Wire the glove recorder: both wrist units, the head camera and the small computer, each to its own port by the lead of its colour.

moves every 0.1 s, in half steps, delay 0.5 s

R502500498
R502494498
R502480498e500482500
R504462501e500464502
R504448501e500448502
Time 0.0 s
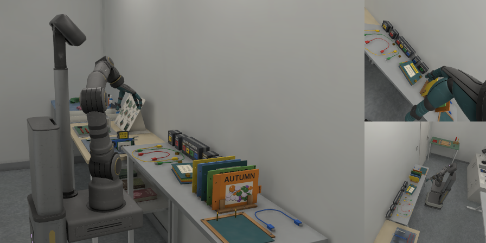C512 R444579683500600500589500545081t513490603i518589604m503590605e427557594

R504446501e500444500
R502454498e500450498
R502472498
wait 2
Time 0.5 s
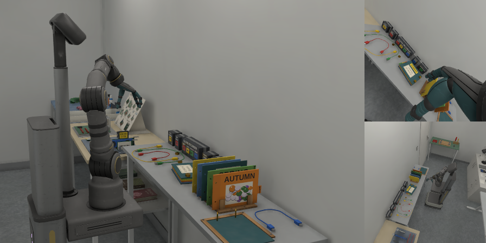C512 R444576683500600500589500545081t513490603i518589604m503590605e427555594

hold
hold
Ri499500500m500494500
Ri497500500m500472495
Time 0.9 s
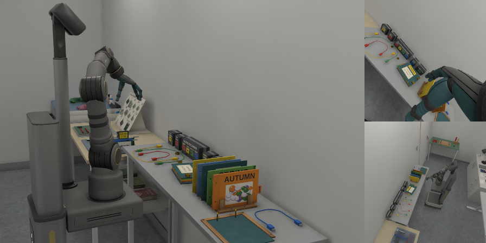C512 R444569683500600500589500545081t513490603i518589604m503590605e427547594

Ri496500500m501453477
Ri496500500m502457464
Rm503476467
hold
Rm500498492
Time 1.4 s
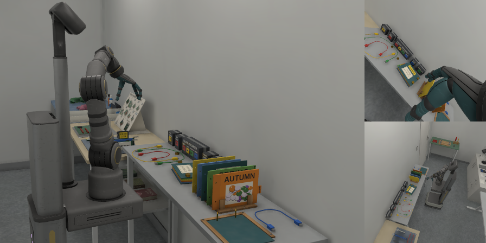C512 R444568683500600500589500545081t513490603i517589604m503585605e427546594

Rm500499495
R504498499t500502501i500497501m500500496
R514496492498502500500t500508501i500492501
R523494486496504497500t500512501i500488501
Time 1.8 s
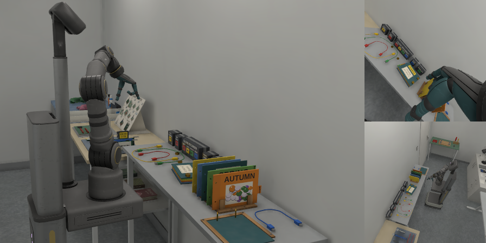C512 R444568683500600500589500545061t513490603i513588604m505537569e427546594

R543498473494504497500t500512501i500490500
R560506462493506495500
R580518447493506495500t500505499i500494499
R597528436491508492500t500503498i500490499
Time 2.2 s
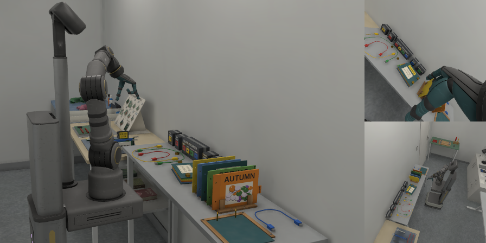C512 R444568683500600500589500545058t513490604i513586605m505536563e427546594

R612538426491510492500t500507499i500489500
R622546420489510492500t500510500i500489500
R626550419489510492500t500511500i500495500
R626554417489508494500t500507500e493512468
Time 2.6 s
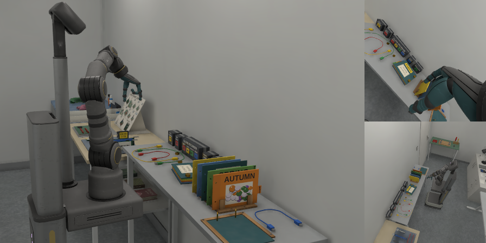C512 R451569678502600497590499543039t513504606i513573606m505536562e426547592

R626556417489508494500t501512498i502485497m500500499e496510475
R626560417491508494500t499500500i500498500m500500501e499506484
R626562419491508492500t500503500i500498500m500500501e497504493
R624564418491508492500t499500501i498506501e499498504
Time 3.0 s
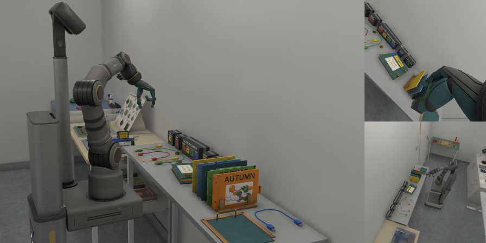C512 R469575666506599491592498538024t513512605i513561605m505536562e424549585

R624566420489508492500t500501500i499504500e505492515
R624566420489508492500
R624568420489508494500i500501500
R624568420491508494500
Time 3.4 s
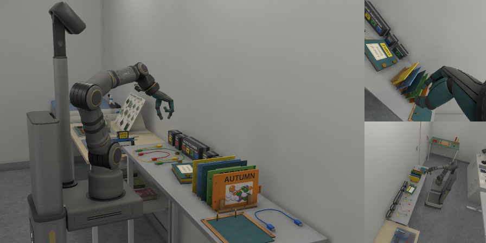C512 R489584652509599486594497534013t513520604i514554605m505536562e423551581

R622570420491508494500
R622572420491508492500
R621574422491508492500
R621576422491508494500
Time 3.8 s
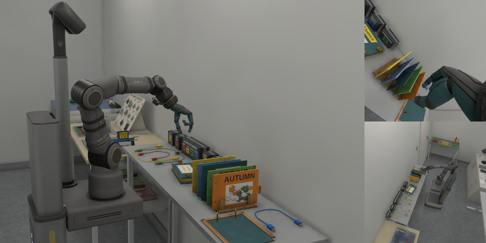C512 R509595639511597480595495530015t513520604i513558605m505536563e424550582

R621576424491508494500
R623574424489508492500
R623574422488508490500
R624580420488508490500
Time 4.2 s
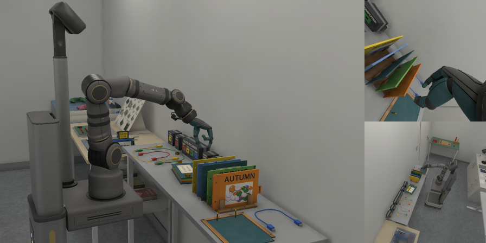C512 R529607626512596474596495526015t513520604i513558605m505536563e429546592

R621588422491506492500
R619594425493506495500
R614598429493506495500
R609600432493508495500
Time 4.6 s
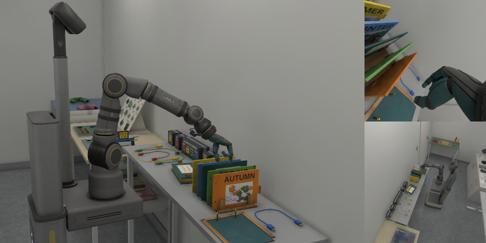C512 R548619613513594469597494522015t513520604i513558605m505536563e442545612

R598596442493506495500
R582590451494504497500
R558574468496502497500
R538558482
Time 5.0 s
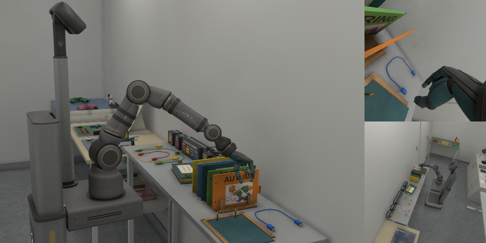C512 R567633600515591462598492519015t513520604i513558605m505536563e463554621

R521536494
hold
R504506501
hold
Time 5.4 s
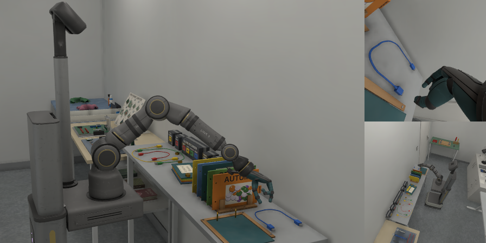C512 R583647590515589458598491516015t513520604i513558605m505536563e481568619

hold
R500512502
R500524502
R501538504
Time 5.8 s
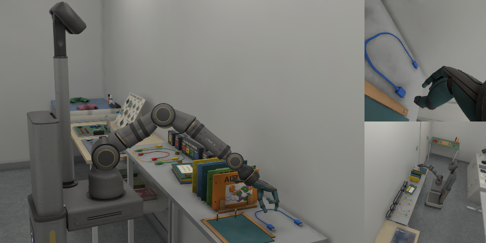C512 R586653588516589457598490515015t513520604i513558605m505536563e487575617

R501546504
R501548504
R501550504
R502542502
R502536502
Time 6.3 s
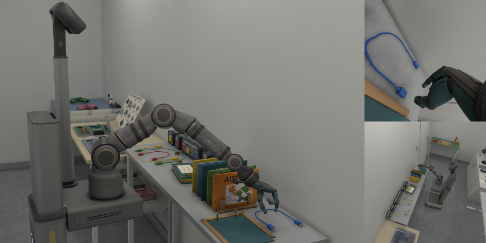C512 R586655589516589457598490516015t513520604i513558605m505536563e487575617

R500526500
R500516500
R502510500
R506504501
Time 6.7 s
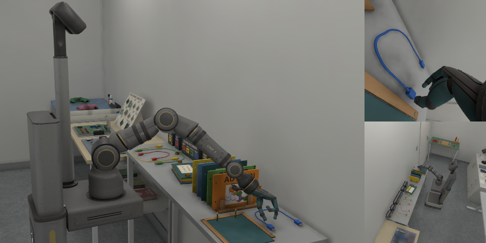C512 R586663589516589457598490515015t513520604i513558605m505536563e490580619

R508504503
R508502503
R506502503
R504502501
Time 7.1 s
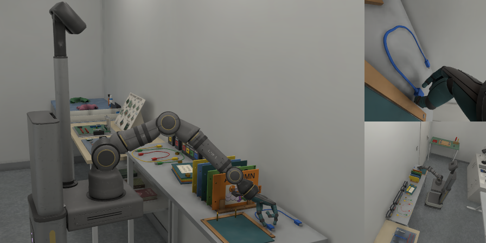C512 R587668589516589457598490516015t513520604i513558605m505536563e491583619

hold
hold
hold
hold
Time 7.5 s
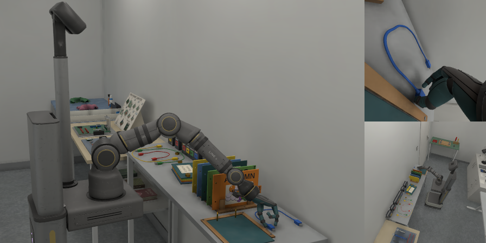C512 R588669590516589457598490516015t513520604i513558605m505536563e492584619

R502502500500500498500
R502504500
R502506500
R500508498
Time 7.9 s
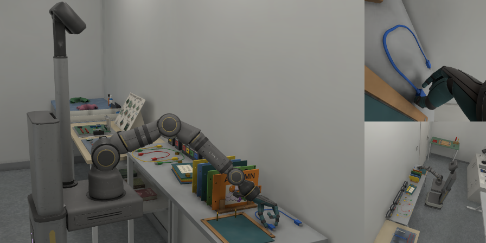C512 R588669590516589457598490516015t513520604i513558605m505536563e492585619

hold
R500500498
hold
Rt502501501
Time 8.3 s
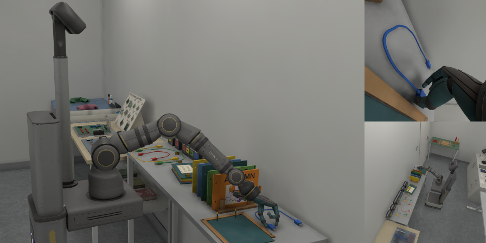C512 R588669590516589457598490516015t512520604i513558605m505536563e492585619

hold
hold
Rt502501500
Rt501505500i500498500
Rt501507499i500496500
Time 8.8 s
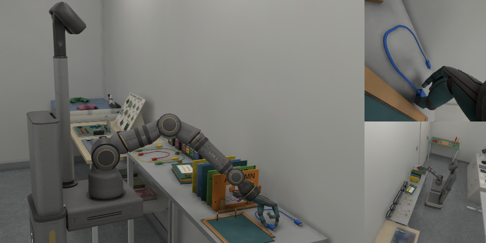C512 R588669590516589457598490515015t512520604i513558605m505536563e492585619

Ri500496500
Rt501506499i500496500
Rt500504500i500496500
Rt500501500i500498500
Rt501505498i501493498m500500498
Rt502510496i502489496m500500497
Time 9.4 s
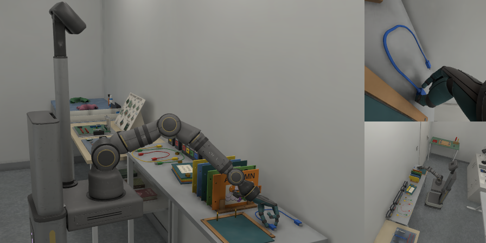C512 R588669590516589457598489516009t512525605i513556605m505536563e492585619

Rt501506498i501494498
R500498498t501504499i501496499m500500497
R500494498m500500497
R500486500
R500474500i500495499m500500497
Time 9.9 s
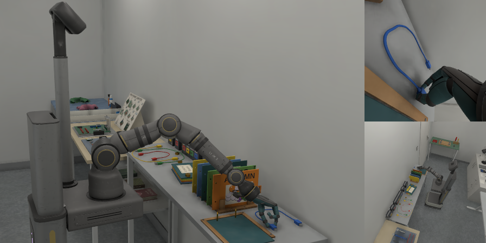C512 R588669590516589458598489516006t512527604i513554605m505536562e492585619

R500462500
R500456500
R500458500
R500468500
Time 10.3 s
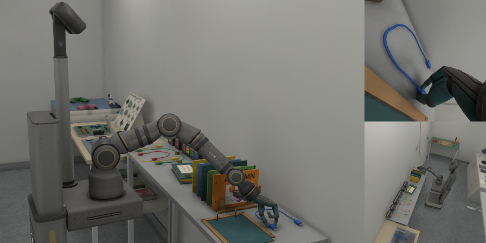C512 R588669590516589458598489516006t513527604i513553605m505537559e492585619

R500480500t500505499m500501499
hold
hold
hold
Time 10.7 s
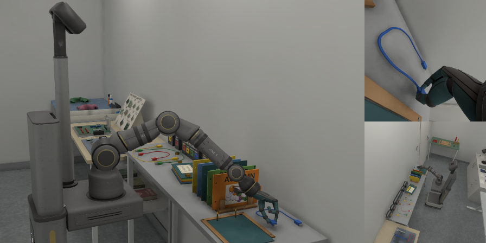C512 R588664590517589458598489516006t513527604i513553605m506537556e491582619

hold
R508482501t499506498i501493498
R517460505496500499500t499507498m500500499
R529432507494498499500
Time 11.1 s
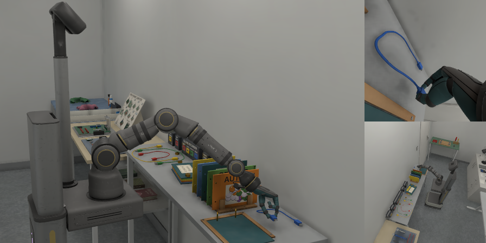C512 R588660590516589458598489516006t513527604i513553605m506537555e489579619

R539410511490498496500t500507498
R547388512489496496500
R552372513487494496500
R552362513485490495500
R551360513485488493500
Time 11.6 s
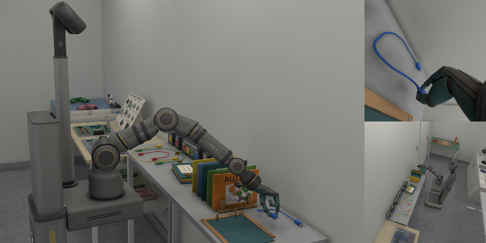C512 R589657590517589457598489516006t512527604i513553605m506538555e489579619

R545358510485486493500
R539356509485484493500
R530352503485482493500
R520352501485480493500t501507498i501492498
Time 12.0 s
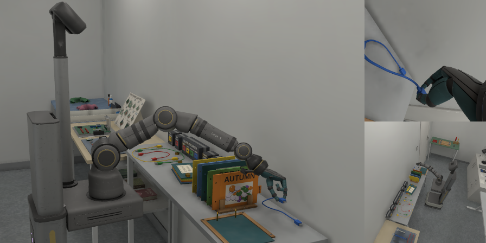C512 R596641592519586452598489518006t512527604i513553605m506538554e489578619

R507350495483478491500t501509498i501491497m500500499
R492352490483476491500t502511497i502489497
R473358483484476489500t501512496i502488496
R459368479486476489500t501514495i502486495
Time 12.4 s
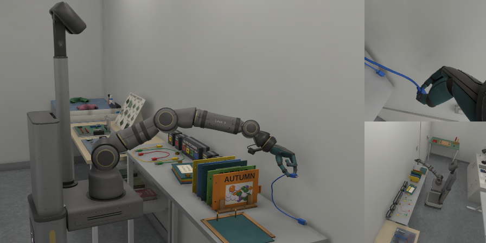C512 R604617594525581447596487527006t512527604i513553605m506538554e490579615

R441376475486476489500t501515495i502485495
R426380471486476489500t501511496i502488496
R413386466486478489500t500506498i501493498
R403390463488480490500
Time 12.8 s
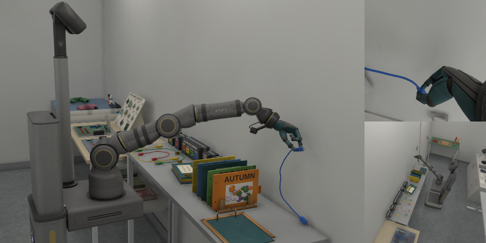C512 R607593593535574443591487539005t512528604i513553605m506538553e492583609

R395398459488482490500
R392402459490484490500t500508498
R388408456490486490500t501510497i502491497
R386410456490488490500t501511497i502489497
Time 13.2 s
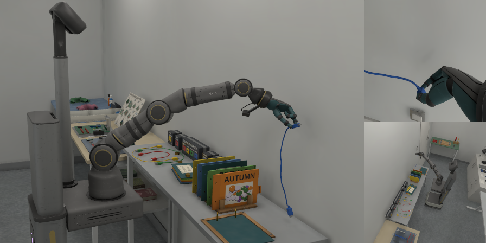C512 R599572589547567443584485552005t513528604i513553605m506538553e482567607

R390418456490490490500t501513496i502488496
R395426459489492492500t501514495i502486495
R409436466491494492500t501515495i502485494
R420446470493496495500
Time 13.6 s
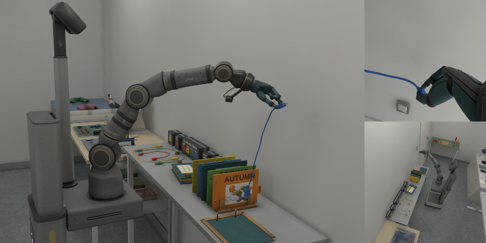C512 R583554583558560444577484562006t512527604i513553605m506538553e463552604

R437456475495498495500t501512496i502488496
R451466479t501507498i501493498
R466476486498500498500t501506499i501494499
R477484490i501494498
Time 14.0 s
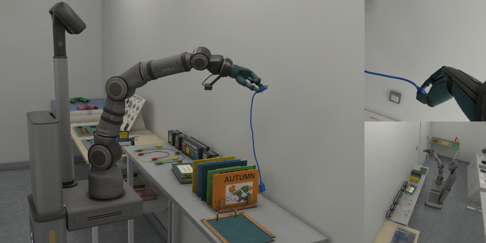C512 R565540576565553445572484568005t512528604i513552605m506538553e447546603

hold
Rt500507498
hold
R502500500
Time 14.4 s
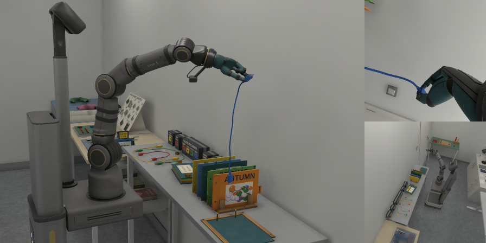C512 R553532571567548444570484570005t512528604i513552605m506538553e439545605

hold
hold
hold
hold
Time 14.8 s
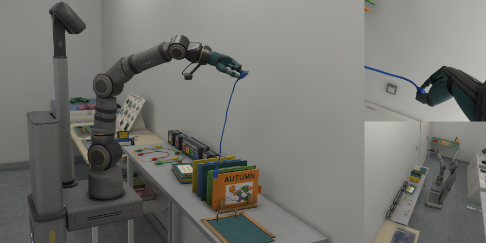C512 R550530570568548444570483570006t513527605i513553605m506538553e437545605

hold
R504500501
hold
hold
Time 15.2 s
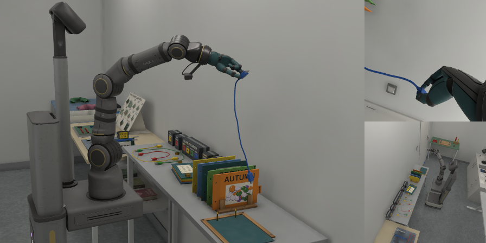C512 R550530570567548444570483570005t513527604i513553605m506538553e437545605

hold
hold
hold
hold
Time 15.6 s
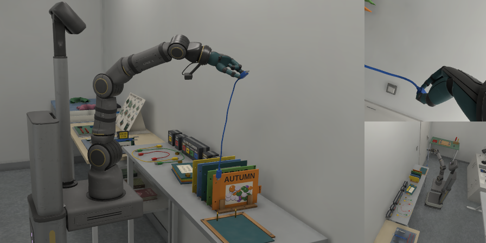C512 R550530570567548444570483570005t513527604i513553605m506538553e437545605

hold
hold
hold
hold
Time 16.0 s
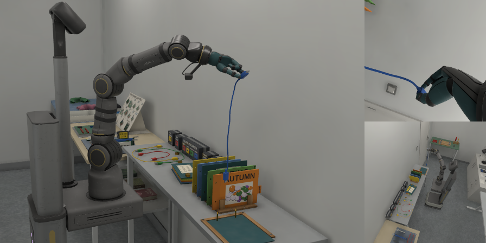C512 R550530570567548444570483570005t513527604i513553605m506538553e437545605

hold
hold
hold
hold
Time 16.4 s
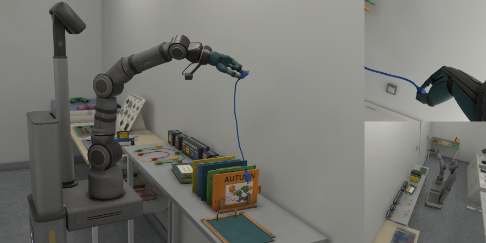C512 R550530570567548444570483570005t513527604i513553605m506538553e437545605

hold
hold
hold
hold
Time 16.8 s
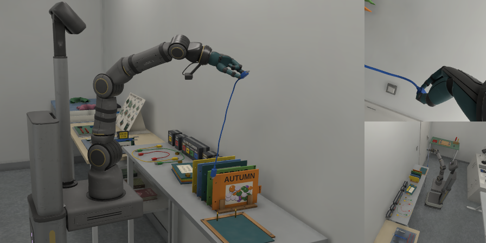C512 R550530570567548444570483570005t513527604i513553605m506538553e437545605

hold
hold
hold
hold
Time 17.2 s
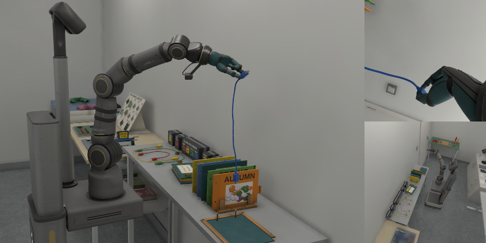C512 R550530570567548444570483570005t513527604i513553605m506538553e437545605

hold
hold
hold
hold
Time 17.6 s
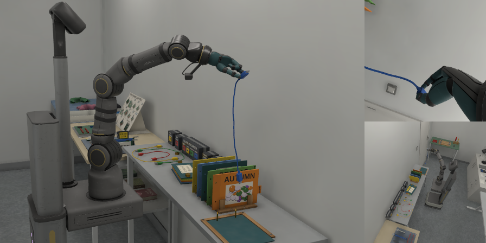C512 R550530570567548444570483570005t513527604i513553605m506538553e437545605

hold
hold
B500501500
B501505500
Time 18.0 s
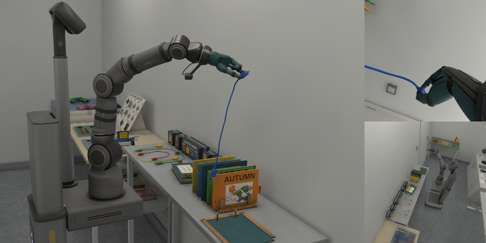C512 R550530570567548444570483570005t513527604i513553605m506538553e437545605

B502512499
B504520499
R499498506498500500500 B506528498
B507535498
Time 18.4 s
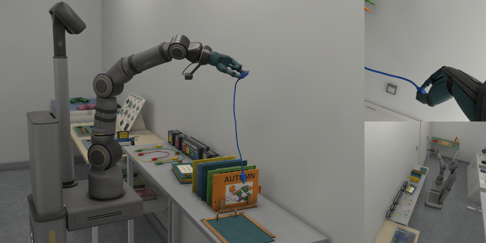C512 R550530570567548444570483570005t513527604i513553605m506538553e437545605

B508541498
B509547497
B511553497
B512558496
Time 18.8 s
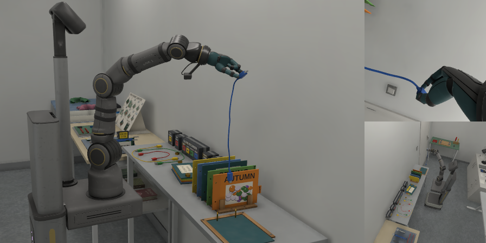C512 R549530574567548444570483570005t513527604i513553605m506538553e436545610

B512562496
B513566496
B513569496
B514571496
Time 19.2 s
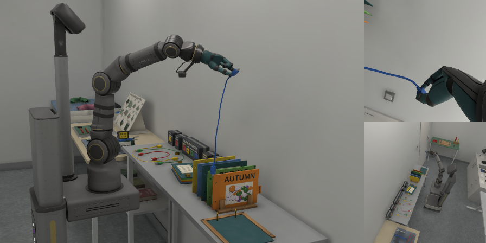C512 R544530589567548443570484569005t513527604i513553605m506538553e431545626

B514573496
B515574496
B514573495
B514572495
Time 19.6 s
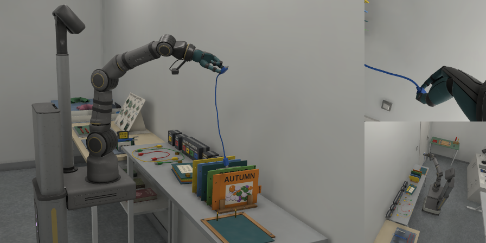C512 R537530613566548442571484568005t513527604i513553605m506538553e425545651

B514570496
B514568496
B513564496
B512560496
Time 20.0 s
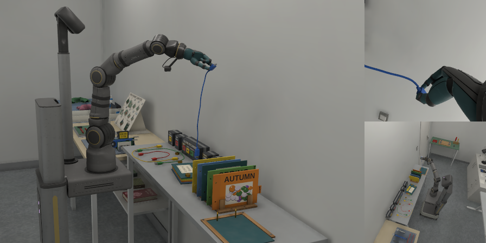C512 R528530642566548442572484568005t513527604i513553605m506538553e417545681

B511556497
B510551497
B509545498
B507538498
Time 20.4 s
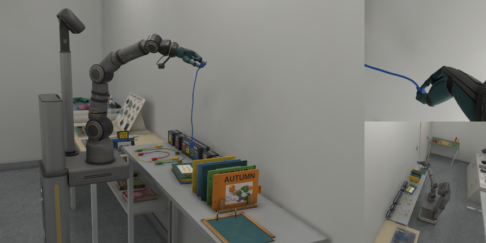C512 R521530670565547441573484567005t513527604i513553605m506538553e410545710

B506532498
B505525498
B503517499
B502509500
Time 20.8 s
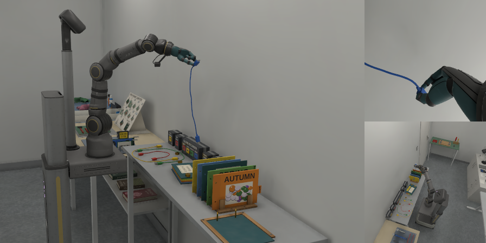C512 R515530692564547440573484566005t513527604i513553605m506538553e404545733

hold
hold
hold
hold
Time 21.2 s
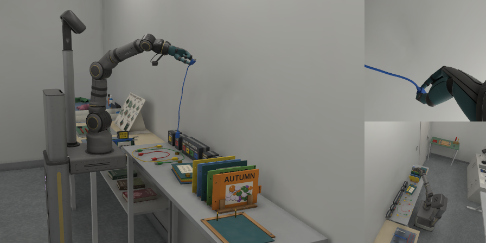C512 R511530706564547440574484566005t513527604i513553605m506538553e401545747

hold
hold
hold
hold
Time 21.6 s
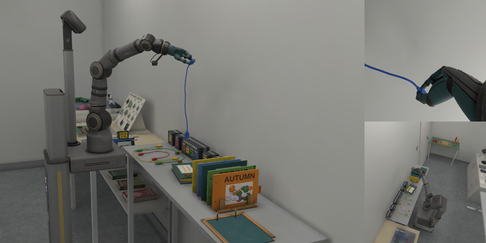C512 R511530707564548440574484566005t513527604i513553605m506538553e401545749

hold
hold
hold
hold
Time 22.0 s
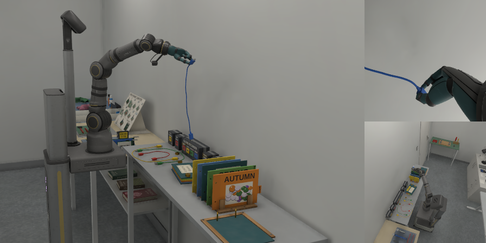C512 R511530707564548440574484566005t513527604i513553605m506538553e401545749

hold
hold
hold
hold
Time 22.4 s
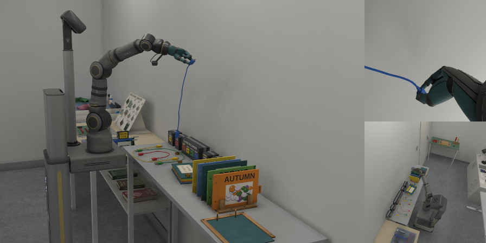C512 R511530707564548440574484566005t513527604i513553605m506538553e401545749

hold
hold
hold
hold
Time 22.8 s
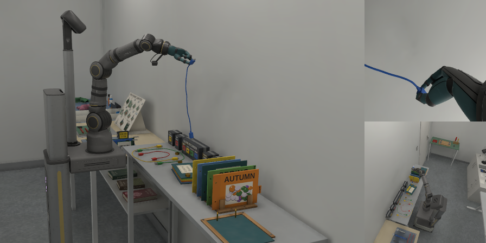C512 R511530707564548440574484566005t513527604i513553605m506538553e401545749

hold
hold
hold
Rt501507498i500494499
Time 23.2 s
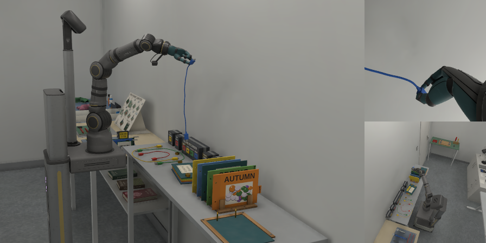C512 R511530707564548440574484566005t513527604i513553605m506538553e401545749

hold
hold
hold
hold
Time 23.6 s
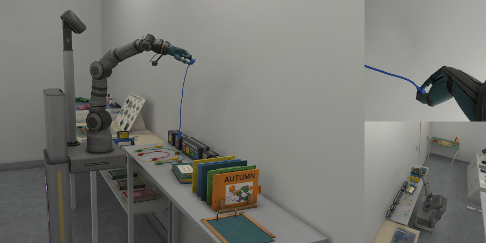C512 R511530707564548440574484566005t513527604i513553605m506538553e401545749

hold
hold
hold
hold
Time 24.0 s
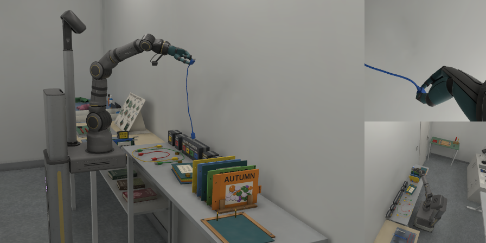C512 R511530707564548440574484566005t513528604i513553606m506538553e401545749

hold
hold
hold
hold
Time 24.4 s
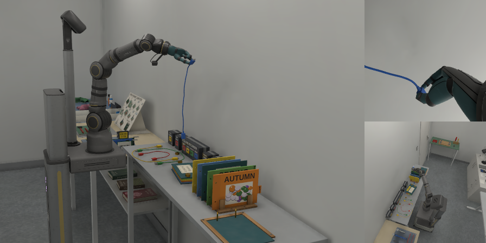C512 R511530707564548440574484566005t513528604i513553606m506538553e401545749

hold
hold
hold
hold
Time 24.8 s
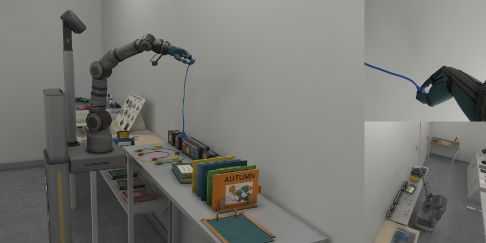C512 R511530707564548440574484566005t513528604i513553606m506538553e401545749

hold
hold
hold
hold
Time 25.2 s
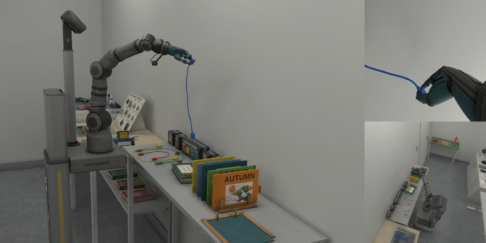C512 R511530707564548440574484566005t513528604i513553606m506538553e401545749

hold
hold
hold
Rt499506498i501493498
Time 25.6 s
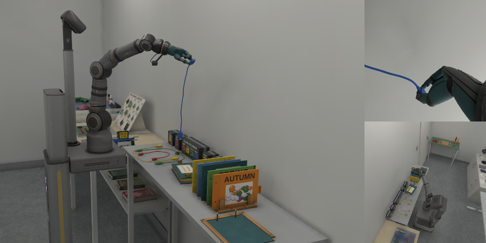C512 R511530707564548440574484566005t513528604i513553606m506538553e401545749

hold
hold
hold
hold
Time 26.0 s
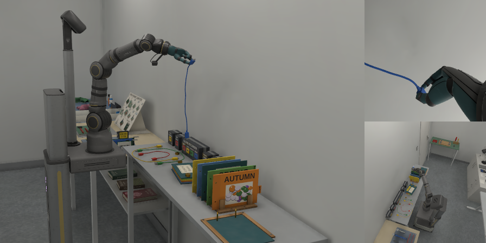C512 R511530707564548440574484566005t513528604i513553606m506538553e401545749

hold
hold
hold
hold
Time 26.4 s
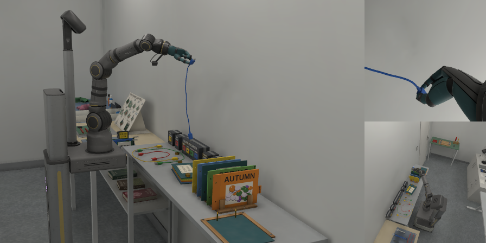C512 R511530707564548440574484566005t512528604i513553605m506538553e401545749

hold
hold
hold
hold
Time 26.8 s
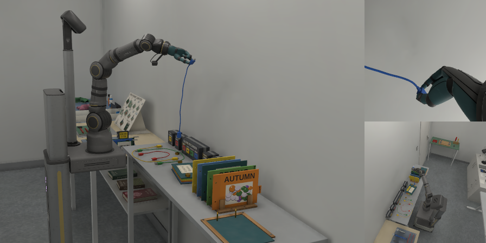C512 R511530707564548440574484566005t512527604i513553605m506538553e401545749

hold
hold
hold
hold
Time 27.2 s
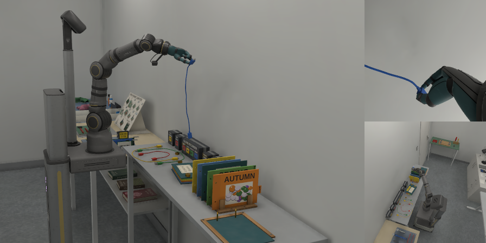C512 R511530707564548440574484566005t512527604i513553605m506538553e401545749

hold
hold
hold
hold
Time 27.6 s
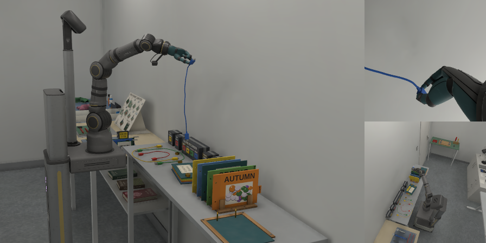C512 R511530707564548440574484566005t512527604i513553605m506538553e401545749

hold
hold
hold
hold
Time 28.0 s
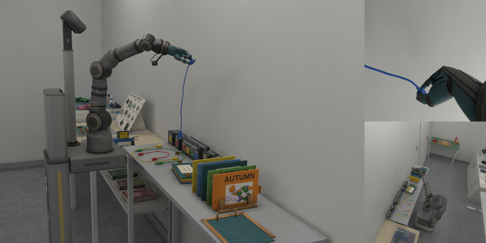C512 R511530707564548440574484566005t512527604i513553605m506538553e401545749

hold
hold
hold
hold
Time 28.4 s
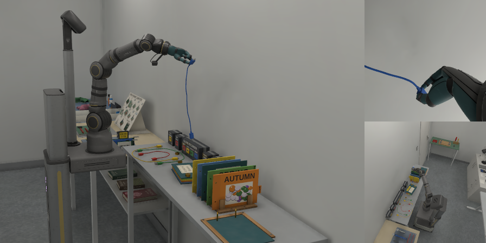C512 R511530707564548440574484566005t512527604i513553605m506538553e401545749

hold
hold
R491510503500492500500
R481524505502482502500
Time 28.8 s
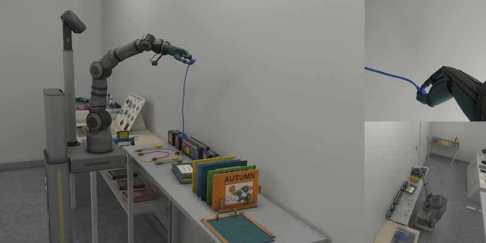C512 R511530707564548440574484566005t512527604i513553605m506538553e401545749

R466542508501466504500
R455554512503454505500
R449566515503444505500t501507498i501492498
R444572517503436505500t502509497i502491497
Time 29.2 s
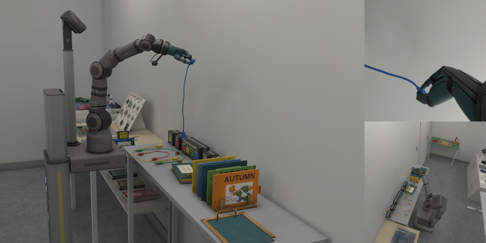C512 R511530707564548440574484566005t512527604i513553605m506538553e401545749

R444576517503432507500t502511497i502489497
R449576515503430507500t501512496i502488496
R454576516503430507500t501514495i502486495
R459576515503430509500t501515495i502485494
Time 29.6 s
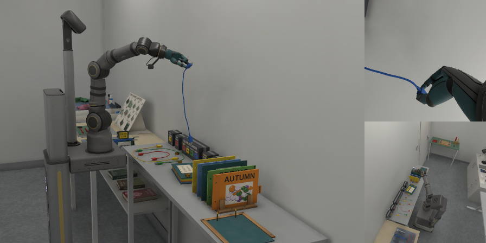C512 R507536709571549450563485576005t512527604i513553605m506538553e397544750

R463578516501430508500
R467576515501430508500
R473576514499430508500
R480574513498430510500
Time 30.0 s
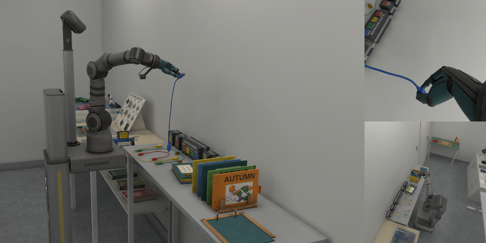C512 R498548713583552479533485593005t513528604i513553605m506538553e397544749

R488568512496438510500e556526447
R492558511499446508500e530526436
R494550509499452506500t501512496i502489496e507526426
R494548509497450506500t500506498i501494498e499534411
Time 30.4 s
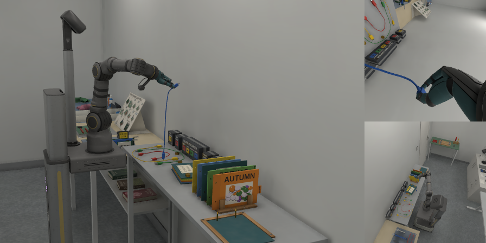C512 R491560716583555512495485599004t513528604i513552605m506538553e406546743

R498550512497446506500e500548396
R501556516496448501500e503556401
R504566523498454500500e508552420
R508580538498468500500e504540444
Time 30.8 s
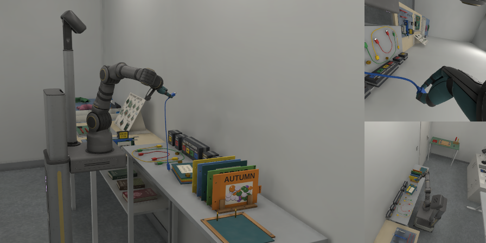C512 R488572719570559540461485591004t513528604i513552605m506538553e415550735

R513596553498482502500e493530458
R515606564495498503500t500508498i501492498e482522466
R514608570491508506500t500510497i501490497e477518470
R516608572486516510500t501512497i502489497e478516474
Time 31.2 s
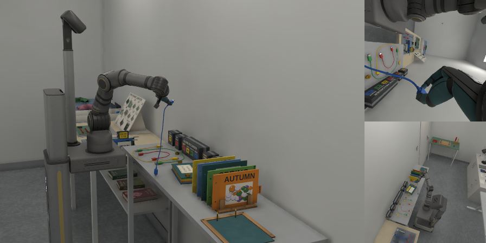C512 R487581722554562557437484576005t513527604i513553605m506538553e416556720

R516608572481520513500t501513496i502487496e486508487
R518608572481524515500t501514495i502486495
R519606574481526517500t501515495i502485495
R523606575480528521500
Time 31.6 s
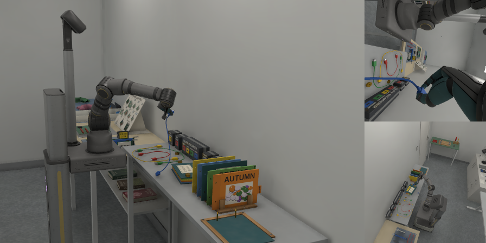C512 R488596729545563563427485567005t513527604i513553605m506538553e416562711

R526606574480530523500
R528606572479532525500
R532606573479532525500
R536604571481532527500
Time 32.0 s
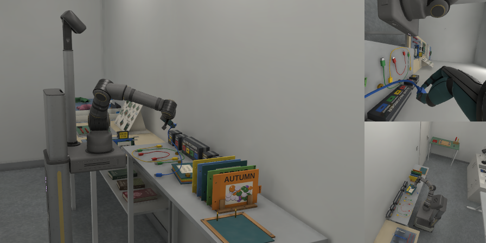C512 R491614740547571553435486575004t512528604i513553605m506538553e413564708

R542602570483532527500
R547596565486530524500
R549586557489524518500
R547568545494516513500
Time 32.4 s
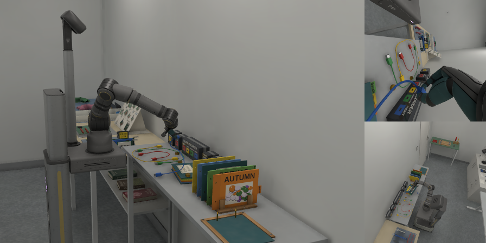C512 R495632752545581537450488586004t512529604i513553605m506538553e418564711

R539548531
R527530519
R515516509t502512496i503487496
Rt501507498i501492498
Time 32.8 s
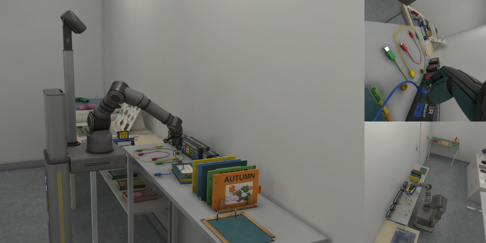C512 R501650763537591522468490594004t512529604i513553605m506538553e430568715

Rt501505498i501493498
hold
hold
hold
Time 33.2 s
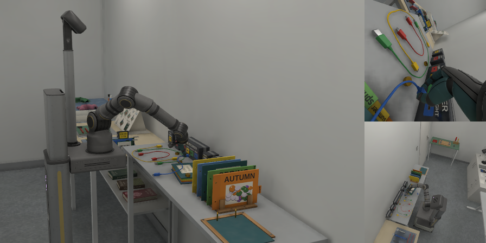C512 R508659769532593517475491596004t512529604i513553605m506538553e439574718

hold
R500498500
hold
hold
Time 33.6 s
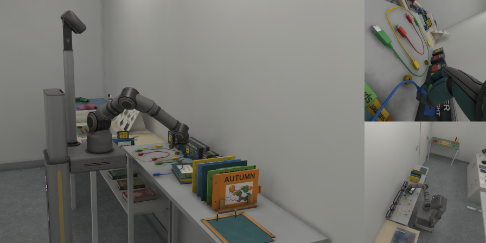C512 R509660769533593517475491596005t512527604i513553605m506538553e440575718

R508500501500498500500
R515502505502496498500
R525502508504494499500
R530502511505494497500
R527502511
R521502508
hold
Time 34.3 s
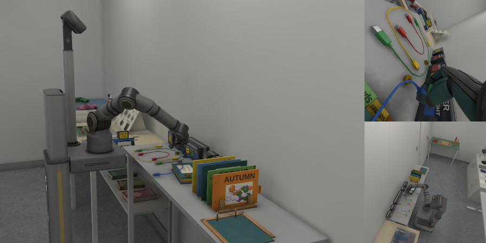C512 R509660769533593517475491596005t512527604i513553605m506538553e440575718

hold
hold
R502498502
hold
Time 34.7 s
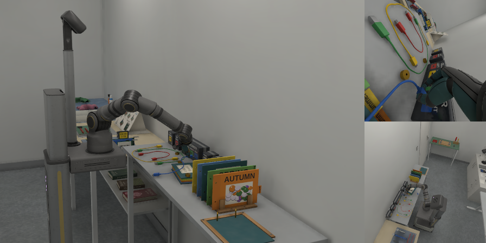C512 R513660771533592520472490595005t512527604i513553605m506538553e443579719

hold
hold
R502500500
R504500503
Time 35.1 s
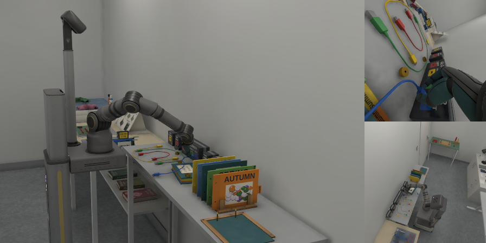C512 R514661771534592520471490595005t512527604i513553605m506538553e444579720

hold
R506500503
R508500503
R510500504
R510500504
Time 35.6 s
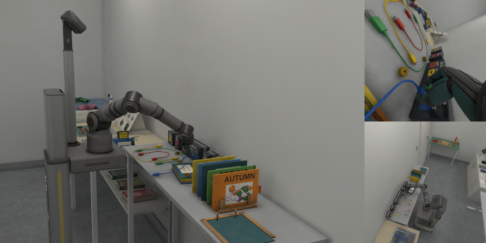C512 R515661771534592520471490595005t512527604i513553605m506538553e444579720

R510500502
R510500502t500508498i501492498
R512500502t500510497i501491497
R512500502t500512497i501489497
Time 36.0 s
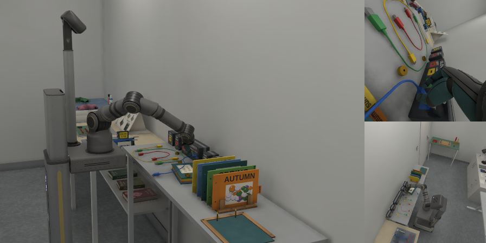C512 R516661772533592520471490595005t512527604i513553605m506538553e445580720

R512500502t500513496i502488496
R508500501500500500500t500514495i502486495
Rt500515495i502485494
hold
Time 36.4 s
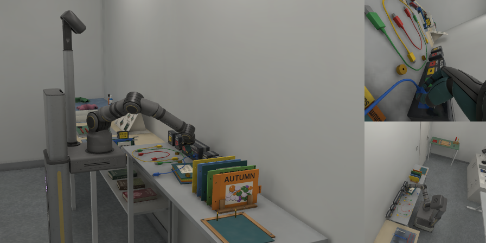C512 R516661772533592520471490595005t514527604i513552605m506538553e446581721

hold
hold
hold
hold
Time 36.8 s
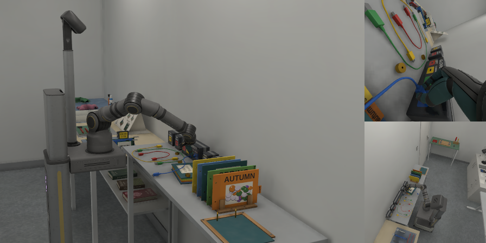C512 R517660772533592520471490595004t514528604i513552605m506538553e446581721

R508502501496500497500
R512502502491500494500t501522491i504479491
R516502503487500494500t501524490i504477490
R518502501487502494500t502525489
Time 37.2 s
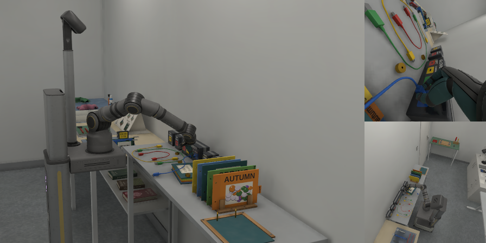C512 R517660772533592520471490595005t513528604i513552605m506538553e446581721

R520502500490502496500
R520502501i502476489
Ri502476489
hold
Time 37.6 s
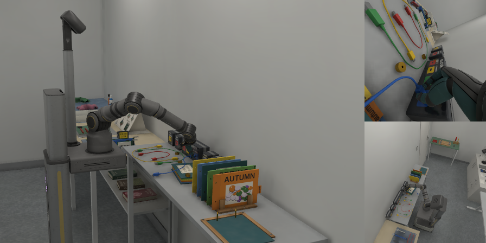C512 R518661773534592518470492595004t513528604i513552604m506538553e446581722

hold
hold
R507502497t505521491i503477490
R503502496t505519493i502480492
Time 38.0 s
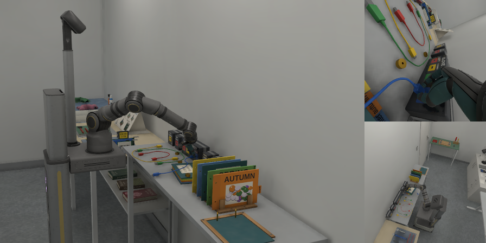C512 R520661772536592514471497596003t512529604i516552605m506538553e447580724

R499502494t505517494i502482493
R497500493t505515495i503484494
R493500493t505514495
R491500492t504514495i502485495
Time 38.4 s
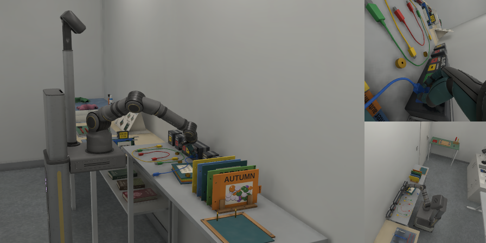C512 R520661773536592514470498596003t511529604i514552605m506538553e447580724

R493500495t503513496i501486495
Rt501508497i500491497
Rt501504499i501495499
hold
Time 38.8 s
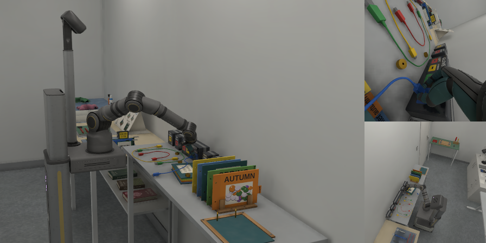C512 R519661772536592513471498596004t512529604i514553605m506538553e447580724

Rm500500501
Rt500505499
R496494497
R489486494498498500500
R480486488496494499500
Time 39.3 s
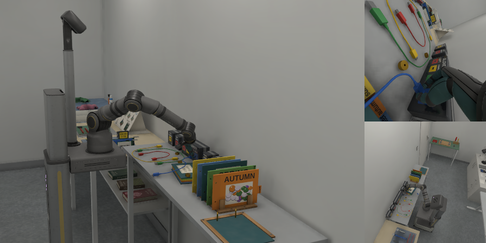C512 R518661771537592513471498596005t514528604i513553605m506538553e446579723

R473496483494490499500
R473516481494488499500
R480534486494490499500
R489542492
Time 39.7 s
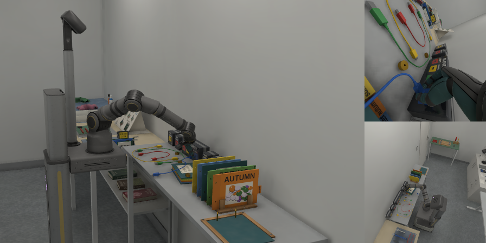C512 R518661771537592513471498596006t514527604i513553605m506538554e446578723

R496540497
R498530498
R500520500
R500512500
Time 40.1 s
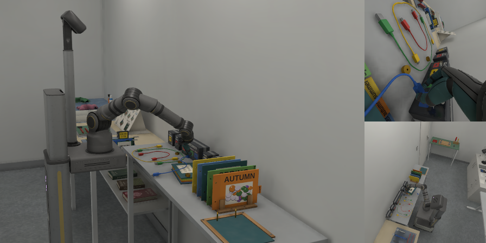C512 R514660769537592512467501594006t514527604i513553605m506538554e443576722

hold
hold
hold
hold
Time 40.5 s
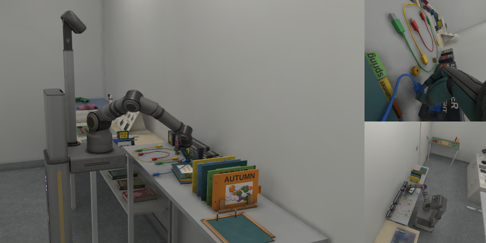C512 R513666768537592512464502593006t514527604i513553605m506538554e445579721

Rt500503499i500497499
Rt500501500i500499500
Rt500499500i500501500
Rt500498500i500502500
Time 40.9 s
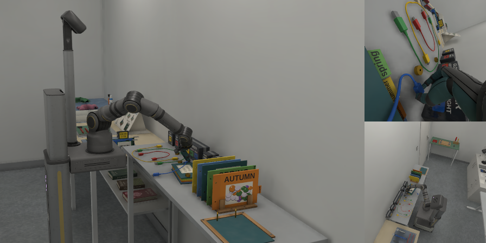C512 R513668768537592512465502593006t514527604i513553605m506538554e445580721

Rt500497500i500502500
Rt500497500i500503500
Rt500493500i500505500m500499503
Rm500499506
Rm500499506
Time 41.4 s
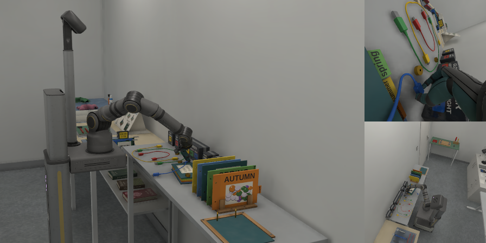C512 R513668768537592512465502593007t513526605i513554606m506538554e445580721

Rm500500505
hold
hold
hold
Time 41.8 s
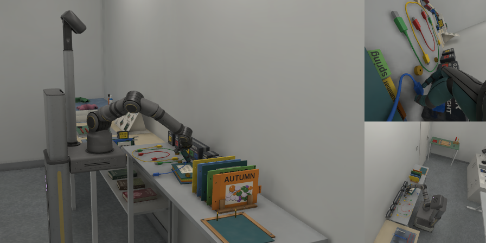C512 R513668768537592512465502593014t513521605i513558605m506537555e445580721

Rm500500501
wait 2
R498492500
R496482497
R492468497
R491456494
R492448490506508499500
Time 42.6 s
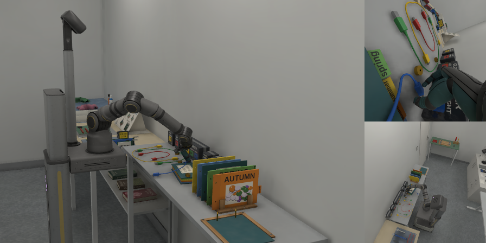C512 R513668768537592512465502593018t513518605i513560605m506536562e445580721

R492444488513516498500
R494452487517524497500
R496464489519526495500
R497480493517524497500
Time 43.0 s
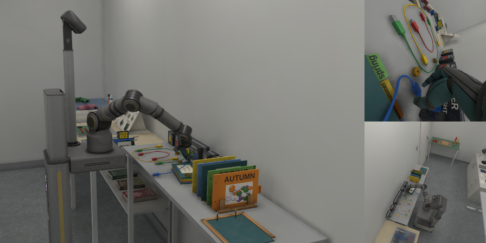C512 R512665768537592512465502593018t513518605i513560605m506536562e444578721

R499492496513518498500
R500498498508512499500
hold
hold
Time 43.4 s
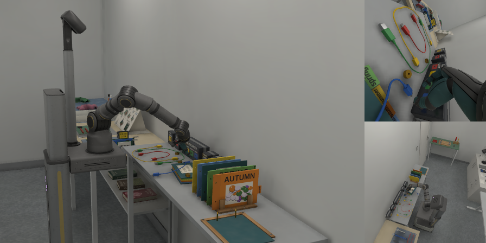C512 R511656766539591514473497596018t513518605i513560605m506536562e439573719

hold
R497512504492498497500
R497524508485498493500
R494534511477496490500
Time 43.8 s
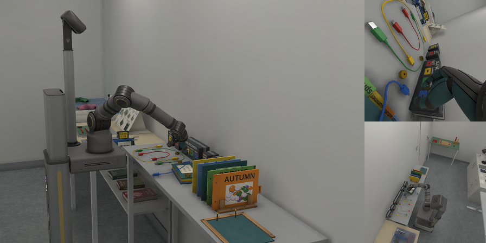C512 R511655765542589516483490598018t513518605i513560605m506536562e435572715

R494540513474496487500
R494540513472494487500
R494540509472494487500
R497536508477496490500
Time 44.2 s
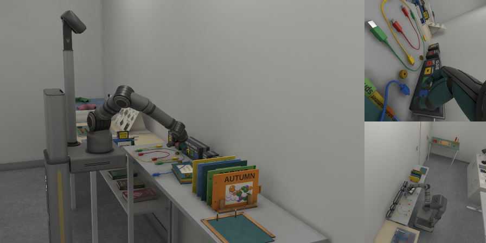C512 R510656765542589515483491598018t513518605i513560605m506536562e434572715

R497532506485498495500
R499524504
R500518502
hold
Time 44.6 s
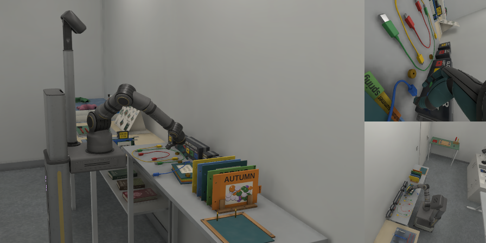C512 R510662767548587503480507598018t513518605i513560605m506536562e436571718

R500504500
hold
hold
R500500500
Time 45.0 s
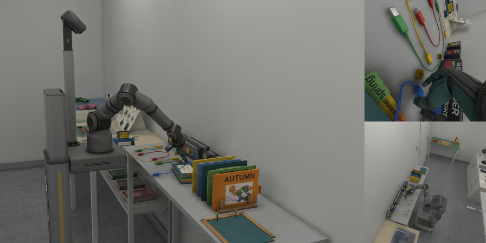C512 R509667767551586497480516597018t513518605i513560605m506536562e438571721

R500502500
R500504500
R500506500
R500506500
R500506500
R502508498
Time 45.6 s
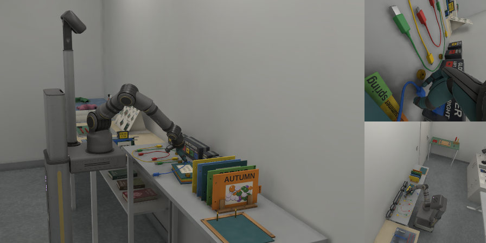C512 R509668767551586497480516597018t513518605i513560605m506536562e439571721

R500500500
Rt499500500i500501500
R502500500
hold
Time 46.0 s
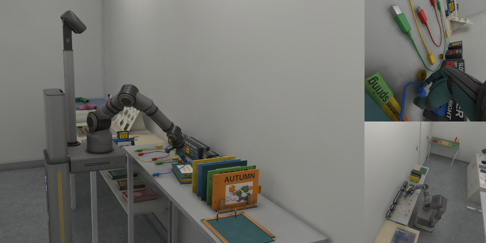C512 R509669768551586497480516597018t513518605i513560605m506536562e439572721

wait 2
Rt500501500
Rt500505500i500496500
hold
R500500498t500505500i500495500
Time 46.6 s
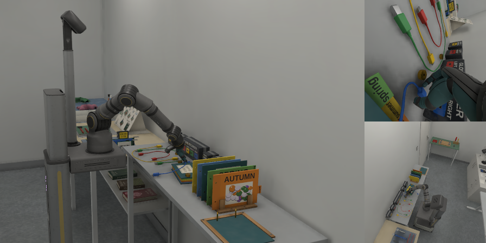C512 R509669768551586497480516597018t512518605i513560605m506536562e439572721

Rt500504500i500495500
Rt500504500i500496500
Rt500504500i500495500
Rt500502500i500499500
Rt501505499i501495499
Rt501510497i502490497m500500497
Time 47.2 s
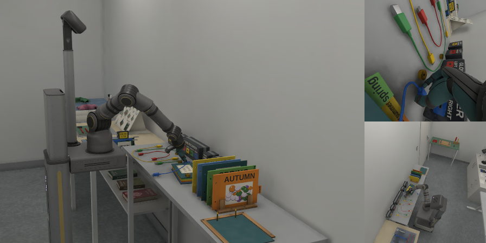C512 R509669768551586497480516597011t513523605i513556605m506536562e439572721

Rt501513495i502487495
R502498500
Rt501514496i502486496m500500497
R502490500i502487496
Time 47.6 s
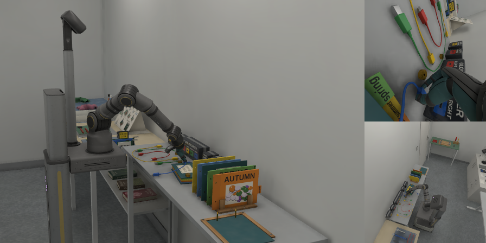C512 R509669767551586497480516597007t513525605i513553606m506536562e439572721

R500480500m500500497
R500466500
R500456502m500500497
R500456500
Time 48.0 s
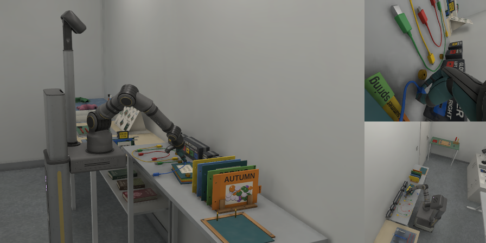C512 R509669767551586497480516597005t513527604i513552605m506537560e439572721

R500464500
R500476500t501513496m500501498
hold
hold
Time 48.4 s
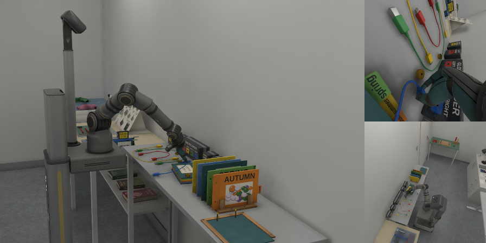C512 R509666767551586497480516597005t513527604i513552605m506537557e438570721

hold
hold
hold
hold
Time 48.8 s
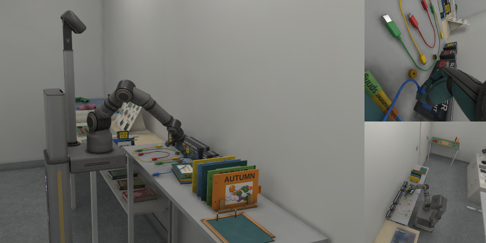C512 R509660767551586497480516597004t513527604i513552605m506537554e435567722

hold
hold
hold
hold
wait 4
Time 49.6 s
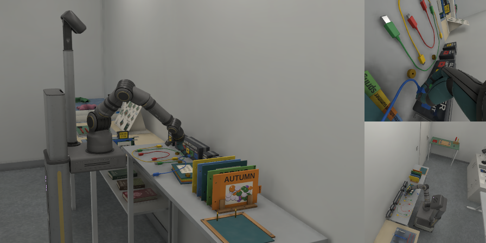C512 R509659767551586497480516597005t513527604i513552605m506538553e435566723

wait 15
R500498498504498501500
R498498498510494502500
R496498497515490505500
R494502499521486508500
R494506499523484510500
R496508499523484510500
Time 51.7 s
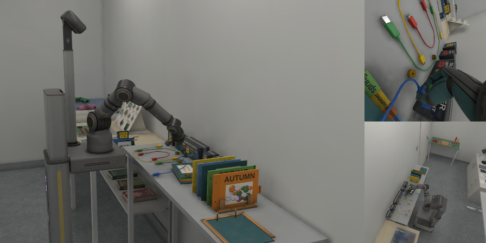C512 R509659767551586497480516597005t513527604i513552605m506538553e435566723

R498510502519486509500
R501508504513490506500
R502506502508494503500
hold
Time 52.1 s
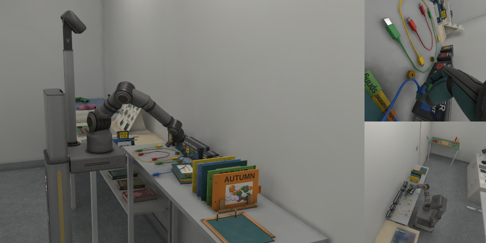C512 R508659767549587505475509596005t513527604i513552605m506538553e435569719

hold
hold
hold
hold
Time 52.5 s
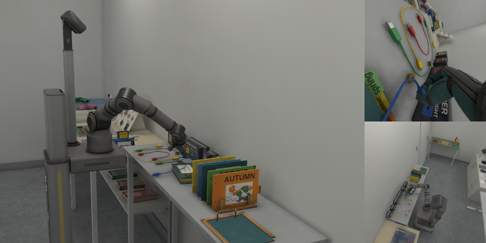C512 R508661768543588519467496594005t513527604i513552605m506538553e437575715

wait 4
R505500505500498500500
R513500508
R520500512500496500500
R524500512500494498500
R524500512500494498500
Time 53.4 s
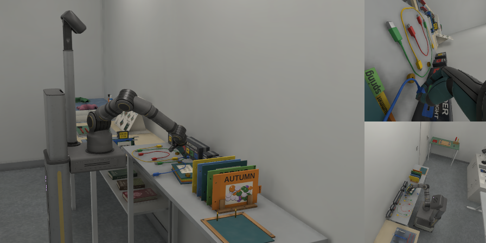C512 R508661768543588520466495594005t513527604i513552605m506538553e438577714

R524500512
R521500510
R517498507500498500500
R511498504
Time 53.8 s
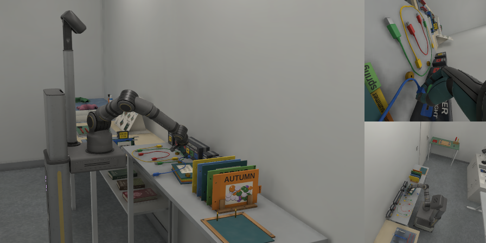C512 R510661769543588521464495593005t513527604i513552605m506538553e439577715

hold
hold
hold
hold
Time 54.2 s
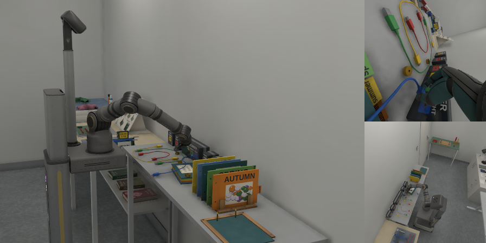C512 R514661771543588522462495592005t513527604i513552605m506538553e442580717

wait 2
R502500500502500498500
hold
R502500500502502498500
R504498503
R508500503
R510500504
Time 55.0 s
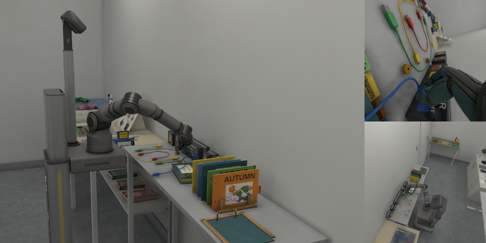C512 R515661772543588522462495592005t513527604i513552605m506538553e443580717

R510500504
R508498503
R510500502
R510500502
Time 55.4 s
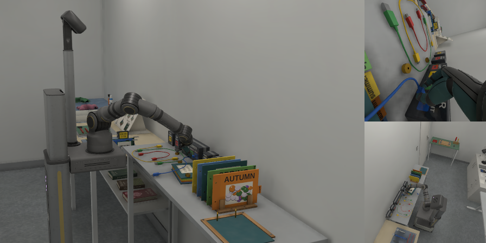C512 R515661772544587523462494592005t513527604i513552605m506538553e443581717

R512500502t498513496i502486495
hold
hold
hold
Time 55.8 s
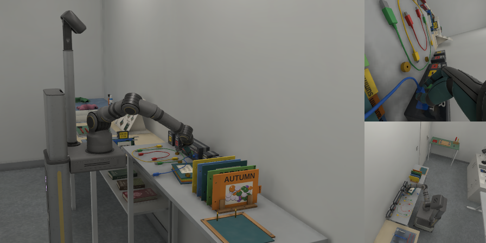C512 R516661772543587523462494592005t514527605i513552605m506538553e444581718

hold
hold
hold
hold
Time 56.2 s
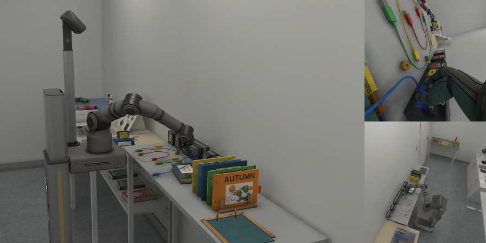C512 R517661772543587523462494592005t513527605i513552605m506538553e444582718

R508500499t500516494i503484494
R512500500t502524490i505476489
R516500501t502525489i505475488
R518500501
R520500501
R520500500
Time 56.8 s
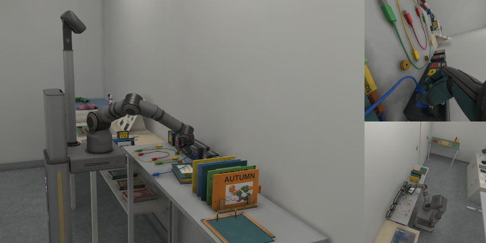C512 R517661772543587523462494592005t513527605i513551605m506538553e445582718

hold
hold
hold
hold
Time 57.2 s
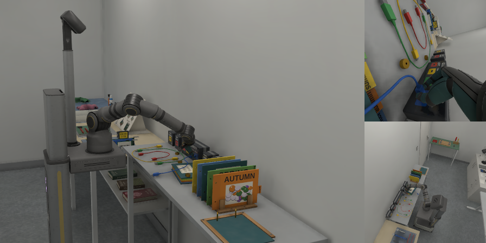C512 R518661772543587523462494592004t514528604i513551605m506538553e445583719

hold
hold
R506504499t501519493i504478491
R502504498t500507498i501491498
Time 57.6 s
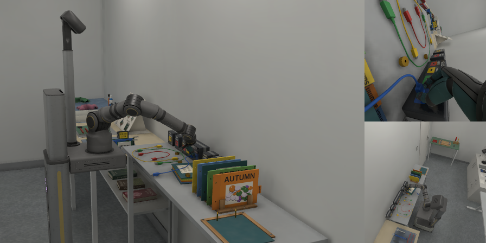C512 R520661773543587524462494592004t513529604i513552605m506538553e446583719

R499506496t500499500i501500500
R491506494t500499500i500501500
R483506495t500499500i500501500
R475504494t501498500i500501500
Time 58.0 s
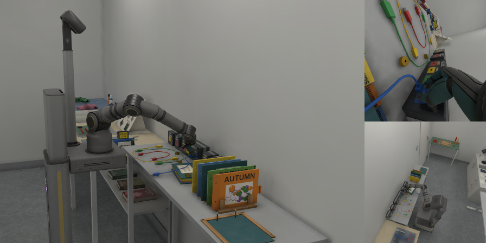C512 R520661773543587524462494592004t513529604i513552605m506538553e446583719

R471504493t500497499i500502499
R473502491t501497499
R479502492t500499500i500501500
R485500495t500499500m500499503
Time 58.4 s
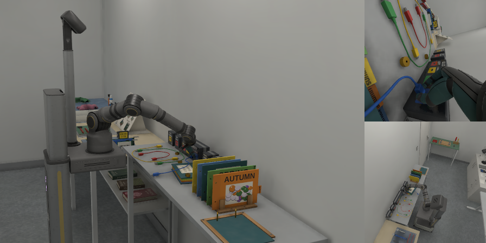C512 R519661772543587523462494592007t513527604i513554606m506538553e446583719

Rm500499506
R496500499m500499506
Rt500499501m499500505
Rm499500504
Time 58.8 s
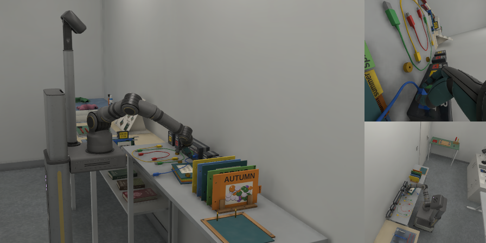C512 R515662771544587523462494593010t513524604i513556605m506538553e443581716

Rm500500502
Rm500500502
Rt500506500i500494500
R500498502
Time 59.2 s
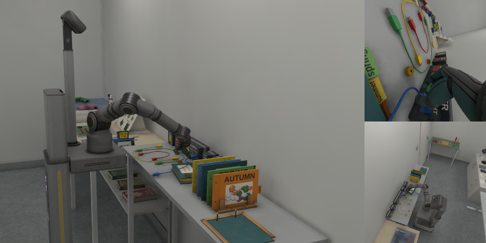C512 R513662770544587523462494592011t513523604i513556606m506536558e442580715

Rt500502499i500497499
R504498503t500506498i501494498m500500499
R506500503t500502500i500499500m500501500
R508500503t500504499i500496499m500500499
Rt500507498i501493498m500500498
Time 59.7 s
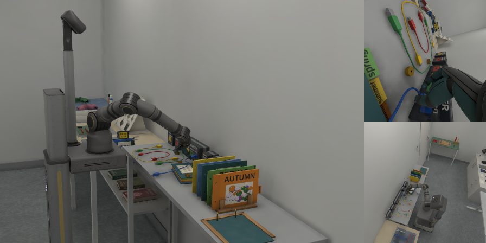C512 R513662770544587523462494592010t513523605i513555606m505536562e442580715

Rt501511496i502489496m500500497
hold
Rt500510497i501491497m500500497
hold
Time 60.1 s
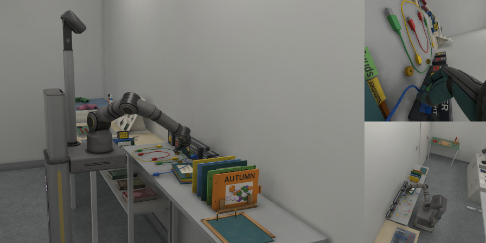C512 R513662771544587523462494592001t513529604i514549605m505537562e442581716

Rm500500497
Rt500504499i501496499
Ri501497499m500500498
hold
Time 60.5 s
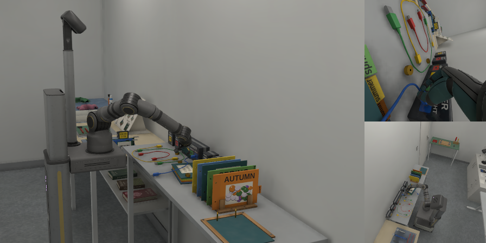C512 R514662771544587523462494592000t514532603i514546604m505537559e442581716

R506498501i500496499m500500501
R508498501
R510498502
R514498502
R516498501
R518498501
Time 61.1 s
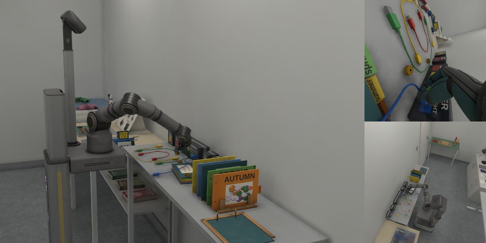C512 R514662771544587523462494592000t514531604i514546605m505537555e442581716

R520498501
R520498503
R522498504
R524498504
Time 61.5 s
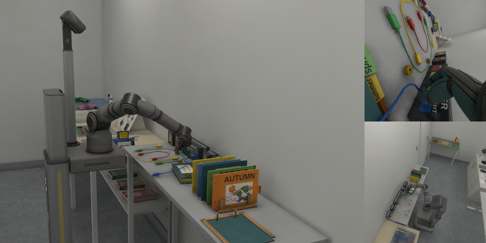C512 R514662771543587523462494592000t514531604i514545605m505537557e443581716

hold
R526498505
hold
hold
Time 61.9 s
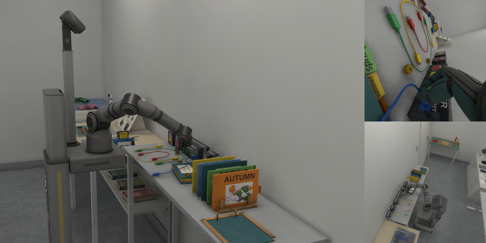C512 R514662770542587523461494592000t514531604i515545605m505537557e443582717

R520500503501502496500
hold
hold
hold
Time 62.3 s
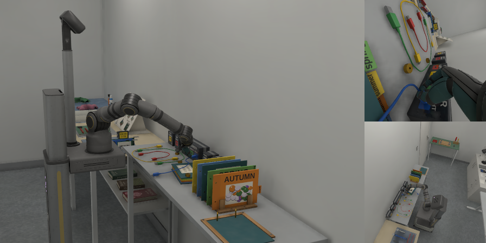C512 R515661771542588524461494592000t514531604i515544604m505537557e444582717

hold
R521500506
R521500508
R521500510
R521500510
R521500510
hold
R521502508
hold
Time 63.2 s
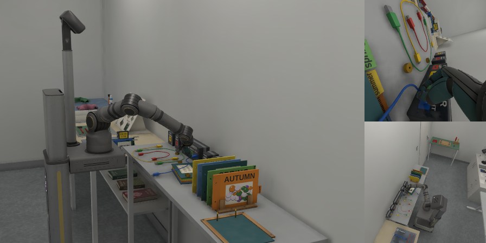C512 R515662771542587524461494592000t514531604i515544604m505537557e444582717

hold
R519502507
R517502507
R515504509
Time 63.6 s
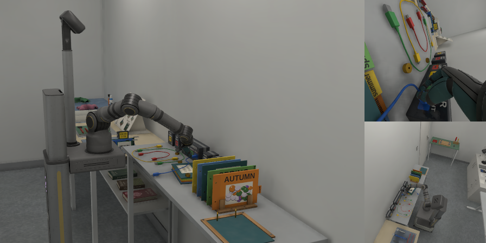C512 R515661771542587524461494592000t514530604i515544604m505537557e444582717

R513504508
R511504508
R509504508
hold
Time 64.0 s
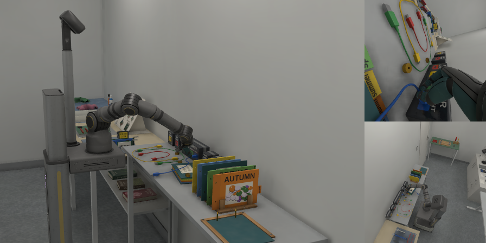C512 R515661771542587524461494592000t514530604i515543604m505537557e444582717

hold
Rt500508498i500498499
hold
Rt500510497i500496498m500500499
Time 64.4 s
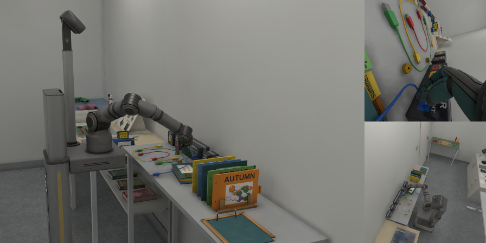C512 R515662772543587523462494592000t514530604i515543604m505537557e444582717

Rt500511496i501495498
R507502505t500510497i501496499
R506502503t500505498i500500501m500500502
R500502502t499500500i499505501m500500505
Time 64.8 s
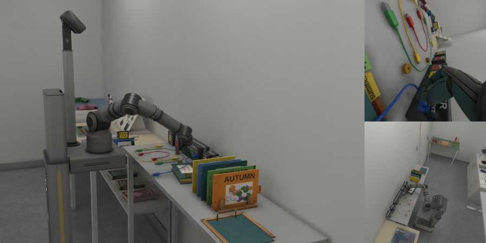C512 R515662772543587523462494592000t514529604i514543604m505537557e444582717

R498502500t499498500i498507501m500500505
R496502499i498507501m500500504
Ri499505501
R496500499t499500501i500502501
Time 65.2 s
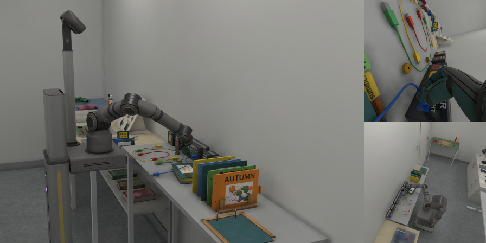C512 R515662772544587523462494592000t514530604i515543604m505537556e444582717

hold
Rt500501500i500499500
hold
hold
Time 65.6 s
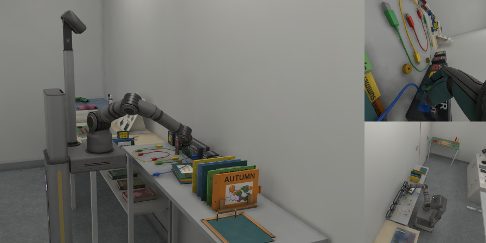C512 R515662772544587523462494592003t513528604i513550605m505537562e443581717

R495488495t500495500i499505500
R490478490500500502500t500489500i499510500
R481466482500506502500t500490500i500509500
R474462475500514502500t500494500i500506500
R471464470500530502500
R473470469500546502500
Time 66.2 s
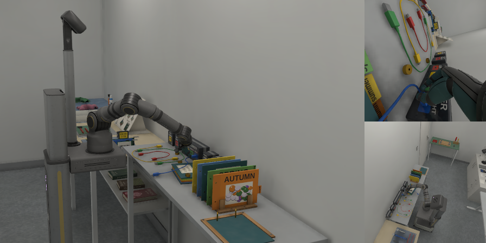C512 R514662772544587523462494592003t513528605i513550605m505537562e443581716

R479476468499560504500
R485480467499568504500
R494482464501572504500
R500484464501574504500
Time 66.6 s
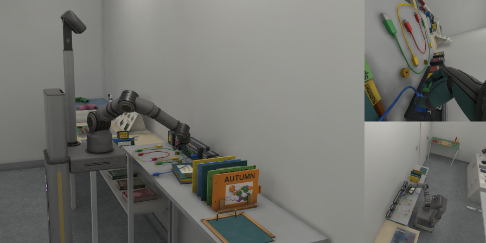C512 R512657769544587522465494593017t512518605i513559605m505537562e439577715

R504486464501574504500
R508488465501574504500
R512488468501574504500
R513490470502574502500
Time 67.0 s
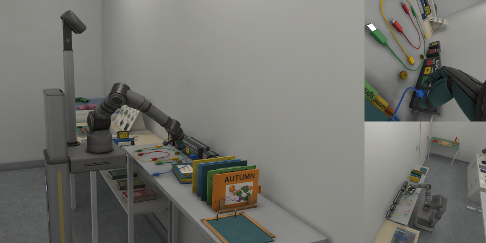C512 R508653764547588508494494600019t512518605i513560605m505537562e429568714

R515490474502574502500
R512492476502574502500e504480535
R508494479502574502500
R503494482502574502500
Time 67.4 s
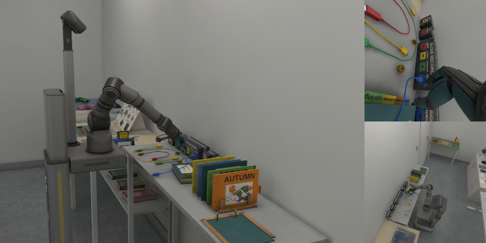C512 R508650757544589489535494593019t512518605i513560605m505537562e422562715

R497494483502572502500
R491496484504572501500
R484496485504574501500e515494529
R477496482504574501500e517500521
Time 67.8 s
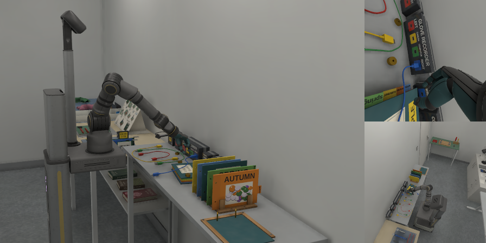C512 R510649752535590474571493571019t512518605i513560605m505537562e421558721

R471496481502574500500
R465498478502574500500
R460498475502574500500
R456498472502574500500
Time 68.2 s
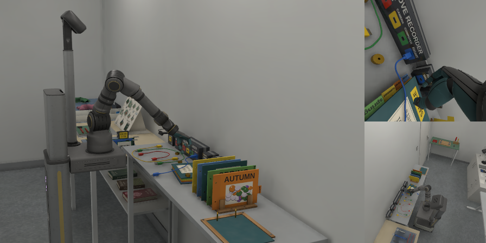C512 R509648749520591464593494536019t512518605i513560605m505537562e423555728

R451500469502574498500
R449500467502574498500e511506504
R446502462502574498500e511506498
R446502462502574498500
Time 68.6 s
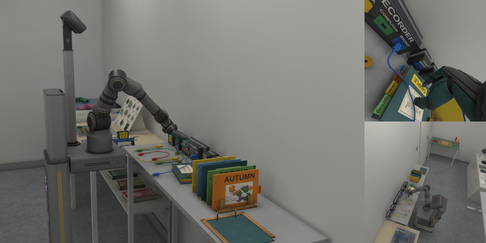C512 R504648745504592460600493494019t512518605i513560605m505537562e425555731

R446502460502574498500
R446502460502574498500
R448504460502574498500
R450506461500574498500
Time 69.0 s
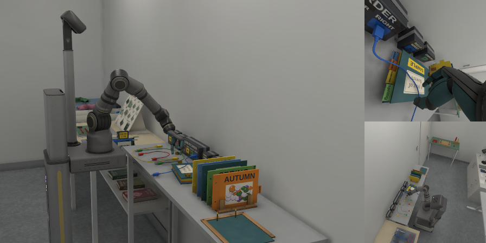C512 R496648740489593464588493454019t512518605i513560605m505537562e427555733

R454506463500574498500
R456508464500574498500
R461510467501574496500e512518478
R465512467500572498500e515522474
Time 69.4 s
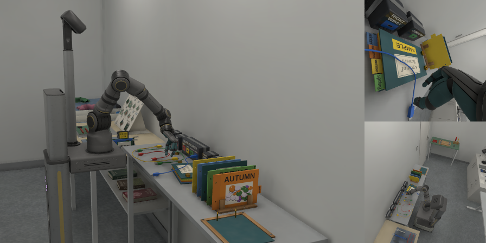C512 R487648734476593473561493421019t512518605i513560605m505537562e428556733

R473512471498566498500
R480514476498556498500
R485520481498540498500
R489524484500526500500
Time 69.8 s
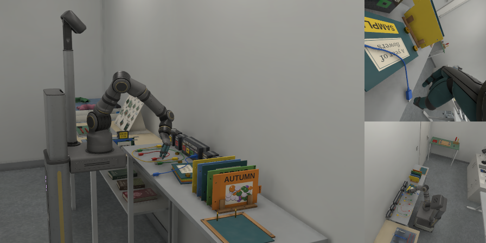C512 R478649729469594486523493403019t512518605i513560605m505537562e430557731

R494520489500512500500
hold
hold
hold
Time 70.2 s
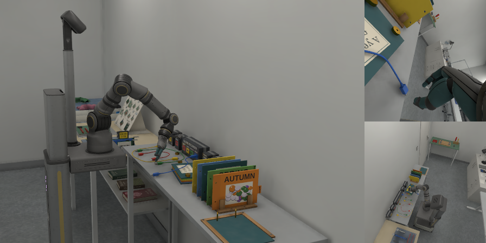C512 R473651724468595498485493401019t512518605i513560605m505537562e432561728

hold
R505514497500500498500
R509530494499500494500
R514548492500502490500
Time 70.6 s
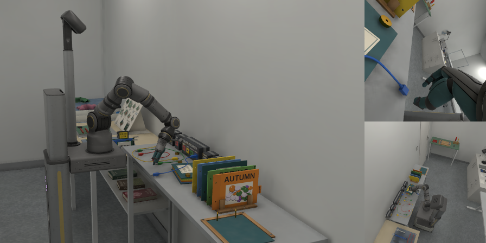C512 R472655722468595502474493404019t512518605i513560605m505537562e433563726

R514556490500502488500
R512554492500502490500
R509546494
R507534497499500496500
R502524498
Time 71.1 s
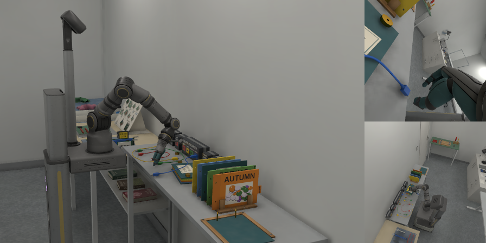C512 R472657722469595502474493404019t512518605i513560605m505537562e434564725

hold
hold
hold
hold
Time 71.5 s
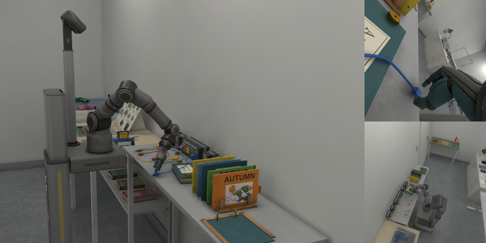C512 R474665720475597502472494404019t512518605i513560605m505537562e438568724

Rt500504500i500497500
Rt500507500i500494500
hold
Rt500506500i500494500
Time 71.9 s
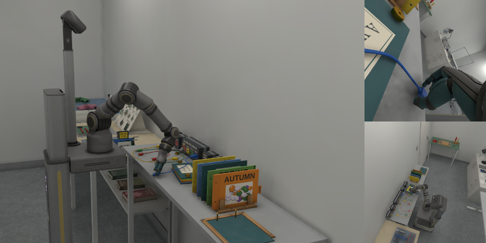C512 R475668720475597501473494404019t512518605i513560605m505537562e439569723

Rt500505500i500494500
Rt500505500i500494500
Rt500503499i500496499
Rt501508497i502492497m500500499
Rt501513495i502487495m500500497
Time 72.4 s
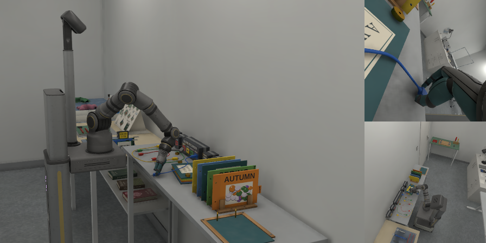C512 R475668720475597501473494404010t512524605i513555606m505537562e439569723

Rt501514495i502487495
Ri502487495m500500497
Rt501514496m500500497
R500496500
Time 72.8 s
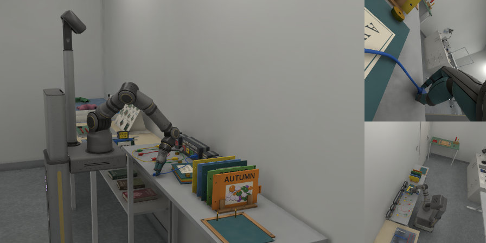C512 R475668720475597501473494404007t512526605i513552606m505537562e439569723

R500486500m500500497
R500474500
R502462500
R502456500m500500498
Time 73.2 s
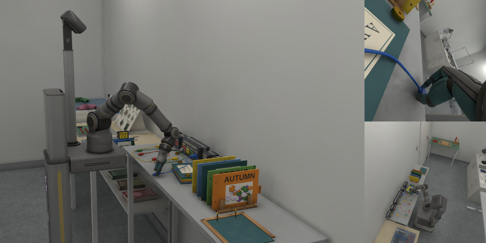C512 R475668720475597501473494404005t513527604i513551605m505537559e439569723

R500458500
R500466502e484486501
Rm500501498
hold
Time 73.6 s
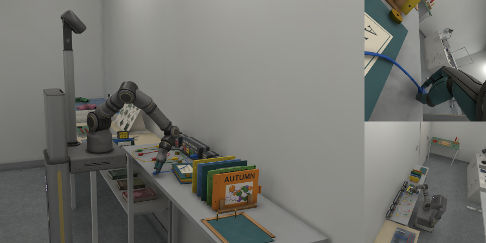C512 R475666720475597501473494404005t513527604i513551605m506537556e438568724

hold
hold
R505494483500492502500
R509490463500480502500
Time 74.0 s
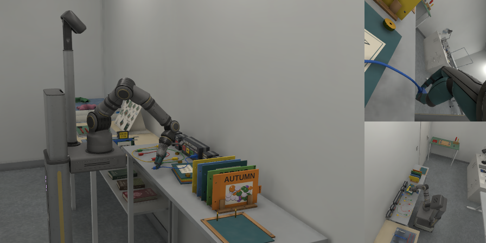C512 R475660720476597501473494404005t513527604i513551605m506537554e435565725

R516484444500464502500
R519480436500450502500
R527478440499438504500
R530478446499430504500
R536480460497426504500
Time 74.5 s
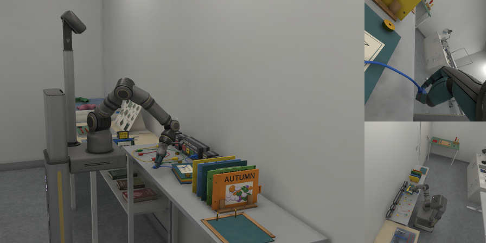C512 R475659720475597501473494404005t513527604i513551605m506538552e434564724

R536482470497424504500
R540484479497422504500e465478504
R541486485497422504500e467482502
R542488491495424503500e469484503
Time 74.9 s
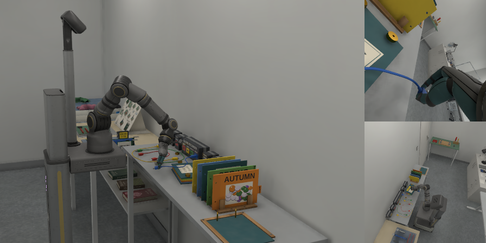C512 R478656710474596495498494400005t513527604i513551605m506538552e430561724

R543488497495424503500e473486503
R542490501496424501500
R542492503496424501500
R539494507496422501500
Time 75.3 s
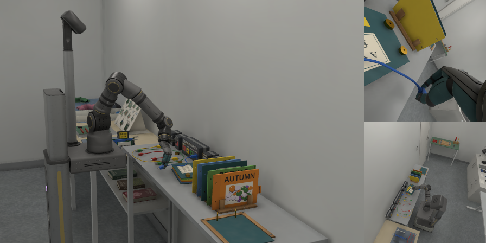C512 R484653704477596483539494408005t513527604i513551605m506538552e424557725

R537494511496422501500
R530496513496424501500e477498490
R525496517496424499500e475502481
R521498522496424499500e473508469
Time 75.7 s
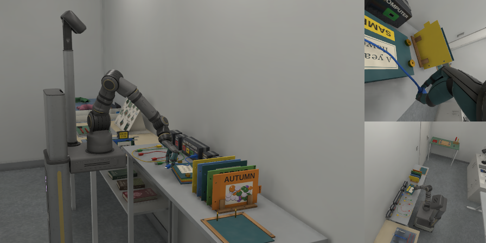C512 R491651702484595472575493434005t513527604i513551605m506538552e419555725

R516500527496424497500
R511500530496424497500
R508502534496424497500
R508502538496422497500
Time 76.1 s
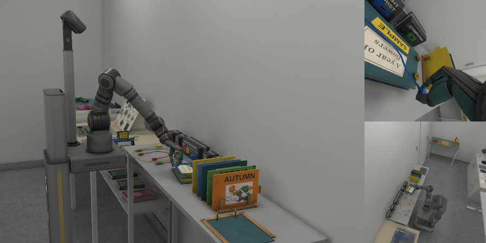C512 R497650703497594466596492472005t513527604i513551605m506538552e416553725

R507502542496422497500
R506504546497422495500
R508504548497424495500
R510506548499424496500
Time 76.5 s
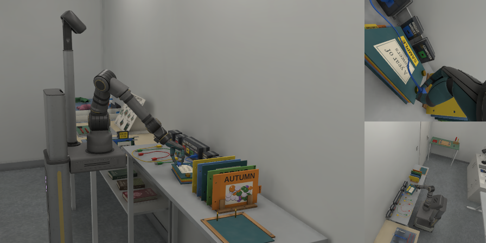C512 R501650707513593466598492515005t513527604i513551605m506538552e411555719

R514508549499424496500e524540468
R516510549499424496500
R520512550499424496500
R524514551499424496500
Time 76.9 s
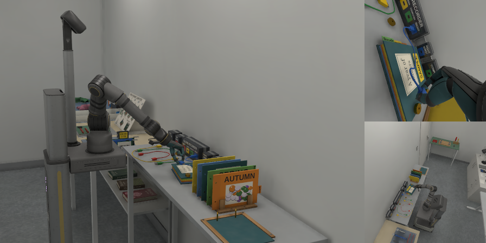C512 R502651714528592473582491556005t513527604i513551605m506538552e407561710

R529516552501424496500
R533518553501424494500
R537520553501426496500
R543524554501436496500
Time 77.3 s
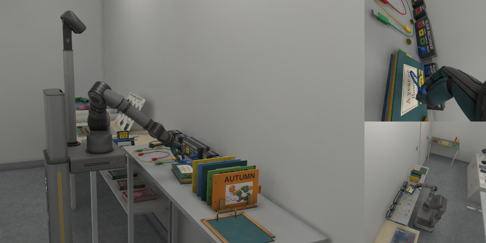C512 R504652723540591487551490586005t513527604i513551605m506538552e409568704

R545526555500450498500
R545526546500470498500
R538522537
R526514523
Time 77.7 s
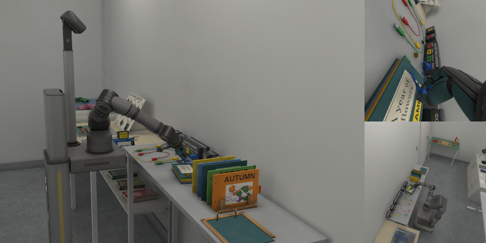C512 R509654732544590505509490599005t513527604i513551605m506538552e420577701

hold
hold
hold
R500500500
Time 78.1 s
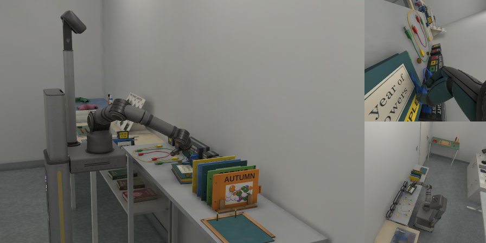C512 R516658741542589519478489597005t513527604i513551605m506538552e433587703

hold
R504500501
R510500504500498500500
R517500509
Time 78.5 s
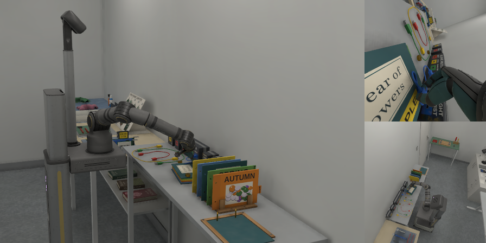C512 R519660743542589520476490597005t513527604i513551605m506538552e437589705

R524500512
R526502513498498498500
R528504513498496498500
R524506512
R519508509
R511508506
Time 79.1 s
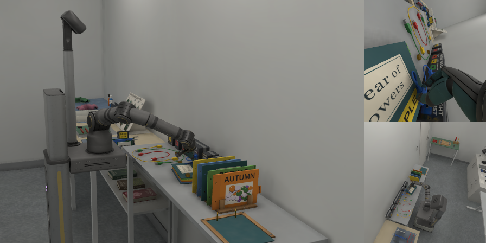C512 R520660744542589520475490596005t513527604i513551605m506538552e438590706

R506506501498500500500
hold
hold
R500502502
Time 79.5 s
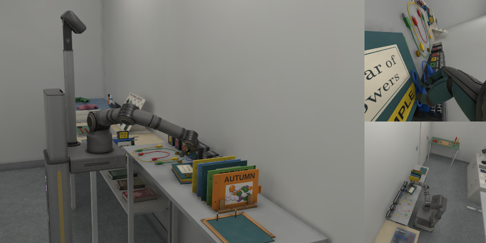C512 R525661746542588520474490596005t513527604i513551605m506538552e442592708

R498498502
R498494502
R496490501
hold
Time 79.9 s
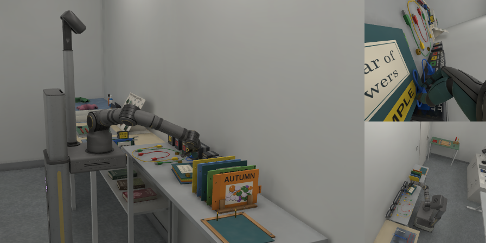C512 R526661746542588520473491596005t513528604i513552605m506538552e443593709

hold
hold
hold
R489492494
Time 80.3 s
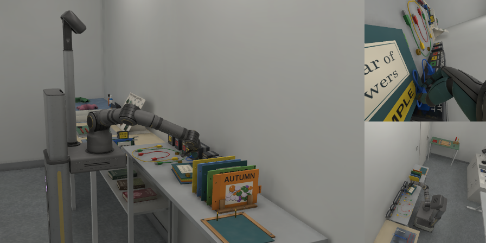C512 R526661746542588520473491596005t513527604i513552605m506538552e442593709

R474484485
R455474470500504500500
R437470456500510500500
R419468439500518500500
R408468425502524500500
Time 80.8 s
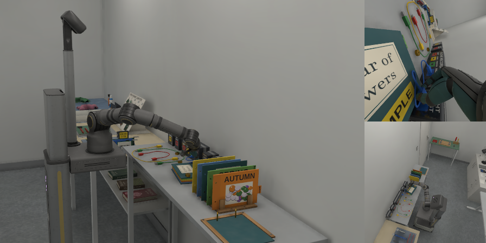C512 R525660746542588520473491596005t513527604i513552605m506538552e442592709

R403470414502528500500
R402476410502530500500
R404478408500532500500
R406480410500530500500
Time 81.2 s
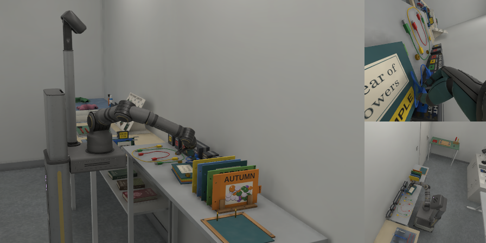C512 R519657742543588519475491597005t513527604i513552605m506538552e436587705

R417482418500528500500
R431486433500522500500
R450490451500516502500
R465492465500510502500
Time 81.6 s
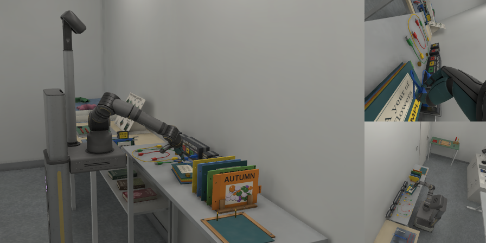C512 R504652729546588513490491599005t513527604i513552605m506538552e418578699

R481494482
R491496492
hold
hold
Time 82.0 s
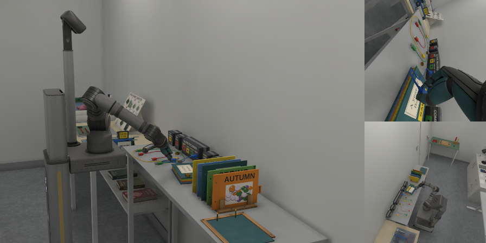C512 R490649715548588505507491599005t513527604i513552605m506538552e401572699

hold
hold
hold
R502500500
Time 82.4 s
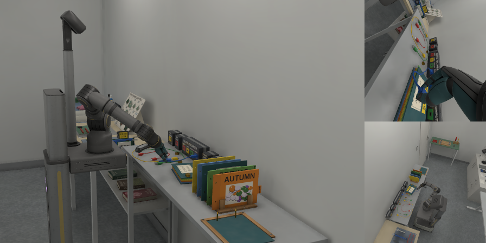C512 R485647710547588503511491599005t513527604i513552605m506538552e396570700

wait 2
R520508503500498500500
R539514511500492500500
R562522529500484500500
R575526550500474502500
R584528576500468502500
R587530596500464502500
R587532609500464502500
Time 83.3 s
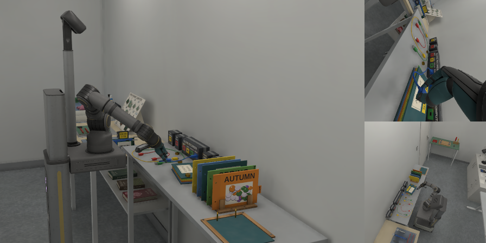C512 R485648710547588503511491599005t513527604i513552605m506538552e397570700

R584532612500466502500
R580530601500472502500
R574528586500480502500
R562522562
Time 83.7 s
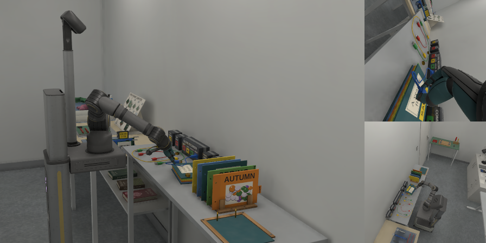C512 R496652717546588509499491600005t513527604i513552605m506538552e409576698

R548516541
R529510521
R515504509500500498500
hold
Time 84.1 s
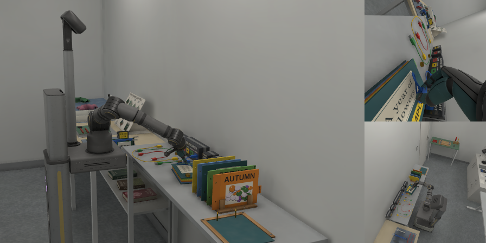C512 R510657735542589518479490597005t513527604i513552605m506538552e428584701

hold
hold
R491490494500502500500
R482480489500508500500
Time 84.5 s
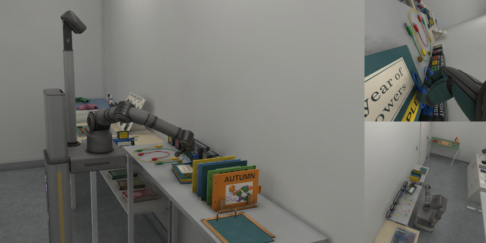C512 R519660743540589520475490596005t513527604i513552605m506538552e437589706

R476472484500524500500
R476474484500542500500
R479478482500558500500
R481480482500568500500
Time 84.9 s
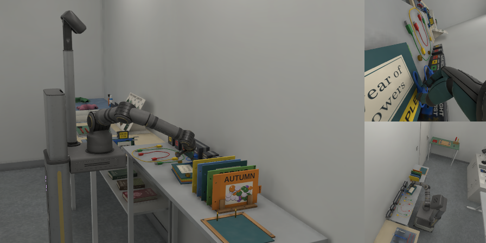C512 R519660743541589520475490596005t513527604i513552605m506538552e438590706

R483484481502572500500
R487486481502574500500
R489488480500576500500
R491490480500576500500
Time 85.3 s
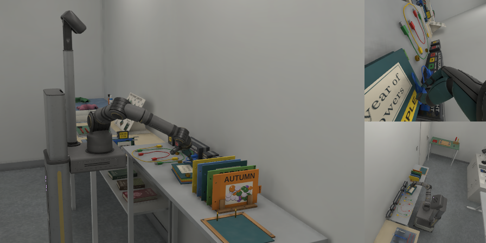C512 R516656740544589514489490599005t513527604i513552605m506538552e432584704

R491492482500576500500
R493494481500576498500
R495494481498576498500
R497494481498576498500
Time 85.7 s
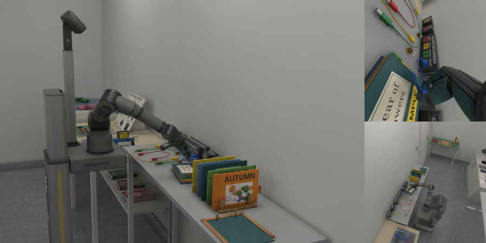C512 R513654737546589496529490595005t513527604i513552605m506538552e421575703

R497496481498576500500e520460558
R497498481500576500500e528466560
R498498479500576500500e533476557
R497498481498576500500e538484551
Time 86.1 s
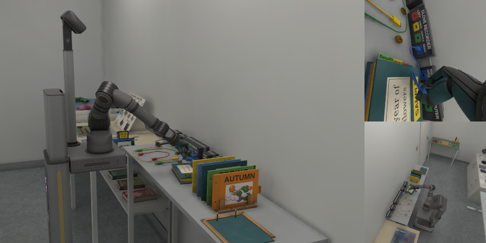C512 R512652733540589477567489574005t513527604i513552605m506538552e416567707

R497498481498576500500e542496540
R497500481498578500500e546508528
R498502479498578500500e549518519
R498502479498576502500e552526515
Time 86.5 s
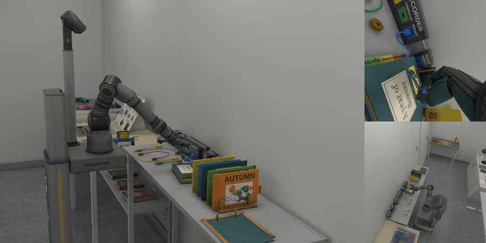C512 R511652729527589462591489539005t513527604i513552605m506538552e419560716

R498504479500576502500e555532512
R500504480500576502500e555538510
R500506478498576500500e557544510
R500506478498576500500
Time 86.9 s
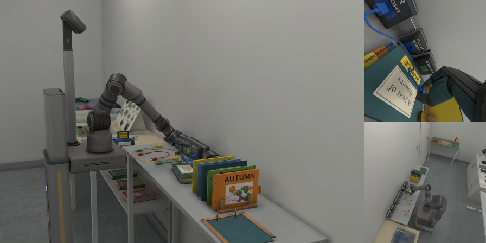C512 R510652726509589454599488497005t513527604i513552605m506538552e425559723

R500508478498576500500
R500510478498576502500
R500512476498576502500
R500516476500574502500
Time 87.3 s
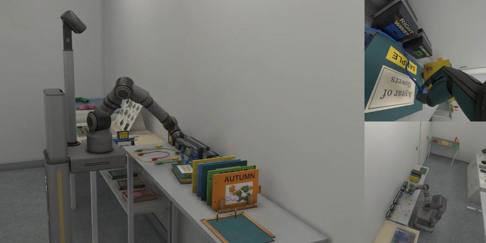C512 R509652722488589455589489455005t513527604i513552605m506538552e434564725

R498516477500566500500
R499518482500554500500
R498522486498536500500
R498528487
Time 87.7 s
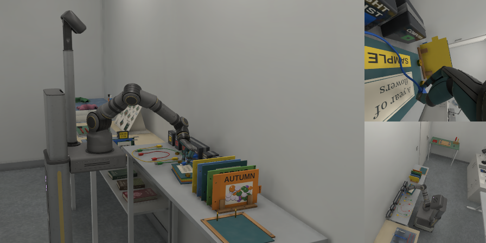C512 R508654719470588464561488422005t513527604i513552605m506538552e443571727

R499526492
R499520494
R500510498
hold
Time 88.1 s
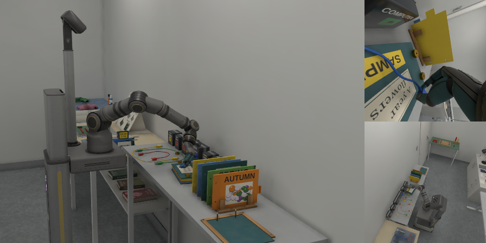C512 R508657715459588477529489405005t513527604i513552605m506538552e450581729

hold
hold
hold
hold
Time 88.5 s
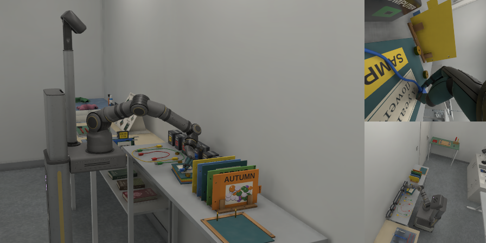C512 R508661714458588478524488404005t513527604i513552605m506538552e452585729

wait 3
Rt500507498i501493498
Rt500501500i500499500
Rt500499500i500501500
Rt500498500i500501500
Rt500498500i500502500
Rt500497500i500502500
Rt500492500i500506500m500499504
Rt501491500m500499505
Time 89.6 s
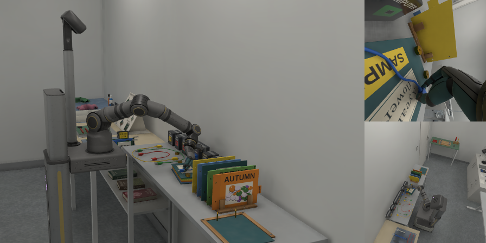C512 R508661714458588478524488404006t513527604i513553605m506538552e452585729

Rt501492500m500500505
Rt501494500m500500505
Rm500500505
Rm500499504
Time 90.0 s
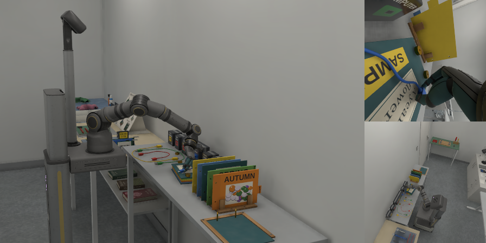C512 R508661714458588478524488404010t512525604i513555606m506538552e452585729

R498500500t502498500m500500502
Rt502499500
hold
hold
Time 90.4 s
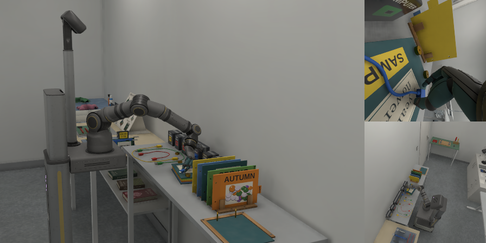C512 R508661714458588478524488404019t512517604i513560606m506537558e452585729

R504490501t501500501
R508478503t501501501
R520460512503500494500
R533448522506498489500t500502500
R549448535512492476500t499502500e489478502
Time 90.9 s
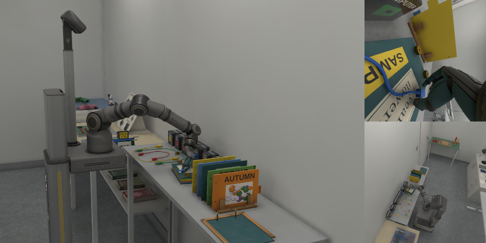C512 R507661714458588478524488404020t513516604i513560606m506537562e452585729

R561458543517488462500e487476496
R567472546522484453500
R569488547525484452500
R567500548527484452500
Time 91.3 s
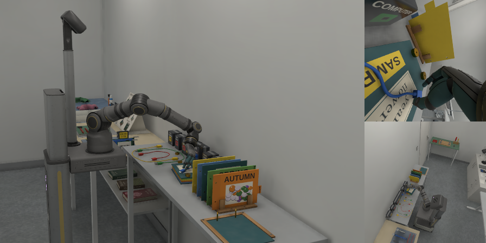C512 R509657715459589479524488404020t513517605i513560606m506537562e452584729

R565510546529484452500
R558518541526484456500
R547522533523486463500
R537524523517490473500
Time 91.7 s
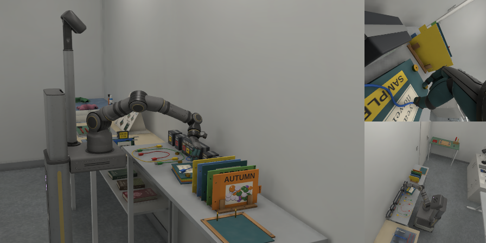C512 R520651722479597486529492405018t513518605i513560606m506537562e450580729

R526524515511494482500
R515518507
hold
R502502502
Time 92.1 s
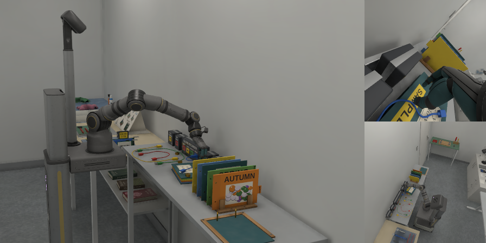C512 R531653730505600500536498407018t513518605i513560606m506537562e448578727

hold
hold
R505506495
R512514490500498498500
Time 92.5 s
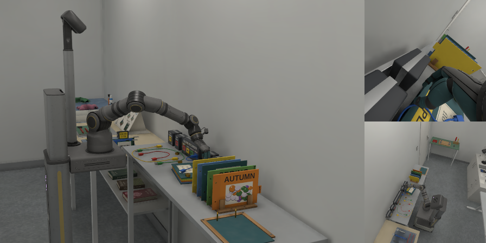C512 R535656732515599507539500408018t513518605i513560606m506537562e448580726

R514524488
R514530490
R507532493
R505530495
R502522498
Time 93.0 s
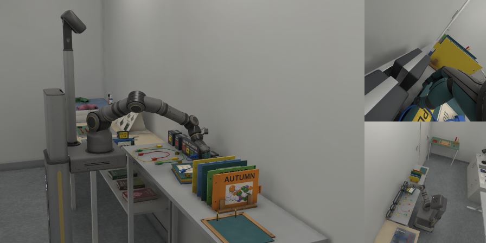C512 R536657732515599507539500408018t513518605i513560606m506537562e448580726

R500514498
R498508500
hold
hold
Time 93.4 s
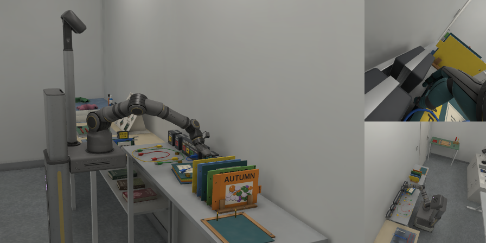C512 R538662731516598507540500408018t513518605i513560606m506537562e450583726

hold
hold
R496500497
R493502495
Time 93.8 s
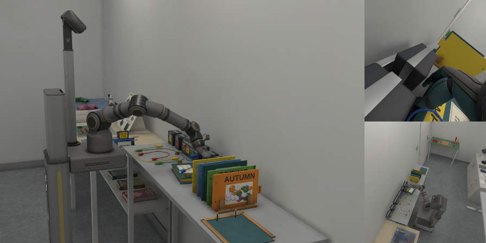C512 R538664730516598507540500408018t513518605i513560606m506537562e451585726

R489500494
R487500494
R487500494500502502500
R485500493
R485500493t497499499
R485500493500500500500
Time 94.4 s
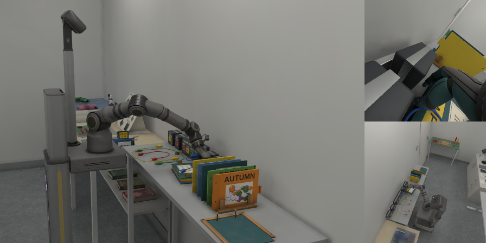C512 R537664730516598507540500408018t513518605i513560606m506537562e450584725

R485500493t496499499
R485498491t495499500
R485498493
R485498493t495500500
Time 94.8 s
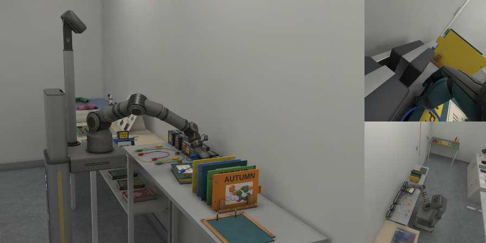C512 R535664729516599507539500408018t515519605i513560606m506537562e449583725

R485500493
R485500493e490496488
R487500494
R487498494t497501500
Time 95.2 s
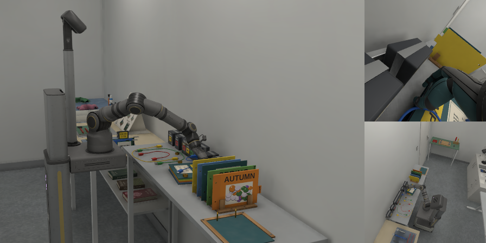C512 R533665728516598507539500408019t514518604i513560606m506537562e448582724

hold
hold
hold
R498500500
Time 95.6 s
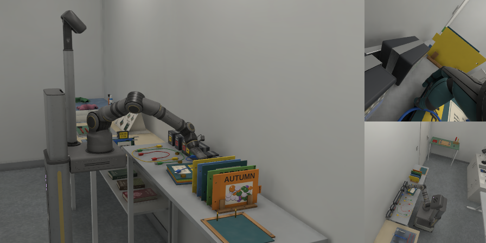C512 R531664727516598507539500408019t512518604i513560606m506537562e447580722

hold
Rt498501500
Rt499501500
hold
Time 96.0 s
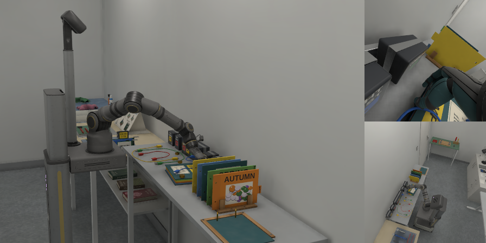C512 R529664726516599507539500408018t512518605i513560606m506537562e446580721

hold
Rt500500499
hold
hold
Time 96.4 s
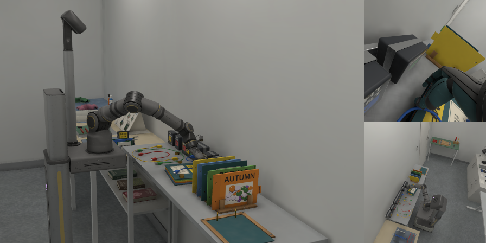C512 R529664726516599507539500408018t511519605i513560606m506537562e445580721

Rt501499501
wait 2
R502488500t501500500
R502474500
R498454500
R487438496500498502500
R466426486492492511500
R445422476484482524500
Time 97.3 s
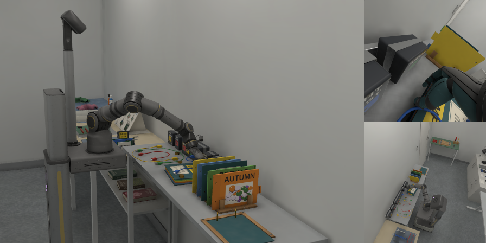C512 R529664726516599507539500408018t512518605i513560606m506537562e445580721

R425430466473474536500
R411442462466468543500
R403458461459466546500e450452509
R405474463458464545500
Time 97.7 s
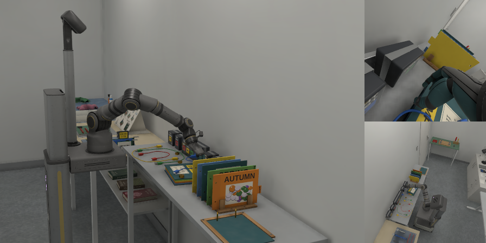C512 R528657726515599507540500408018t513518605i513560606m506537562e443576721

R414490467458466541500
R428504471461470536500
R447516478471480525500
R466524486481488515500
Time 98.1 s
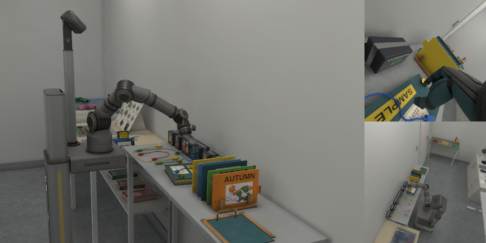C512 R515646720497600493553496415018t513518605i513560606m506537562e435567722

R483520493
hold
hold
hold
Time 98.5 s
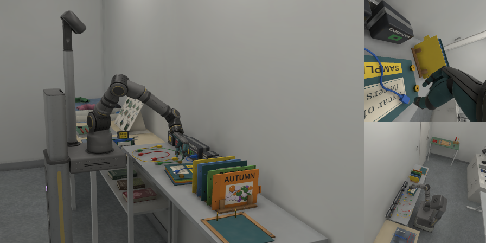C512 R501644714479592468569491429018t513518605i513560606m506537562e428560724

hold
R502514498
R506532499500498500500
R509550497
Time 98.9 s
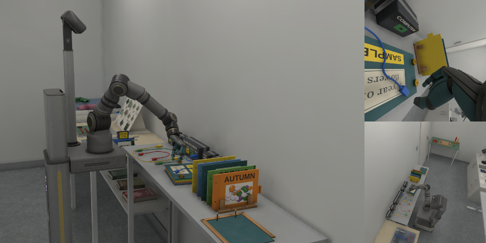C512 R497647712476589462572490432018t513518605i513560606m506537562e428560725

R511558498
R508556499498498500500
R504548499e525530486
R502534500500498500500
R502524500
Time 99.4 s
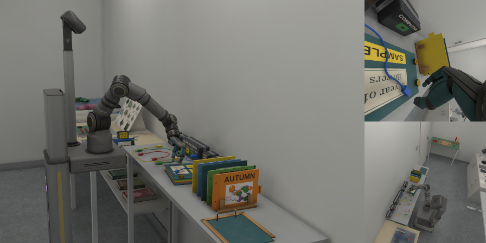C512 R498650712476589462573490432018t513518605i513560606m506537562e429561724

hold
hold
hold
R500500500
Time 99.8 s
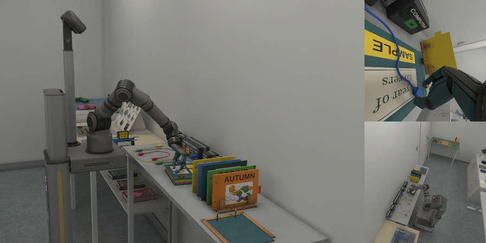C512 R499659712476589461573490433018t513518605i513560606m506537562e435566722

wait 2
Rt501505500i500494500
hold
Rt500505500i500494500
Rt500505500i500494500
Rt500504500i500494500
Rt500505500i501493500
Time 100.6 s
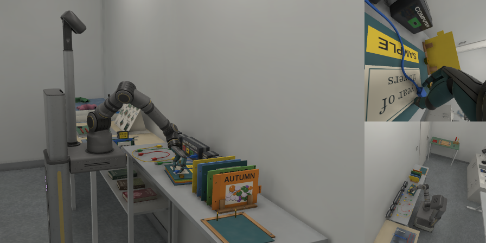C512 R499661712477589461574490433018t512518605i513560606m506537562e436568721

Rt501503499i501495498
Rt501508497i502491496m500500498
Rt501513495i502487494m500500497
Rt501514495i502487495
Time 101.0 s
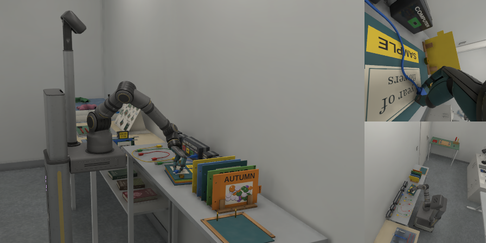C512 R499661712477589461574490433009t513524605i513554606m506537562e436568721

Rm500500497
R500498500t501513496
R500490500m500500497
R500476500
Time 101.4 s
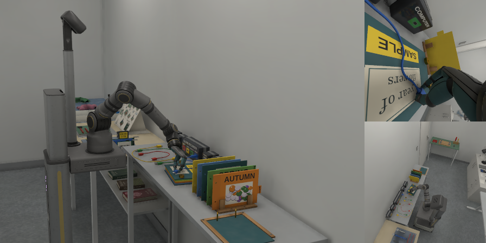C512 R499661712477589461574490433007t513525605i513551605m506537562e436568721

R500462500
R500450500m500500498
R500448500
R502456500
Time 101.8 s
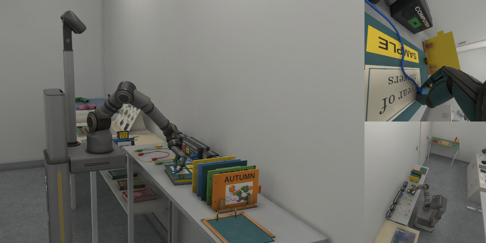C512 R499661712477589461574490433006t513526604i513550605m506537558e436568721

R502470500m500500498
hold
R500492500
hold
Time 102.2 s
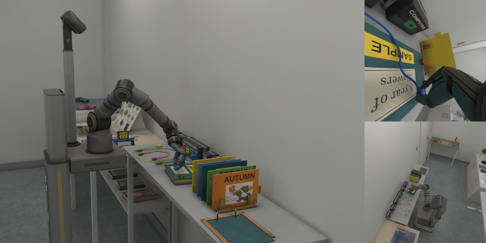C512 R499656712477589461574490433006t513526604i513550605m506537556e433565722

hold
hold
R502494500500490502500
R502488502500480502500
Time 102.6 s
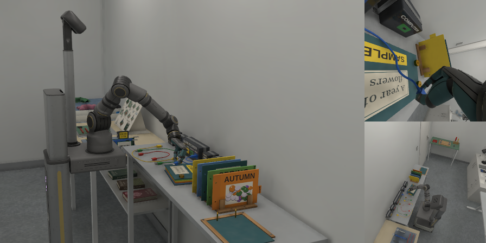C512 R499650712477589461574490433006t513526604i513550605m506537553e431562724

R505480507500464502500e465476500
R508478510500450500500
R514478513500438500500
R520480516500430502500
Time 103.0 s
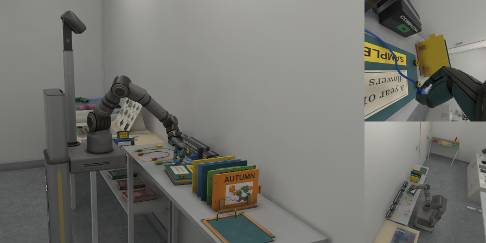C512 R499650712477589461574490433006t513526604i513550605m506537553e430562724

R521482518500426502500
R523486518500424502500e457482503
R521490520500424502500e462488495
R519494520498424502500e466494488
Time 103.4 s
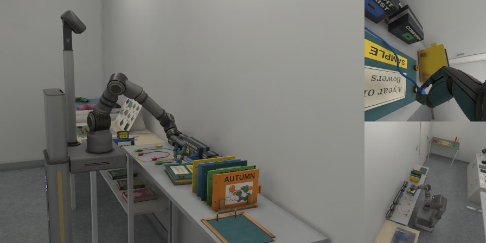C512 R500647713485589457586490450006t513526604i513550605m506537553e426559724

R512496522498424500500e469500480
R508500524500424500500e469508468
R501502527500424502500e471516456
R497504528500424502500
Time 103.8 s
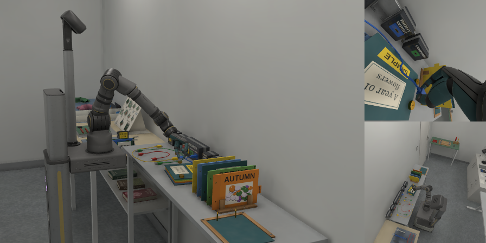C512 R504644715503589454599491489006t513526604i513550605m506537553e418554726

R495506530498424500500
R494508532498424500500
R496510534500424500500
R500512535500424500500
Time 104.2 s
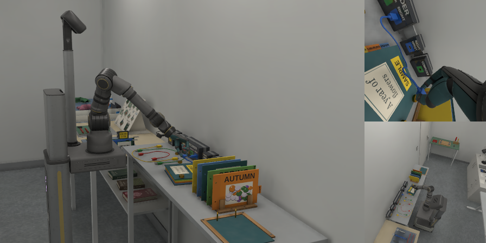C512 R507643719522588458594492532006t513526604i513550605m506537553e413553723

R504516535500424500500
R508520534498424500500
R514522535498424500500
R520524534498424500500
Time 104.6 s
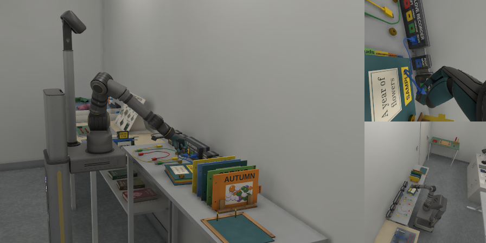C512 R507645725537588470572493569006t513526604i513550605m506537553e409557716

R524528535498424500500
R530532536498426500500
R536536537498434500500
R540538538498448500500
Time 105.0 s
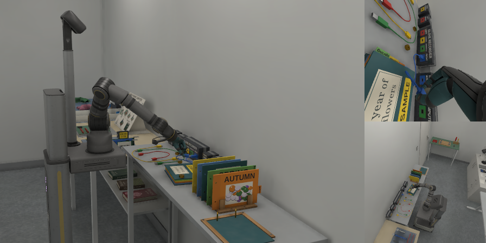C512 R508647731547588488537494593006t513526604i513550605m506537553e412563710

R539536533500468500500
R536528529500484500500
R525518519
hold
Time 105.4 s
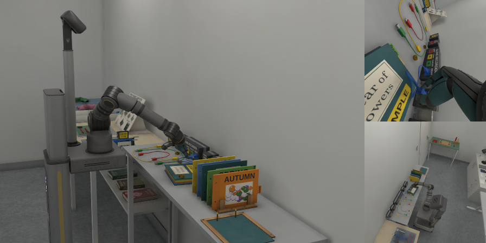C512 R512652737548587507494495600006t513526604i513550605m506537553e423572706

hold
hold
hold
R508500503
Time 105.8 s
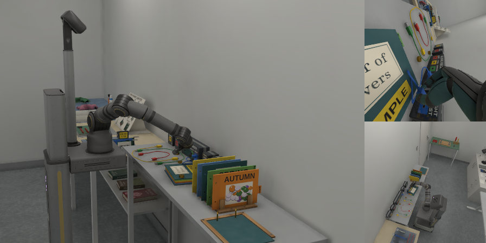C512 R518657743546587516476495597006t513526604i513550605m506537553e435582707

R515500507498500498500
R522502512
R526504513499500496500
R528508513499502496500
R526514513499502496500
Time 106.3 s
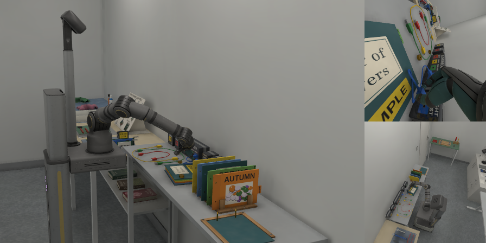C512 R519658743546587516476495597006t513526604i513550605m506537553e436583708

R521516510
R511514508
R506508503500500498500
hold
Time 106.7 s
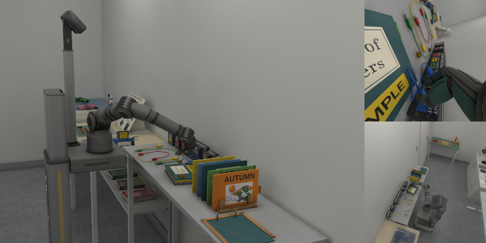C512 R523658745547587516475496597006t513526604i513550605m506537553e438584709

hold
hold
hold
R502500502
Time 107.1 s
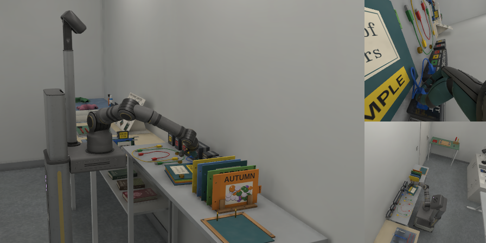C512 R526661746549586515476497597006t513526604i513550605m506537553e441587710

hold
R501502504
R503500505
R507500505
R510500504
R510500504
R510500502
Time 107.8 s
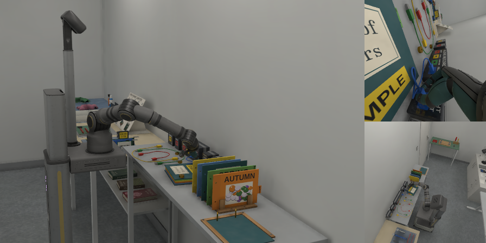C512 R526661747549586515476497597006t513526604i513550605m506537553e441587710

R510500502
R512500502
R512500502
hold
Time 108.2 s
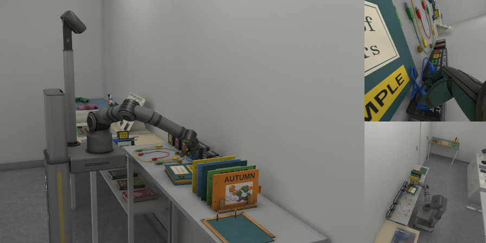C512 R527661747549586515476497597006t513526604i513550605m506537553e442588711

hold
hold
hold
hold
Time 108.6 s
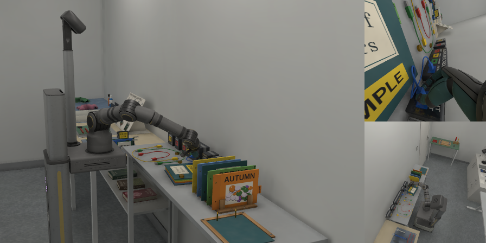C512 R528661747549586515476497597006t513526604i513550605m506537553e443588711

hold
R510502500t501516495i502485495
R514502500t503525489i504477489
R518502501t503529487i505473487
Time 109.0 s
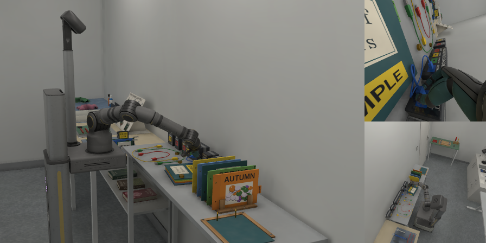C512 R528661748549586515476497597006t513526604i513550605m506537553e443589712

R520500500i505473486
R518500499
hold
Rt504527487i504472485
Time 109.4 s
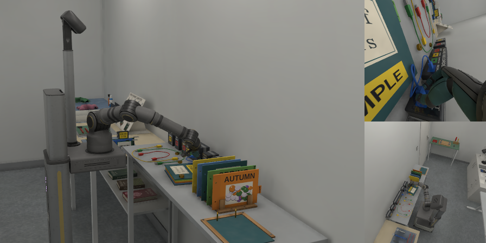C512 R528661748549586515476497597005t513526604i513550605m506537553e443589712

R509502497
hold
hold
hold
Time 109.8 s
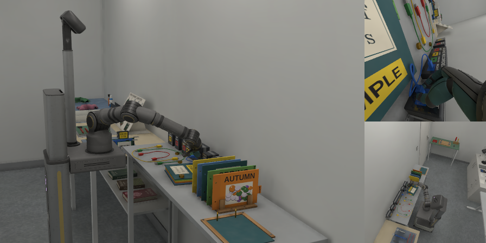C512 R530661748549586516475496597004t513527604i514550605m506537553e445590713

hold
hold
hold
R503502496t503514495i501485494
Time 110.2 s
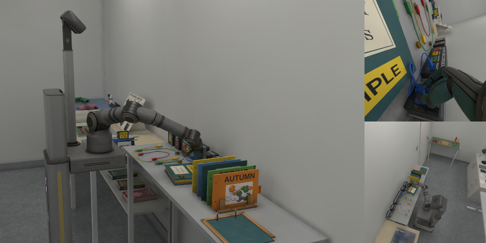C512 R531661748549586516475496597004t512528603i514551605m506537553e445590713

R499504496t500499500i500499500
R493504495i500501500
R487504494500500500500t500498500i501501500
R481504493t501498500i501501500
R475502492t501497500i501501500
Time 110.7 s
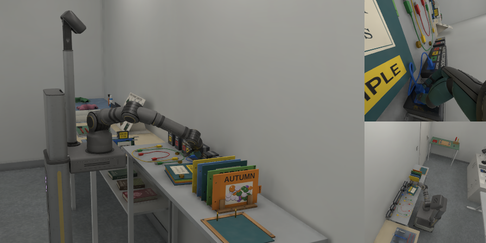C512 R531661748549586516475496597004t512528603i514551605m506537553e445591713

R473502491
R473502493
R479502494i499501499m500499503
R485500495m500499506
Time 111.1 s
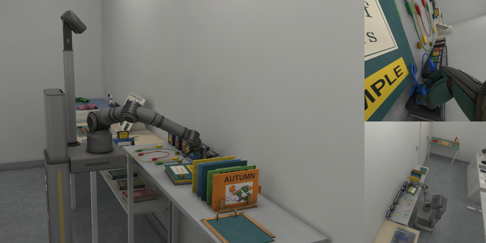C512 R530662747549586515476496597008t511526603i514554606m506537553e444590712

Rt501499501m500499506
Ri499501500m499500505
Rm499501504
R500500500m500500502
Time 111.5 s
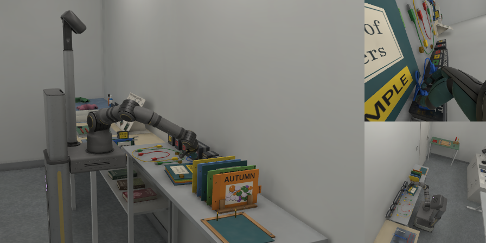C512 R525662746549586516476496597010t512523603i515555606m506537553e441588710

Rm500500502
Rm500500501
Rt500505500i500496500
hold
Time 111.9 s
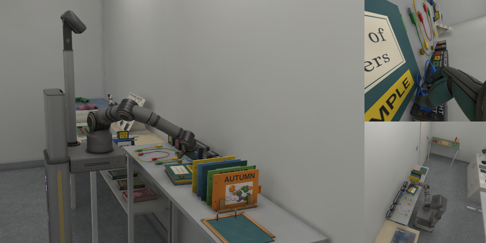C512 R524662745549586516476496597011t513522604i513556605m505536560e440587709

Rt500505500
Rt500502500i500498500
Rt500504499i500497499
Rt500501500i500499500
Rt500502500i500499500
Rt501506498i501495498m500500498
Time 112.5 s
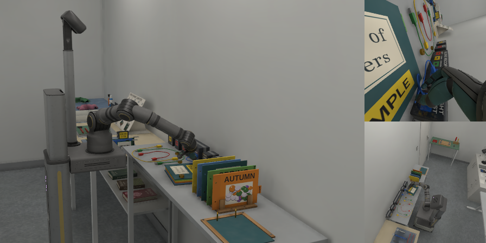C512 R524662745549586516476496597007t513525605i513554605m505536562e440587709

Rt499500500i500500501m500501500
Rt500502500i500499500
Rt500505499i500496499m500500499
R500500500t500498500i499500500m500500501
R504500503t500497501i500502501
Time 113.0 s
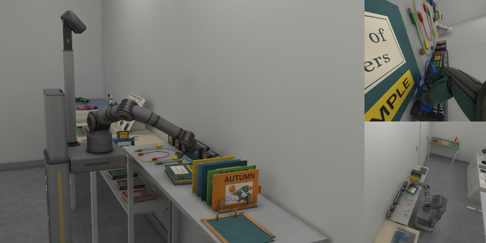C512 R524662745549586516476496597002t513529604i513551605m505536562e440587709

R510500504t500495501m500500501
R513500506t500498501
R513500506
R511500504
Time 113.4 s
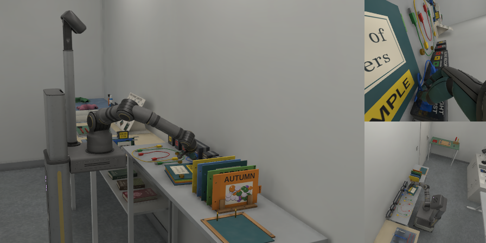C512 R524662745549586516476496597000t513533604i514547604m505537561e440587709

hold
hold
Ri499500500
hold
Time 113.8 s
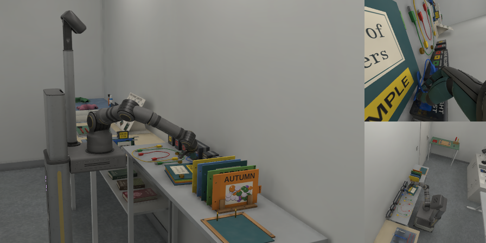C512 R525662746549586516475496597003t513528605i514550605m505537562e441588709

hold
Rt500503499i500499500
Rt501508498i501495499m500500499
R506498501t501512496i502490497m500500497
R508498501t501513495i502488495
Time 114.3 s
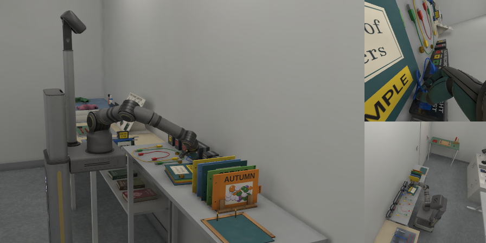C512 R526662746549586516475496597002t513529605i514550605m505537562e441588710

R510496502t501512496m500500497
R512496502m500500497
R512496502
R514496502m500500497
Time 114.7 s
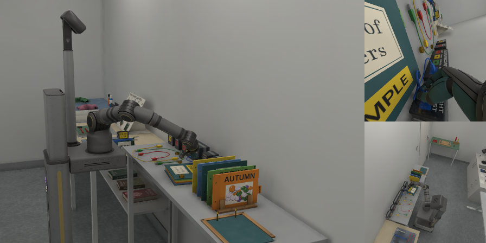C512 R526662746549586516475496597000t513531604i514548605m505537562e441588710

R516496503
R516494503i500494498m500500498
R518494503m500500498
R520494503
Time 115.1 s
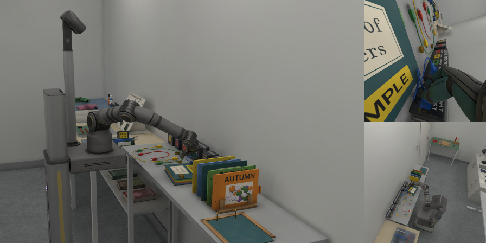C512 R526662746549586516475496597000t514536603i515543603m505537558e442589710

hold
Rm500501498
hold
hold
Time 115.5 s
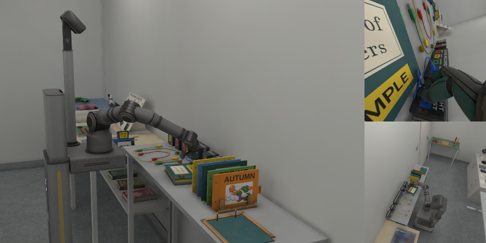C512 R527663746548586516475496597000t515536603i515543603m505537555e443589711

R518492503
R516490503
R512488502
R510488502
hold
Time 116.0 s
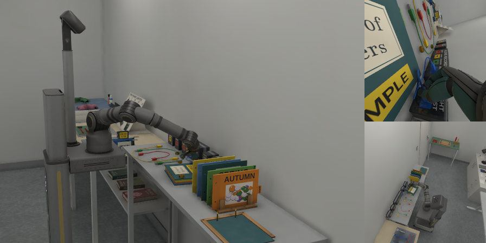C512 R527663746548586516475496597000t515536603i515542603m505538553e443590711

hold
hold
R511486504t499507497i500495498
R510484504
R509482506i500496498
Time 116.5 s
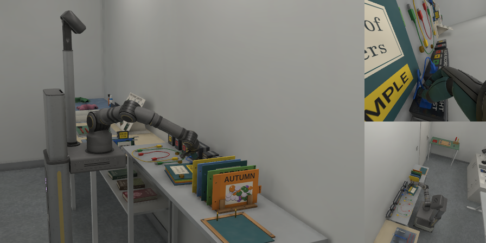C512 R527663746548586516475496597000t515536603i515542603m505538552e443589711

hold
R509482506
Rt500509497i501494498
Rt500510496
hold
Rt499509497
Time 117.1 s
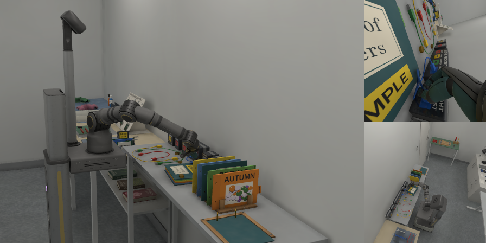C512 R526662746548586515475497597000t514535603i515542603m505538552e442589711

Rt498507498i499497499
Rt498505498i499499499
R506488503t498503499i499500500m500499502
R504490503t498498500i499504501m500500505
R500492502t498494501i499507502m500499508
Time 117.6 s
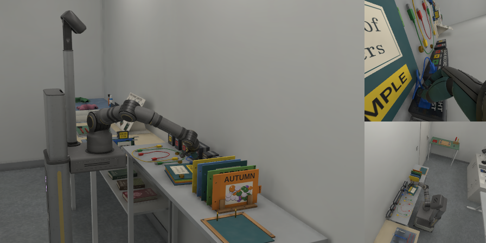C512 R526662746548586515475497597000t515535604i516542604m505538552e442588711

R498494502i499507502m500500506
R496494501t498495500i498507501m500500505
R498496502t499498500i498507501m500500503
Ri498506501
R500498502i497506501
hold
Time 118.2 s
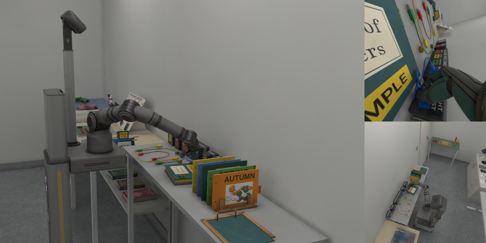C512 R526662746549586515475497597000t514531604i515546605m505537559e442588710

Ri496506501
hold
Ri499500500
R500496502t500495500i500502500
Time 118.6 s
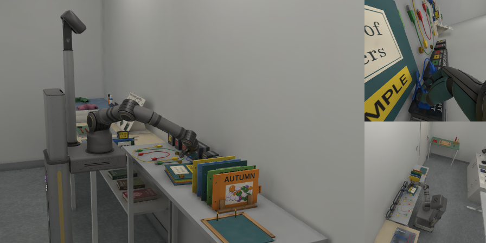C512 R526662746549586515476497597003t512528605i514549605m505537562e441588710

R495488503t500490500i500506499
R484478511498498502500
R465468524497498506500
R448462544496498511500
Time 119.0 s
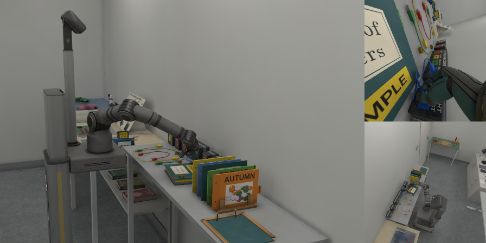C512 R526661746549586516475496597005t512528605i512554606m505537563e441588710

R429462569492500523500
R419466591488498532500
R409472612483498542500
R407478624482496546500
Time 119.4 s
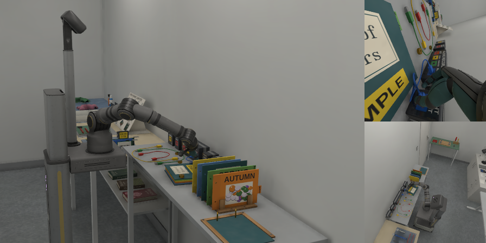C512 R524659747549586515475497597016t512519605i513559605m505537563e440586710

R404484629480496547500
R406490632479496549500
R405494634479498549500
R407498634479498549500
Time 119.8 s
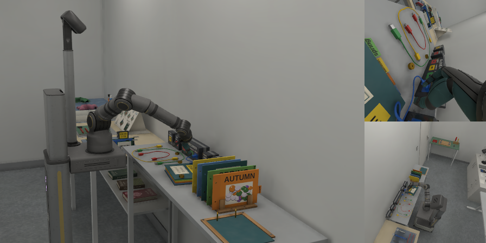C512 R513654758537592511475498597018t512518605i513560605m505537563e436576714

R407502634479498549500
R407506634477496549500
R409510634477498551500
R407514634477498551500
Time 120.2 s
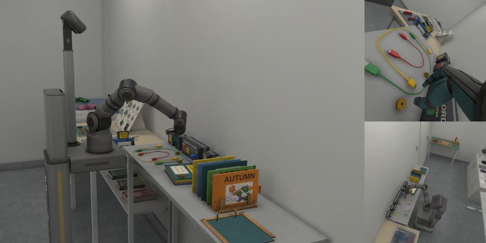C512 R496651779511599501473503596018t512518605i513560605m505537563e437566727

R406520632477498551500
R407524624477496549500
R414528609478496543500
R426530585482498535500
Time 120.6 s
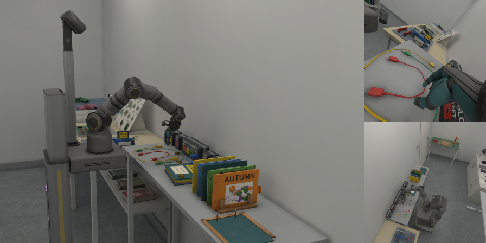C512 R480652801484598488470507595018t512518605i513560605m505537563e443565741

R444530555488500522500
R460524530
R478514512
R491506505
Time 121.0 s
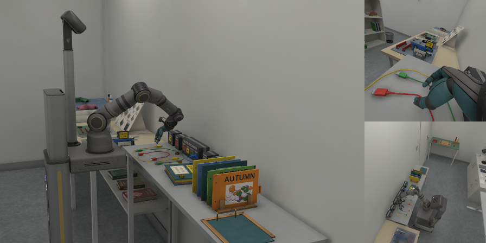C512 R464655822458587475466510593018t512518605i513560605m505537563e450573756

hold
hold
hold
hold
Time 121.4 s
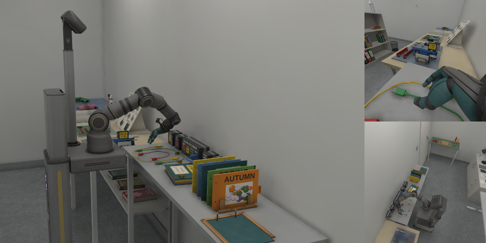C512 R454659831447579469464513592018t512518605i513560605m505537563e453581766

hold
hold
R500498498
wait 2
R490502490
R476504484
R462508475500502500500
R454514472
R453524469500504502500
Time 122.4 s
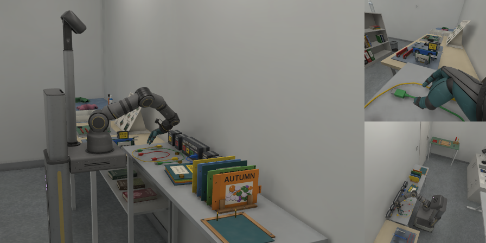C512 R454660831447579469464512593018t512518605i513560605m505537563e453581766

R456530472
R467534480
R480532486
R491528492
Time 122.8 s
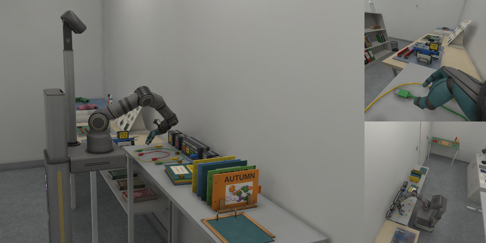C512 R451660829447579469464512593018t512518605i513560605m505537563e453579765

R497520495
hold
hold
R500500500
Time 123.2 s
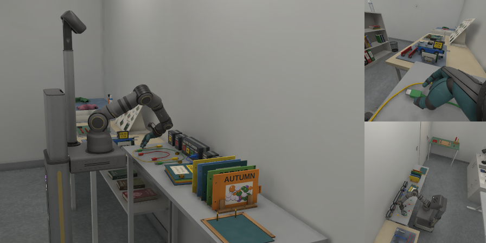C512 R443665825446579470466512593018t512518605i513560605m505537563e452577762

hold
hold
Rt500506500i500496500
hold
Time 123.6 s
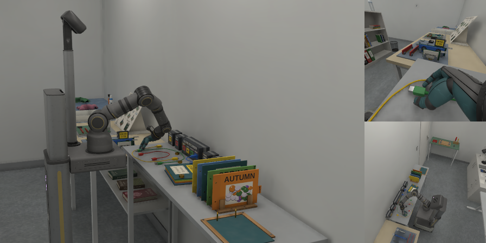C512 R442669824446579470466512593018t512518605i513560605m505537563e453579762

Rt500506500i500496500
Rt500505500i500496500
Rt500505500i500496500
Rt500505500i500496500
Rt500501500i500499500
Rt501506498i501495498m500500499
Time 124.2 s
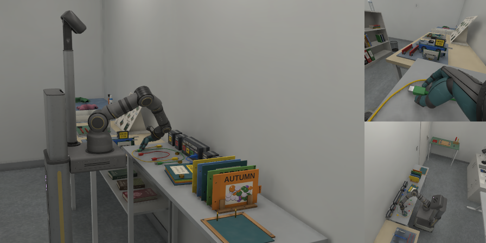C512 R442669824446579470466512593012t512523605i513557605m505537563e453579762

Rt501511496i502490497m500500497
Rt501514495i502487496
Rt501512496m500500497
R500496498t501512496i502487496m500500497
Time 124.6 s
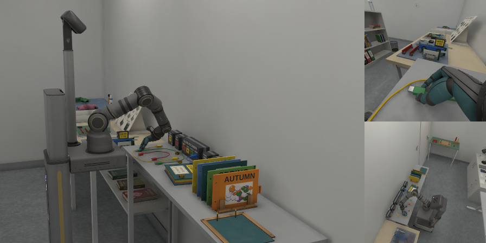C512 R442669824446579470466512593006t512527605i513554606m505537563e453579762

R500490498
R500480498m500500497
R500468500
R500458500
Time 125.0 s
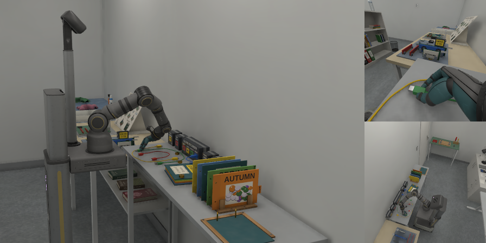C512 R442669824446579470466512593004t513529604i513553605m505537560e453579762

R500456500m500500498
R500462498
R500472498
Rm500501498
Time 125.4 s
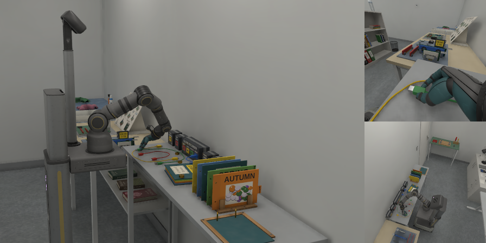C512 R442667824446579470466512593004t513529604i513553605m506537557e453578761

hold
hold
hold
R510480500500506500500
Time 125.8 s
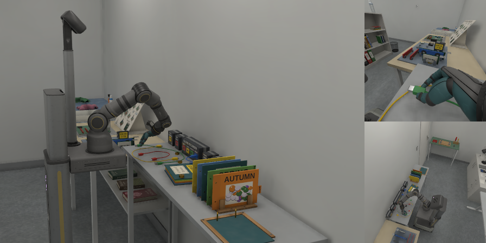C512 R442661824446579470466512593004t513529604i513553605m506537554e450574760

R520456500500514500500
R538424501500526500500
R555402501502536500500
R573380503502546500500
R585368503502552500500
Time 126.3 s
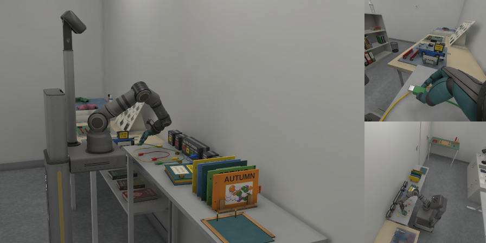C512 R442659824446579470466512593005t513529604i513553605m506538553e450573760

R592362498502558500500
R595360492502562500500
R593358480502564500500
R589356469500566500500
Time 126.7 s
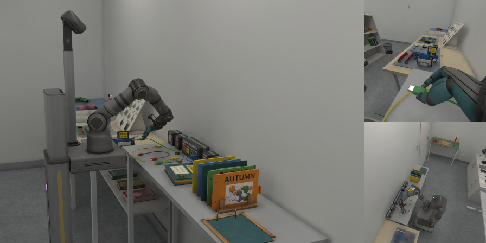C512 R447650825443579477477512597005t513529604i513553605m506538553e446568757

R581356453500566500500
R574358438502566500500
R566362424502566500500
R560366411502568500500
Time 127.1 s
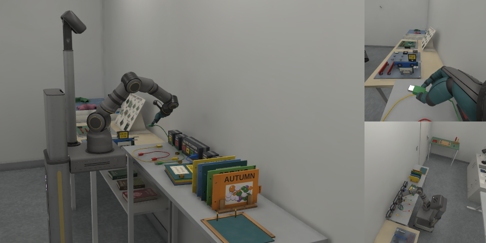C512 R461628825439579496508511599005t513529604i513553605m506538553e437559752

R553372398502568500500
R546380388502570500500
R538392377500570498500
R533408368500572498500
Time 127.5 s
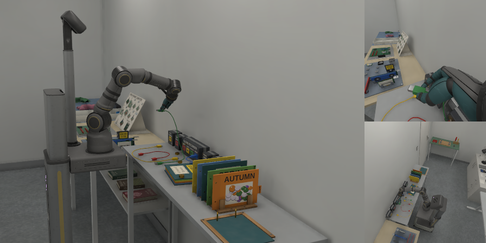C512 R475604820442579519544511589005t513529604i513553605m506538553e425551749

R527428360500574498500
R521452356500574500500
R513480354500574500500
R508506353500574500500
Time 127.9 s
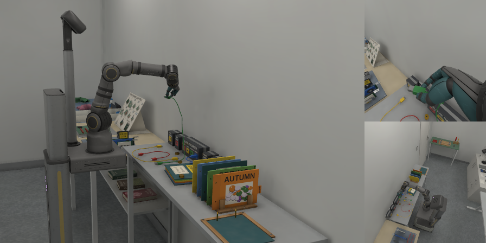C512 R485583805454579541575510565005t513529604i513553605m506538553e412546750

R504534352500574500500
R501556354498574498500e464506540
R501580358498572500500
R502596362498570500500
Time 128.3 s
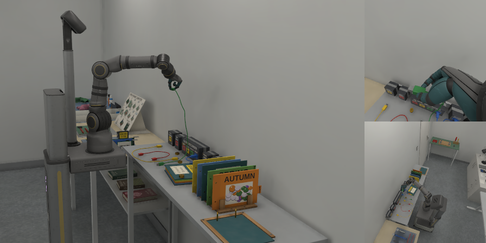C512 R490570783476579556595509529005t513529604i513553605m506538553e400545754

R502610370498568500500
R505620379498566500500
R509628390496564499500
R516636399496564499500
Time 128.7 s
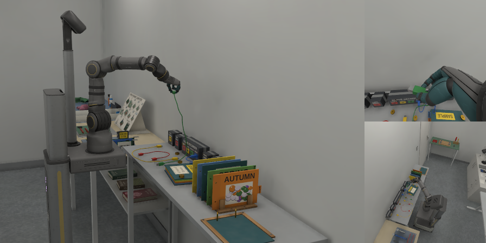C512 R492573759501579562599508488005t513529604i513553605m506538553e393545760

R524640407496562501500
R533644416498560502500
R543648428498560502500
R555650441498558500500
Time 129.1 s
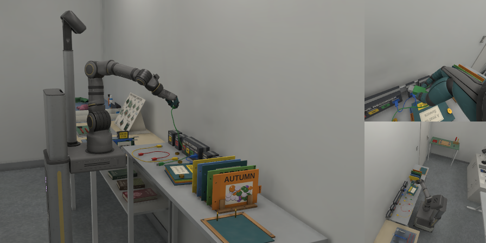C512 R493589737525579556587508451005t513529604i513553605m506538553e391546763

R570648458498556500500
R584644474498552500500
R598640495498540502500
R609630513498526502500
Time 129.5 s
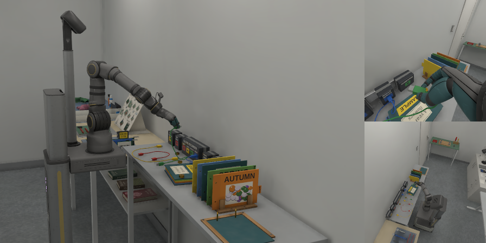C512 R497611720543579544564507424005t513529604i513553605m506538553e396545757

R611608528t502512496e624590441
R606584535
R587558534
R566538530
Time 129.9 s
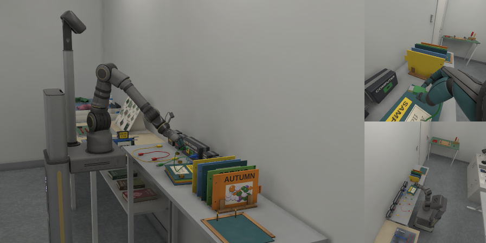C512 R507635711555579528537507407005t513529604i513553605m506538553e413548740

R541520521
hold
hold
hold
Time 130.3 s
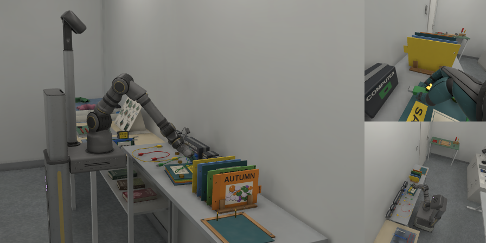C512 R524653712557580520526506404005t513529604i513553605m506538553e433561730

hold
hold
hold
hold
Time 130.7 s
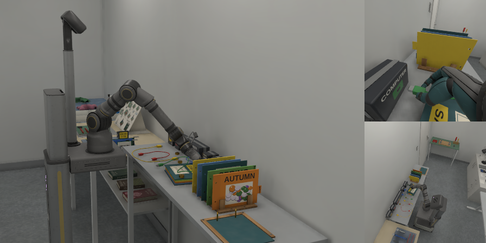C512 R533658716557580520526506404005t514529604i513553605m506538553e440567729

R500500502
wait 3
R508500503500500498500
R515502507501498496500
R523506510501496494500
R524510512501494494500
R519514509501496494500
R513514506
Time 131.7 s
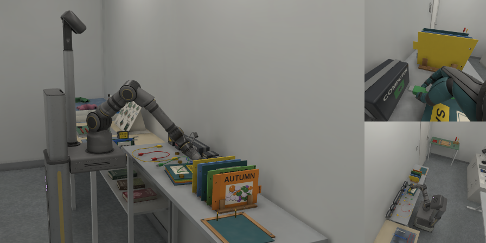C512 R533658717557579521526506404005t514529604i513553605m506538553e440567729

hold
hold
hold
R500500500
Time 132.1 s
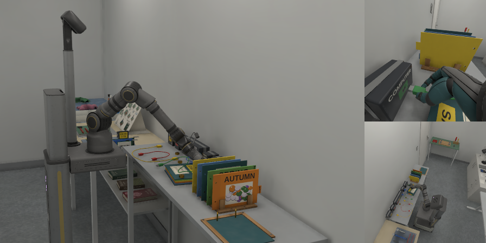C512 R536659718559578522528506404005t514529604i513553605m506538553e442569729

hold
hold
R500500500502498498500
R500500500506496499500
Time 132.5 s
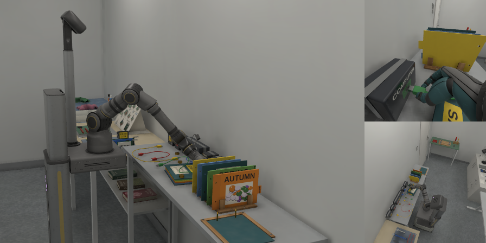C512 R537661719560577523529506404005t514529604i513553605m506538553e443571728

R500502500508496499500
R500500498508496499500
R504500501t501511496i502487495
R506500503
R508500503
R508500503
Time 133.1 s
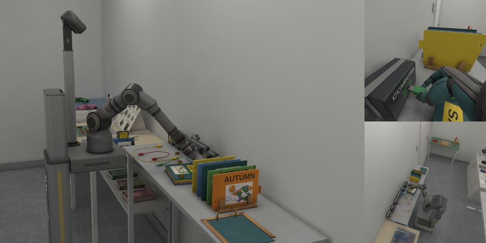C512 R537661719560576525530507405005t514529604i513553605m506538553e443571728

R508500503
R509500506
R511500506
R511500508
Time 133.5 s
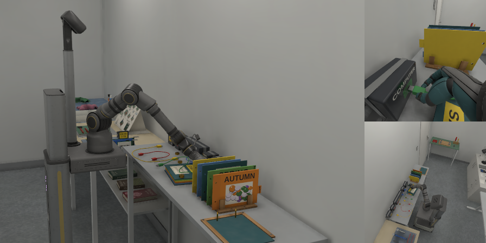C512 R538661719560575528531510406005t514528604i514552605m506538553e443571727

R511500508
R510502510
R509502506
hold
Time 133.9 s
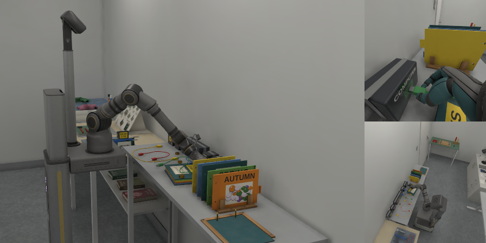C512 R539661719560575528531510405005t512528604i514553605m506538553e443572727

hold
hold
hold
R506500509t504514496i502484495
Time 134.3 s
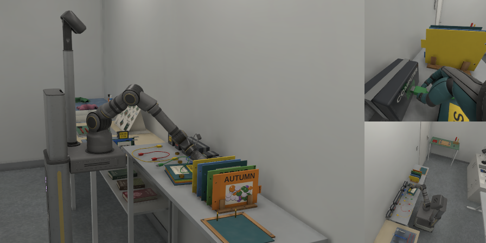C512 R540661720560575528531510405004t512529604i514553604m506538553e444572728

R510500512t505523490i504476489m500499501
R511500516t506527488i505473487
R513500517
R513500517i506472487m500500499
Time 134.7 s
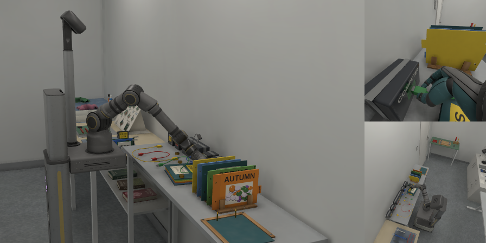C512 R540661720560575528531510405005t512529604i514553604m506538553e444572728

hold
Ri506472486
hold
hold
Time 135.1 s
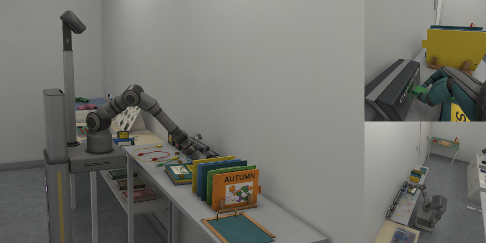C512 R540661720560575527531510405003t512530604i513553604m506537553e444573728

R514504515t508531482i508466480
R515504519t508533481i508464479
R517504521i508464478
R518502525t509532481
R519504528t508533480i508464479
R519504528
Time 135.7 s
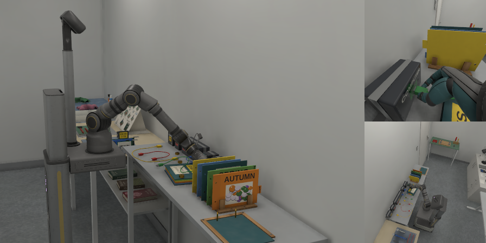C512 R541660721560575527530510405003t511530604i513553605m506537552e445573729

hold
hold
hold
hold
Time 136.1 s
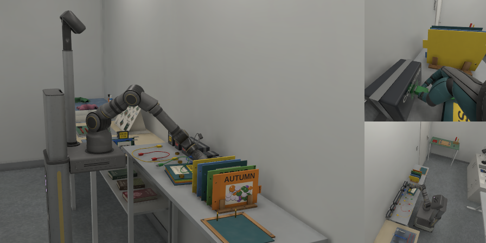C512 R541660721560575527530510405002t510531603i513554605m506537552e445573729

R507504517
R503504515
R500504512
R498502510
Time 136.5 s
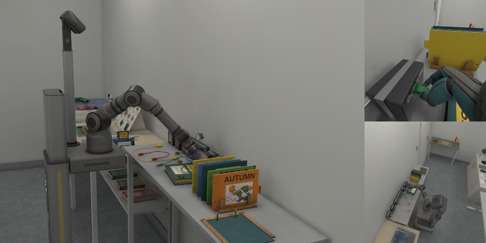C512 R542660722560576526530509405000t508534602i512556605m506537552e446573730

R497502508
R497502508
R495502505
hold
Rt507530482i508461478
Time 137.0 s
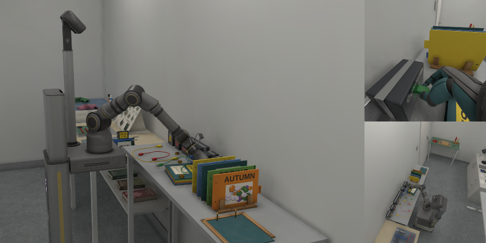C512 R542660722560575526530509405000t509534602i512557605m506537552e446573730

hold
hold
R497502504t503517492i503478492
R498502498t501500500i500499500
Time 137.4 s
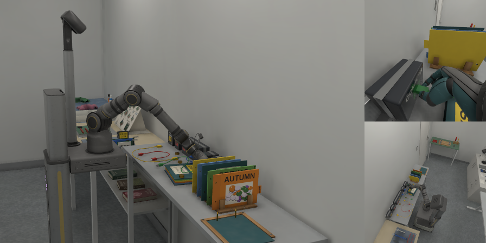C512 R542661722560575527531509405000t510534602i513556605m506537552e445573729

R501502496500500500500t500499500i500501500
R501502492t501499500i501501500
R503502492t500499500i500502500
Rt500498500i500502500
Rt501490501i500505500m500499504
Rt502488501i500502500m500499506
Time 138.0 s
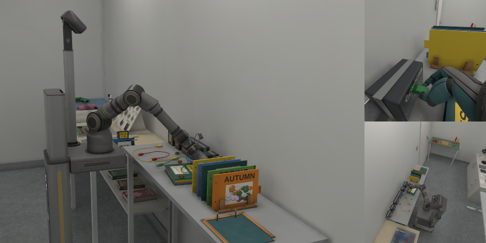C512 R542661722560575528531510406003t510532602i513558606m506537552e445573729

Rt503489501i500500499m500499506
Rt502495501i500498500m500500505
R495494503t501499500i500499500m500500504
R486482508t500501500
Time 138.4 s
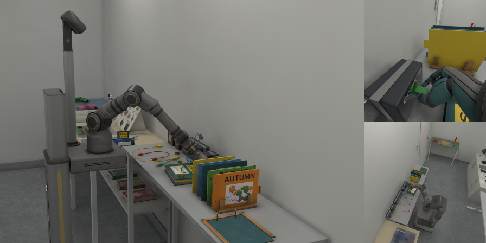C512 R542661721560575527531510405008t510528603i513560606m506537552e445573729

R476470512500496500500
R465464516500488500500e464460496
R460464519500476500500m500501501e456460486
R460470521500460502500e450466473
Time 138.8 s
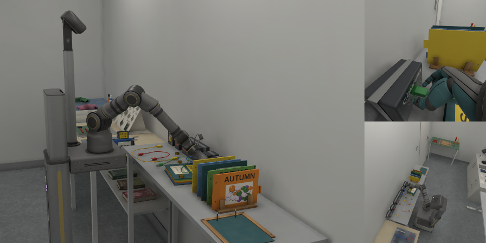C512 R542661721560575527531510405019t513517604i513561605m506536560e445573729

R459476525500444502500
R461482528500432502500
R460486530502428502500
R462488532502424502500
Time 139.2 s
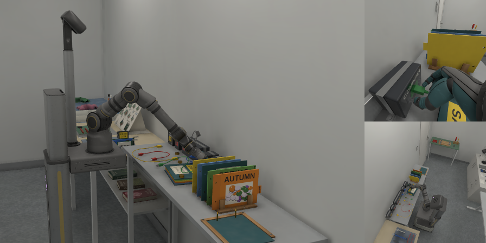C512 R538657723559575529534509407018t513518604i513561605m506536562e442569729

R465490535500424502500
R467492535500424500500
R469492535500424500500
R470494533500424500500
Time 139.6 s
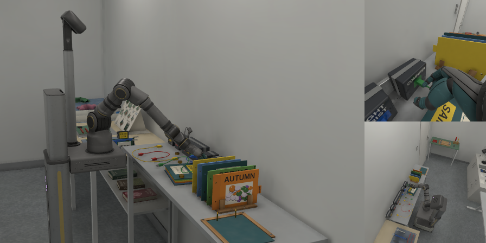C512 R531653727547576545561510421018t513518604i513561605m506537562e434565723

R469496535500424500500
R469498535500424500500
R471498540500424502500
R471500540500424502500
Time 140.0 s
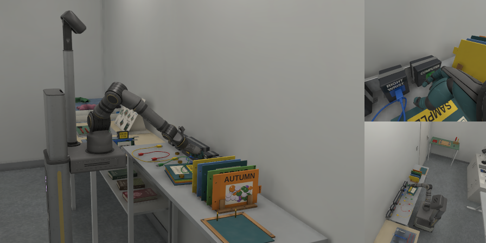C512 R524651734523576560588510453018t513518604i513561605m506537562e426568712

R470500541500424502500
R471500540498424500500
R470502541498424500500
R470502541498424500500
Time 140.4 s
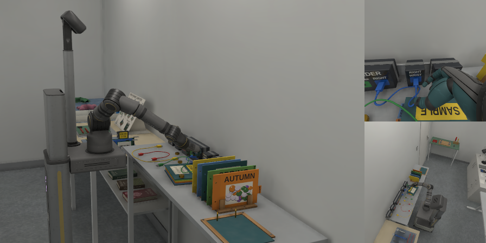C512 R518651740496577564599510494018t513518604i513561605m506537562e425575705

R470504541500424502500
R470504541500424500500
R470506543500426500500
R468506543498426500500
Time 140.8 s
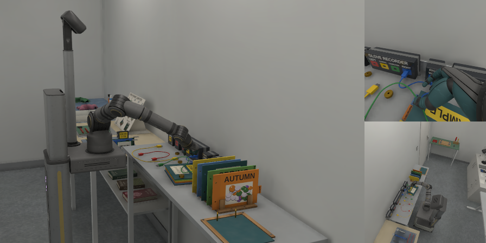C512 R512651746469577556593511536018t513518604i513561605m506537562e431581705

R468506543498426500500
R468506543498424500500
R468506543498424500500
R466508543498424500500
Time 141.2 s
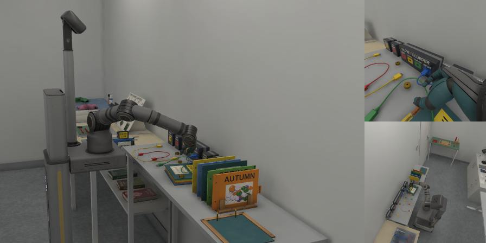C512 R507652752449578537569511572018t513518604i513561605m506537562e440588709

R466510541500426500500
R464510540500426500500
R465512538500426498500
R463514538498424498500
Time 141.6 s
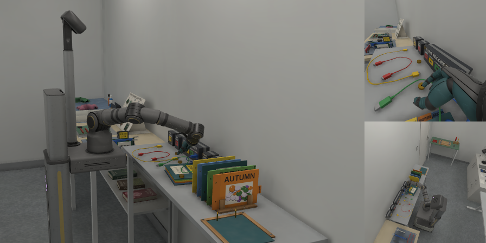C512 R501653758439578512533512594018t513518604i513561605m506537562e448592716

R464514534498428498500
R467514529500434500500
R468516519500450500500
R470522511500468500500
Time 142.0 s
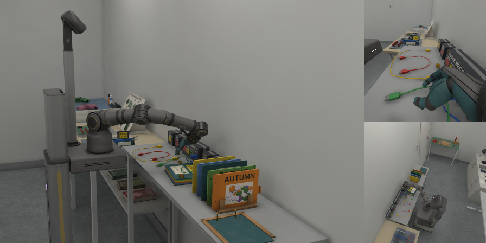C512 R496654764440578485491512599018t513518604i513561605m506537562e455596726

R475520506500482500500e499502494
hold
R494506501
hold
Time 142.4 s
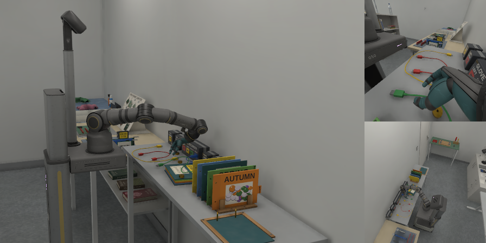C512 R490657769451579463453512588018t513518604i513561605m506537562e458596735

hold
hold
R490500490500502500500
R479504478500504500500
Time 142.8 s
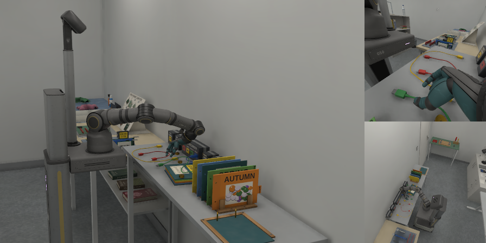C512 R487660770455579457444512582018t513518604i513561605m506537562e458596736

R469508468500506500500
R464514461500506500500
R464522463500508500500
R465530465500508500500
R474534473
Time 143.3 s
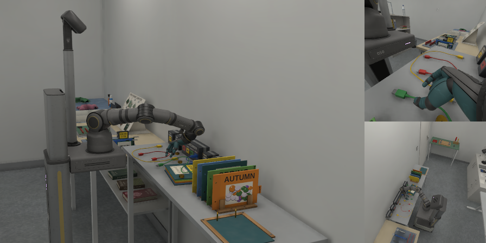C512 R486660769455579458444512582018t513518604i513561605m506537562e458597736

R483532483
R492526490
R497520495
hold
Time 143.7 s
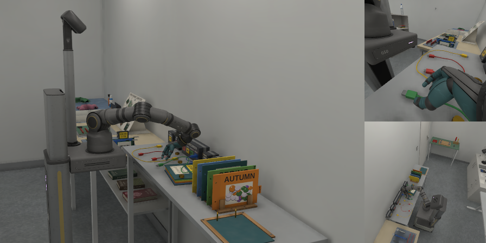C512 R480663763454579459447512584018t513518604i513561605m506537562e455593729

hold
hold
hold
Rt500504500i500495500
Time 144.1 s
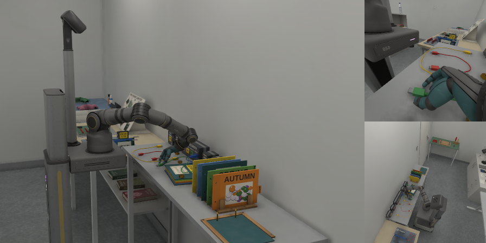C512 R477668760453579460449512585018t513518604i513561605m506537562e454594725

hold
Rt500504500i500494500
Rt500504500i500494500
Rt500504500i500494500
Ri501494500
Rt500501500i500497500
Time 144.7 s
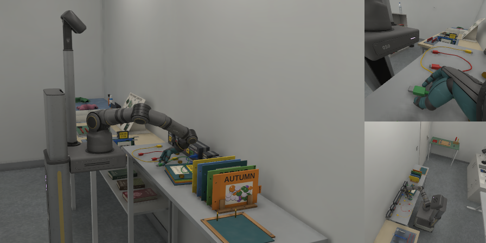C512 R477669760453579460449512585017t513519604i513560606m506537562e454595725

Rt500504499i501494498
Rt501510497i502490496m500500497
Rt501514496i502487495
hold
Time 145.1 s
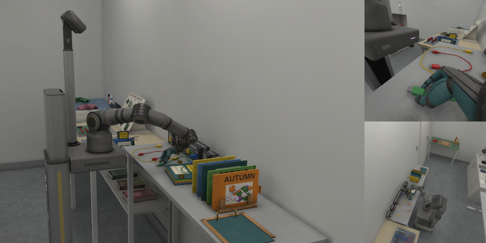C512 R477669760453579460449512585008t513524604i513552606m506537562e454595725

R500498500i502487495m500500497
R500490500t501513496
R500480500m500500497
R500468500
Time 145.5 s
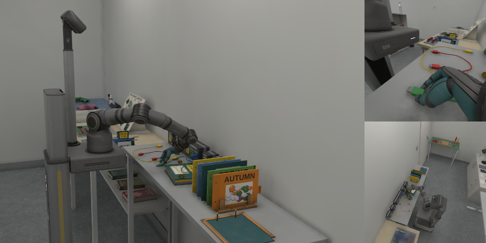C512 R477669760453579460449512585007t513524604i514550605m506537562e454595725

R500458500m500500497
R500456500
R500462500
R500474500m500500498
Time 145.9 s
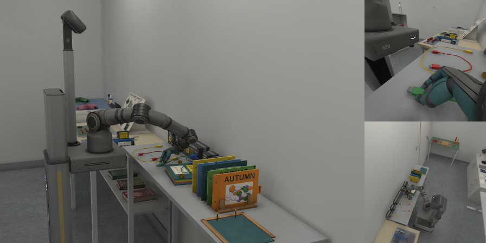C512 R477669760453579460449512585006t513525604i514550605m506537558e454594725

R500486500
hold
hold
hold
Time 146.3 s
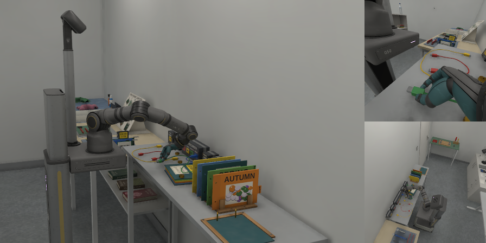C512 R477663760453579460449512585006t513525604i514550605m506537555e453591725

hold
Re500488512
Re501474527
Re501462541
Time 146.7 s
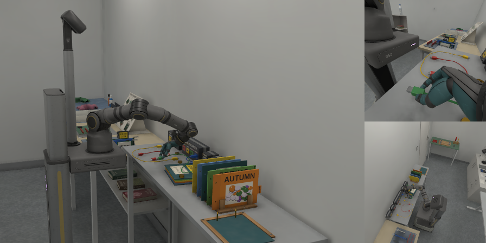C512 R477660760453579460449512585006t513525604i514550605m506537553e452589725

Re502458549
R500496500500502500500e500460549
R495484503500510500500t502513496m500501500e491460531
R489468504500520500500
R479448506500534500500
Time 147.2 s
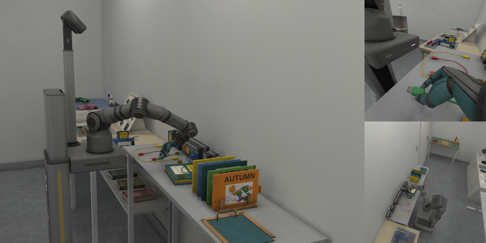C512 R477660760453579460449512585006t513525604i514550605m506537553e452588726

R470434507500548502500
R462422510500560502500
R457416513502568502500
R457410515502570502500
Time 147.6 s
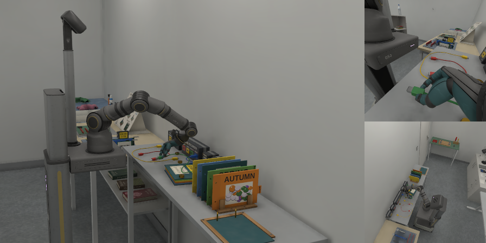C512 R477658760452579461451512586006t513525604i514550605m506538553e452581733

R458408517502572502500
R464406520502572502500
R470404521502574502500
R478404522502572502500
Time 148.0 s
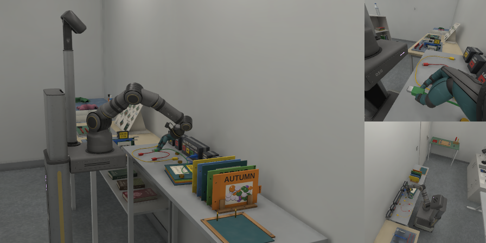C512 R472648762443579476476512596006t514525604i514550605m506538553e444571731

R486404524502572502500
R495408526504572503500
R503412527504572503500
R512420526504574501500
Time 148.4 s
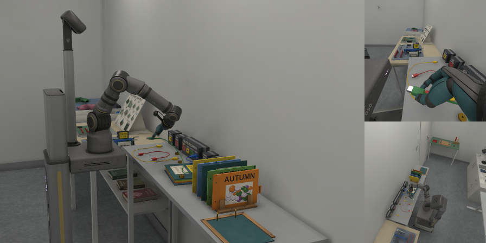C512 R465632766438579501516512598006t514525604i514550605m506538553e427556731

R519428528504572501500
R530442528502572500500
R538456527502572500500e446516590
R548474527502572500500e454520579
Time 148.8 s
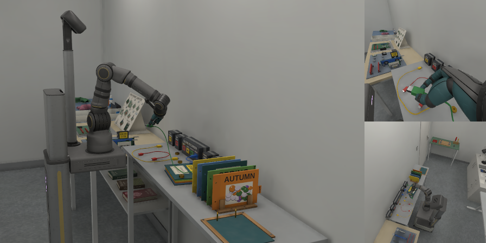C512 R462617771443578527554511583006t514525604i514550605m506538553e409546745

R556490528502574498500e458520564
R564506528502572498500e465520549
R570520527502572498500
R573534523502572498500
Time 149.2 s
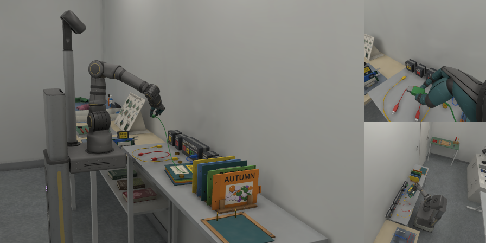C512 R466605776459577548583510554006t514525604i514550605m506538553e396545762

R573546521502574498500
R570556518500574498500e494516533
R567562514500574498500e502516535
R559568510500574498500e508516536
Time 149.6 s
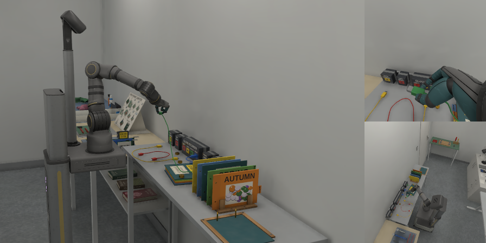C512 R476604781482577561598510517006t514525604i514550605m506538553e389548773

R550574505500574498500e513518539
R539580499498574498500e518526550
R531584495498574498500e519546576
R523592494498572498500e515584612
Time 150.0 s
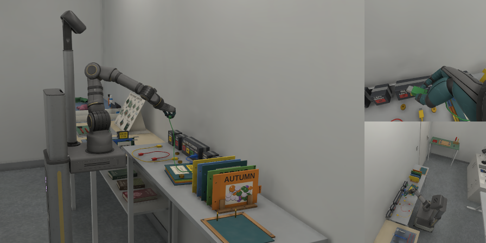C512 R489611785509576564597509476006t514525604i514550605m506538553e387551778

R518602491500572498500t503513496i501488496e509638646
R514620488500572498500e504690653
R511634484500568498500e508704627
R515636482498550498500e532642575
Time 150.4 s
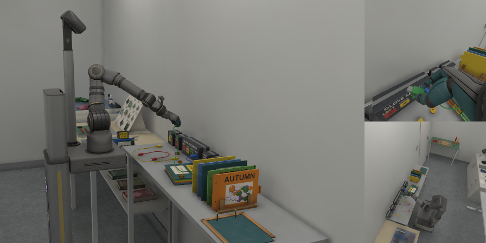C512 R497623785535576555578509438006t514525604i514550605m506538553e389554785

R523622486e555574532
R531592497500512500500t499512496i502487495e557530512
R533558506e548522506
R525530508e528518505
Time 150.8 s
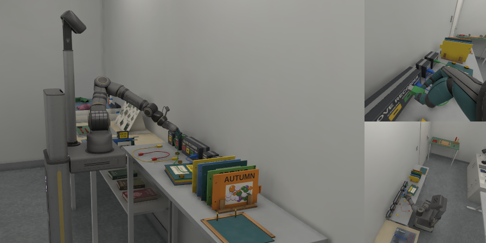C512 R501640784554575537548508413006t515526604i513550605m506538553e390572805

R513512504502500500500e512506502
Re504502501
hold
hold
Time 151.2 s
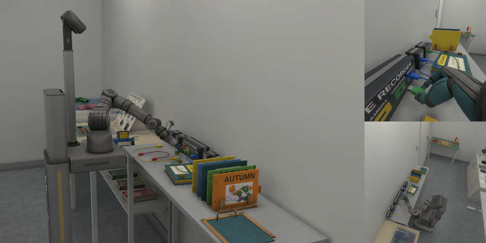C512 R505659782561575526533506406006t515526604i513550605m506538553e397590815

hold
hold
hold
hold
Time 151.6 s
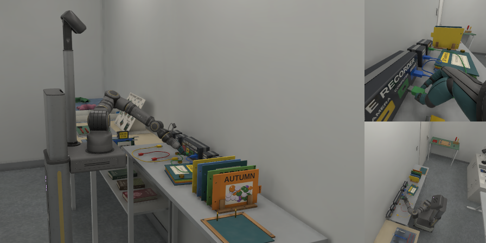C512 R507661783560575526532507406006t515526604i513550605m506538553e401592815

hold
R501498496t498512496i502487495
hold
hold
R502500498
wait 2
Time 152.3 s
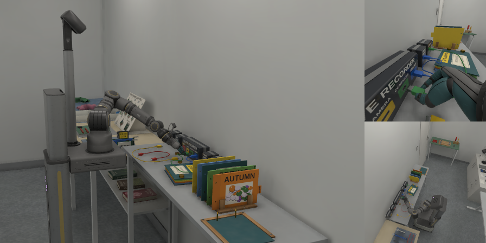C512 R507661783560575527532507406006t515526604i513550605m506538553e401592815

R504498501t502513496
R506498503
R508498503
R508498503
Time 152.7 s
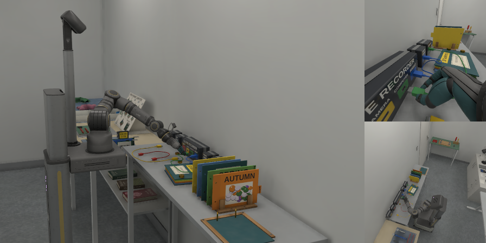C512 R507661783560575527532507406006t512525604i513550605m506538553e401592815

R510498502
R514498502e508500499
R513498504e511496498
R511500504e511494498
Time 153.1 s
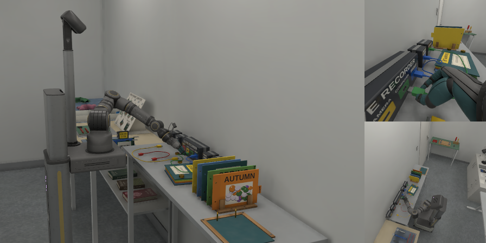C512 R508661783560575527532507406006t513525604i513550605m506538553e401592815

R510500504e506496499
R510500502
R510500502
R511500504
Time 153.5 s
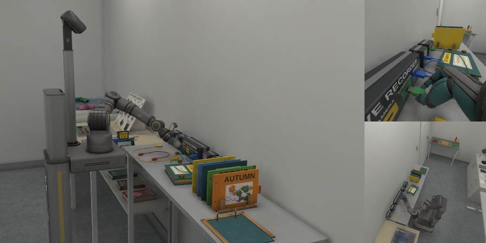C512 R509661784560575527532507406006t513525604i513550605m506538553e402593815

R511500504
R511500506
hold
hold
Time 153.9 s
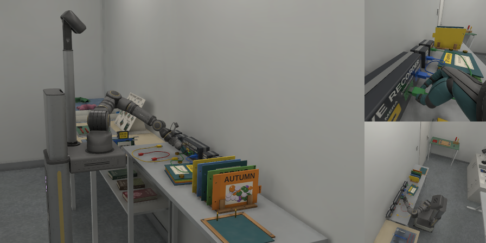C512 R510661784560575527532507406006t512526604i513550605m506538553e403593815

hold
R509502506t504515496i503483494
R511502508t505524490i505475488e506502499
R514502511t506528488i506472485e508502499
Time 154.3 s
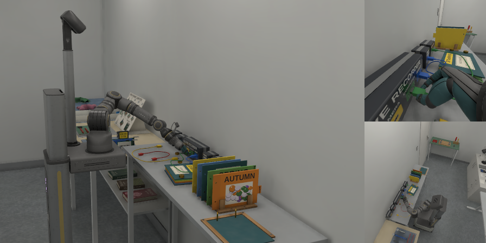C512 R511661785560575526532507406006t512526604i513550605m506538553e404593815

R514502511i506471484e506498499
R514502511e508502499
hold
R512502510
hold
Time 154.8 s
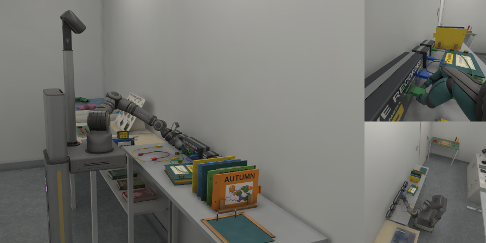C512 R512661785560575526532507406005t512527604i513550605m506538553e404594815

hold
R514502513t508531484i507467480
R515502517t509534481i509464477
R517504519t509534481i509463476
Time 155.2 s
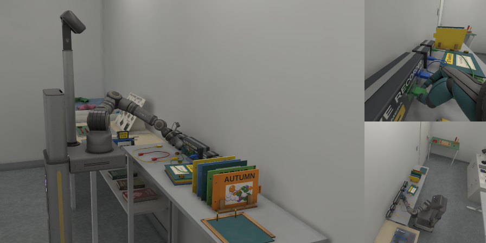C512 R512661786560575526532507405004t511527603i513550605m506538553e404594815

R519504522t507534481e506508501
R518504524i509462475e504504501
R520504526e508502499
hold
hold
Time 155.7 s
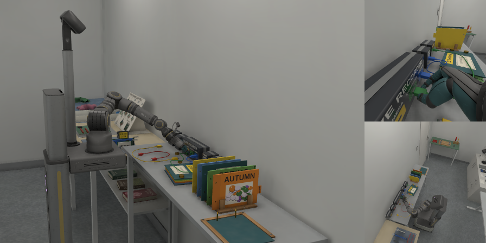C512 R512660786560575526532507405004t510528603i513551605m506538553e404594815

hold
hold
R508504512
R505502509
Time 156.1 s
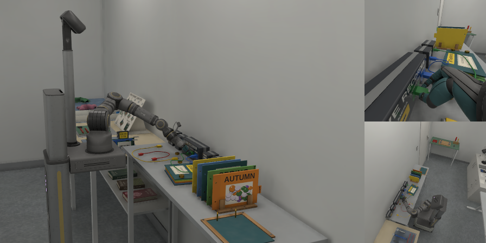C512 R514660787561575526531507405002t508531602i513554606m506538553e405595815

R501502506
R497502504
R496502501
R496502501
R496500501
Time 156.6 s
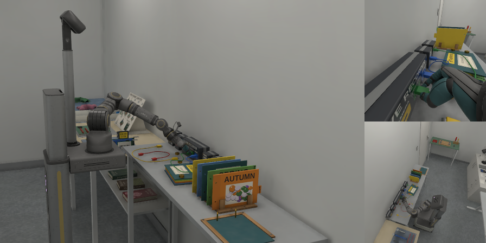C512 R514660788561575525531507405001t507533601i512555606m506538553e405595815

R496500501
R496500501
hold
hold
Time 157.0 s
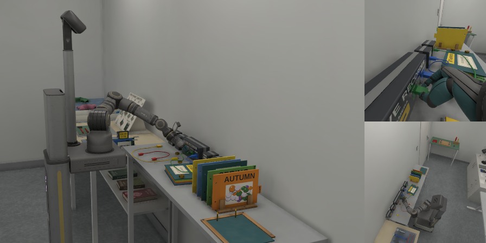C512 R513660787561575526532507405001t509533602i513555606m506538553e405594815

R498500498t503516493i503476491
R499502494t499500500i500499500
R504500490t499499500i497501500
R506500489i492503499
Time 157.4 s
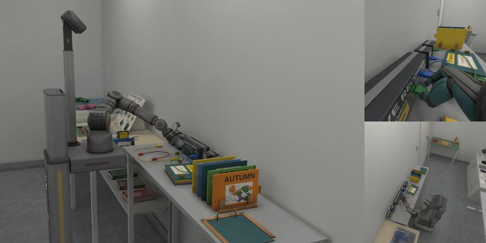C512 R513661787561575526532507406002t510532602i513555606m506538553e405593815

Rt500499499i498502499
Rt500500499i498503499
Rt501493500i498506500m500499503
Rt503492501i499504500m500500505
R501500496t503491502
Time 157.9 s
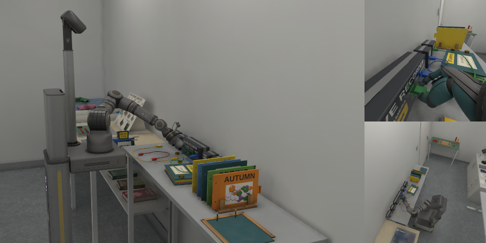C512 R513661787561575526532507406005t510530603i517556607m506538553e405592815

Rt502496502m499500505
R496494501t501499501i500499500m499499504
R489484504m500499504
R475470506498500502500m500500502
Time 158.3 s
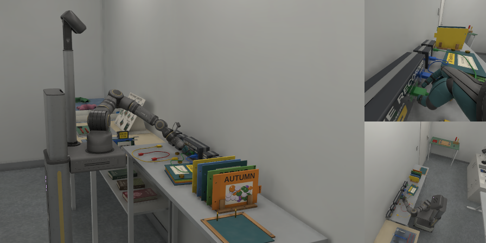C512 R513661786561575527532507406011t510525603i513559606m506538554e406591814

R460456499497500506500m500500501
R442450496491496517500
R430448494484492532500
R419456496476490546500
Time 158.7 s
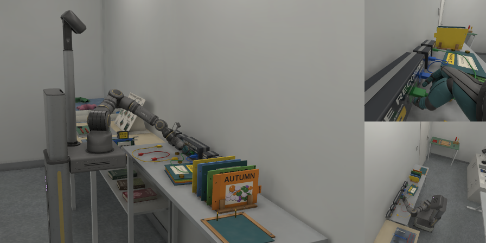C512 R513661785560575527532507406019t512517605i513561606m505537560e406591814

R417462498470488556500
R415472499465488561500
R418478502463488561500
R420486504461488560500
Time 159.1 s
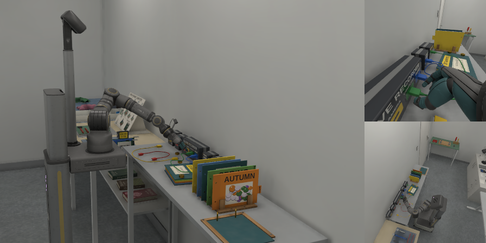C512 R507655786558577525533506406018t513518605i513560606m505537562e399588814

R424494507459488560500
R428502506459488560500
R430510506457486559500
R436518507460488556500
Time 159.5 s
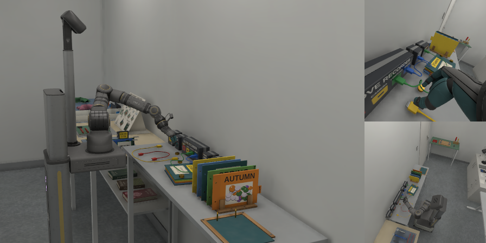C512 R493649785533593516538502407018t513518605i513560606m505537562e391583812

R444526506463488550500
R459532505471492540500
R473536501481494527500
R486530500489498514500
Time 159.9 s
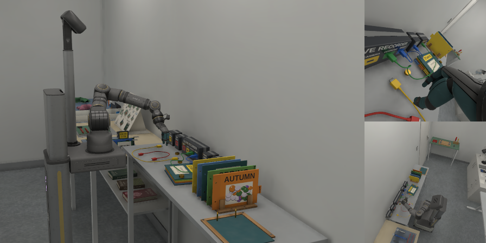C512 R479648786500600495544495410018t513518605i513560606m505537562e389583812

R492520499
hold
hold
hold
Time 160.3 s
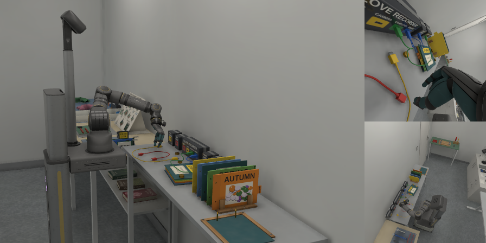C512 R468651786473592473552490415018t513518605i513560606m505537562e390586813

hold
R505514497
R507530495e512502502
R509550495500498500500e522502502
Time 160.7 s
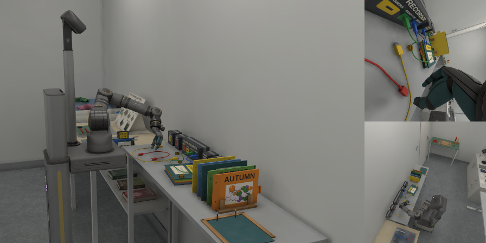C512 R466655786467589468554490416018t513518605i513560606m505537562e391589814

R509558495
R507556495
R505548495
R503534496
R502522498502500498500
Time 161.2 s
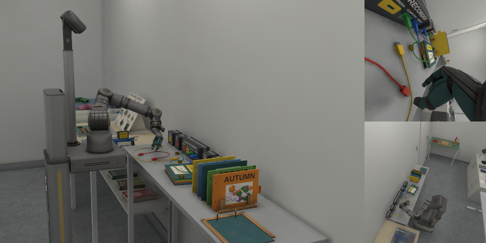C512 R466657786468589468554490416018t513518605i513560606m505537562e392590814

R502512498
hold
hold
hold
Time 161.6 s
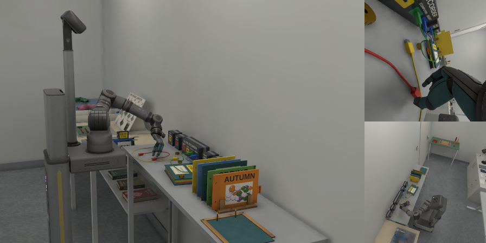C512 R467666785468589468554490417018t513518605i513560606m505537562e395592815

Rt500506500i499493500
hold
Ri500493500
Rt500505500i501492500
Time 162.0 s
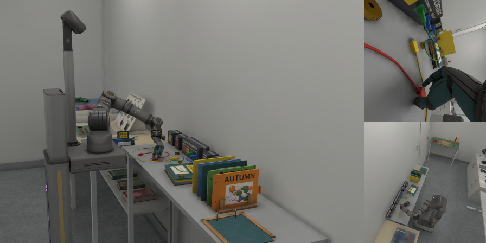C512 R467669785468589468554490417018t512518605i513560606m505537562e396593816

Rt500504500i501492500
Ri501495499
Rt501505498i501493497
Rt502511496i502488495m500500498
Rt502515495i503485494m500500497
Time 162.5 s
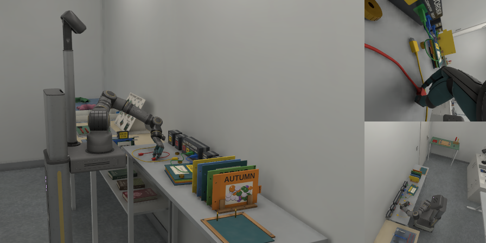C512 R467669785468589469554490417010t512523605i513554606m505537562e396593816

Ri502487495
Rm500500497
R500498498
R500490498m500500497
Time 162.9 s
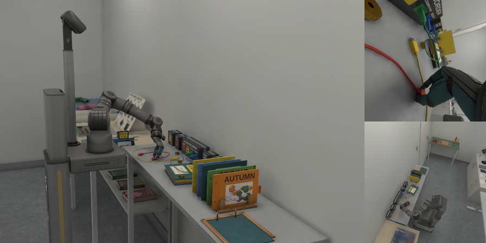C512 R467669785468589468554490417007t512524605i513550606m505537562e396593816

R500480498
R502468498
R502458498m500500498
R502456498
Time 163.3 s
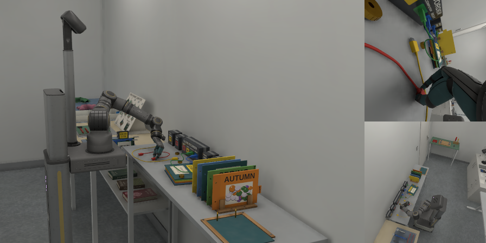C512 R467669785468589468554490417006t513525604i513549605m505537559e396593816

R500462498
R500474498m500500498
R500486498
hold
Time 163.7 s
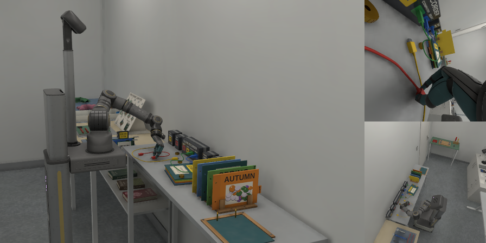C512 R467666785468589469554490417006t513525604i513549605m505537556e395592815

hold
hold
R506488499500490500500
R510474500500480500500
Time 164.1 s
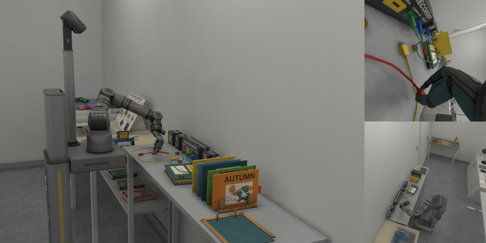C512 R467660785468590469554490417006t513525604i513549605m505537554e394589814

R516458501500464500500
R520446500500452500500
R526438501500440500500
R530434501500434500500
R531436508498430500500
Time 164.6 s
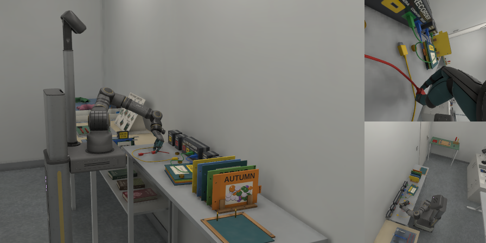C512 R467659785469589468555490417006t513525604i513549605m505537553e393588814

R530438513498428500500
R529442521498428500500
R525446529500426500500
R524452537500428500500
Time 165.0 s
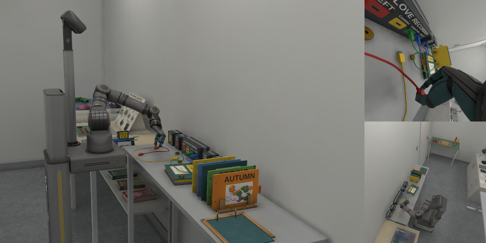C512 R470651785477590462573490433006t513525604i513549605m505537553e387583811

R521456540500428500500
R518460546500428500500
R516466549500428500500
R513472553500426500500
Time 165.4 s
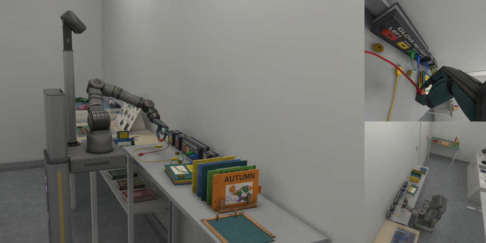C512 R476641787494589455594490467006t513525604i513549605m505537553e380573804

R511478555500428500500
R508486556500428500500
R506494558500428500500
R502502557500426500500
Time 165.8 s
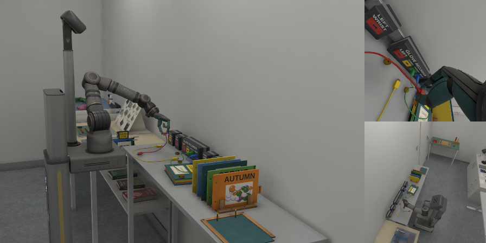C512 R480633794512589456599490508006t513525604i513549605m505537553e377564794

R500508555500428500500
R498514546502438500500
R497516538502450500500
R497518530502460500500
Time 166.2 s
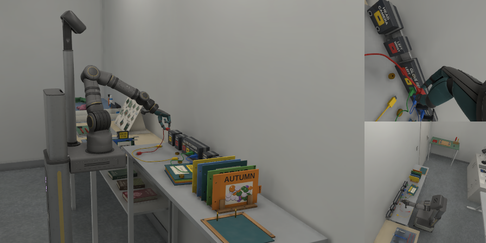C512 R482629803529589465588490547006t513525604i513549605m505537553e380554782

R497516526500464500500
R498514524500468500500
R499510520502472500500
R497510518502474498500
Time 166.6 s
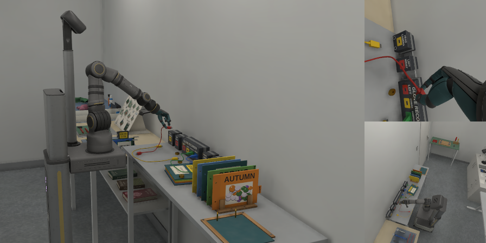C512 R482630813540589479562491578006t513525604i513549605m505537553e391547770

R495512515502474500500
R493516517500474502500
R493522517500472502500
R490538523500460502500
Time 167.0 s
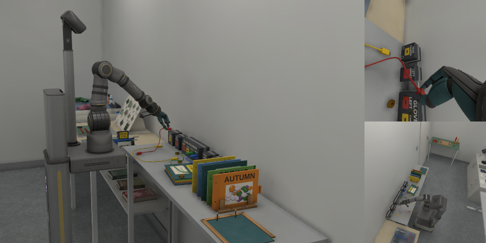C512 R482633818544589488544491590006t513525604i513549605m505537553e401546763

R487556530500446500500e518526584
R482576533500434500500e524544616
R482586531500430500500e527564633
R487590526500440500500e529580633
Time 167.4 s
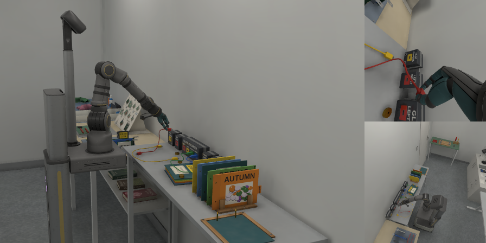C512 R481635821546589495530490595006t513525604i513549605m505537553e404546763

R498586524502456502500e530590621
R510570522502474500500e524584596
R521550518e521566565
R520528512
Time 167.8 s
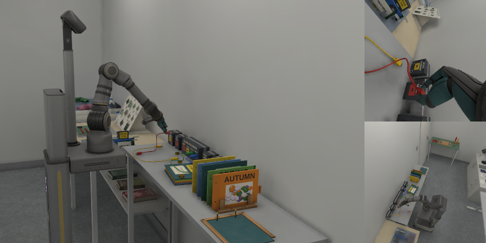C512 R479643826545589507504490599006t513525604i513549605m505537553e407549775

hold
hold
hold
hold
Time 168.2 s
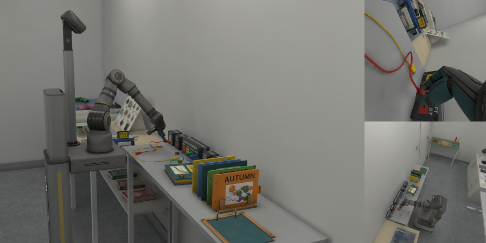C512 R478657831541589519476490597006t513525604i513549605m505537553e411563795

R510498504
R517498507498500498500e500516512
R526500513e500526522
R530500513499498496500e502528523
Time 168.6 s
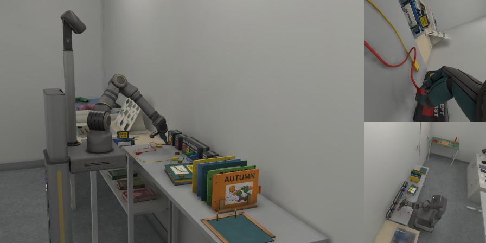C512 R480661833541589521474490596006t513525604i513549605m505537553e413568799

R528500513
R521498508
R513498504
hold
hold
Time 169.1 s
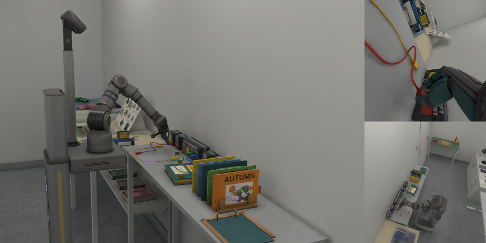C512 R482661834541589520474490596006t513525604i513549605m505537553e413570801

hold
hold
R502500498
hold
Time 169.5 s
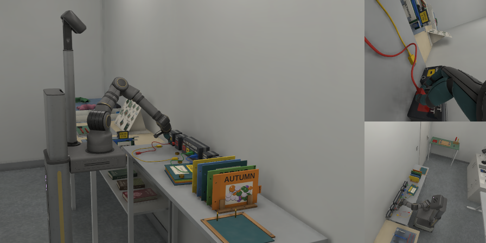C512 R486661836543588520473491596006t513525604i513549605m505537553e414572803

R504500499500502500500
R506500501
R508500501
R508500501
R508500501
R510498502
R510498500
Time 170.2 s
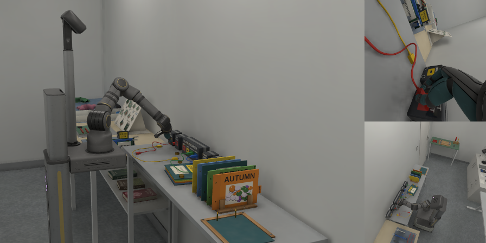C512 R487661836543588520474491596006t513525604i513549605m505537553e415573803

R512500500t499514496m500501499
R513500498
hold
hold
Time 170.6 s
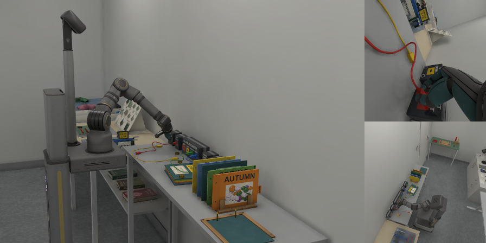C512 R488661837543588520474491596006t513525604i513549605m505537553e415573803

R510500500
hold
hold
hold
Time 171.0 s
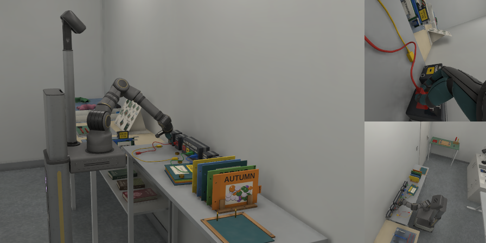C512 R488661837543588520473491596007t514525604i513549605m505538552e416574803

R513500498494500497500t499522492i504480492m500499501
R516500499489500494500t500530487i505473486
R520500501485500491500t501530486i506472485
R520502500485502491500
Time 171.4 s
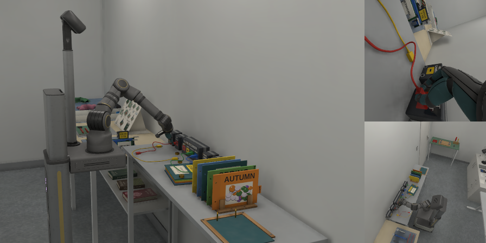C512 R489661837543588520473491596007t514525604i513549605m505538552e416574803

R518502499489502494500
R518502499t500528487m500501499
hold
Rt502528487i505471484
hold
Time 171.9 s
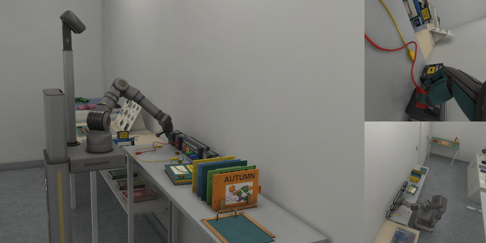C512 R489661837544588516473496596005t514526604i514549605m505537553e415574804

hold
R521502496t503537479i507463474
R527502495t504539477i508462472
R532502493
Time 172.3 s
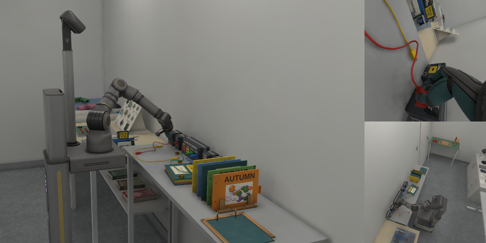C512 R489661837546588512473501596005t514526604i514549605m505538553e414574805

R536502492
hold
Rt505535479i509459471
R516502491
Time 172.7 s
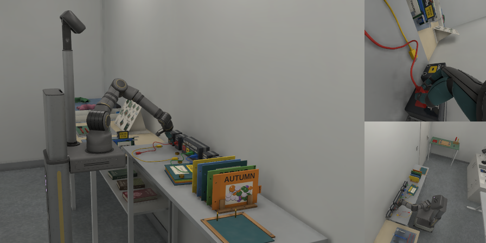C512 R490661837546588512472501596005t516526604i514549606m505538552e414575805

hold
hold
R516502491t504528485i508461476
R518502491t503525488i507464480
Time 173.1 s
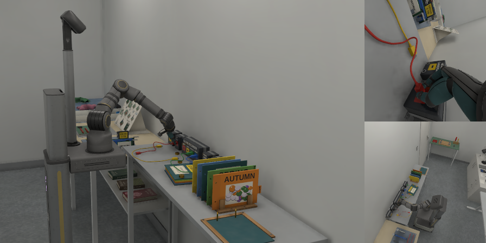C512 R492661837546588513472501596003t514530603i514553606m505538552e416576805

Rt502522490i506466482
R520502491t502521491i506468484
Rt502519492i505469485
Rt501520491i505471486
Ri505472487
Rt500519492
hold
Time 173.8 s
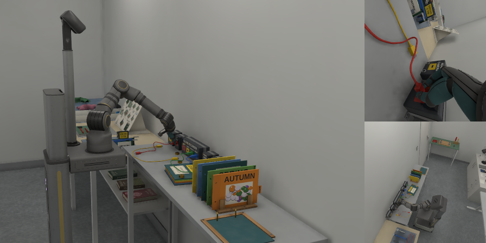C512 R493661837546588513472501596004t515530603i514553606m505538552e416576805

Ri505472488
R516502491t501518492i505473488
R512502492
R507502493t501518493
R503502494
R501502494
R501500494
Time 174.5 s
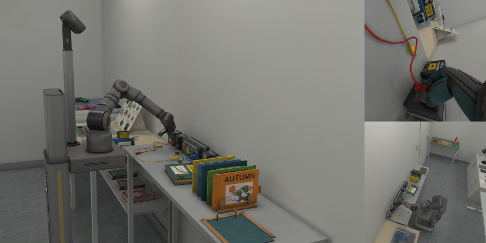C512 R493661837546588513472501596004t515530603i513553606m505538552e416576805

R501500494
R501500494
R501500494
Rt503519492i505475489
R501500494
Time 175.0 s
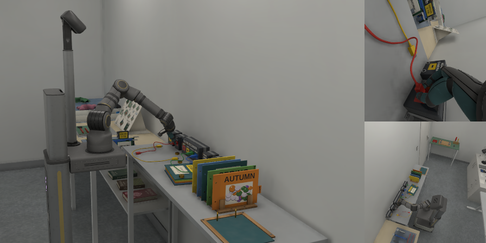C512 R492661837546588512472501596004t514529603i513553606m505538552e415576805

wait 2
R500500498t501510497i502487496
R498500500t501500500i500499500
R497498504t500499500i500501500
R497498504t500499500i500502500
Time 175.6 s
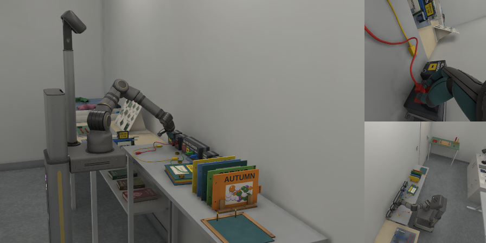C512 R492661837547588512473501596004t513528604i513552606m505538552e415575805

Rt501499500i500502500
Rt501499500i500503500
Rt501493500i500507500m500499504
Rt500492500i500506499m500500504
R500500500i500503499m500498506
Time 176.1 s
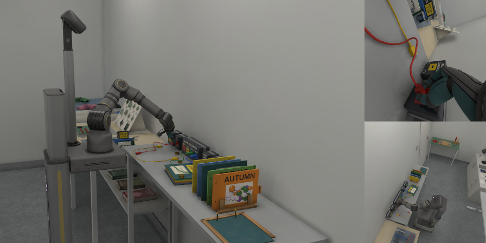C512 R492661838547588512473501596008t512526604i513554606m505538552e414575805

Rt500498500m500499506
Rm500499505
R500498498t500501500m500500503
R497488491
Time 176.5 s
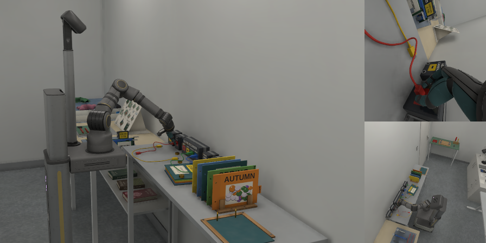C512 R492661838547588512473501596014t513521604i513559606m505537554e414575805

R490478486m500500501
R477466482502506500500
R465462480502514500500
R461462481502532500500e442446470
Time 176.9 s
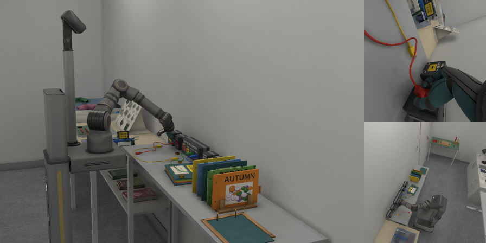C512 R491661838547588512473501596018t513518604i513560605m505536561e414575805

R460468485502548502500
R462474487502562502500
R461478489502570502500
R461480491502574500500
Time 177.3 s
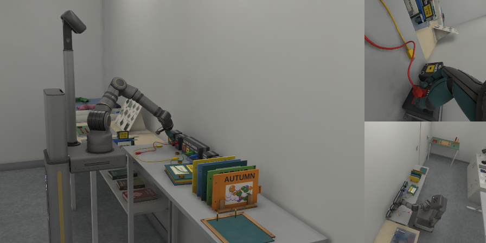C512 R489657836547588511475501597018t513518604i513560605m505536562e412573804

R459482491504574501500
R459486491504576501500
R458488486502576500500
R456490484502576498500
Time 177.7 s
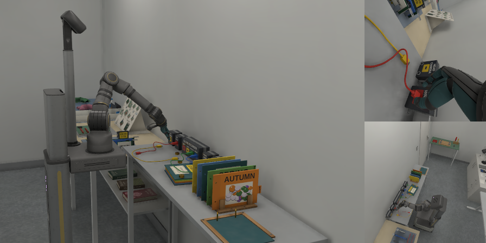C512 R483652834548588499501500600018t513518604i513560605m505536562e402565799

R455492480502576498500
R455492476502574498500
R456494472500574498500
R457494470500576498500
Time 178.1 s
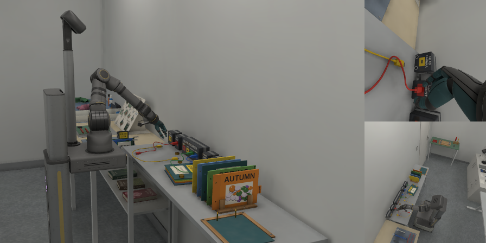C512 R476650832543588482543498590018t513518604i513560605m505536562e390560794

R457496470500576498500
R459498470500576498500
R460498471500576498500e496518522
R464500471500576498500
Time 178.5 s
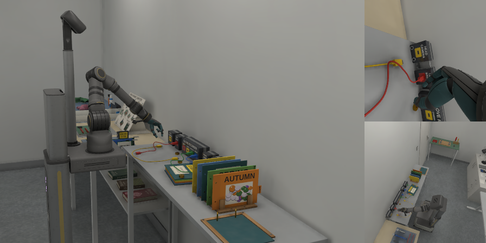C512 R468648829533589467576496565018t513518604i513560605m505536562e386557789

R466500474500576498500
R466502474500574498500
R468502476500574498500
R468504476500574498500e515528533
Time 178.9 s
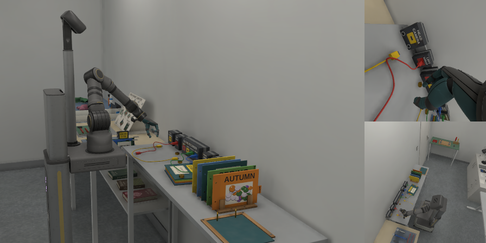C512 R460648824517589457596494527018t513518604i513560605m505536562e383559791

R469504478500576498500
R469506478500576498500e510538536
R471508479498576498500
R471512479498574498500
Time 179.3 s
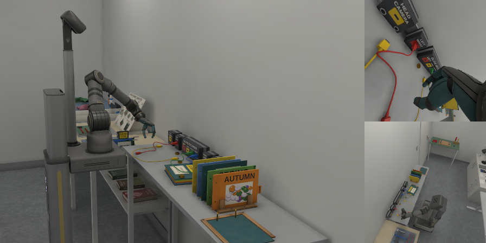C512 R454648819499589454598493484018t513518604i513560605m505536562e382562795

R473514479498574498500
R477514480498568500500
R481516482498558500500
R484522485500542500500
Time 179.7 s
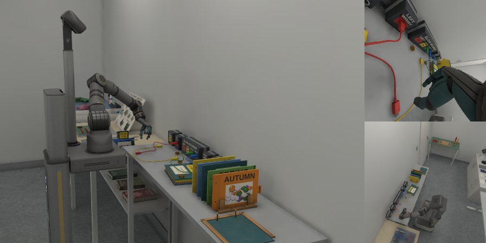C512 R448649816481589459583491444018t513518604i513560605m505536562e384567800

R488526488500526500500
R493520493
hold
R500504498
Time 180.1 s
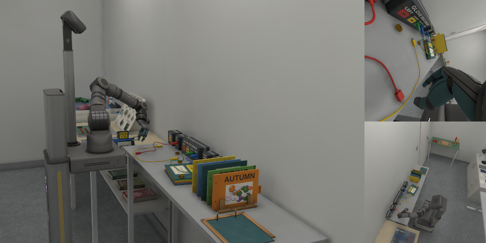C512 R443651813467589468554490416018t513518604i513560605m505536562e387573806

hold
hold
hold
R504514499500502500500e510504504
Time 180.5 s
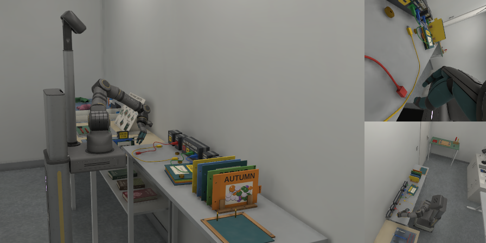C512 R440655812463589473540490409018t513518604i513560605m505536562e389576808

R506530499500504500500
R509550497500508500500
R509558497502508500500
R509556497502508500500e504548525
R507546497
R504534499
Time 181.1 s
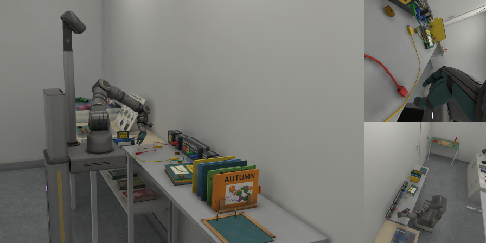C512 R440655812463589473540490409018t513518604i513560605m505536562e389576808

R502522498
R502512498
hold
hold
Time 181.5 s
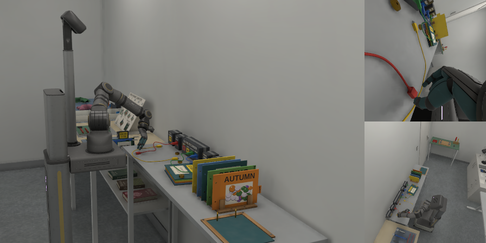C512 R441664812462589475536490407018t513518604i513560605m505536562e392582811

hold
Rt500504500i500496500
hold
Rt500504500i500495500
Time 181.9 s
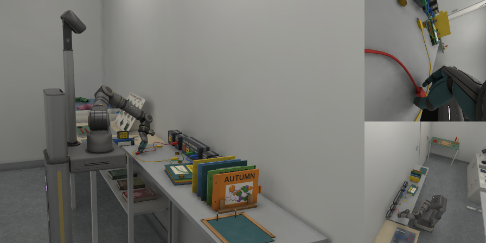C512 R442669812461589476535490407018t513518604i513560605m505536562e391586813

Rt500504500i500495500
Ri500495500
Rt500503500i500495500
Rt500503500i500495500
Rt500499500i500499500
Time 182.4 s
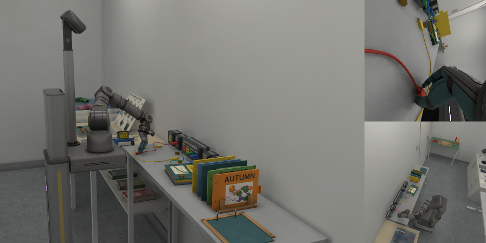C512 R442669812462589476535490407013t513521604i513557605m505536562e391586813

Rt501505499i501495498
Rt501510497i502490496m500500498
Rt501514496i502487495m500500497
Ri502489496
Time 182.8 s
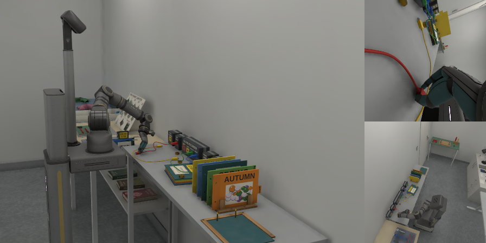C512 R442669812462589476535490407008t513524604i513552606m505536562e391586813

Ri502488496m500500497
hold
R502490498m500500497
R500480498
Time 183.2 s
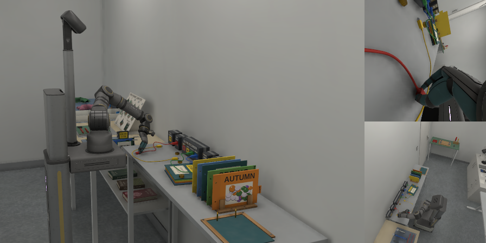C512 R442669812462589476535490407006t513525604i513550605m505536561e391586813

R500468498
R500458498m500500497
R502456500
R502462500
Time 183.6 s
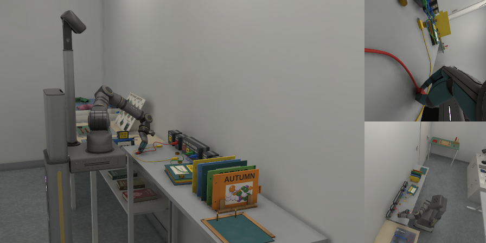C512 R442669812462589476535490407005t513525604i513550605m506536558e391586813

R502474498
Rm500501499
hold
hold
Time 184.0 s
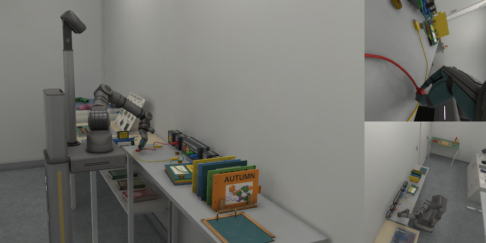C512 R442664812462589476535490407005t513525604i513550605m506536555e391584812

R500498500
hold
R502498498
R507494497500492500500
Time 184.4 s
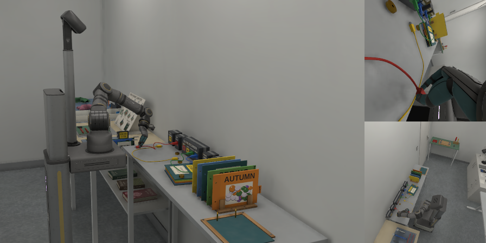C512 R442660812462589476535490407006t513525604i513550605m506537553e390581811

R513488494502480500500
R520482489508466503500e487470481
R529480485513456506500e488456474
R536478482520448514500
R540480479525442519500
R542482479528440525500
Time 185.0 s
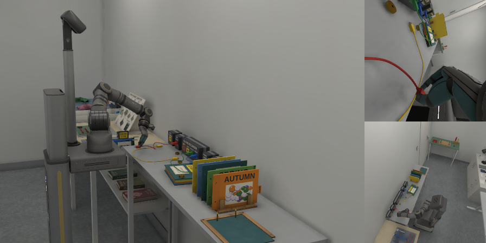C512 R442659812462589476536490407006t513525604i513550605m506537553e390581811

R544484479527440529500
R546486480524442535500
R546488482520440536500
R546488482514438535500e549464462
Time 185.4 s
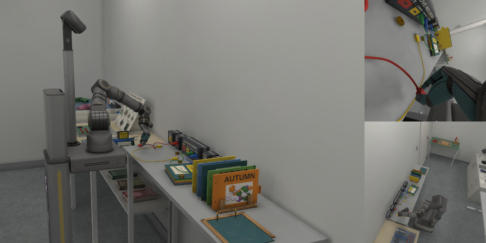C512 R446656810465590473555497417006t513525604i513550605m506537553e388575807

R544488481509436530500e545470465
R543488485504434525500t502513496i502489496e538476470
R541488485501432518500
R539490489500430512500
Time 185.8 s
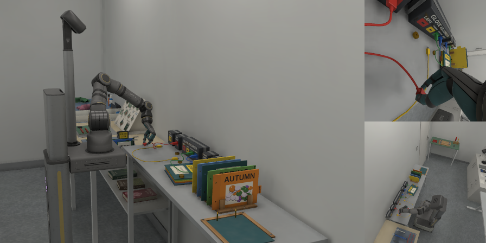C512 R453654807459587474579519441006t513525604i513550605m506537553e391565800

R535490488501428506500
R532492489502428498500
R530492491503428492500
R528494493506428489500
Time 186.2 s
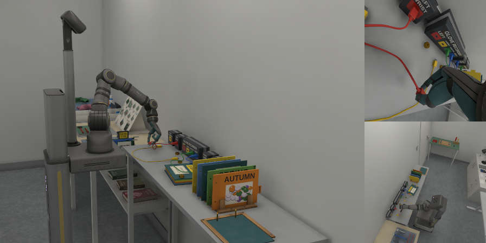C512 R460652804454581464589538473006t513526604i514550605m506537553e399560795

R527494495509430485500e495468446
R525498494513430484500e500468441
R523500496515432482500e503470438
R521502498519432485500e506476440
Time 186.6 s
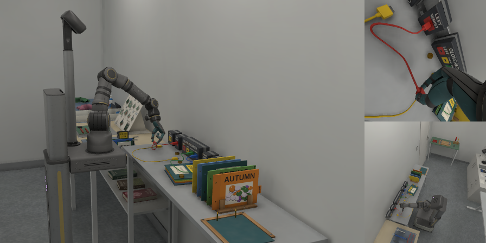C512 R466650801469579448590542510006t514526604i514550605m506537553e401557790

R520504500521434485500e512480441
R518504499520440487500e522484447
R516506499518448489500e529486448
R516504499518454489500
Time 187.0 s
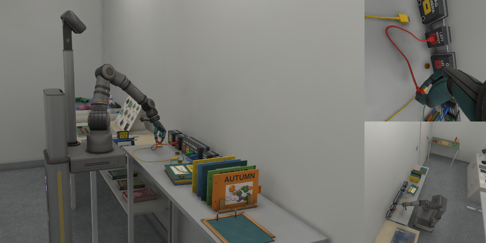C512 R472649800497583444581534547006t514526604i514550605m506537553e400552782

R518504501518456489500
R518504501520456491500
R518508503519454493500e528506503
R517514505521448498500e531514532
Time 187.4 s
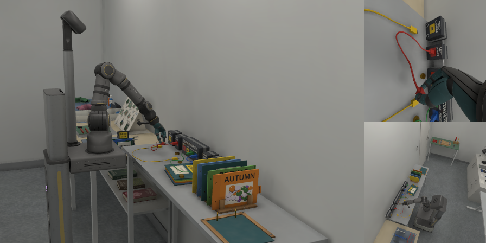C512 R476650801523587457560522577006t514526604i514551605m506537553e402548772

R521520506523440498500e542528562
R525522506522434500500e559544581
R529526507522432500500e571560592
R531528509516440501500e574572590
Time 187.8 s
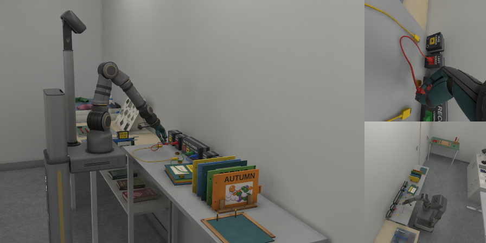C512 R479651801538589474539510592006t514526604i514551605m506537553e407547765

R534530512512450502500e567576579
R536528514506468501500e552570564
R536524516e538560551
R527516511502494500500e520540534
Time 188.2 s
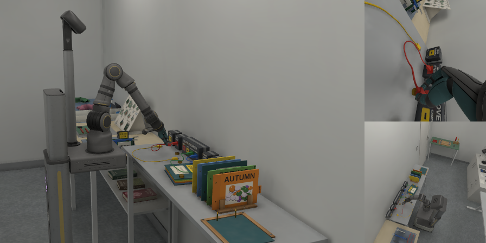C512 R483654803544590498508498600006t514526604i514550605m506537553e413550773

R515508507
hold
hold
hold
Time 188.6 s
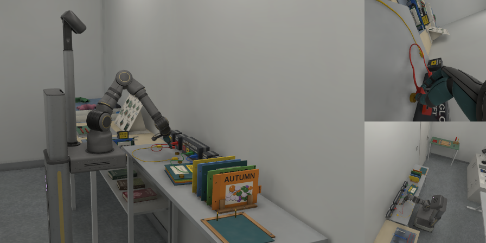C512 R488659806541589518478491597006t514526604i514550605m506537553e425562787

R510500504500498498500
R517500507503498496500e506516513
R527500511503496494500e508528522
R532500512503496494500e509536528
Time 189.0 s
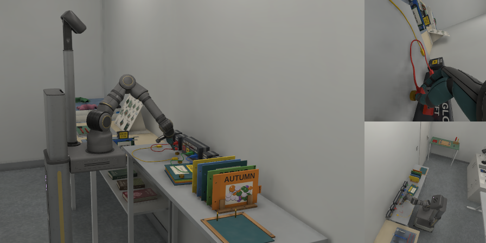C512 R491661807540589520476490596006t514526604i514550605m506537553e427567791

R530500513e508534526
R523500510e507528519
R513500504e502516513
hold
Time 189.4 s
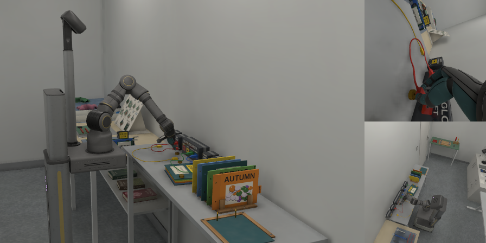C512 R493661808541589521475489596006t514526604i514550605m506537553e428568791

hold
hold
R502498500
Re496510510
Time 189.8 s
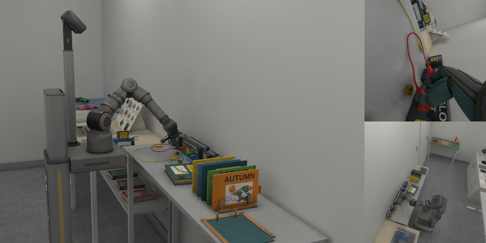C512 R497661810542588522473489596006t514526604i514550605m506537553e429573796

hold
R504500501e493516517
R506498501
R508500501
R510500502
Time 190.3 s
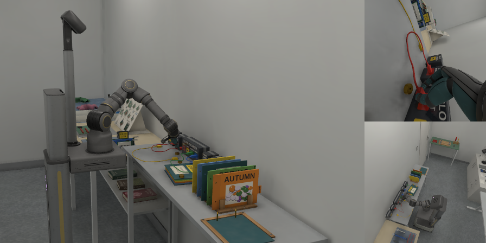C512 R498661810543588522473489596006t514526604i514550605m506537553e429574796

R510500502
R510500502
R510500502
R512500500
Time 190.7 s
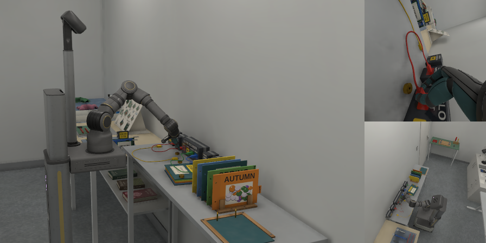C512 R498661811543588522473489596006t514526604i514550605m506537553e428576798

R512500500
R512500500
hold
hold
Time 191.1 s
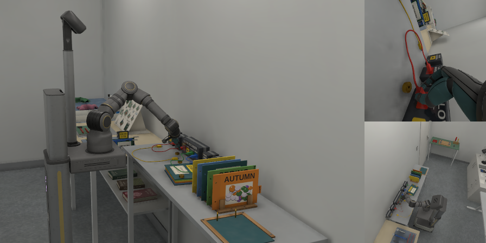C512 R499661811542588522473489596006t515526604i514550605m506537553e429577799

hold
R510502500493500495500t499520492i502482492
R514502502485500493500t500528487i504474487
R516502503479502490500
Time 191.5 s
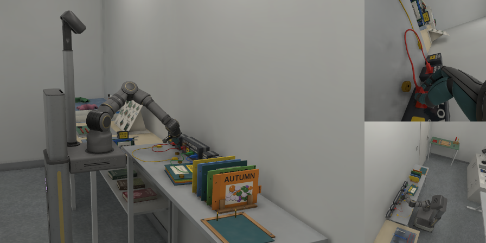C512 R500660811542588522473489596006t516526604i514550605m506537553e429578798

R518502503479502490500i505474487
R516502501485502491500
Ri505473486
R514502498
hold
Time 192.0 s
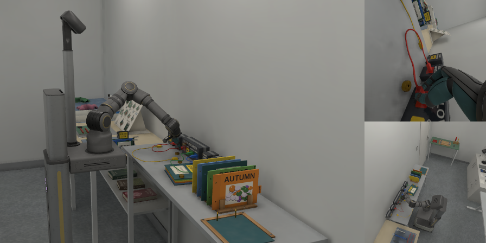C512 R500661811544588520472492596005t516526604i513550605m506537553e428578799

hold
R521504496t501535480i507465477
R528504493t501537478i508463475
R532506491498502500500t503537477i508463474
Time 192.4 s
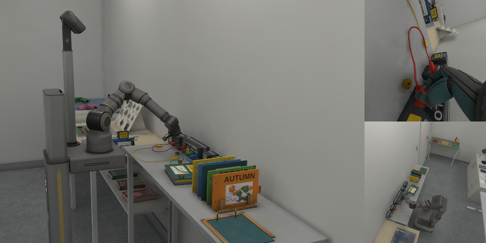C512 R501660812547587512472502596004t516527604i514550605m506537553e425577801

R536506490
hold
Rt504533480
R516504491
hold
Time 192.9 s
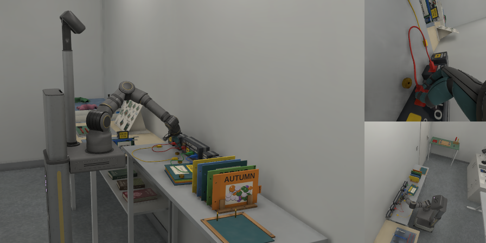C512 R501660811547587512472502596004t516528603i514551605m506537553e426578801

hold
R510504492t503524487i506465482
R505504493t501509497i502487497
R499506492t500499500i500501500
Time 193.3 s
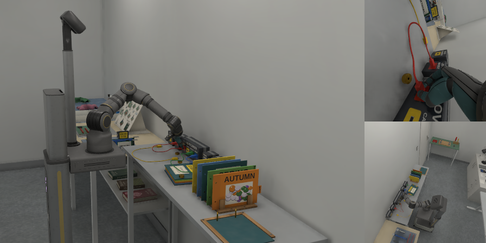C512 R504661811547588512471502596001t514533602i513555606m506537553e428579801

R491506492t500499500i500501500
R481508493t500498500i499501500
R471506493t500498500
R467502492
R467502492
R475500492
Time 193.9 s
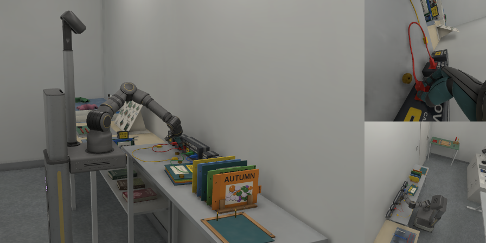C512 R504661811547587511472503596004t514532602i514559606m506537553e427579801

R481500493t500496501i500498499m500499503
Rt499495502m500500505
Rt499494502m500500505
Rm500500505
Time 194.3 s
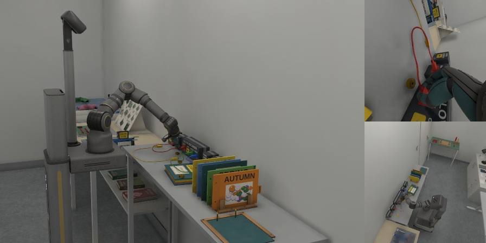C512 R499662810548587511473503596006t514530602i513559606m506537553e425578801

Ri500499500m500500502
Rm500500502
Rm500500502
R500500500t500504500i500496500m499500503
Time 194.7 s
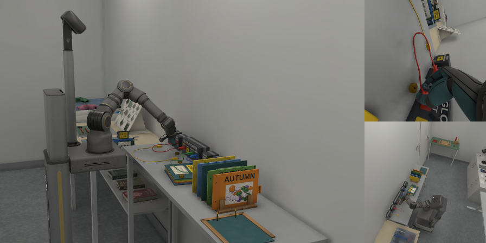C512 R496662809548587510473503596008t513526603i513557605m506537556e422576802

Ri500496500
R502500502i500495500m500500501
R504500503t500499500i500499500
R506500503t500503499i500495499
R508500501t500501500i500498500
Ri500498499
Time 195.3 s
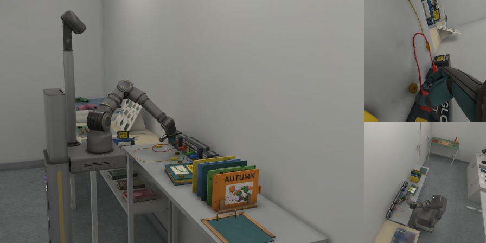C512 R496662809548587510473503596010t513524604i513555605m505537561e422576802

Rt500505499i501494498m500500498
Rt500499500i500501500m499500500
Rt500503499i500497499
Rt500506498i501494498m500500498
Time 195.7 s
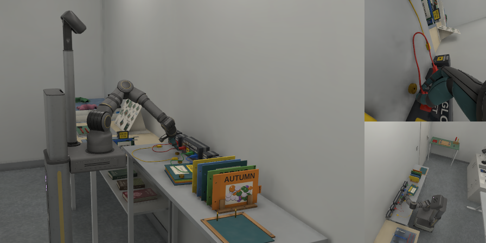C512 R497662810548587510473503596005t513527604i513551605m505537562e422576802

Rt501509497i502491497
Rt501504499i501495499
Rt500504499m500500497
Ri500495498
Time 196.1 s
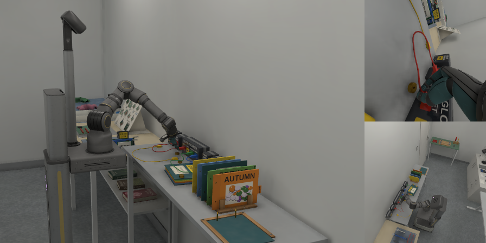C512 R497662810548587510473503596000t513530603i514547604m505537561e423577802

R504498499t500506499i500494498m500500497
R508498499i501494498m500500497
R510496500t501506498
R512496500t501508497i502492497m500500498
R514496498t500510497i501490497m500500498
R514498498t500510497i501490496m500501498
R516498499
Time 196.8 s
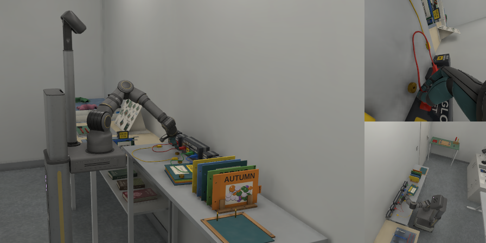C512 R497662810548587510473503596000t513531603i514546604m505537557e423577802

R518500501t500511496i502490496
R518500501
R520500500
R520500501
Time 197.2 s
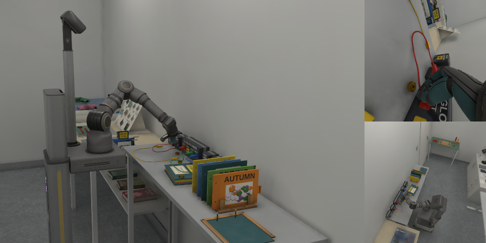C512 R498662810547587510473503596000t514532603i515545604m505537554e423577802

R520500500
R520500500
hold
hold
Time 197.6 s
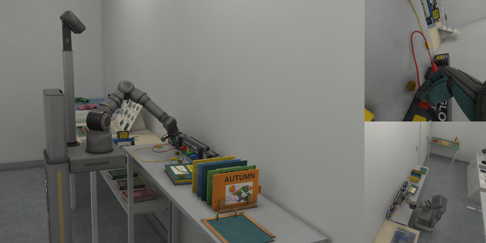C512 R498662810547588511472503596000t515531604i516544604m505538553e424577802

R518498501
R516496503
R513496504
R511496504
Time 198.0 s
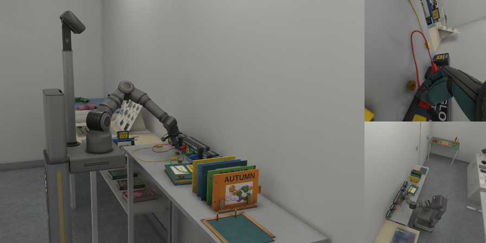C512 R499662810547588511472503596000t515532603i516545604m505538553e425578802

R510496504
R510496504
hold
hold
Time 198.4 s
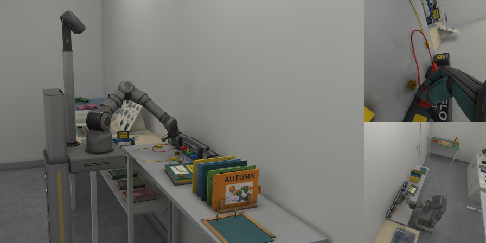C512 R499662810547588510472503596000t515533603i516545605m505538553e425578802

R510496502
hold
hold
R506498501t499508497i500491496
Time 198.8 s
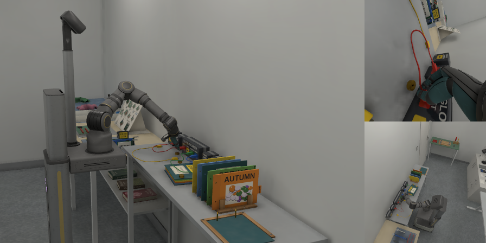C512 R499662810547588510472503596000t515533603i516545605m505538553e424577802

R502498500t498503499i499496498m500499504
R500498498t498497501i498503500m500498507
R498498498t498495501i498506501m500500506
R498498498i498507501m500500505
R498498498t499497501m500500504
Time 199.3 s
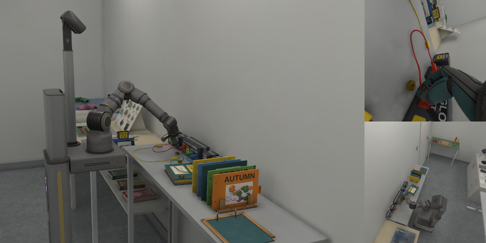C512 R499662810547588510472503596000t515533603i516544604m505538553e424577802

Ri498505501
Ri498504501
hold
Rt500501500
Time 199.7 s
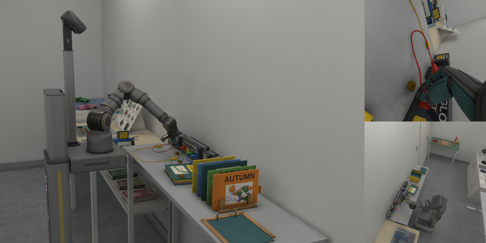C512 R498662810547587510473504596000t513530604i515547605m505537559e423577802

Ri499500501
Ri499499500
R498494498t500494500i498505500
R495484495t500489500i498512499
R488474490500502502500t500489500i499512499
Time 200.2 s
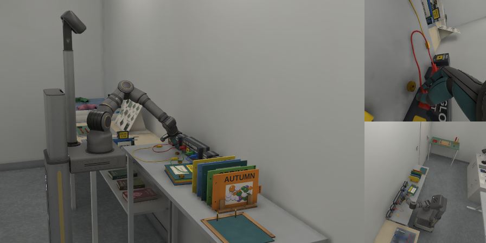C512 R498662810548587510473503596004t512528605i513553606m505536563e423577802

R480466484499510506500i500506499
R475466479500522510500i501500500
R478470478503538517500e466460486
R481476478508550522500
R488482478514560525500
R494486479520564524500
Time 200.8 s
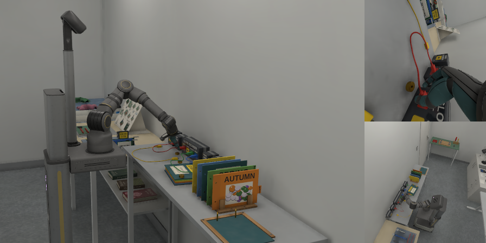C512 R497660809548587510473503596017t512520605i512562606m505536563e422575801

R498488479524566523500
R503490480527566521500
R507492481527566517500
R513494484528566515500
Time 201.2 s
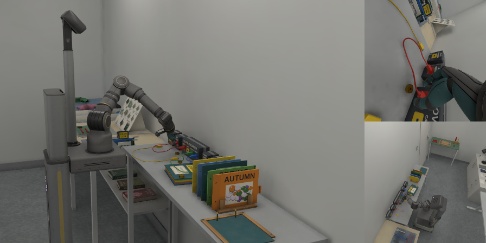C512 R493655806542591504490500600021t512517605i512563606m505536563e417569799

R515496486529568511500
R516498489527568511500
R516498491527568509500
R516500493525568508500
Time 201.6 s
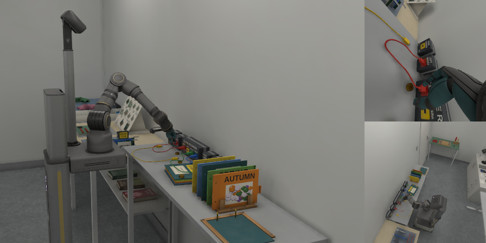C512 R492653803530595502527489596021t512517605i513563606m505536563e414565797

R515500495525570506500
R513500496525570506500
R509502497523570506500
R504502499523570508500
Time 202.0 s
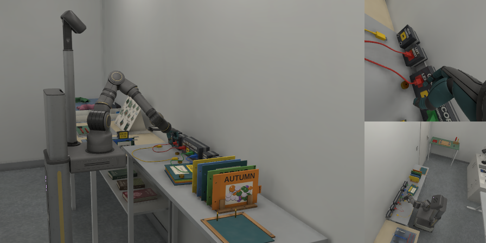C512 R494652800525597507562479576021t512517605i513563606m505536563e411563795

R500504498523570508500
R496504497525570508500
R493504495525568508500
R489504492527568509500
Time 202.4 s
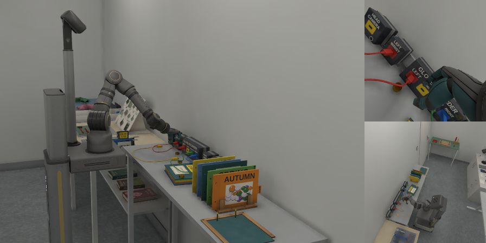C512 R496652800524596512587473542021t512517605i513563606m505536563e407562796

R488504488527568509500
R486506485529568509500
R485508481531566509500
R483508479533566508500
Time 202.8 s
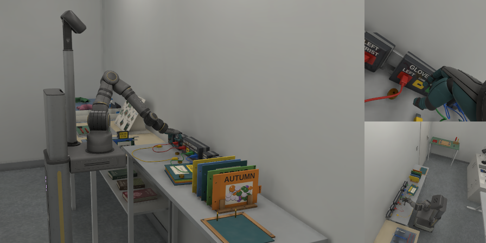C512 R497653800525596515597475501021t512517605i513563606m505536563e402563798

R482510476534564504500
R478510474534564502500
R477512472535564498500
R477514470534566494500
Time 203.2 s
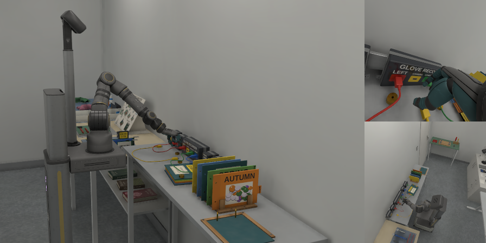C512 R495653798527594520590482461021t512517605i513563606m505536563e397565800

R475516469532566489500
R467518466527560486500e461540524
R460518461521552485500e454538518
R457516456512538488500e457530511
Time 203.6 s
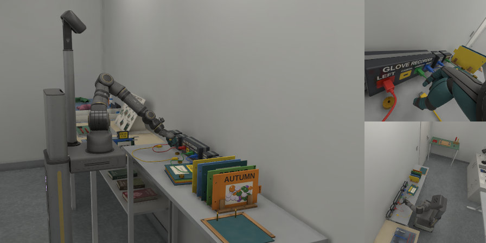C512 R492655795533591527570496429021t512517605i513563606m505536563e394567802

R461514457505522493500
R471510467
R485506479
hold
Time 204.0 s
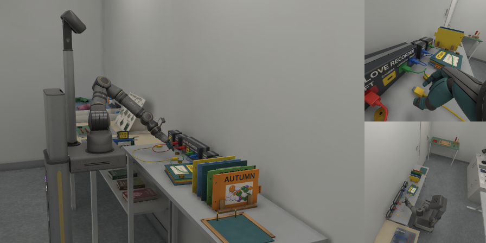C512 R488657790547583528540509409021t512517605i513563606m505536563e389573806

R499502496
hold
hold
R516502503
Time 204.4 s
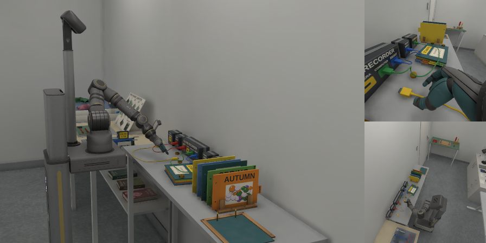C512 R481659783556579524524512404021t512517605i513563606m505536563e383576807

R529506507
R543510512502502500500
R550516515
R550524515
R546532514
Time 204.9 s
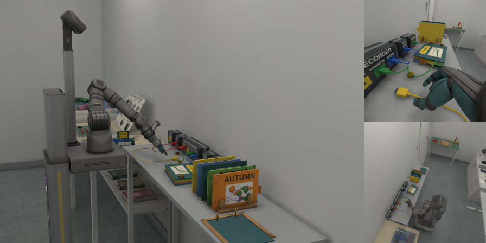C512 R480660782556579524524512404021t512517605i513563606m505536563e383576807

R535536510
R521534506
R512526502
R506518501
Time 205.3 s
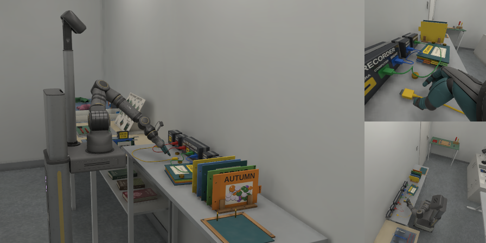C512 R486661784556579524524512404021t512517605i513563606m505536563e388578809

hold
hold
hold
R502504498t501504500i500496500
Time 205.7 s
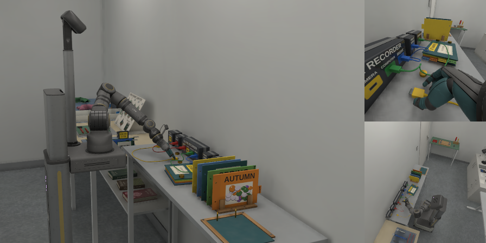C512 R492667786556579524523512404021t512517605i513563606m505536563e395582812

Rt501506500i500494500
Rt500506500i500494500
R500504500t500506500i500494500
Rt500505500i500494500
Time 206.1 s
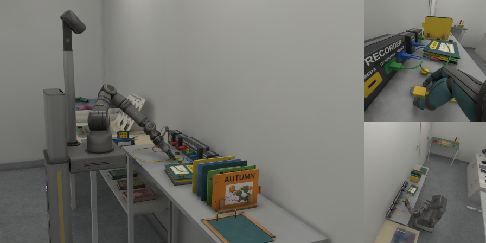C512 R493669786557579524523512404020t512517605i513562606m505536563e396584812

Rt500505500i500493500
Rt500503499i500496499
R502498502t500508497i500491497m500500498
R502490502t501513496i501487495m500500497
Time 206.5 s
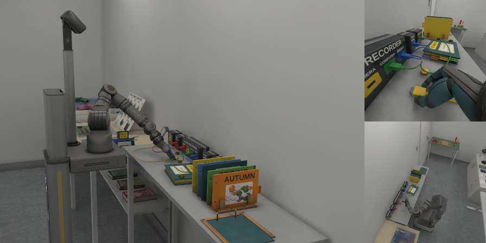C512 R493669786557579524523512404012t513522605i513558606m505536563e396584812

R500476500t501514495i501486495
R500462498t501510497i502491497m500500497
R500456498t500506499i501495499m500500497
R502460498
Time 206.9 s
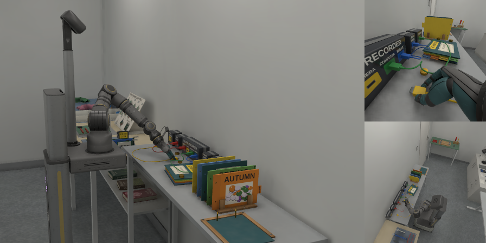C512 R493669786557579524523512404009t513524605i514555606m505536563e396584812

R502468498m500500497
R502480498
hold
hold
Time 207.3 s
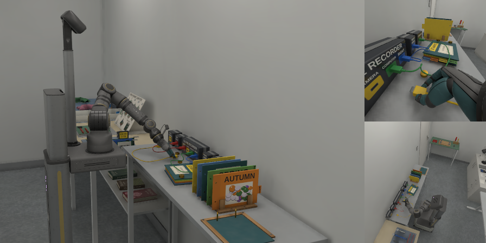C512 R493665786557579524523513404008t513525604i513554605m505537559e395582811

hold
R509496506t500507498i501493498m500501499
R518494513i501492498
R528492527496496499500m500501499
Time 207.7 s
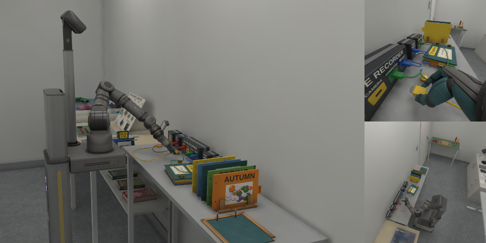C512 R493660786556579524523513404008t513525605i513555606m505537556e393579810

R532494538494492501500m500500499
R537500543494492501500
R539508541496492501500e527520509
R537510533e529518507
R531510522e523514506
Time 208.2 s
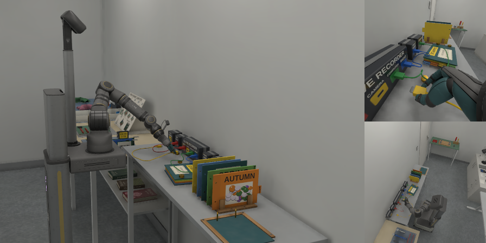C512 R494660787557579524523513404009t513525605i513554606m505537555e393579810

R520506512e518508503
hold
hold
hold
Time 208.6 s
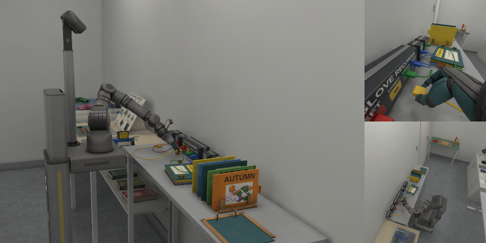C512 R499659794555580524527510404009t513525605i513554606m506537554e396582812

hold
R502498498t500508498i501492498m500500499
R504498501
R506498501502502500500i501491497
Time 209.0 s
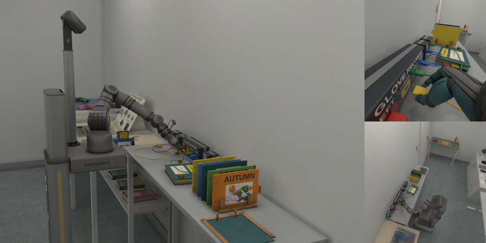C512 R503661797555580524528509405009t513525605i513554606m506537554e399584812

R508498501
hold
R506498501
hold
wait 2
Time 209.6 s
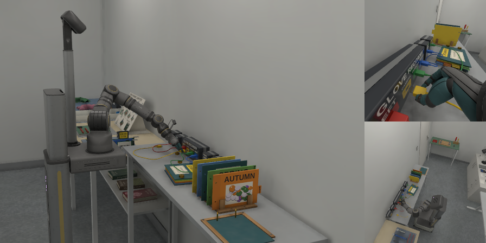C512 R503661797555580524528509405009t512525605i513554605m506537553e400584812

hold
R502500498t501513496i502488496
R502502498502498500500i502487496
Rt501514496
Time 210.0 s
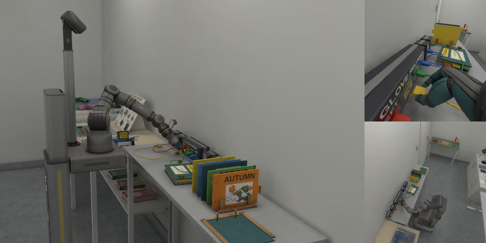C512 R504661798555580524527510404009t512525605i513554605m506537553e401584812

R504500499
R506500501502500500500
R510500502
R510500502
R510500502
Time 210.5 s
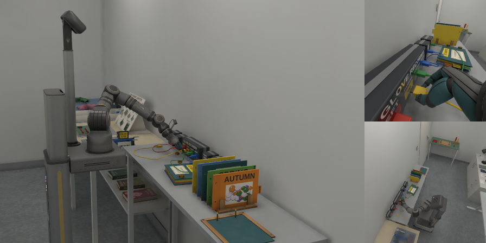C512 R504661798555580525528510405008t512525604i513554605m506537553e401584812

R508500503
R508500503
R510500504t502516495i503484495
R510500504t503519493i504481493
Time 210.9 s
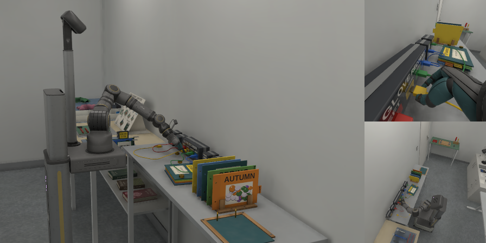C512 R505661798555580526528511405008t512525604i513554605m506537553e402584812

R510500504t504522492i504478491
Rt504523490i503475489
Rt505525489i502472487
Rt506526489i502471486
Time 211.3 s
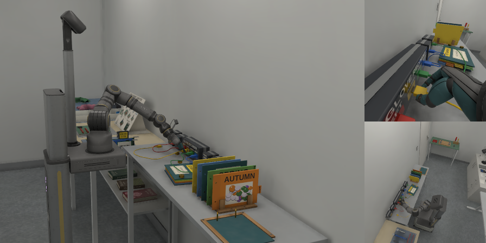C512 R506661798555580526528511405008t511525604i513554605m506537553e403584812

Rt507525489
hold
hold
R507502507t508527488
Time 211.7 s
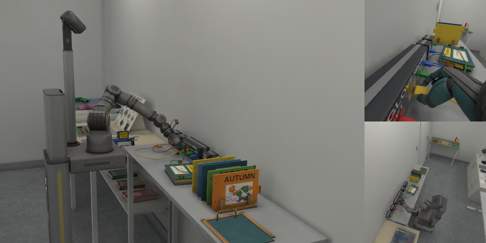C512 R507661798555580525528511405006t510528603i516554606m506537553e403584812

R510502510
R512502514
R514500515t508527487
R514500515
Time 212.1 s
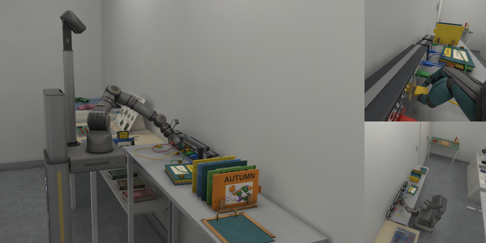C512 R507661799555580525528511405006t510527604i513554605m506537553e403584812

hold
Rt508526488i506470486
hold
hold
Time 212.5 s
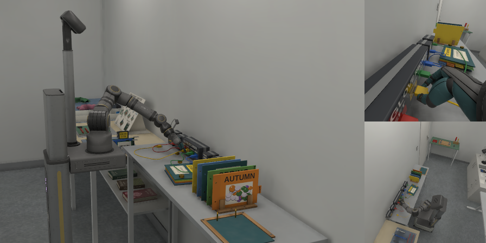C512 R507661799555580525527511404006t510528604i513554605m506537553e403585812

R514504513t509531483i508463479
R515504517t510533482i509462478
R517504519t510533481i509461477
R519504522t508534481
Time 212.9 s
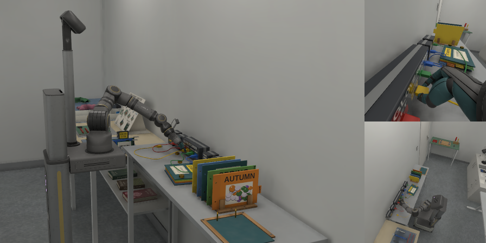C512 R507660800555580525527511404005t510529603i512555605m506537553e403585813

R520504524
R518504524
hold
hold
Rt510528483i509457477
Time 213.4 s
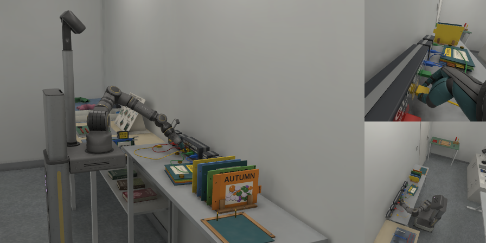C512 R508661800555580525527511404005t510530603i512556605m506537553e404586813

R511504516
hold
hold
R508504512
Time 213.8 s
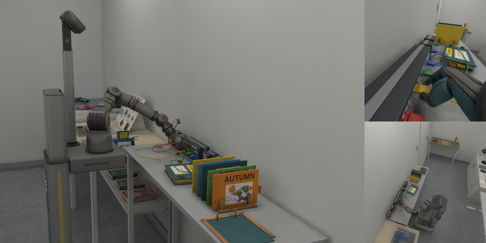C512 R509661801555580524527511404002t507534601i512560606m506537553e405587813

R503504509
R499502504
R497502504
R498502502
R496500501
R496500501
R496500499
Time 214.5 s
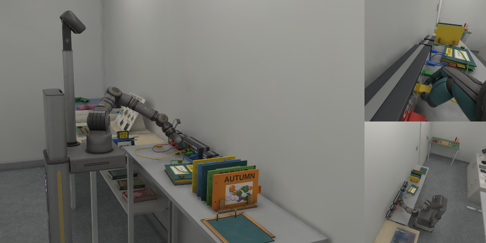C512 R509661802555580524527511404002t507535601i512561606m506537553e404587813

hold
hold
hold
R498500498t503515493i503475492
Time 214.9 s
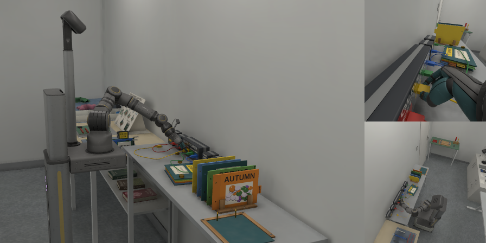C512 R508661801555580525528511404002t509534601i513561606m506537553e403586813

R499500494t499500500i500500501
R502500490t500499500i500502500
R502502486i500502500
R504502487t500500499i500502499
R504500490t500500499i500503500
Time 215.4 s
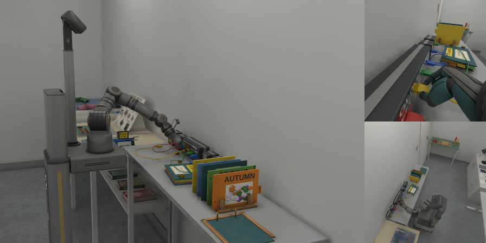C512 R508661801555580525528511405002t509534601i513560606m506537553e403586813

Rt501491500i500505499m500499503
Rt503488501i500502499m500500505
Rt504487502i499499500m500500505
Rt503494501i500497500m500500505
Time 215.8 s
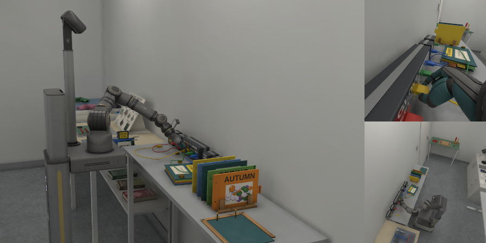C512 R508661800555580526528511405007t509530603i513562606m506537553e404586813

R495494503t501499501i500497500m500500505
R486484508
R471472515
R454462518
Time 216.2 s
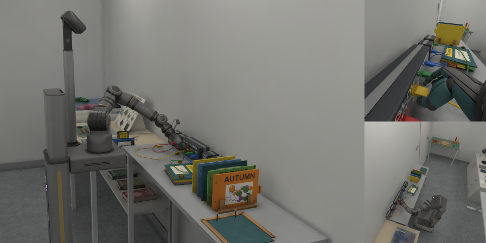C512 R508661799555580526528511405017t510521603i513566605m506537556e404585812

R432460531
R409462545500502498500
R391468564e389494485
R379478578500504500500
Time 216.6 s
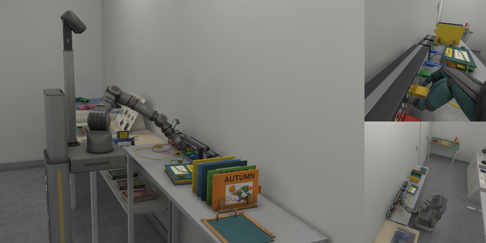C512 R508660800555580526528511405022t513516604i513563605m506537562e403585812

R374488592
R373498598500504500500
R376508606
R379516609502504500500
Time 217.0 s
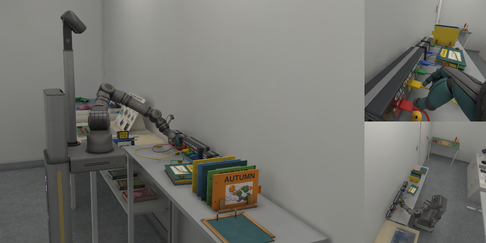C512 R498654805555579526528511405021t513516605i513562605m506537562e392582811

R390526607
R407532599
R433536582500502500500
R463538561
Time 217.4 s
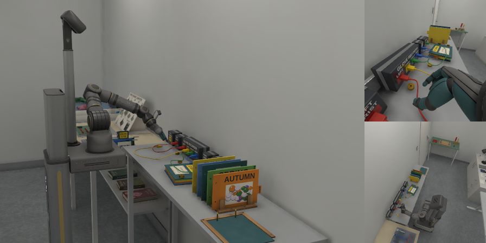C512 R478651819556579525527511404021t513516605i513562605m506537562e374584808

R486532536
R499520518
hold
hold
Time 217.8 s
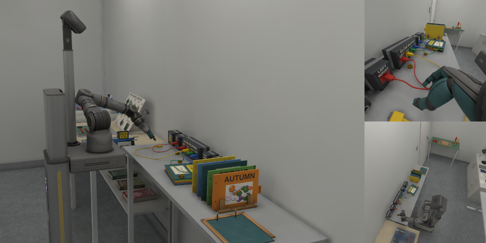C512 R459654836557579525525512404021t513516605i513562605m506537562e364590806

hold
R516502503
R529504507e526498513
R543510512502500502500e537502519
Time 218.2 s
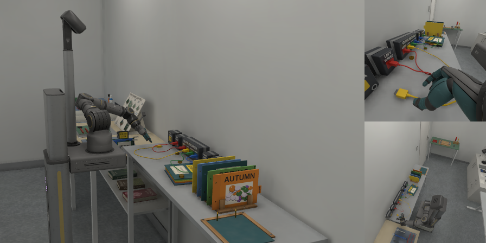C512 R454660844557579524524512404021t513516605i513562605m506537562e364596808

R549516513
R551524513
R547532512
R535534510500502500500
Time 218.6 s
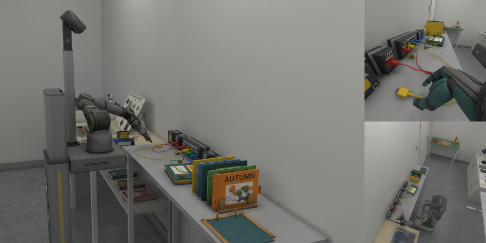C512 R455660845557579524524512404021t513516605i513562605m506537562e365596808

R523532506e527514511
R512526502e521504508
R506518499e515496505
hold
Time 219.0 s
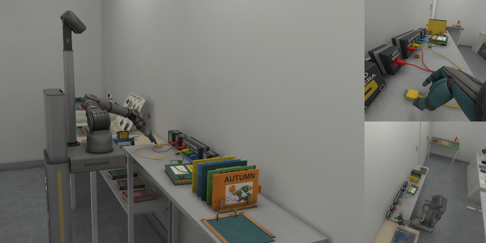C512 R463663847556579524524513404021t513516605i513562605m506537562e371597812

hold
hold
Ri499500500
hold
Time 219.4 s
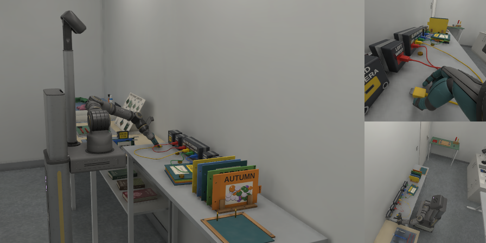C512 R466668848556579524523512403021t513516605i513562605m506537562e377601814

hold
Rt500505500i500496500
hold
Rt500505500i500495500
R502500500t500505500i500495500
Rt500505500
Rt500505500i500495500
Rt500502500i500497500
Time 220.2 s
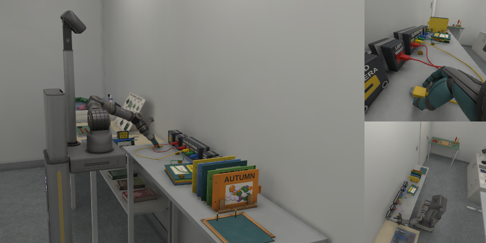C512 R466669848557579524523512403020t513517605i513562605m506537562e377600814

Rt500504499i500496499
Rt501508497i501492497m500500498
Rt501512496i502488496m500500497
Rt500507498i501493498
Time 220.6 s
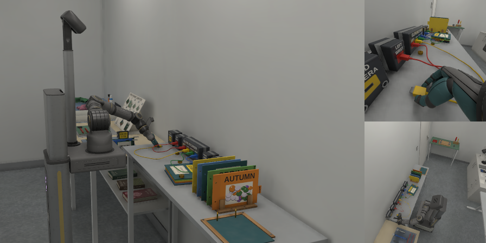C512 R466669848557579524523512404011t513523605i513556605m506537562e378600814

R502498498t500505499i500496499m500500497
R502490498
R502480498m500500497
R500468498i501495499
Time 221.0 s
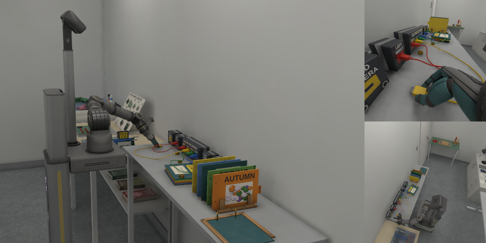C512 R466669848557579524523512404009t513524605i513554605m506537562e378600814

R500458498
R500456498m500500498
R502462498
R502474498
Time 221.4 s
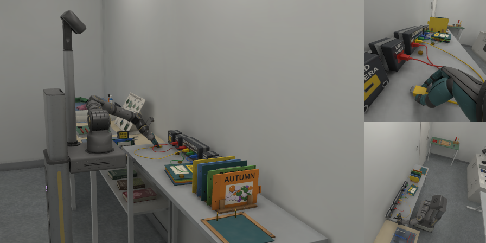C512 R466669848556579524523513404009t513524604i513554605m506537558e378600814

hold
hold
hold
hold
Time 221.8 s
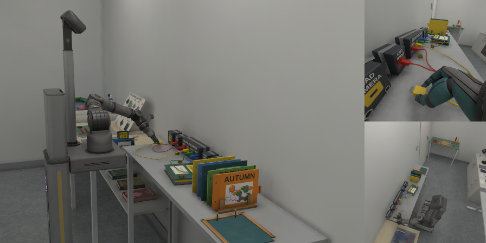C512 R466663848556579524523513404009t513524604i513555605m506537556e377597814

R505492507500498500500i501494498
R509486516498496502500t500507498i501493498
R521488532496494501500m500500499
R531496546495494503500
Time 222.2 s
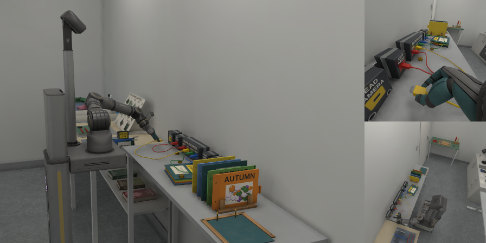C512 R466660848556579524523513404009t513524604i513555605m506537555e376595813

R538506551495494503500
R540512550496494501500
R536512537
R530512524
R518506511
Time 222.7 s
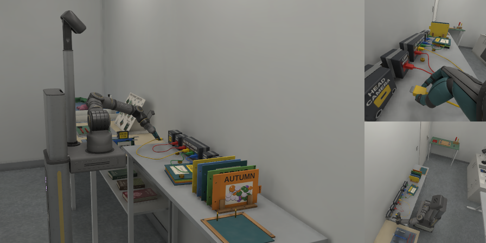C512 R468658852556580524525511404009t513525604i513554605m506537554e378596814

R510504504
hold
hold
hold
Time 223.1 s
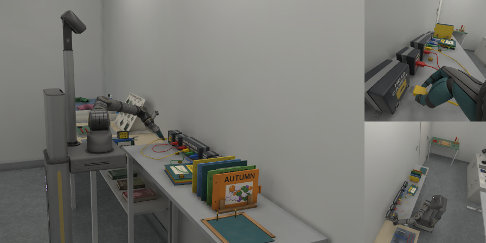C512 R474660859554581523528509404009t513525604i513554605m506537554e388601817

R504498501t501511497i502489497
R506498501t501513496i502487496m500501499
R508498501
R508498501
R510498502
R513498504
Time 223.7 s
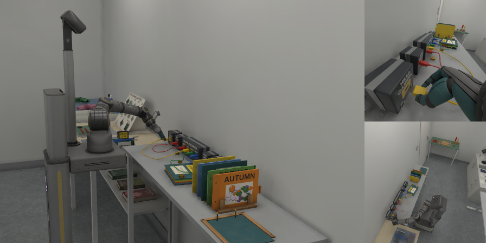C512 R476661861554581524528509404009t513525604i513554605m506537554e391602817

R513500504
R511500504
R510500502
R510498504
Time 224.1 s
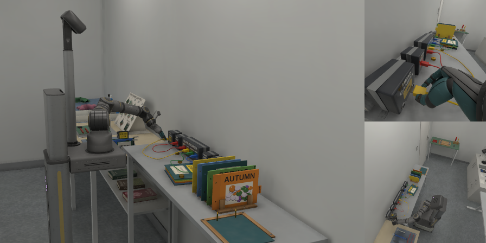C512 R476661861554581524528509404008t513525604i513554605m506538553e392603817

R510500504t502515495i502485495
R510500504t503518494i503482493
R510500504t504520493i504479492
Rt504523491i504476490
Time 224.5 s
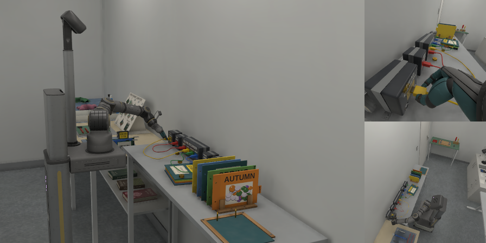C512 R478661862554581523528509404008t512525604i513554605m506538553e394604818

Rt505524490i502473488
Rt506524489i500472486
Rt508525489
Ri504472487
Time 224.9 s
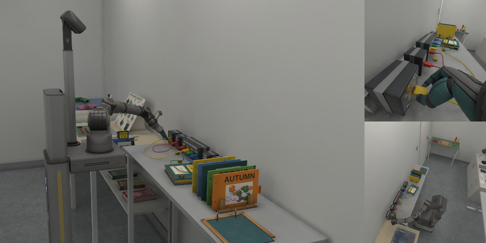C512 R479661862554581523528509404008t511526604i513554605m506538553e395604818

R506502501
R510502504
R513502508t508526488i505471486
R514502511
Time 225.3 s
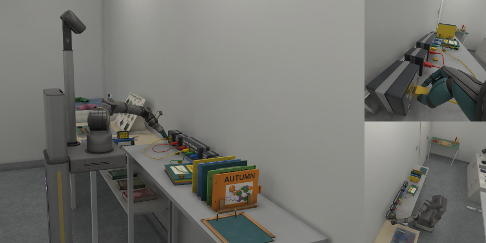C512 R479660862554581523528509404006t510527603i514554605m506538553e396604818

R514502511
R513502508i506472487
hold
hold
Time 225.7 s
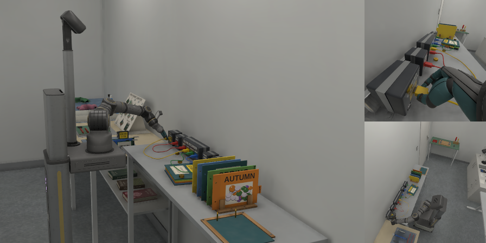C512 R479661863554581523528509404006t510527603i513554605m506538553e396604818

hold
R513504508t509531484i508464480
R516504513t510533482i509463478
R518504515t507534481i508463479
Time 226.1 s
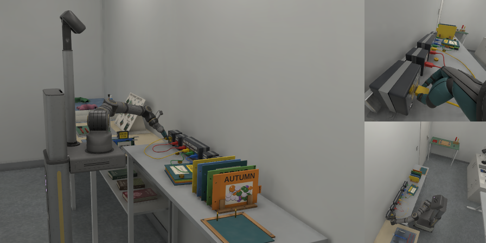C512 R480660863554581523527509404006t511528603i513555605m506538553e398605818

R519506518
R517506519e533502498
R515504521e531504497
Re527502499
Rt510527484i509458478
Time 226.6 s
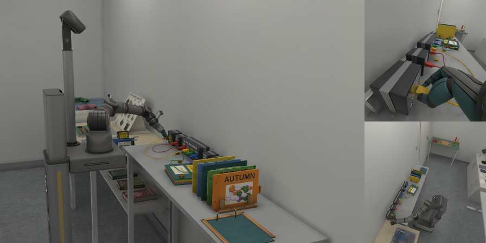C512 R480660864554581523527509404006t511529603i512555605m506538553e399606818

hold
hold
R510504510
hold
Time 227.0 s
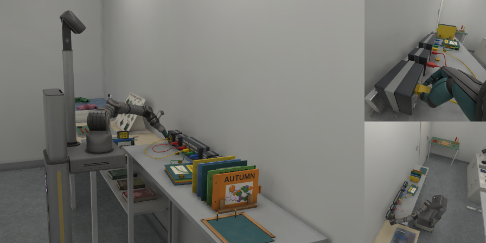C512 R481661865554581522527508404003t507534601i512560605m506538553e403606817

R509504508
R505504505
R500504500
R498502498
R496502497
R494502497
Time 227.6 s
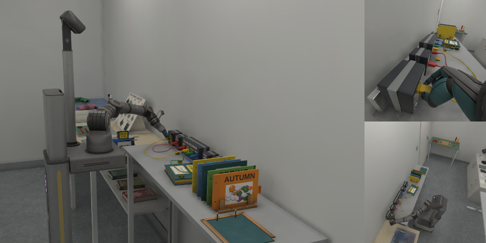C512 R482661866554581522527508404002t506536600i512562606m506538553e404606817

R494502497
R494502497
R494500497
Rt507529483i507459478
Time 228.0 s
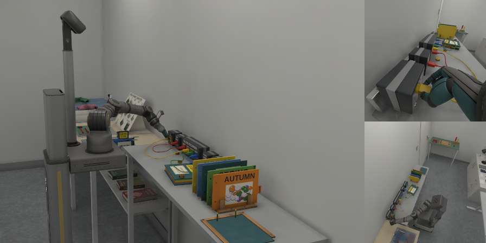C512 R481661865555581523527509404002t507535601i512561606m506538553e402605817

hold
hold
R499500496500500502500t505523488i504468486
R499500492t502508497i501488497
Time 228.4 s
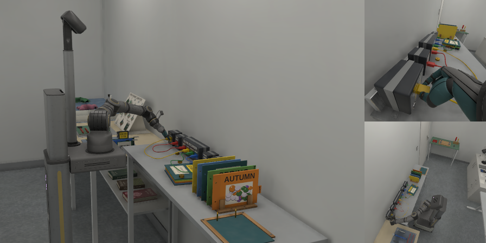C512 R481661865555580523528509404003t509533601i513560606m506538553e400604818

R500500488t500500499i500501500
R502500486t500499500i500502500
Ri500503500
Rt500501499i500503500
Rt500496500i500505500m500500501
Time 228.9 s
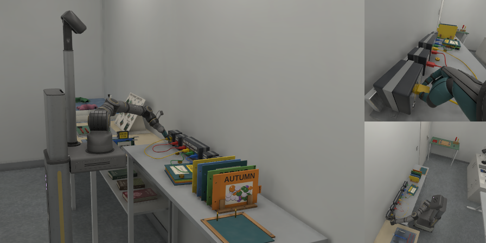C512 R481661864554581523528509404004t509532602i514559606m506538553e399604818

Rt502492501i499502500m500499504
Rt503490501i499499499m500498506
Rt503492501m500499506
R496494501t502492501i500503500m499500505
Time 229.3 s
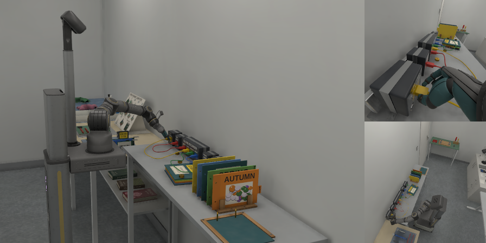C512 R481661863554581524528509404010t509527603i514561606m506538553e398603817

R489486506500500498500t501489500i500510500
R476472508t500487500i499513500m500500502
R462458508t500490500
R444446506i500505500m500500501
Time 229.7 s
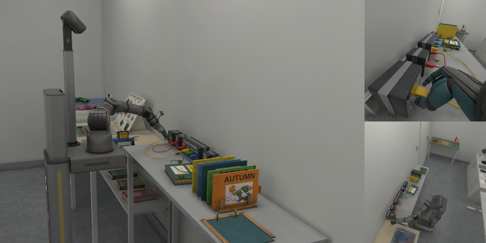C512 R481661863554581523528509404019t511519604i513563605m506536558e398603817

R427438510
R414434515
R407436520
R413444521
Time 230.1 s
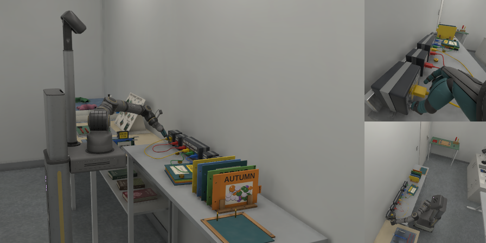C512 R479658864555580523528509404036t513506604i513573605m505537562e397602817

R428454518
R449468513
R472482507
hold
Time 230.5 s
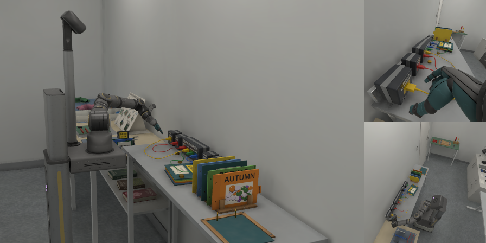C512 R467648866555580524528509404041t513502604i513576605m505537562e389597816

hold
hold
hold
hold
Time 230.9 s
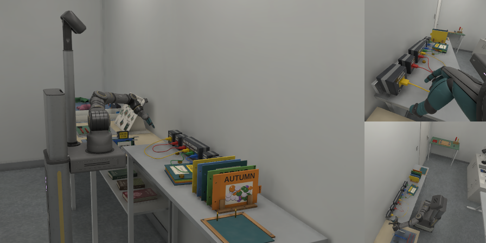C512 R455641869555580523528509404041t513502604i513576605m505537562e383594814

hold
hold
hold
hold
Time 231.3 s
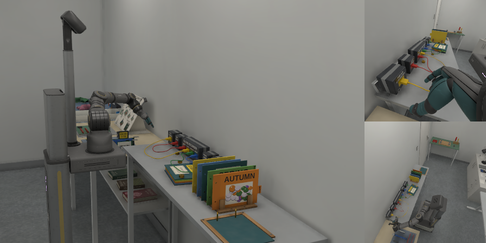C512 R454641869555580523528509404041t513502604i513576605m505537562e383593814

hold
hold
hold
hold
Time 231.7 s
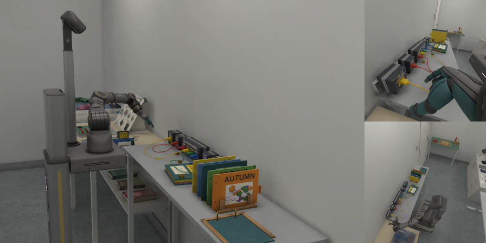C512 R454641869555580523528509404041t513502604i513576605m505537562e383593814

done
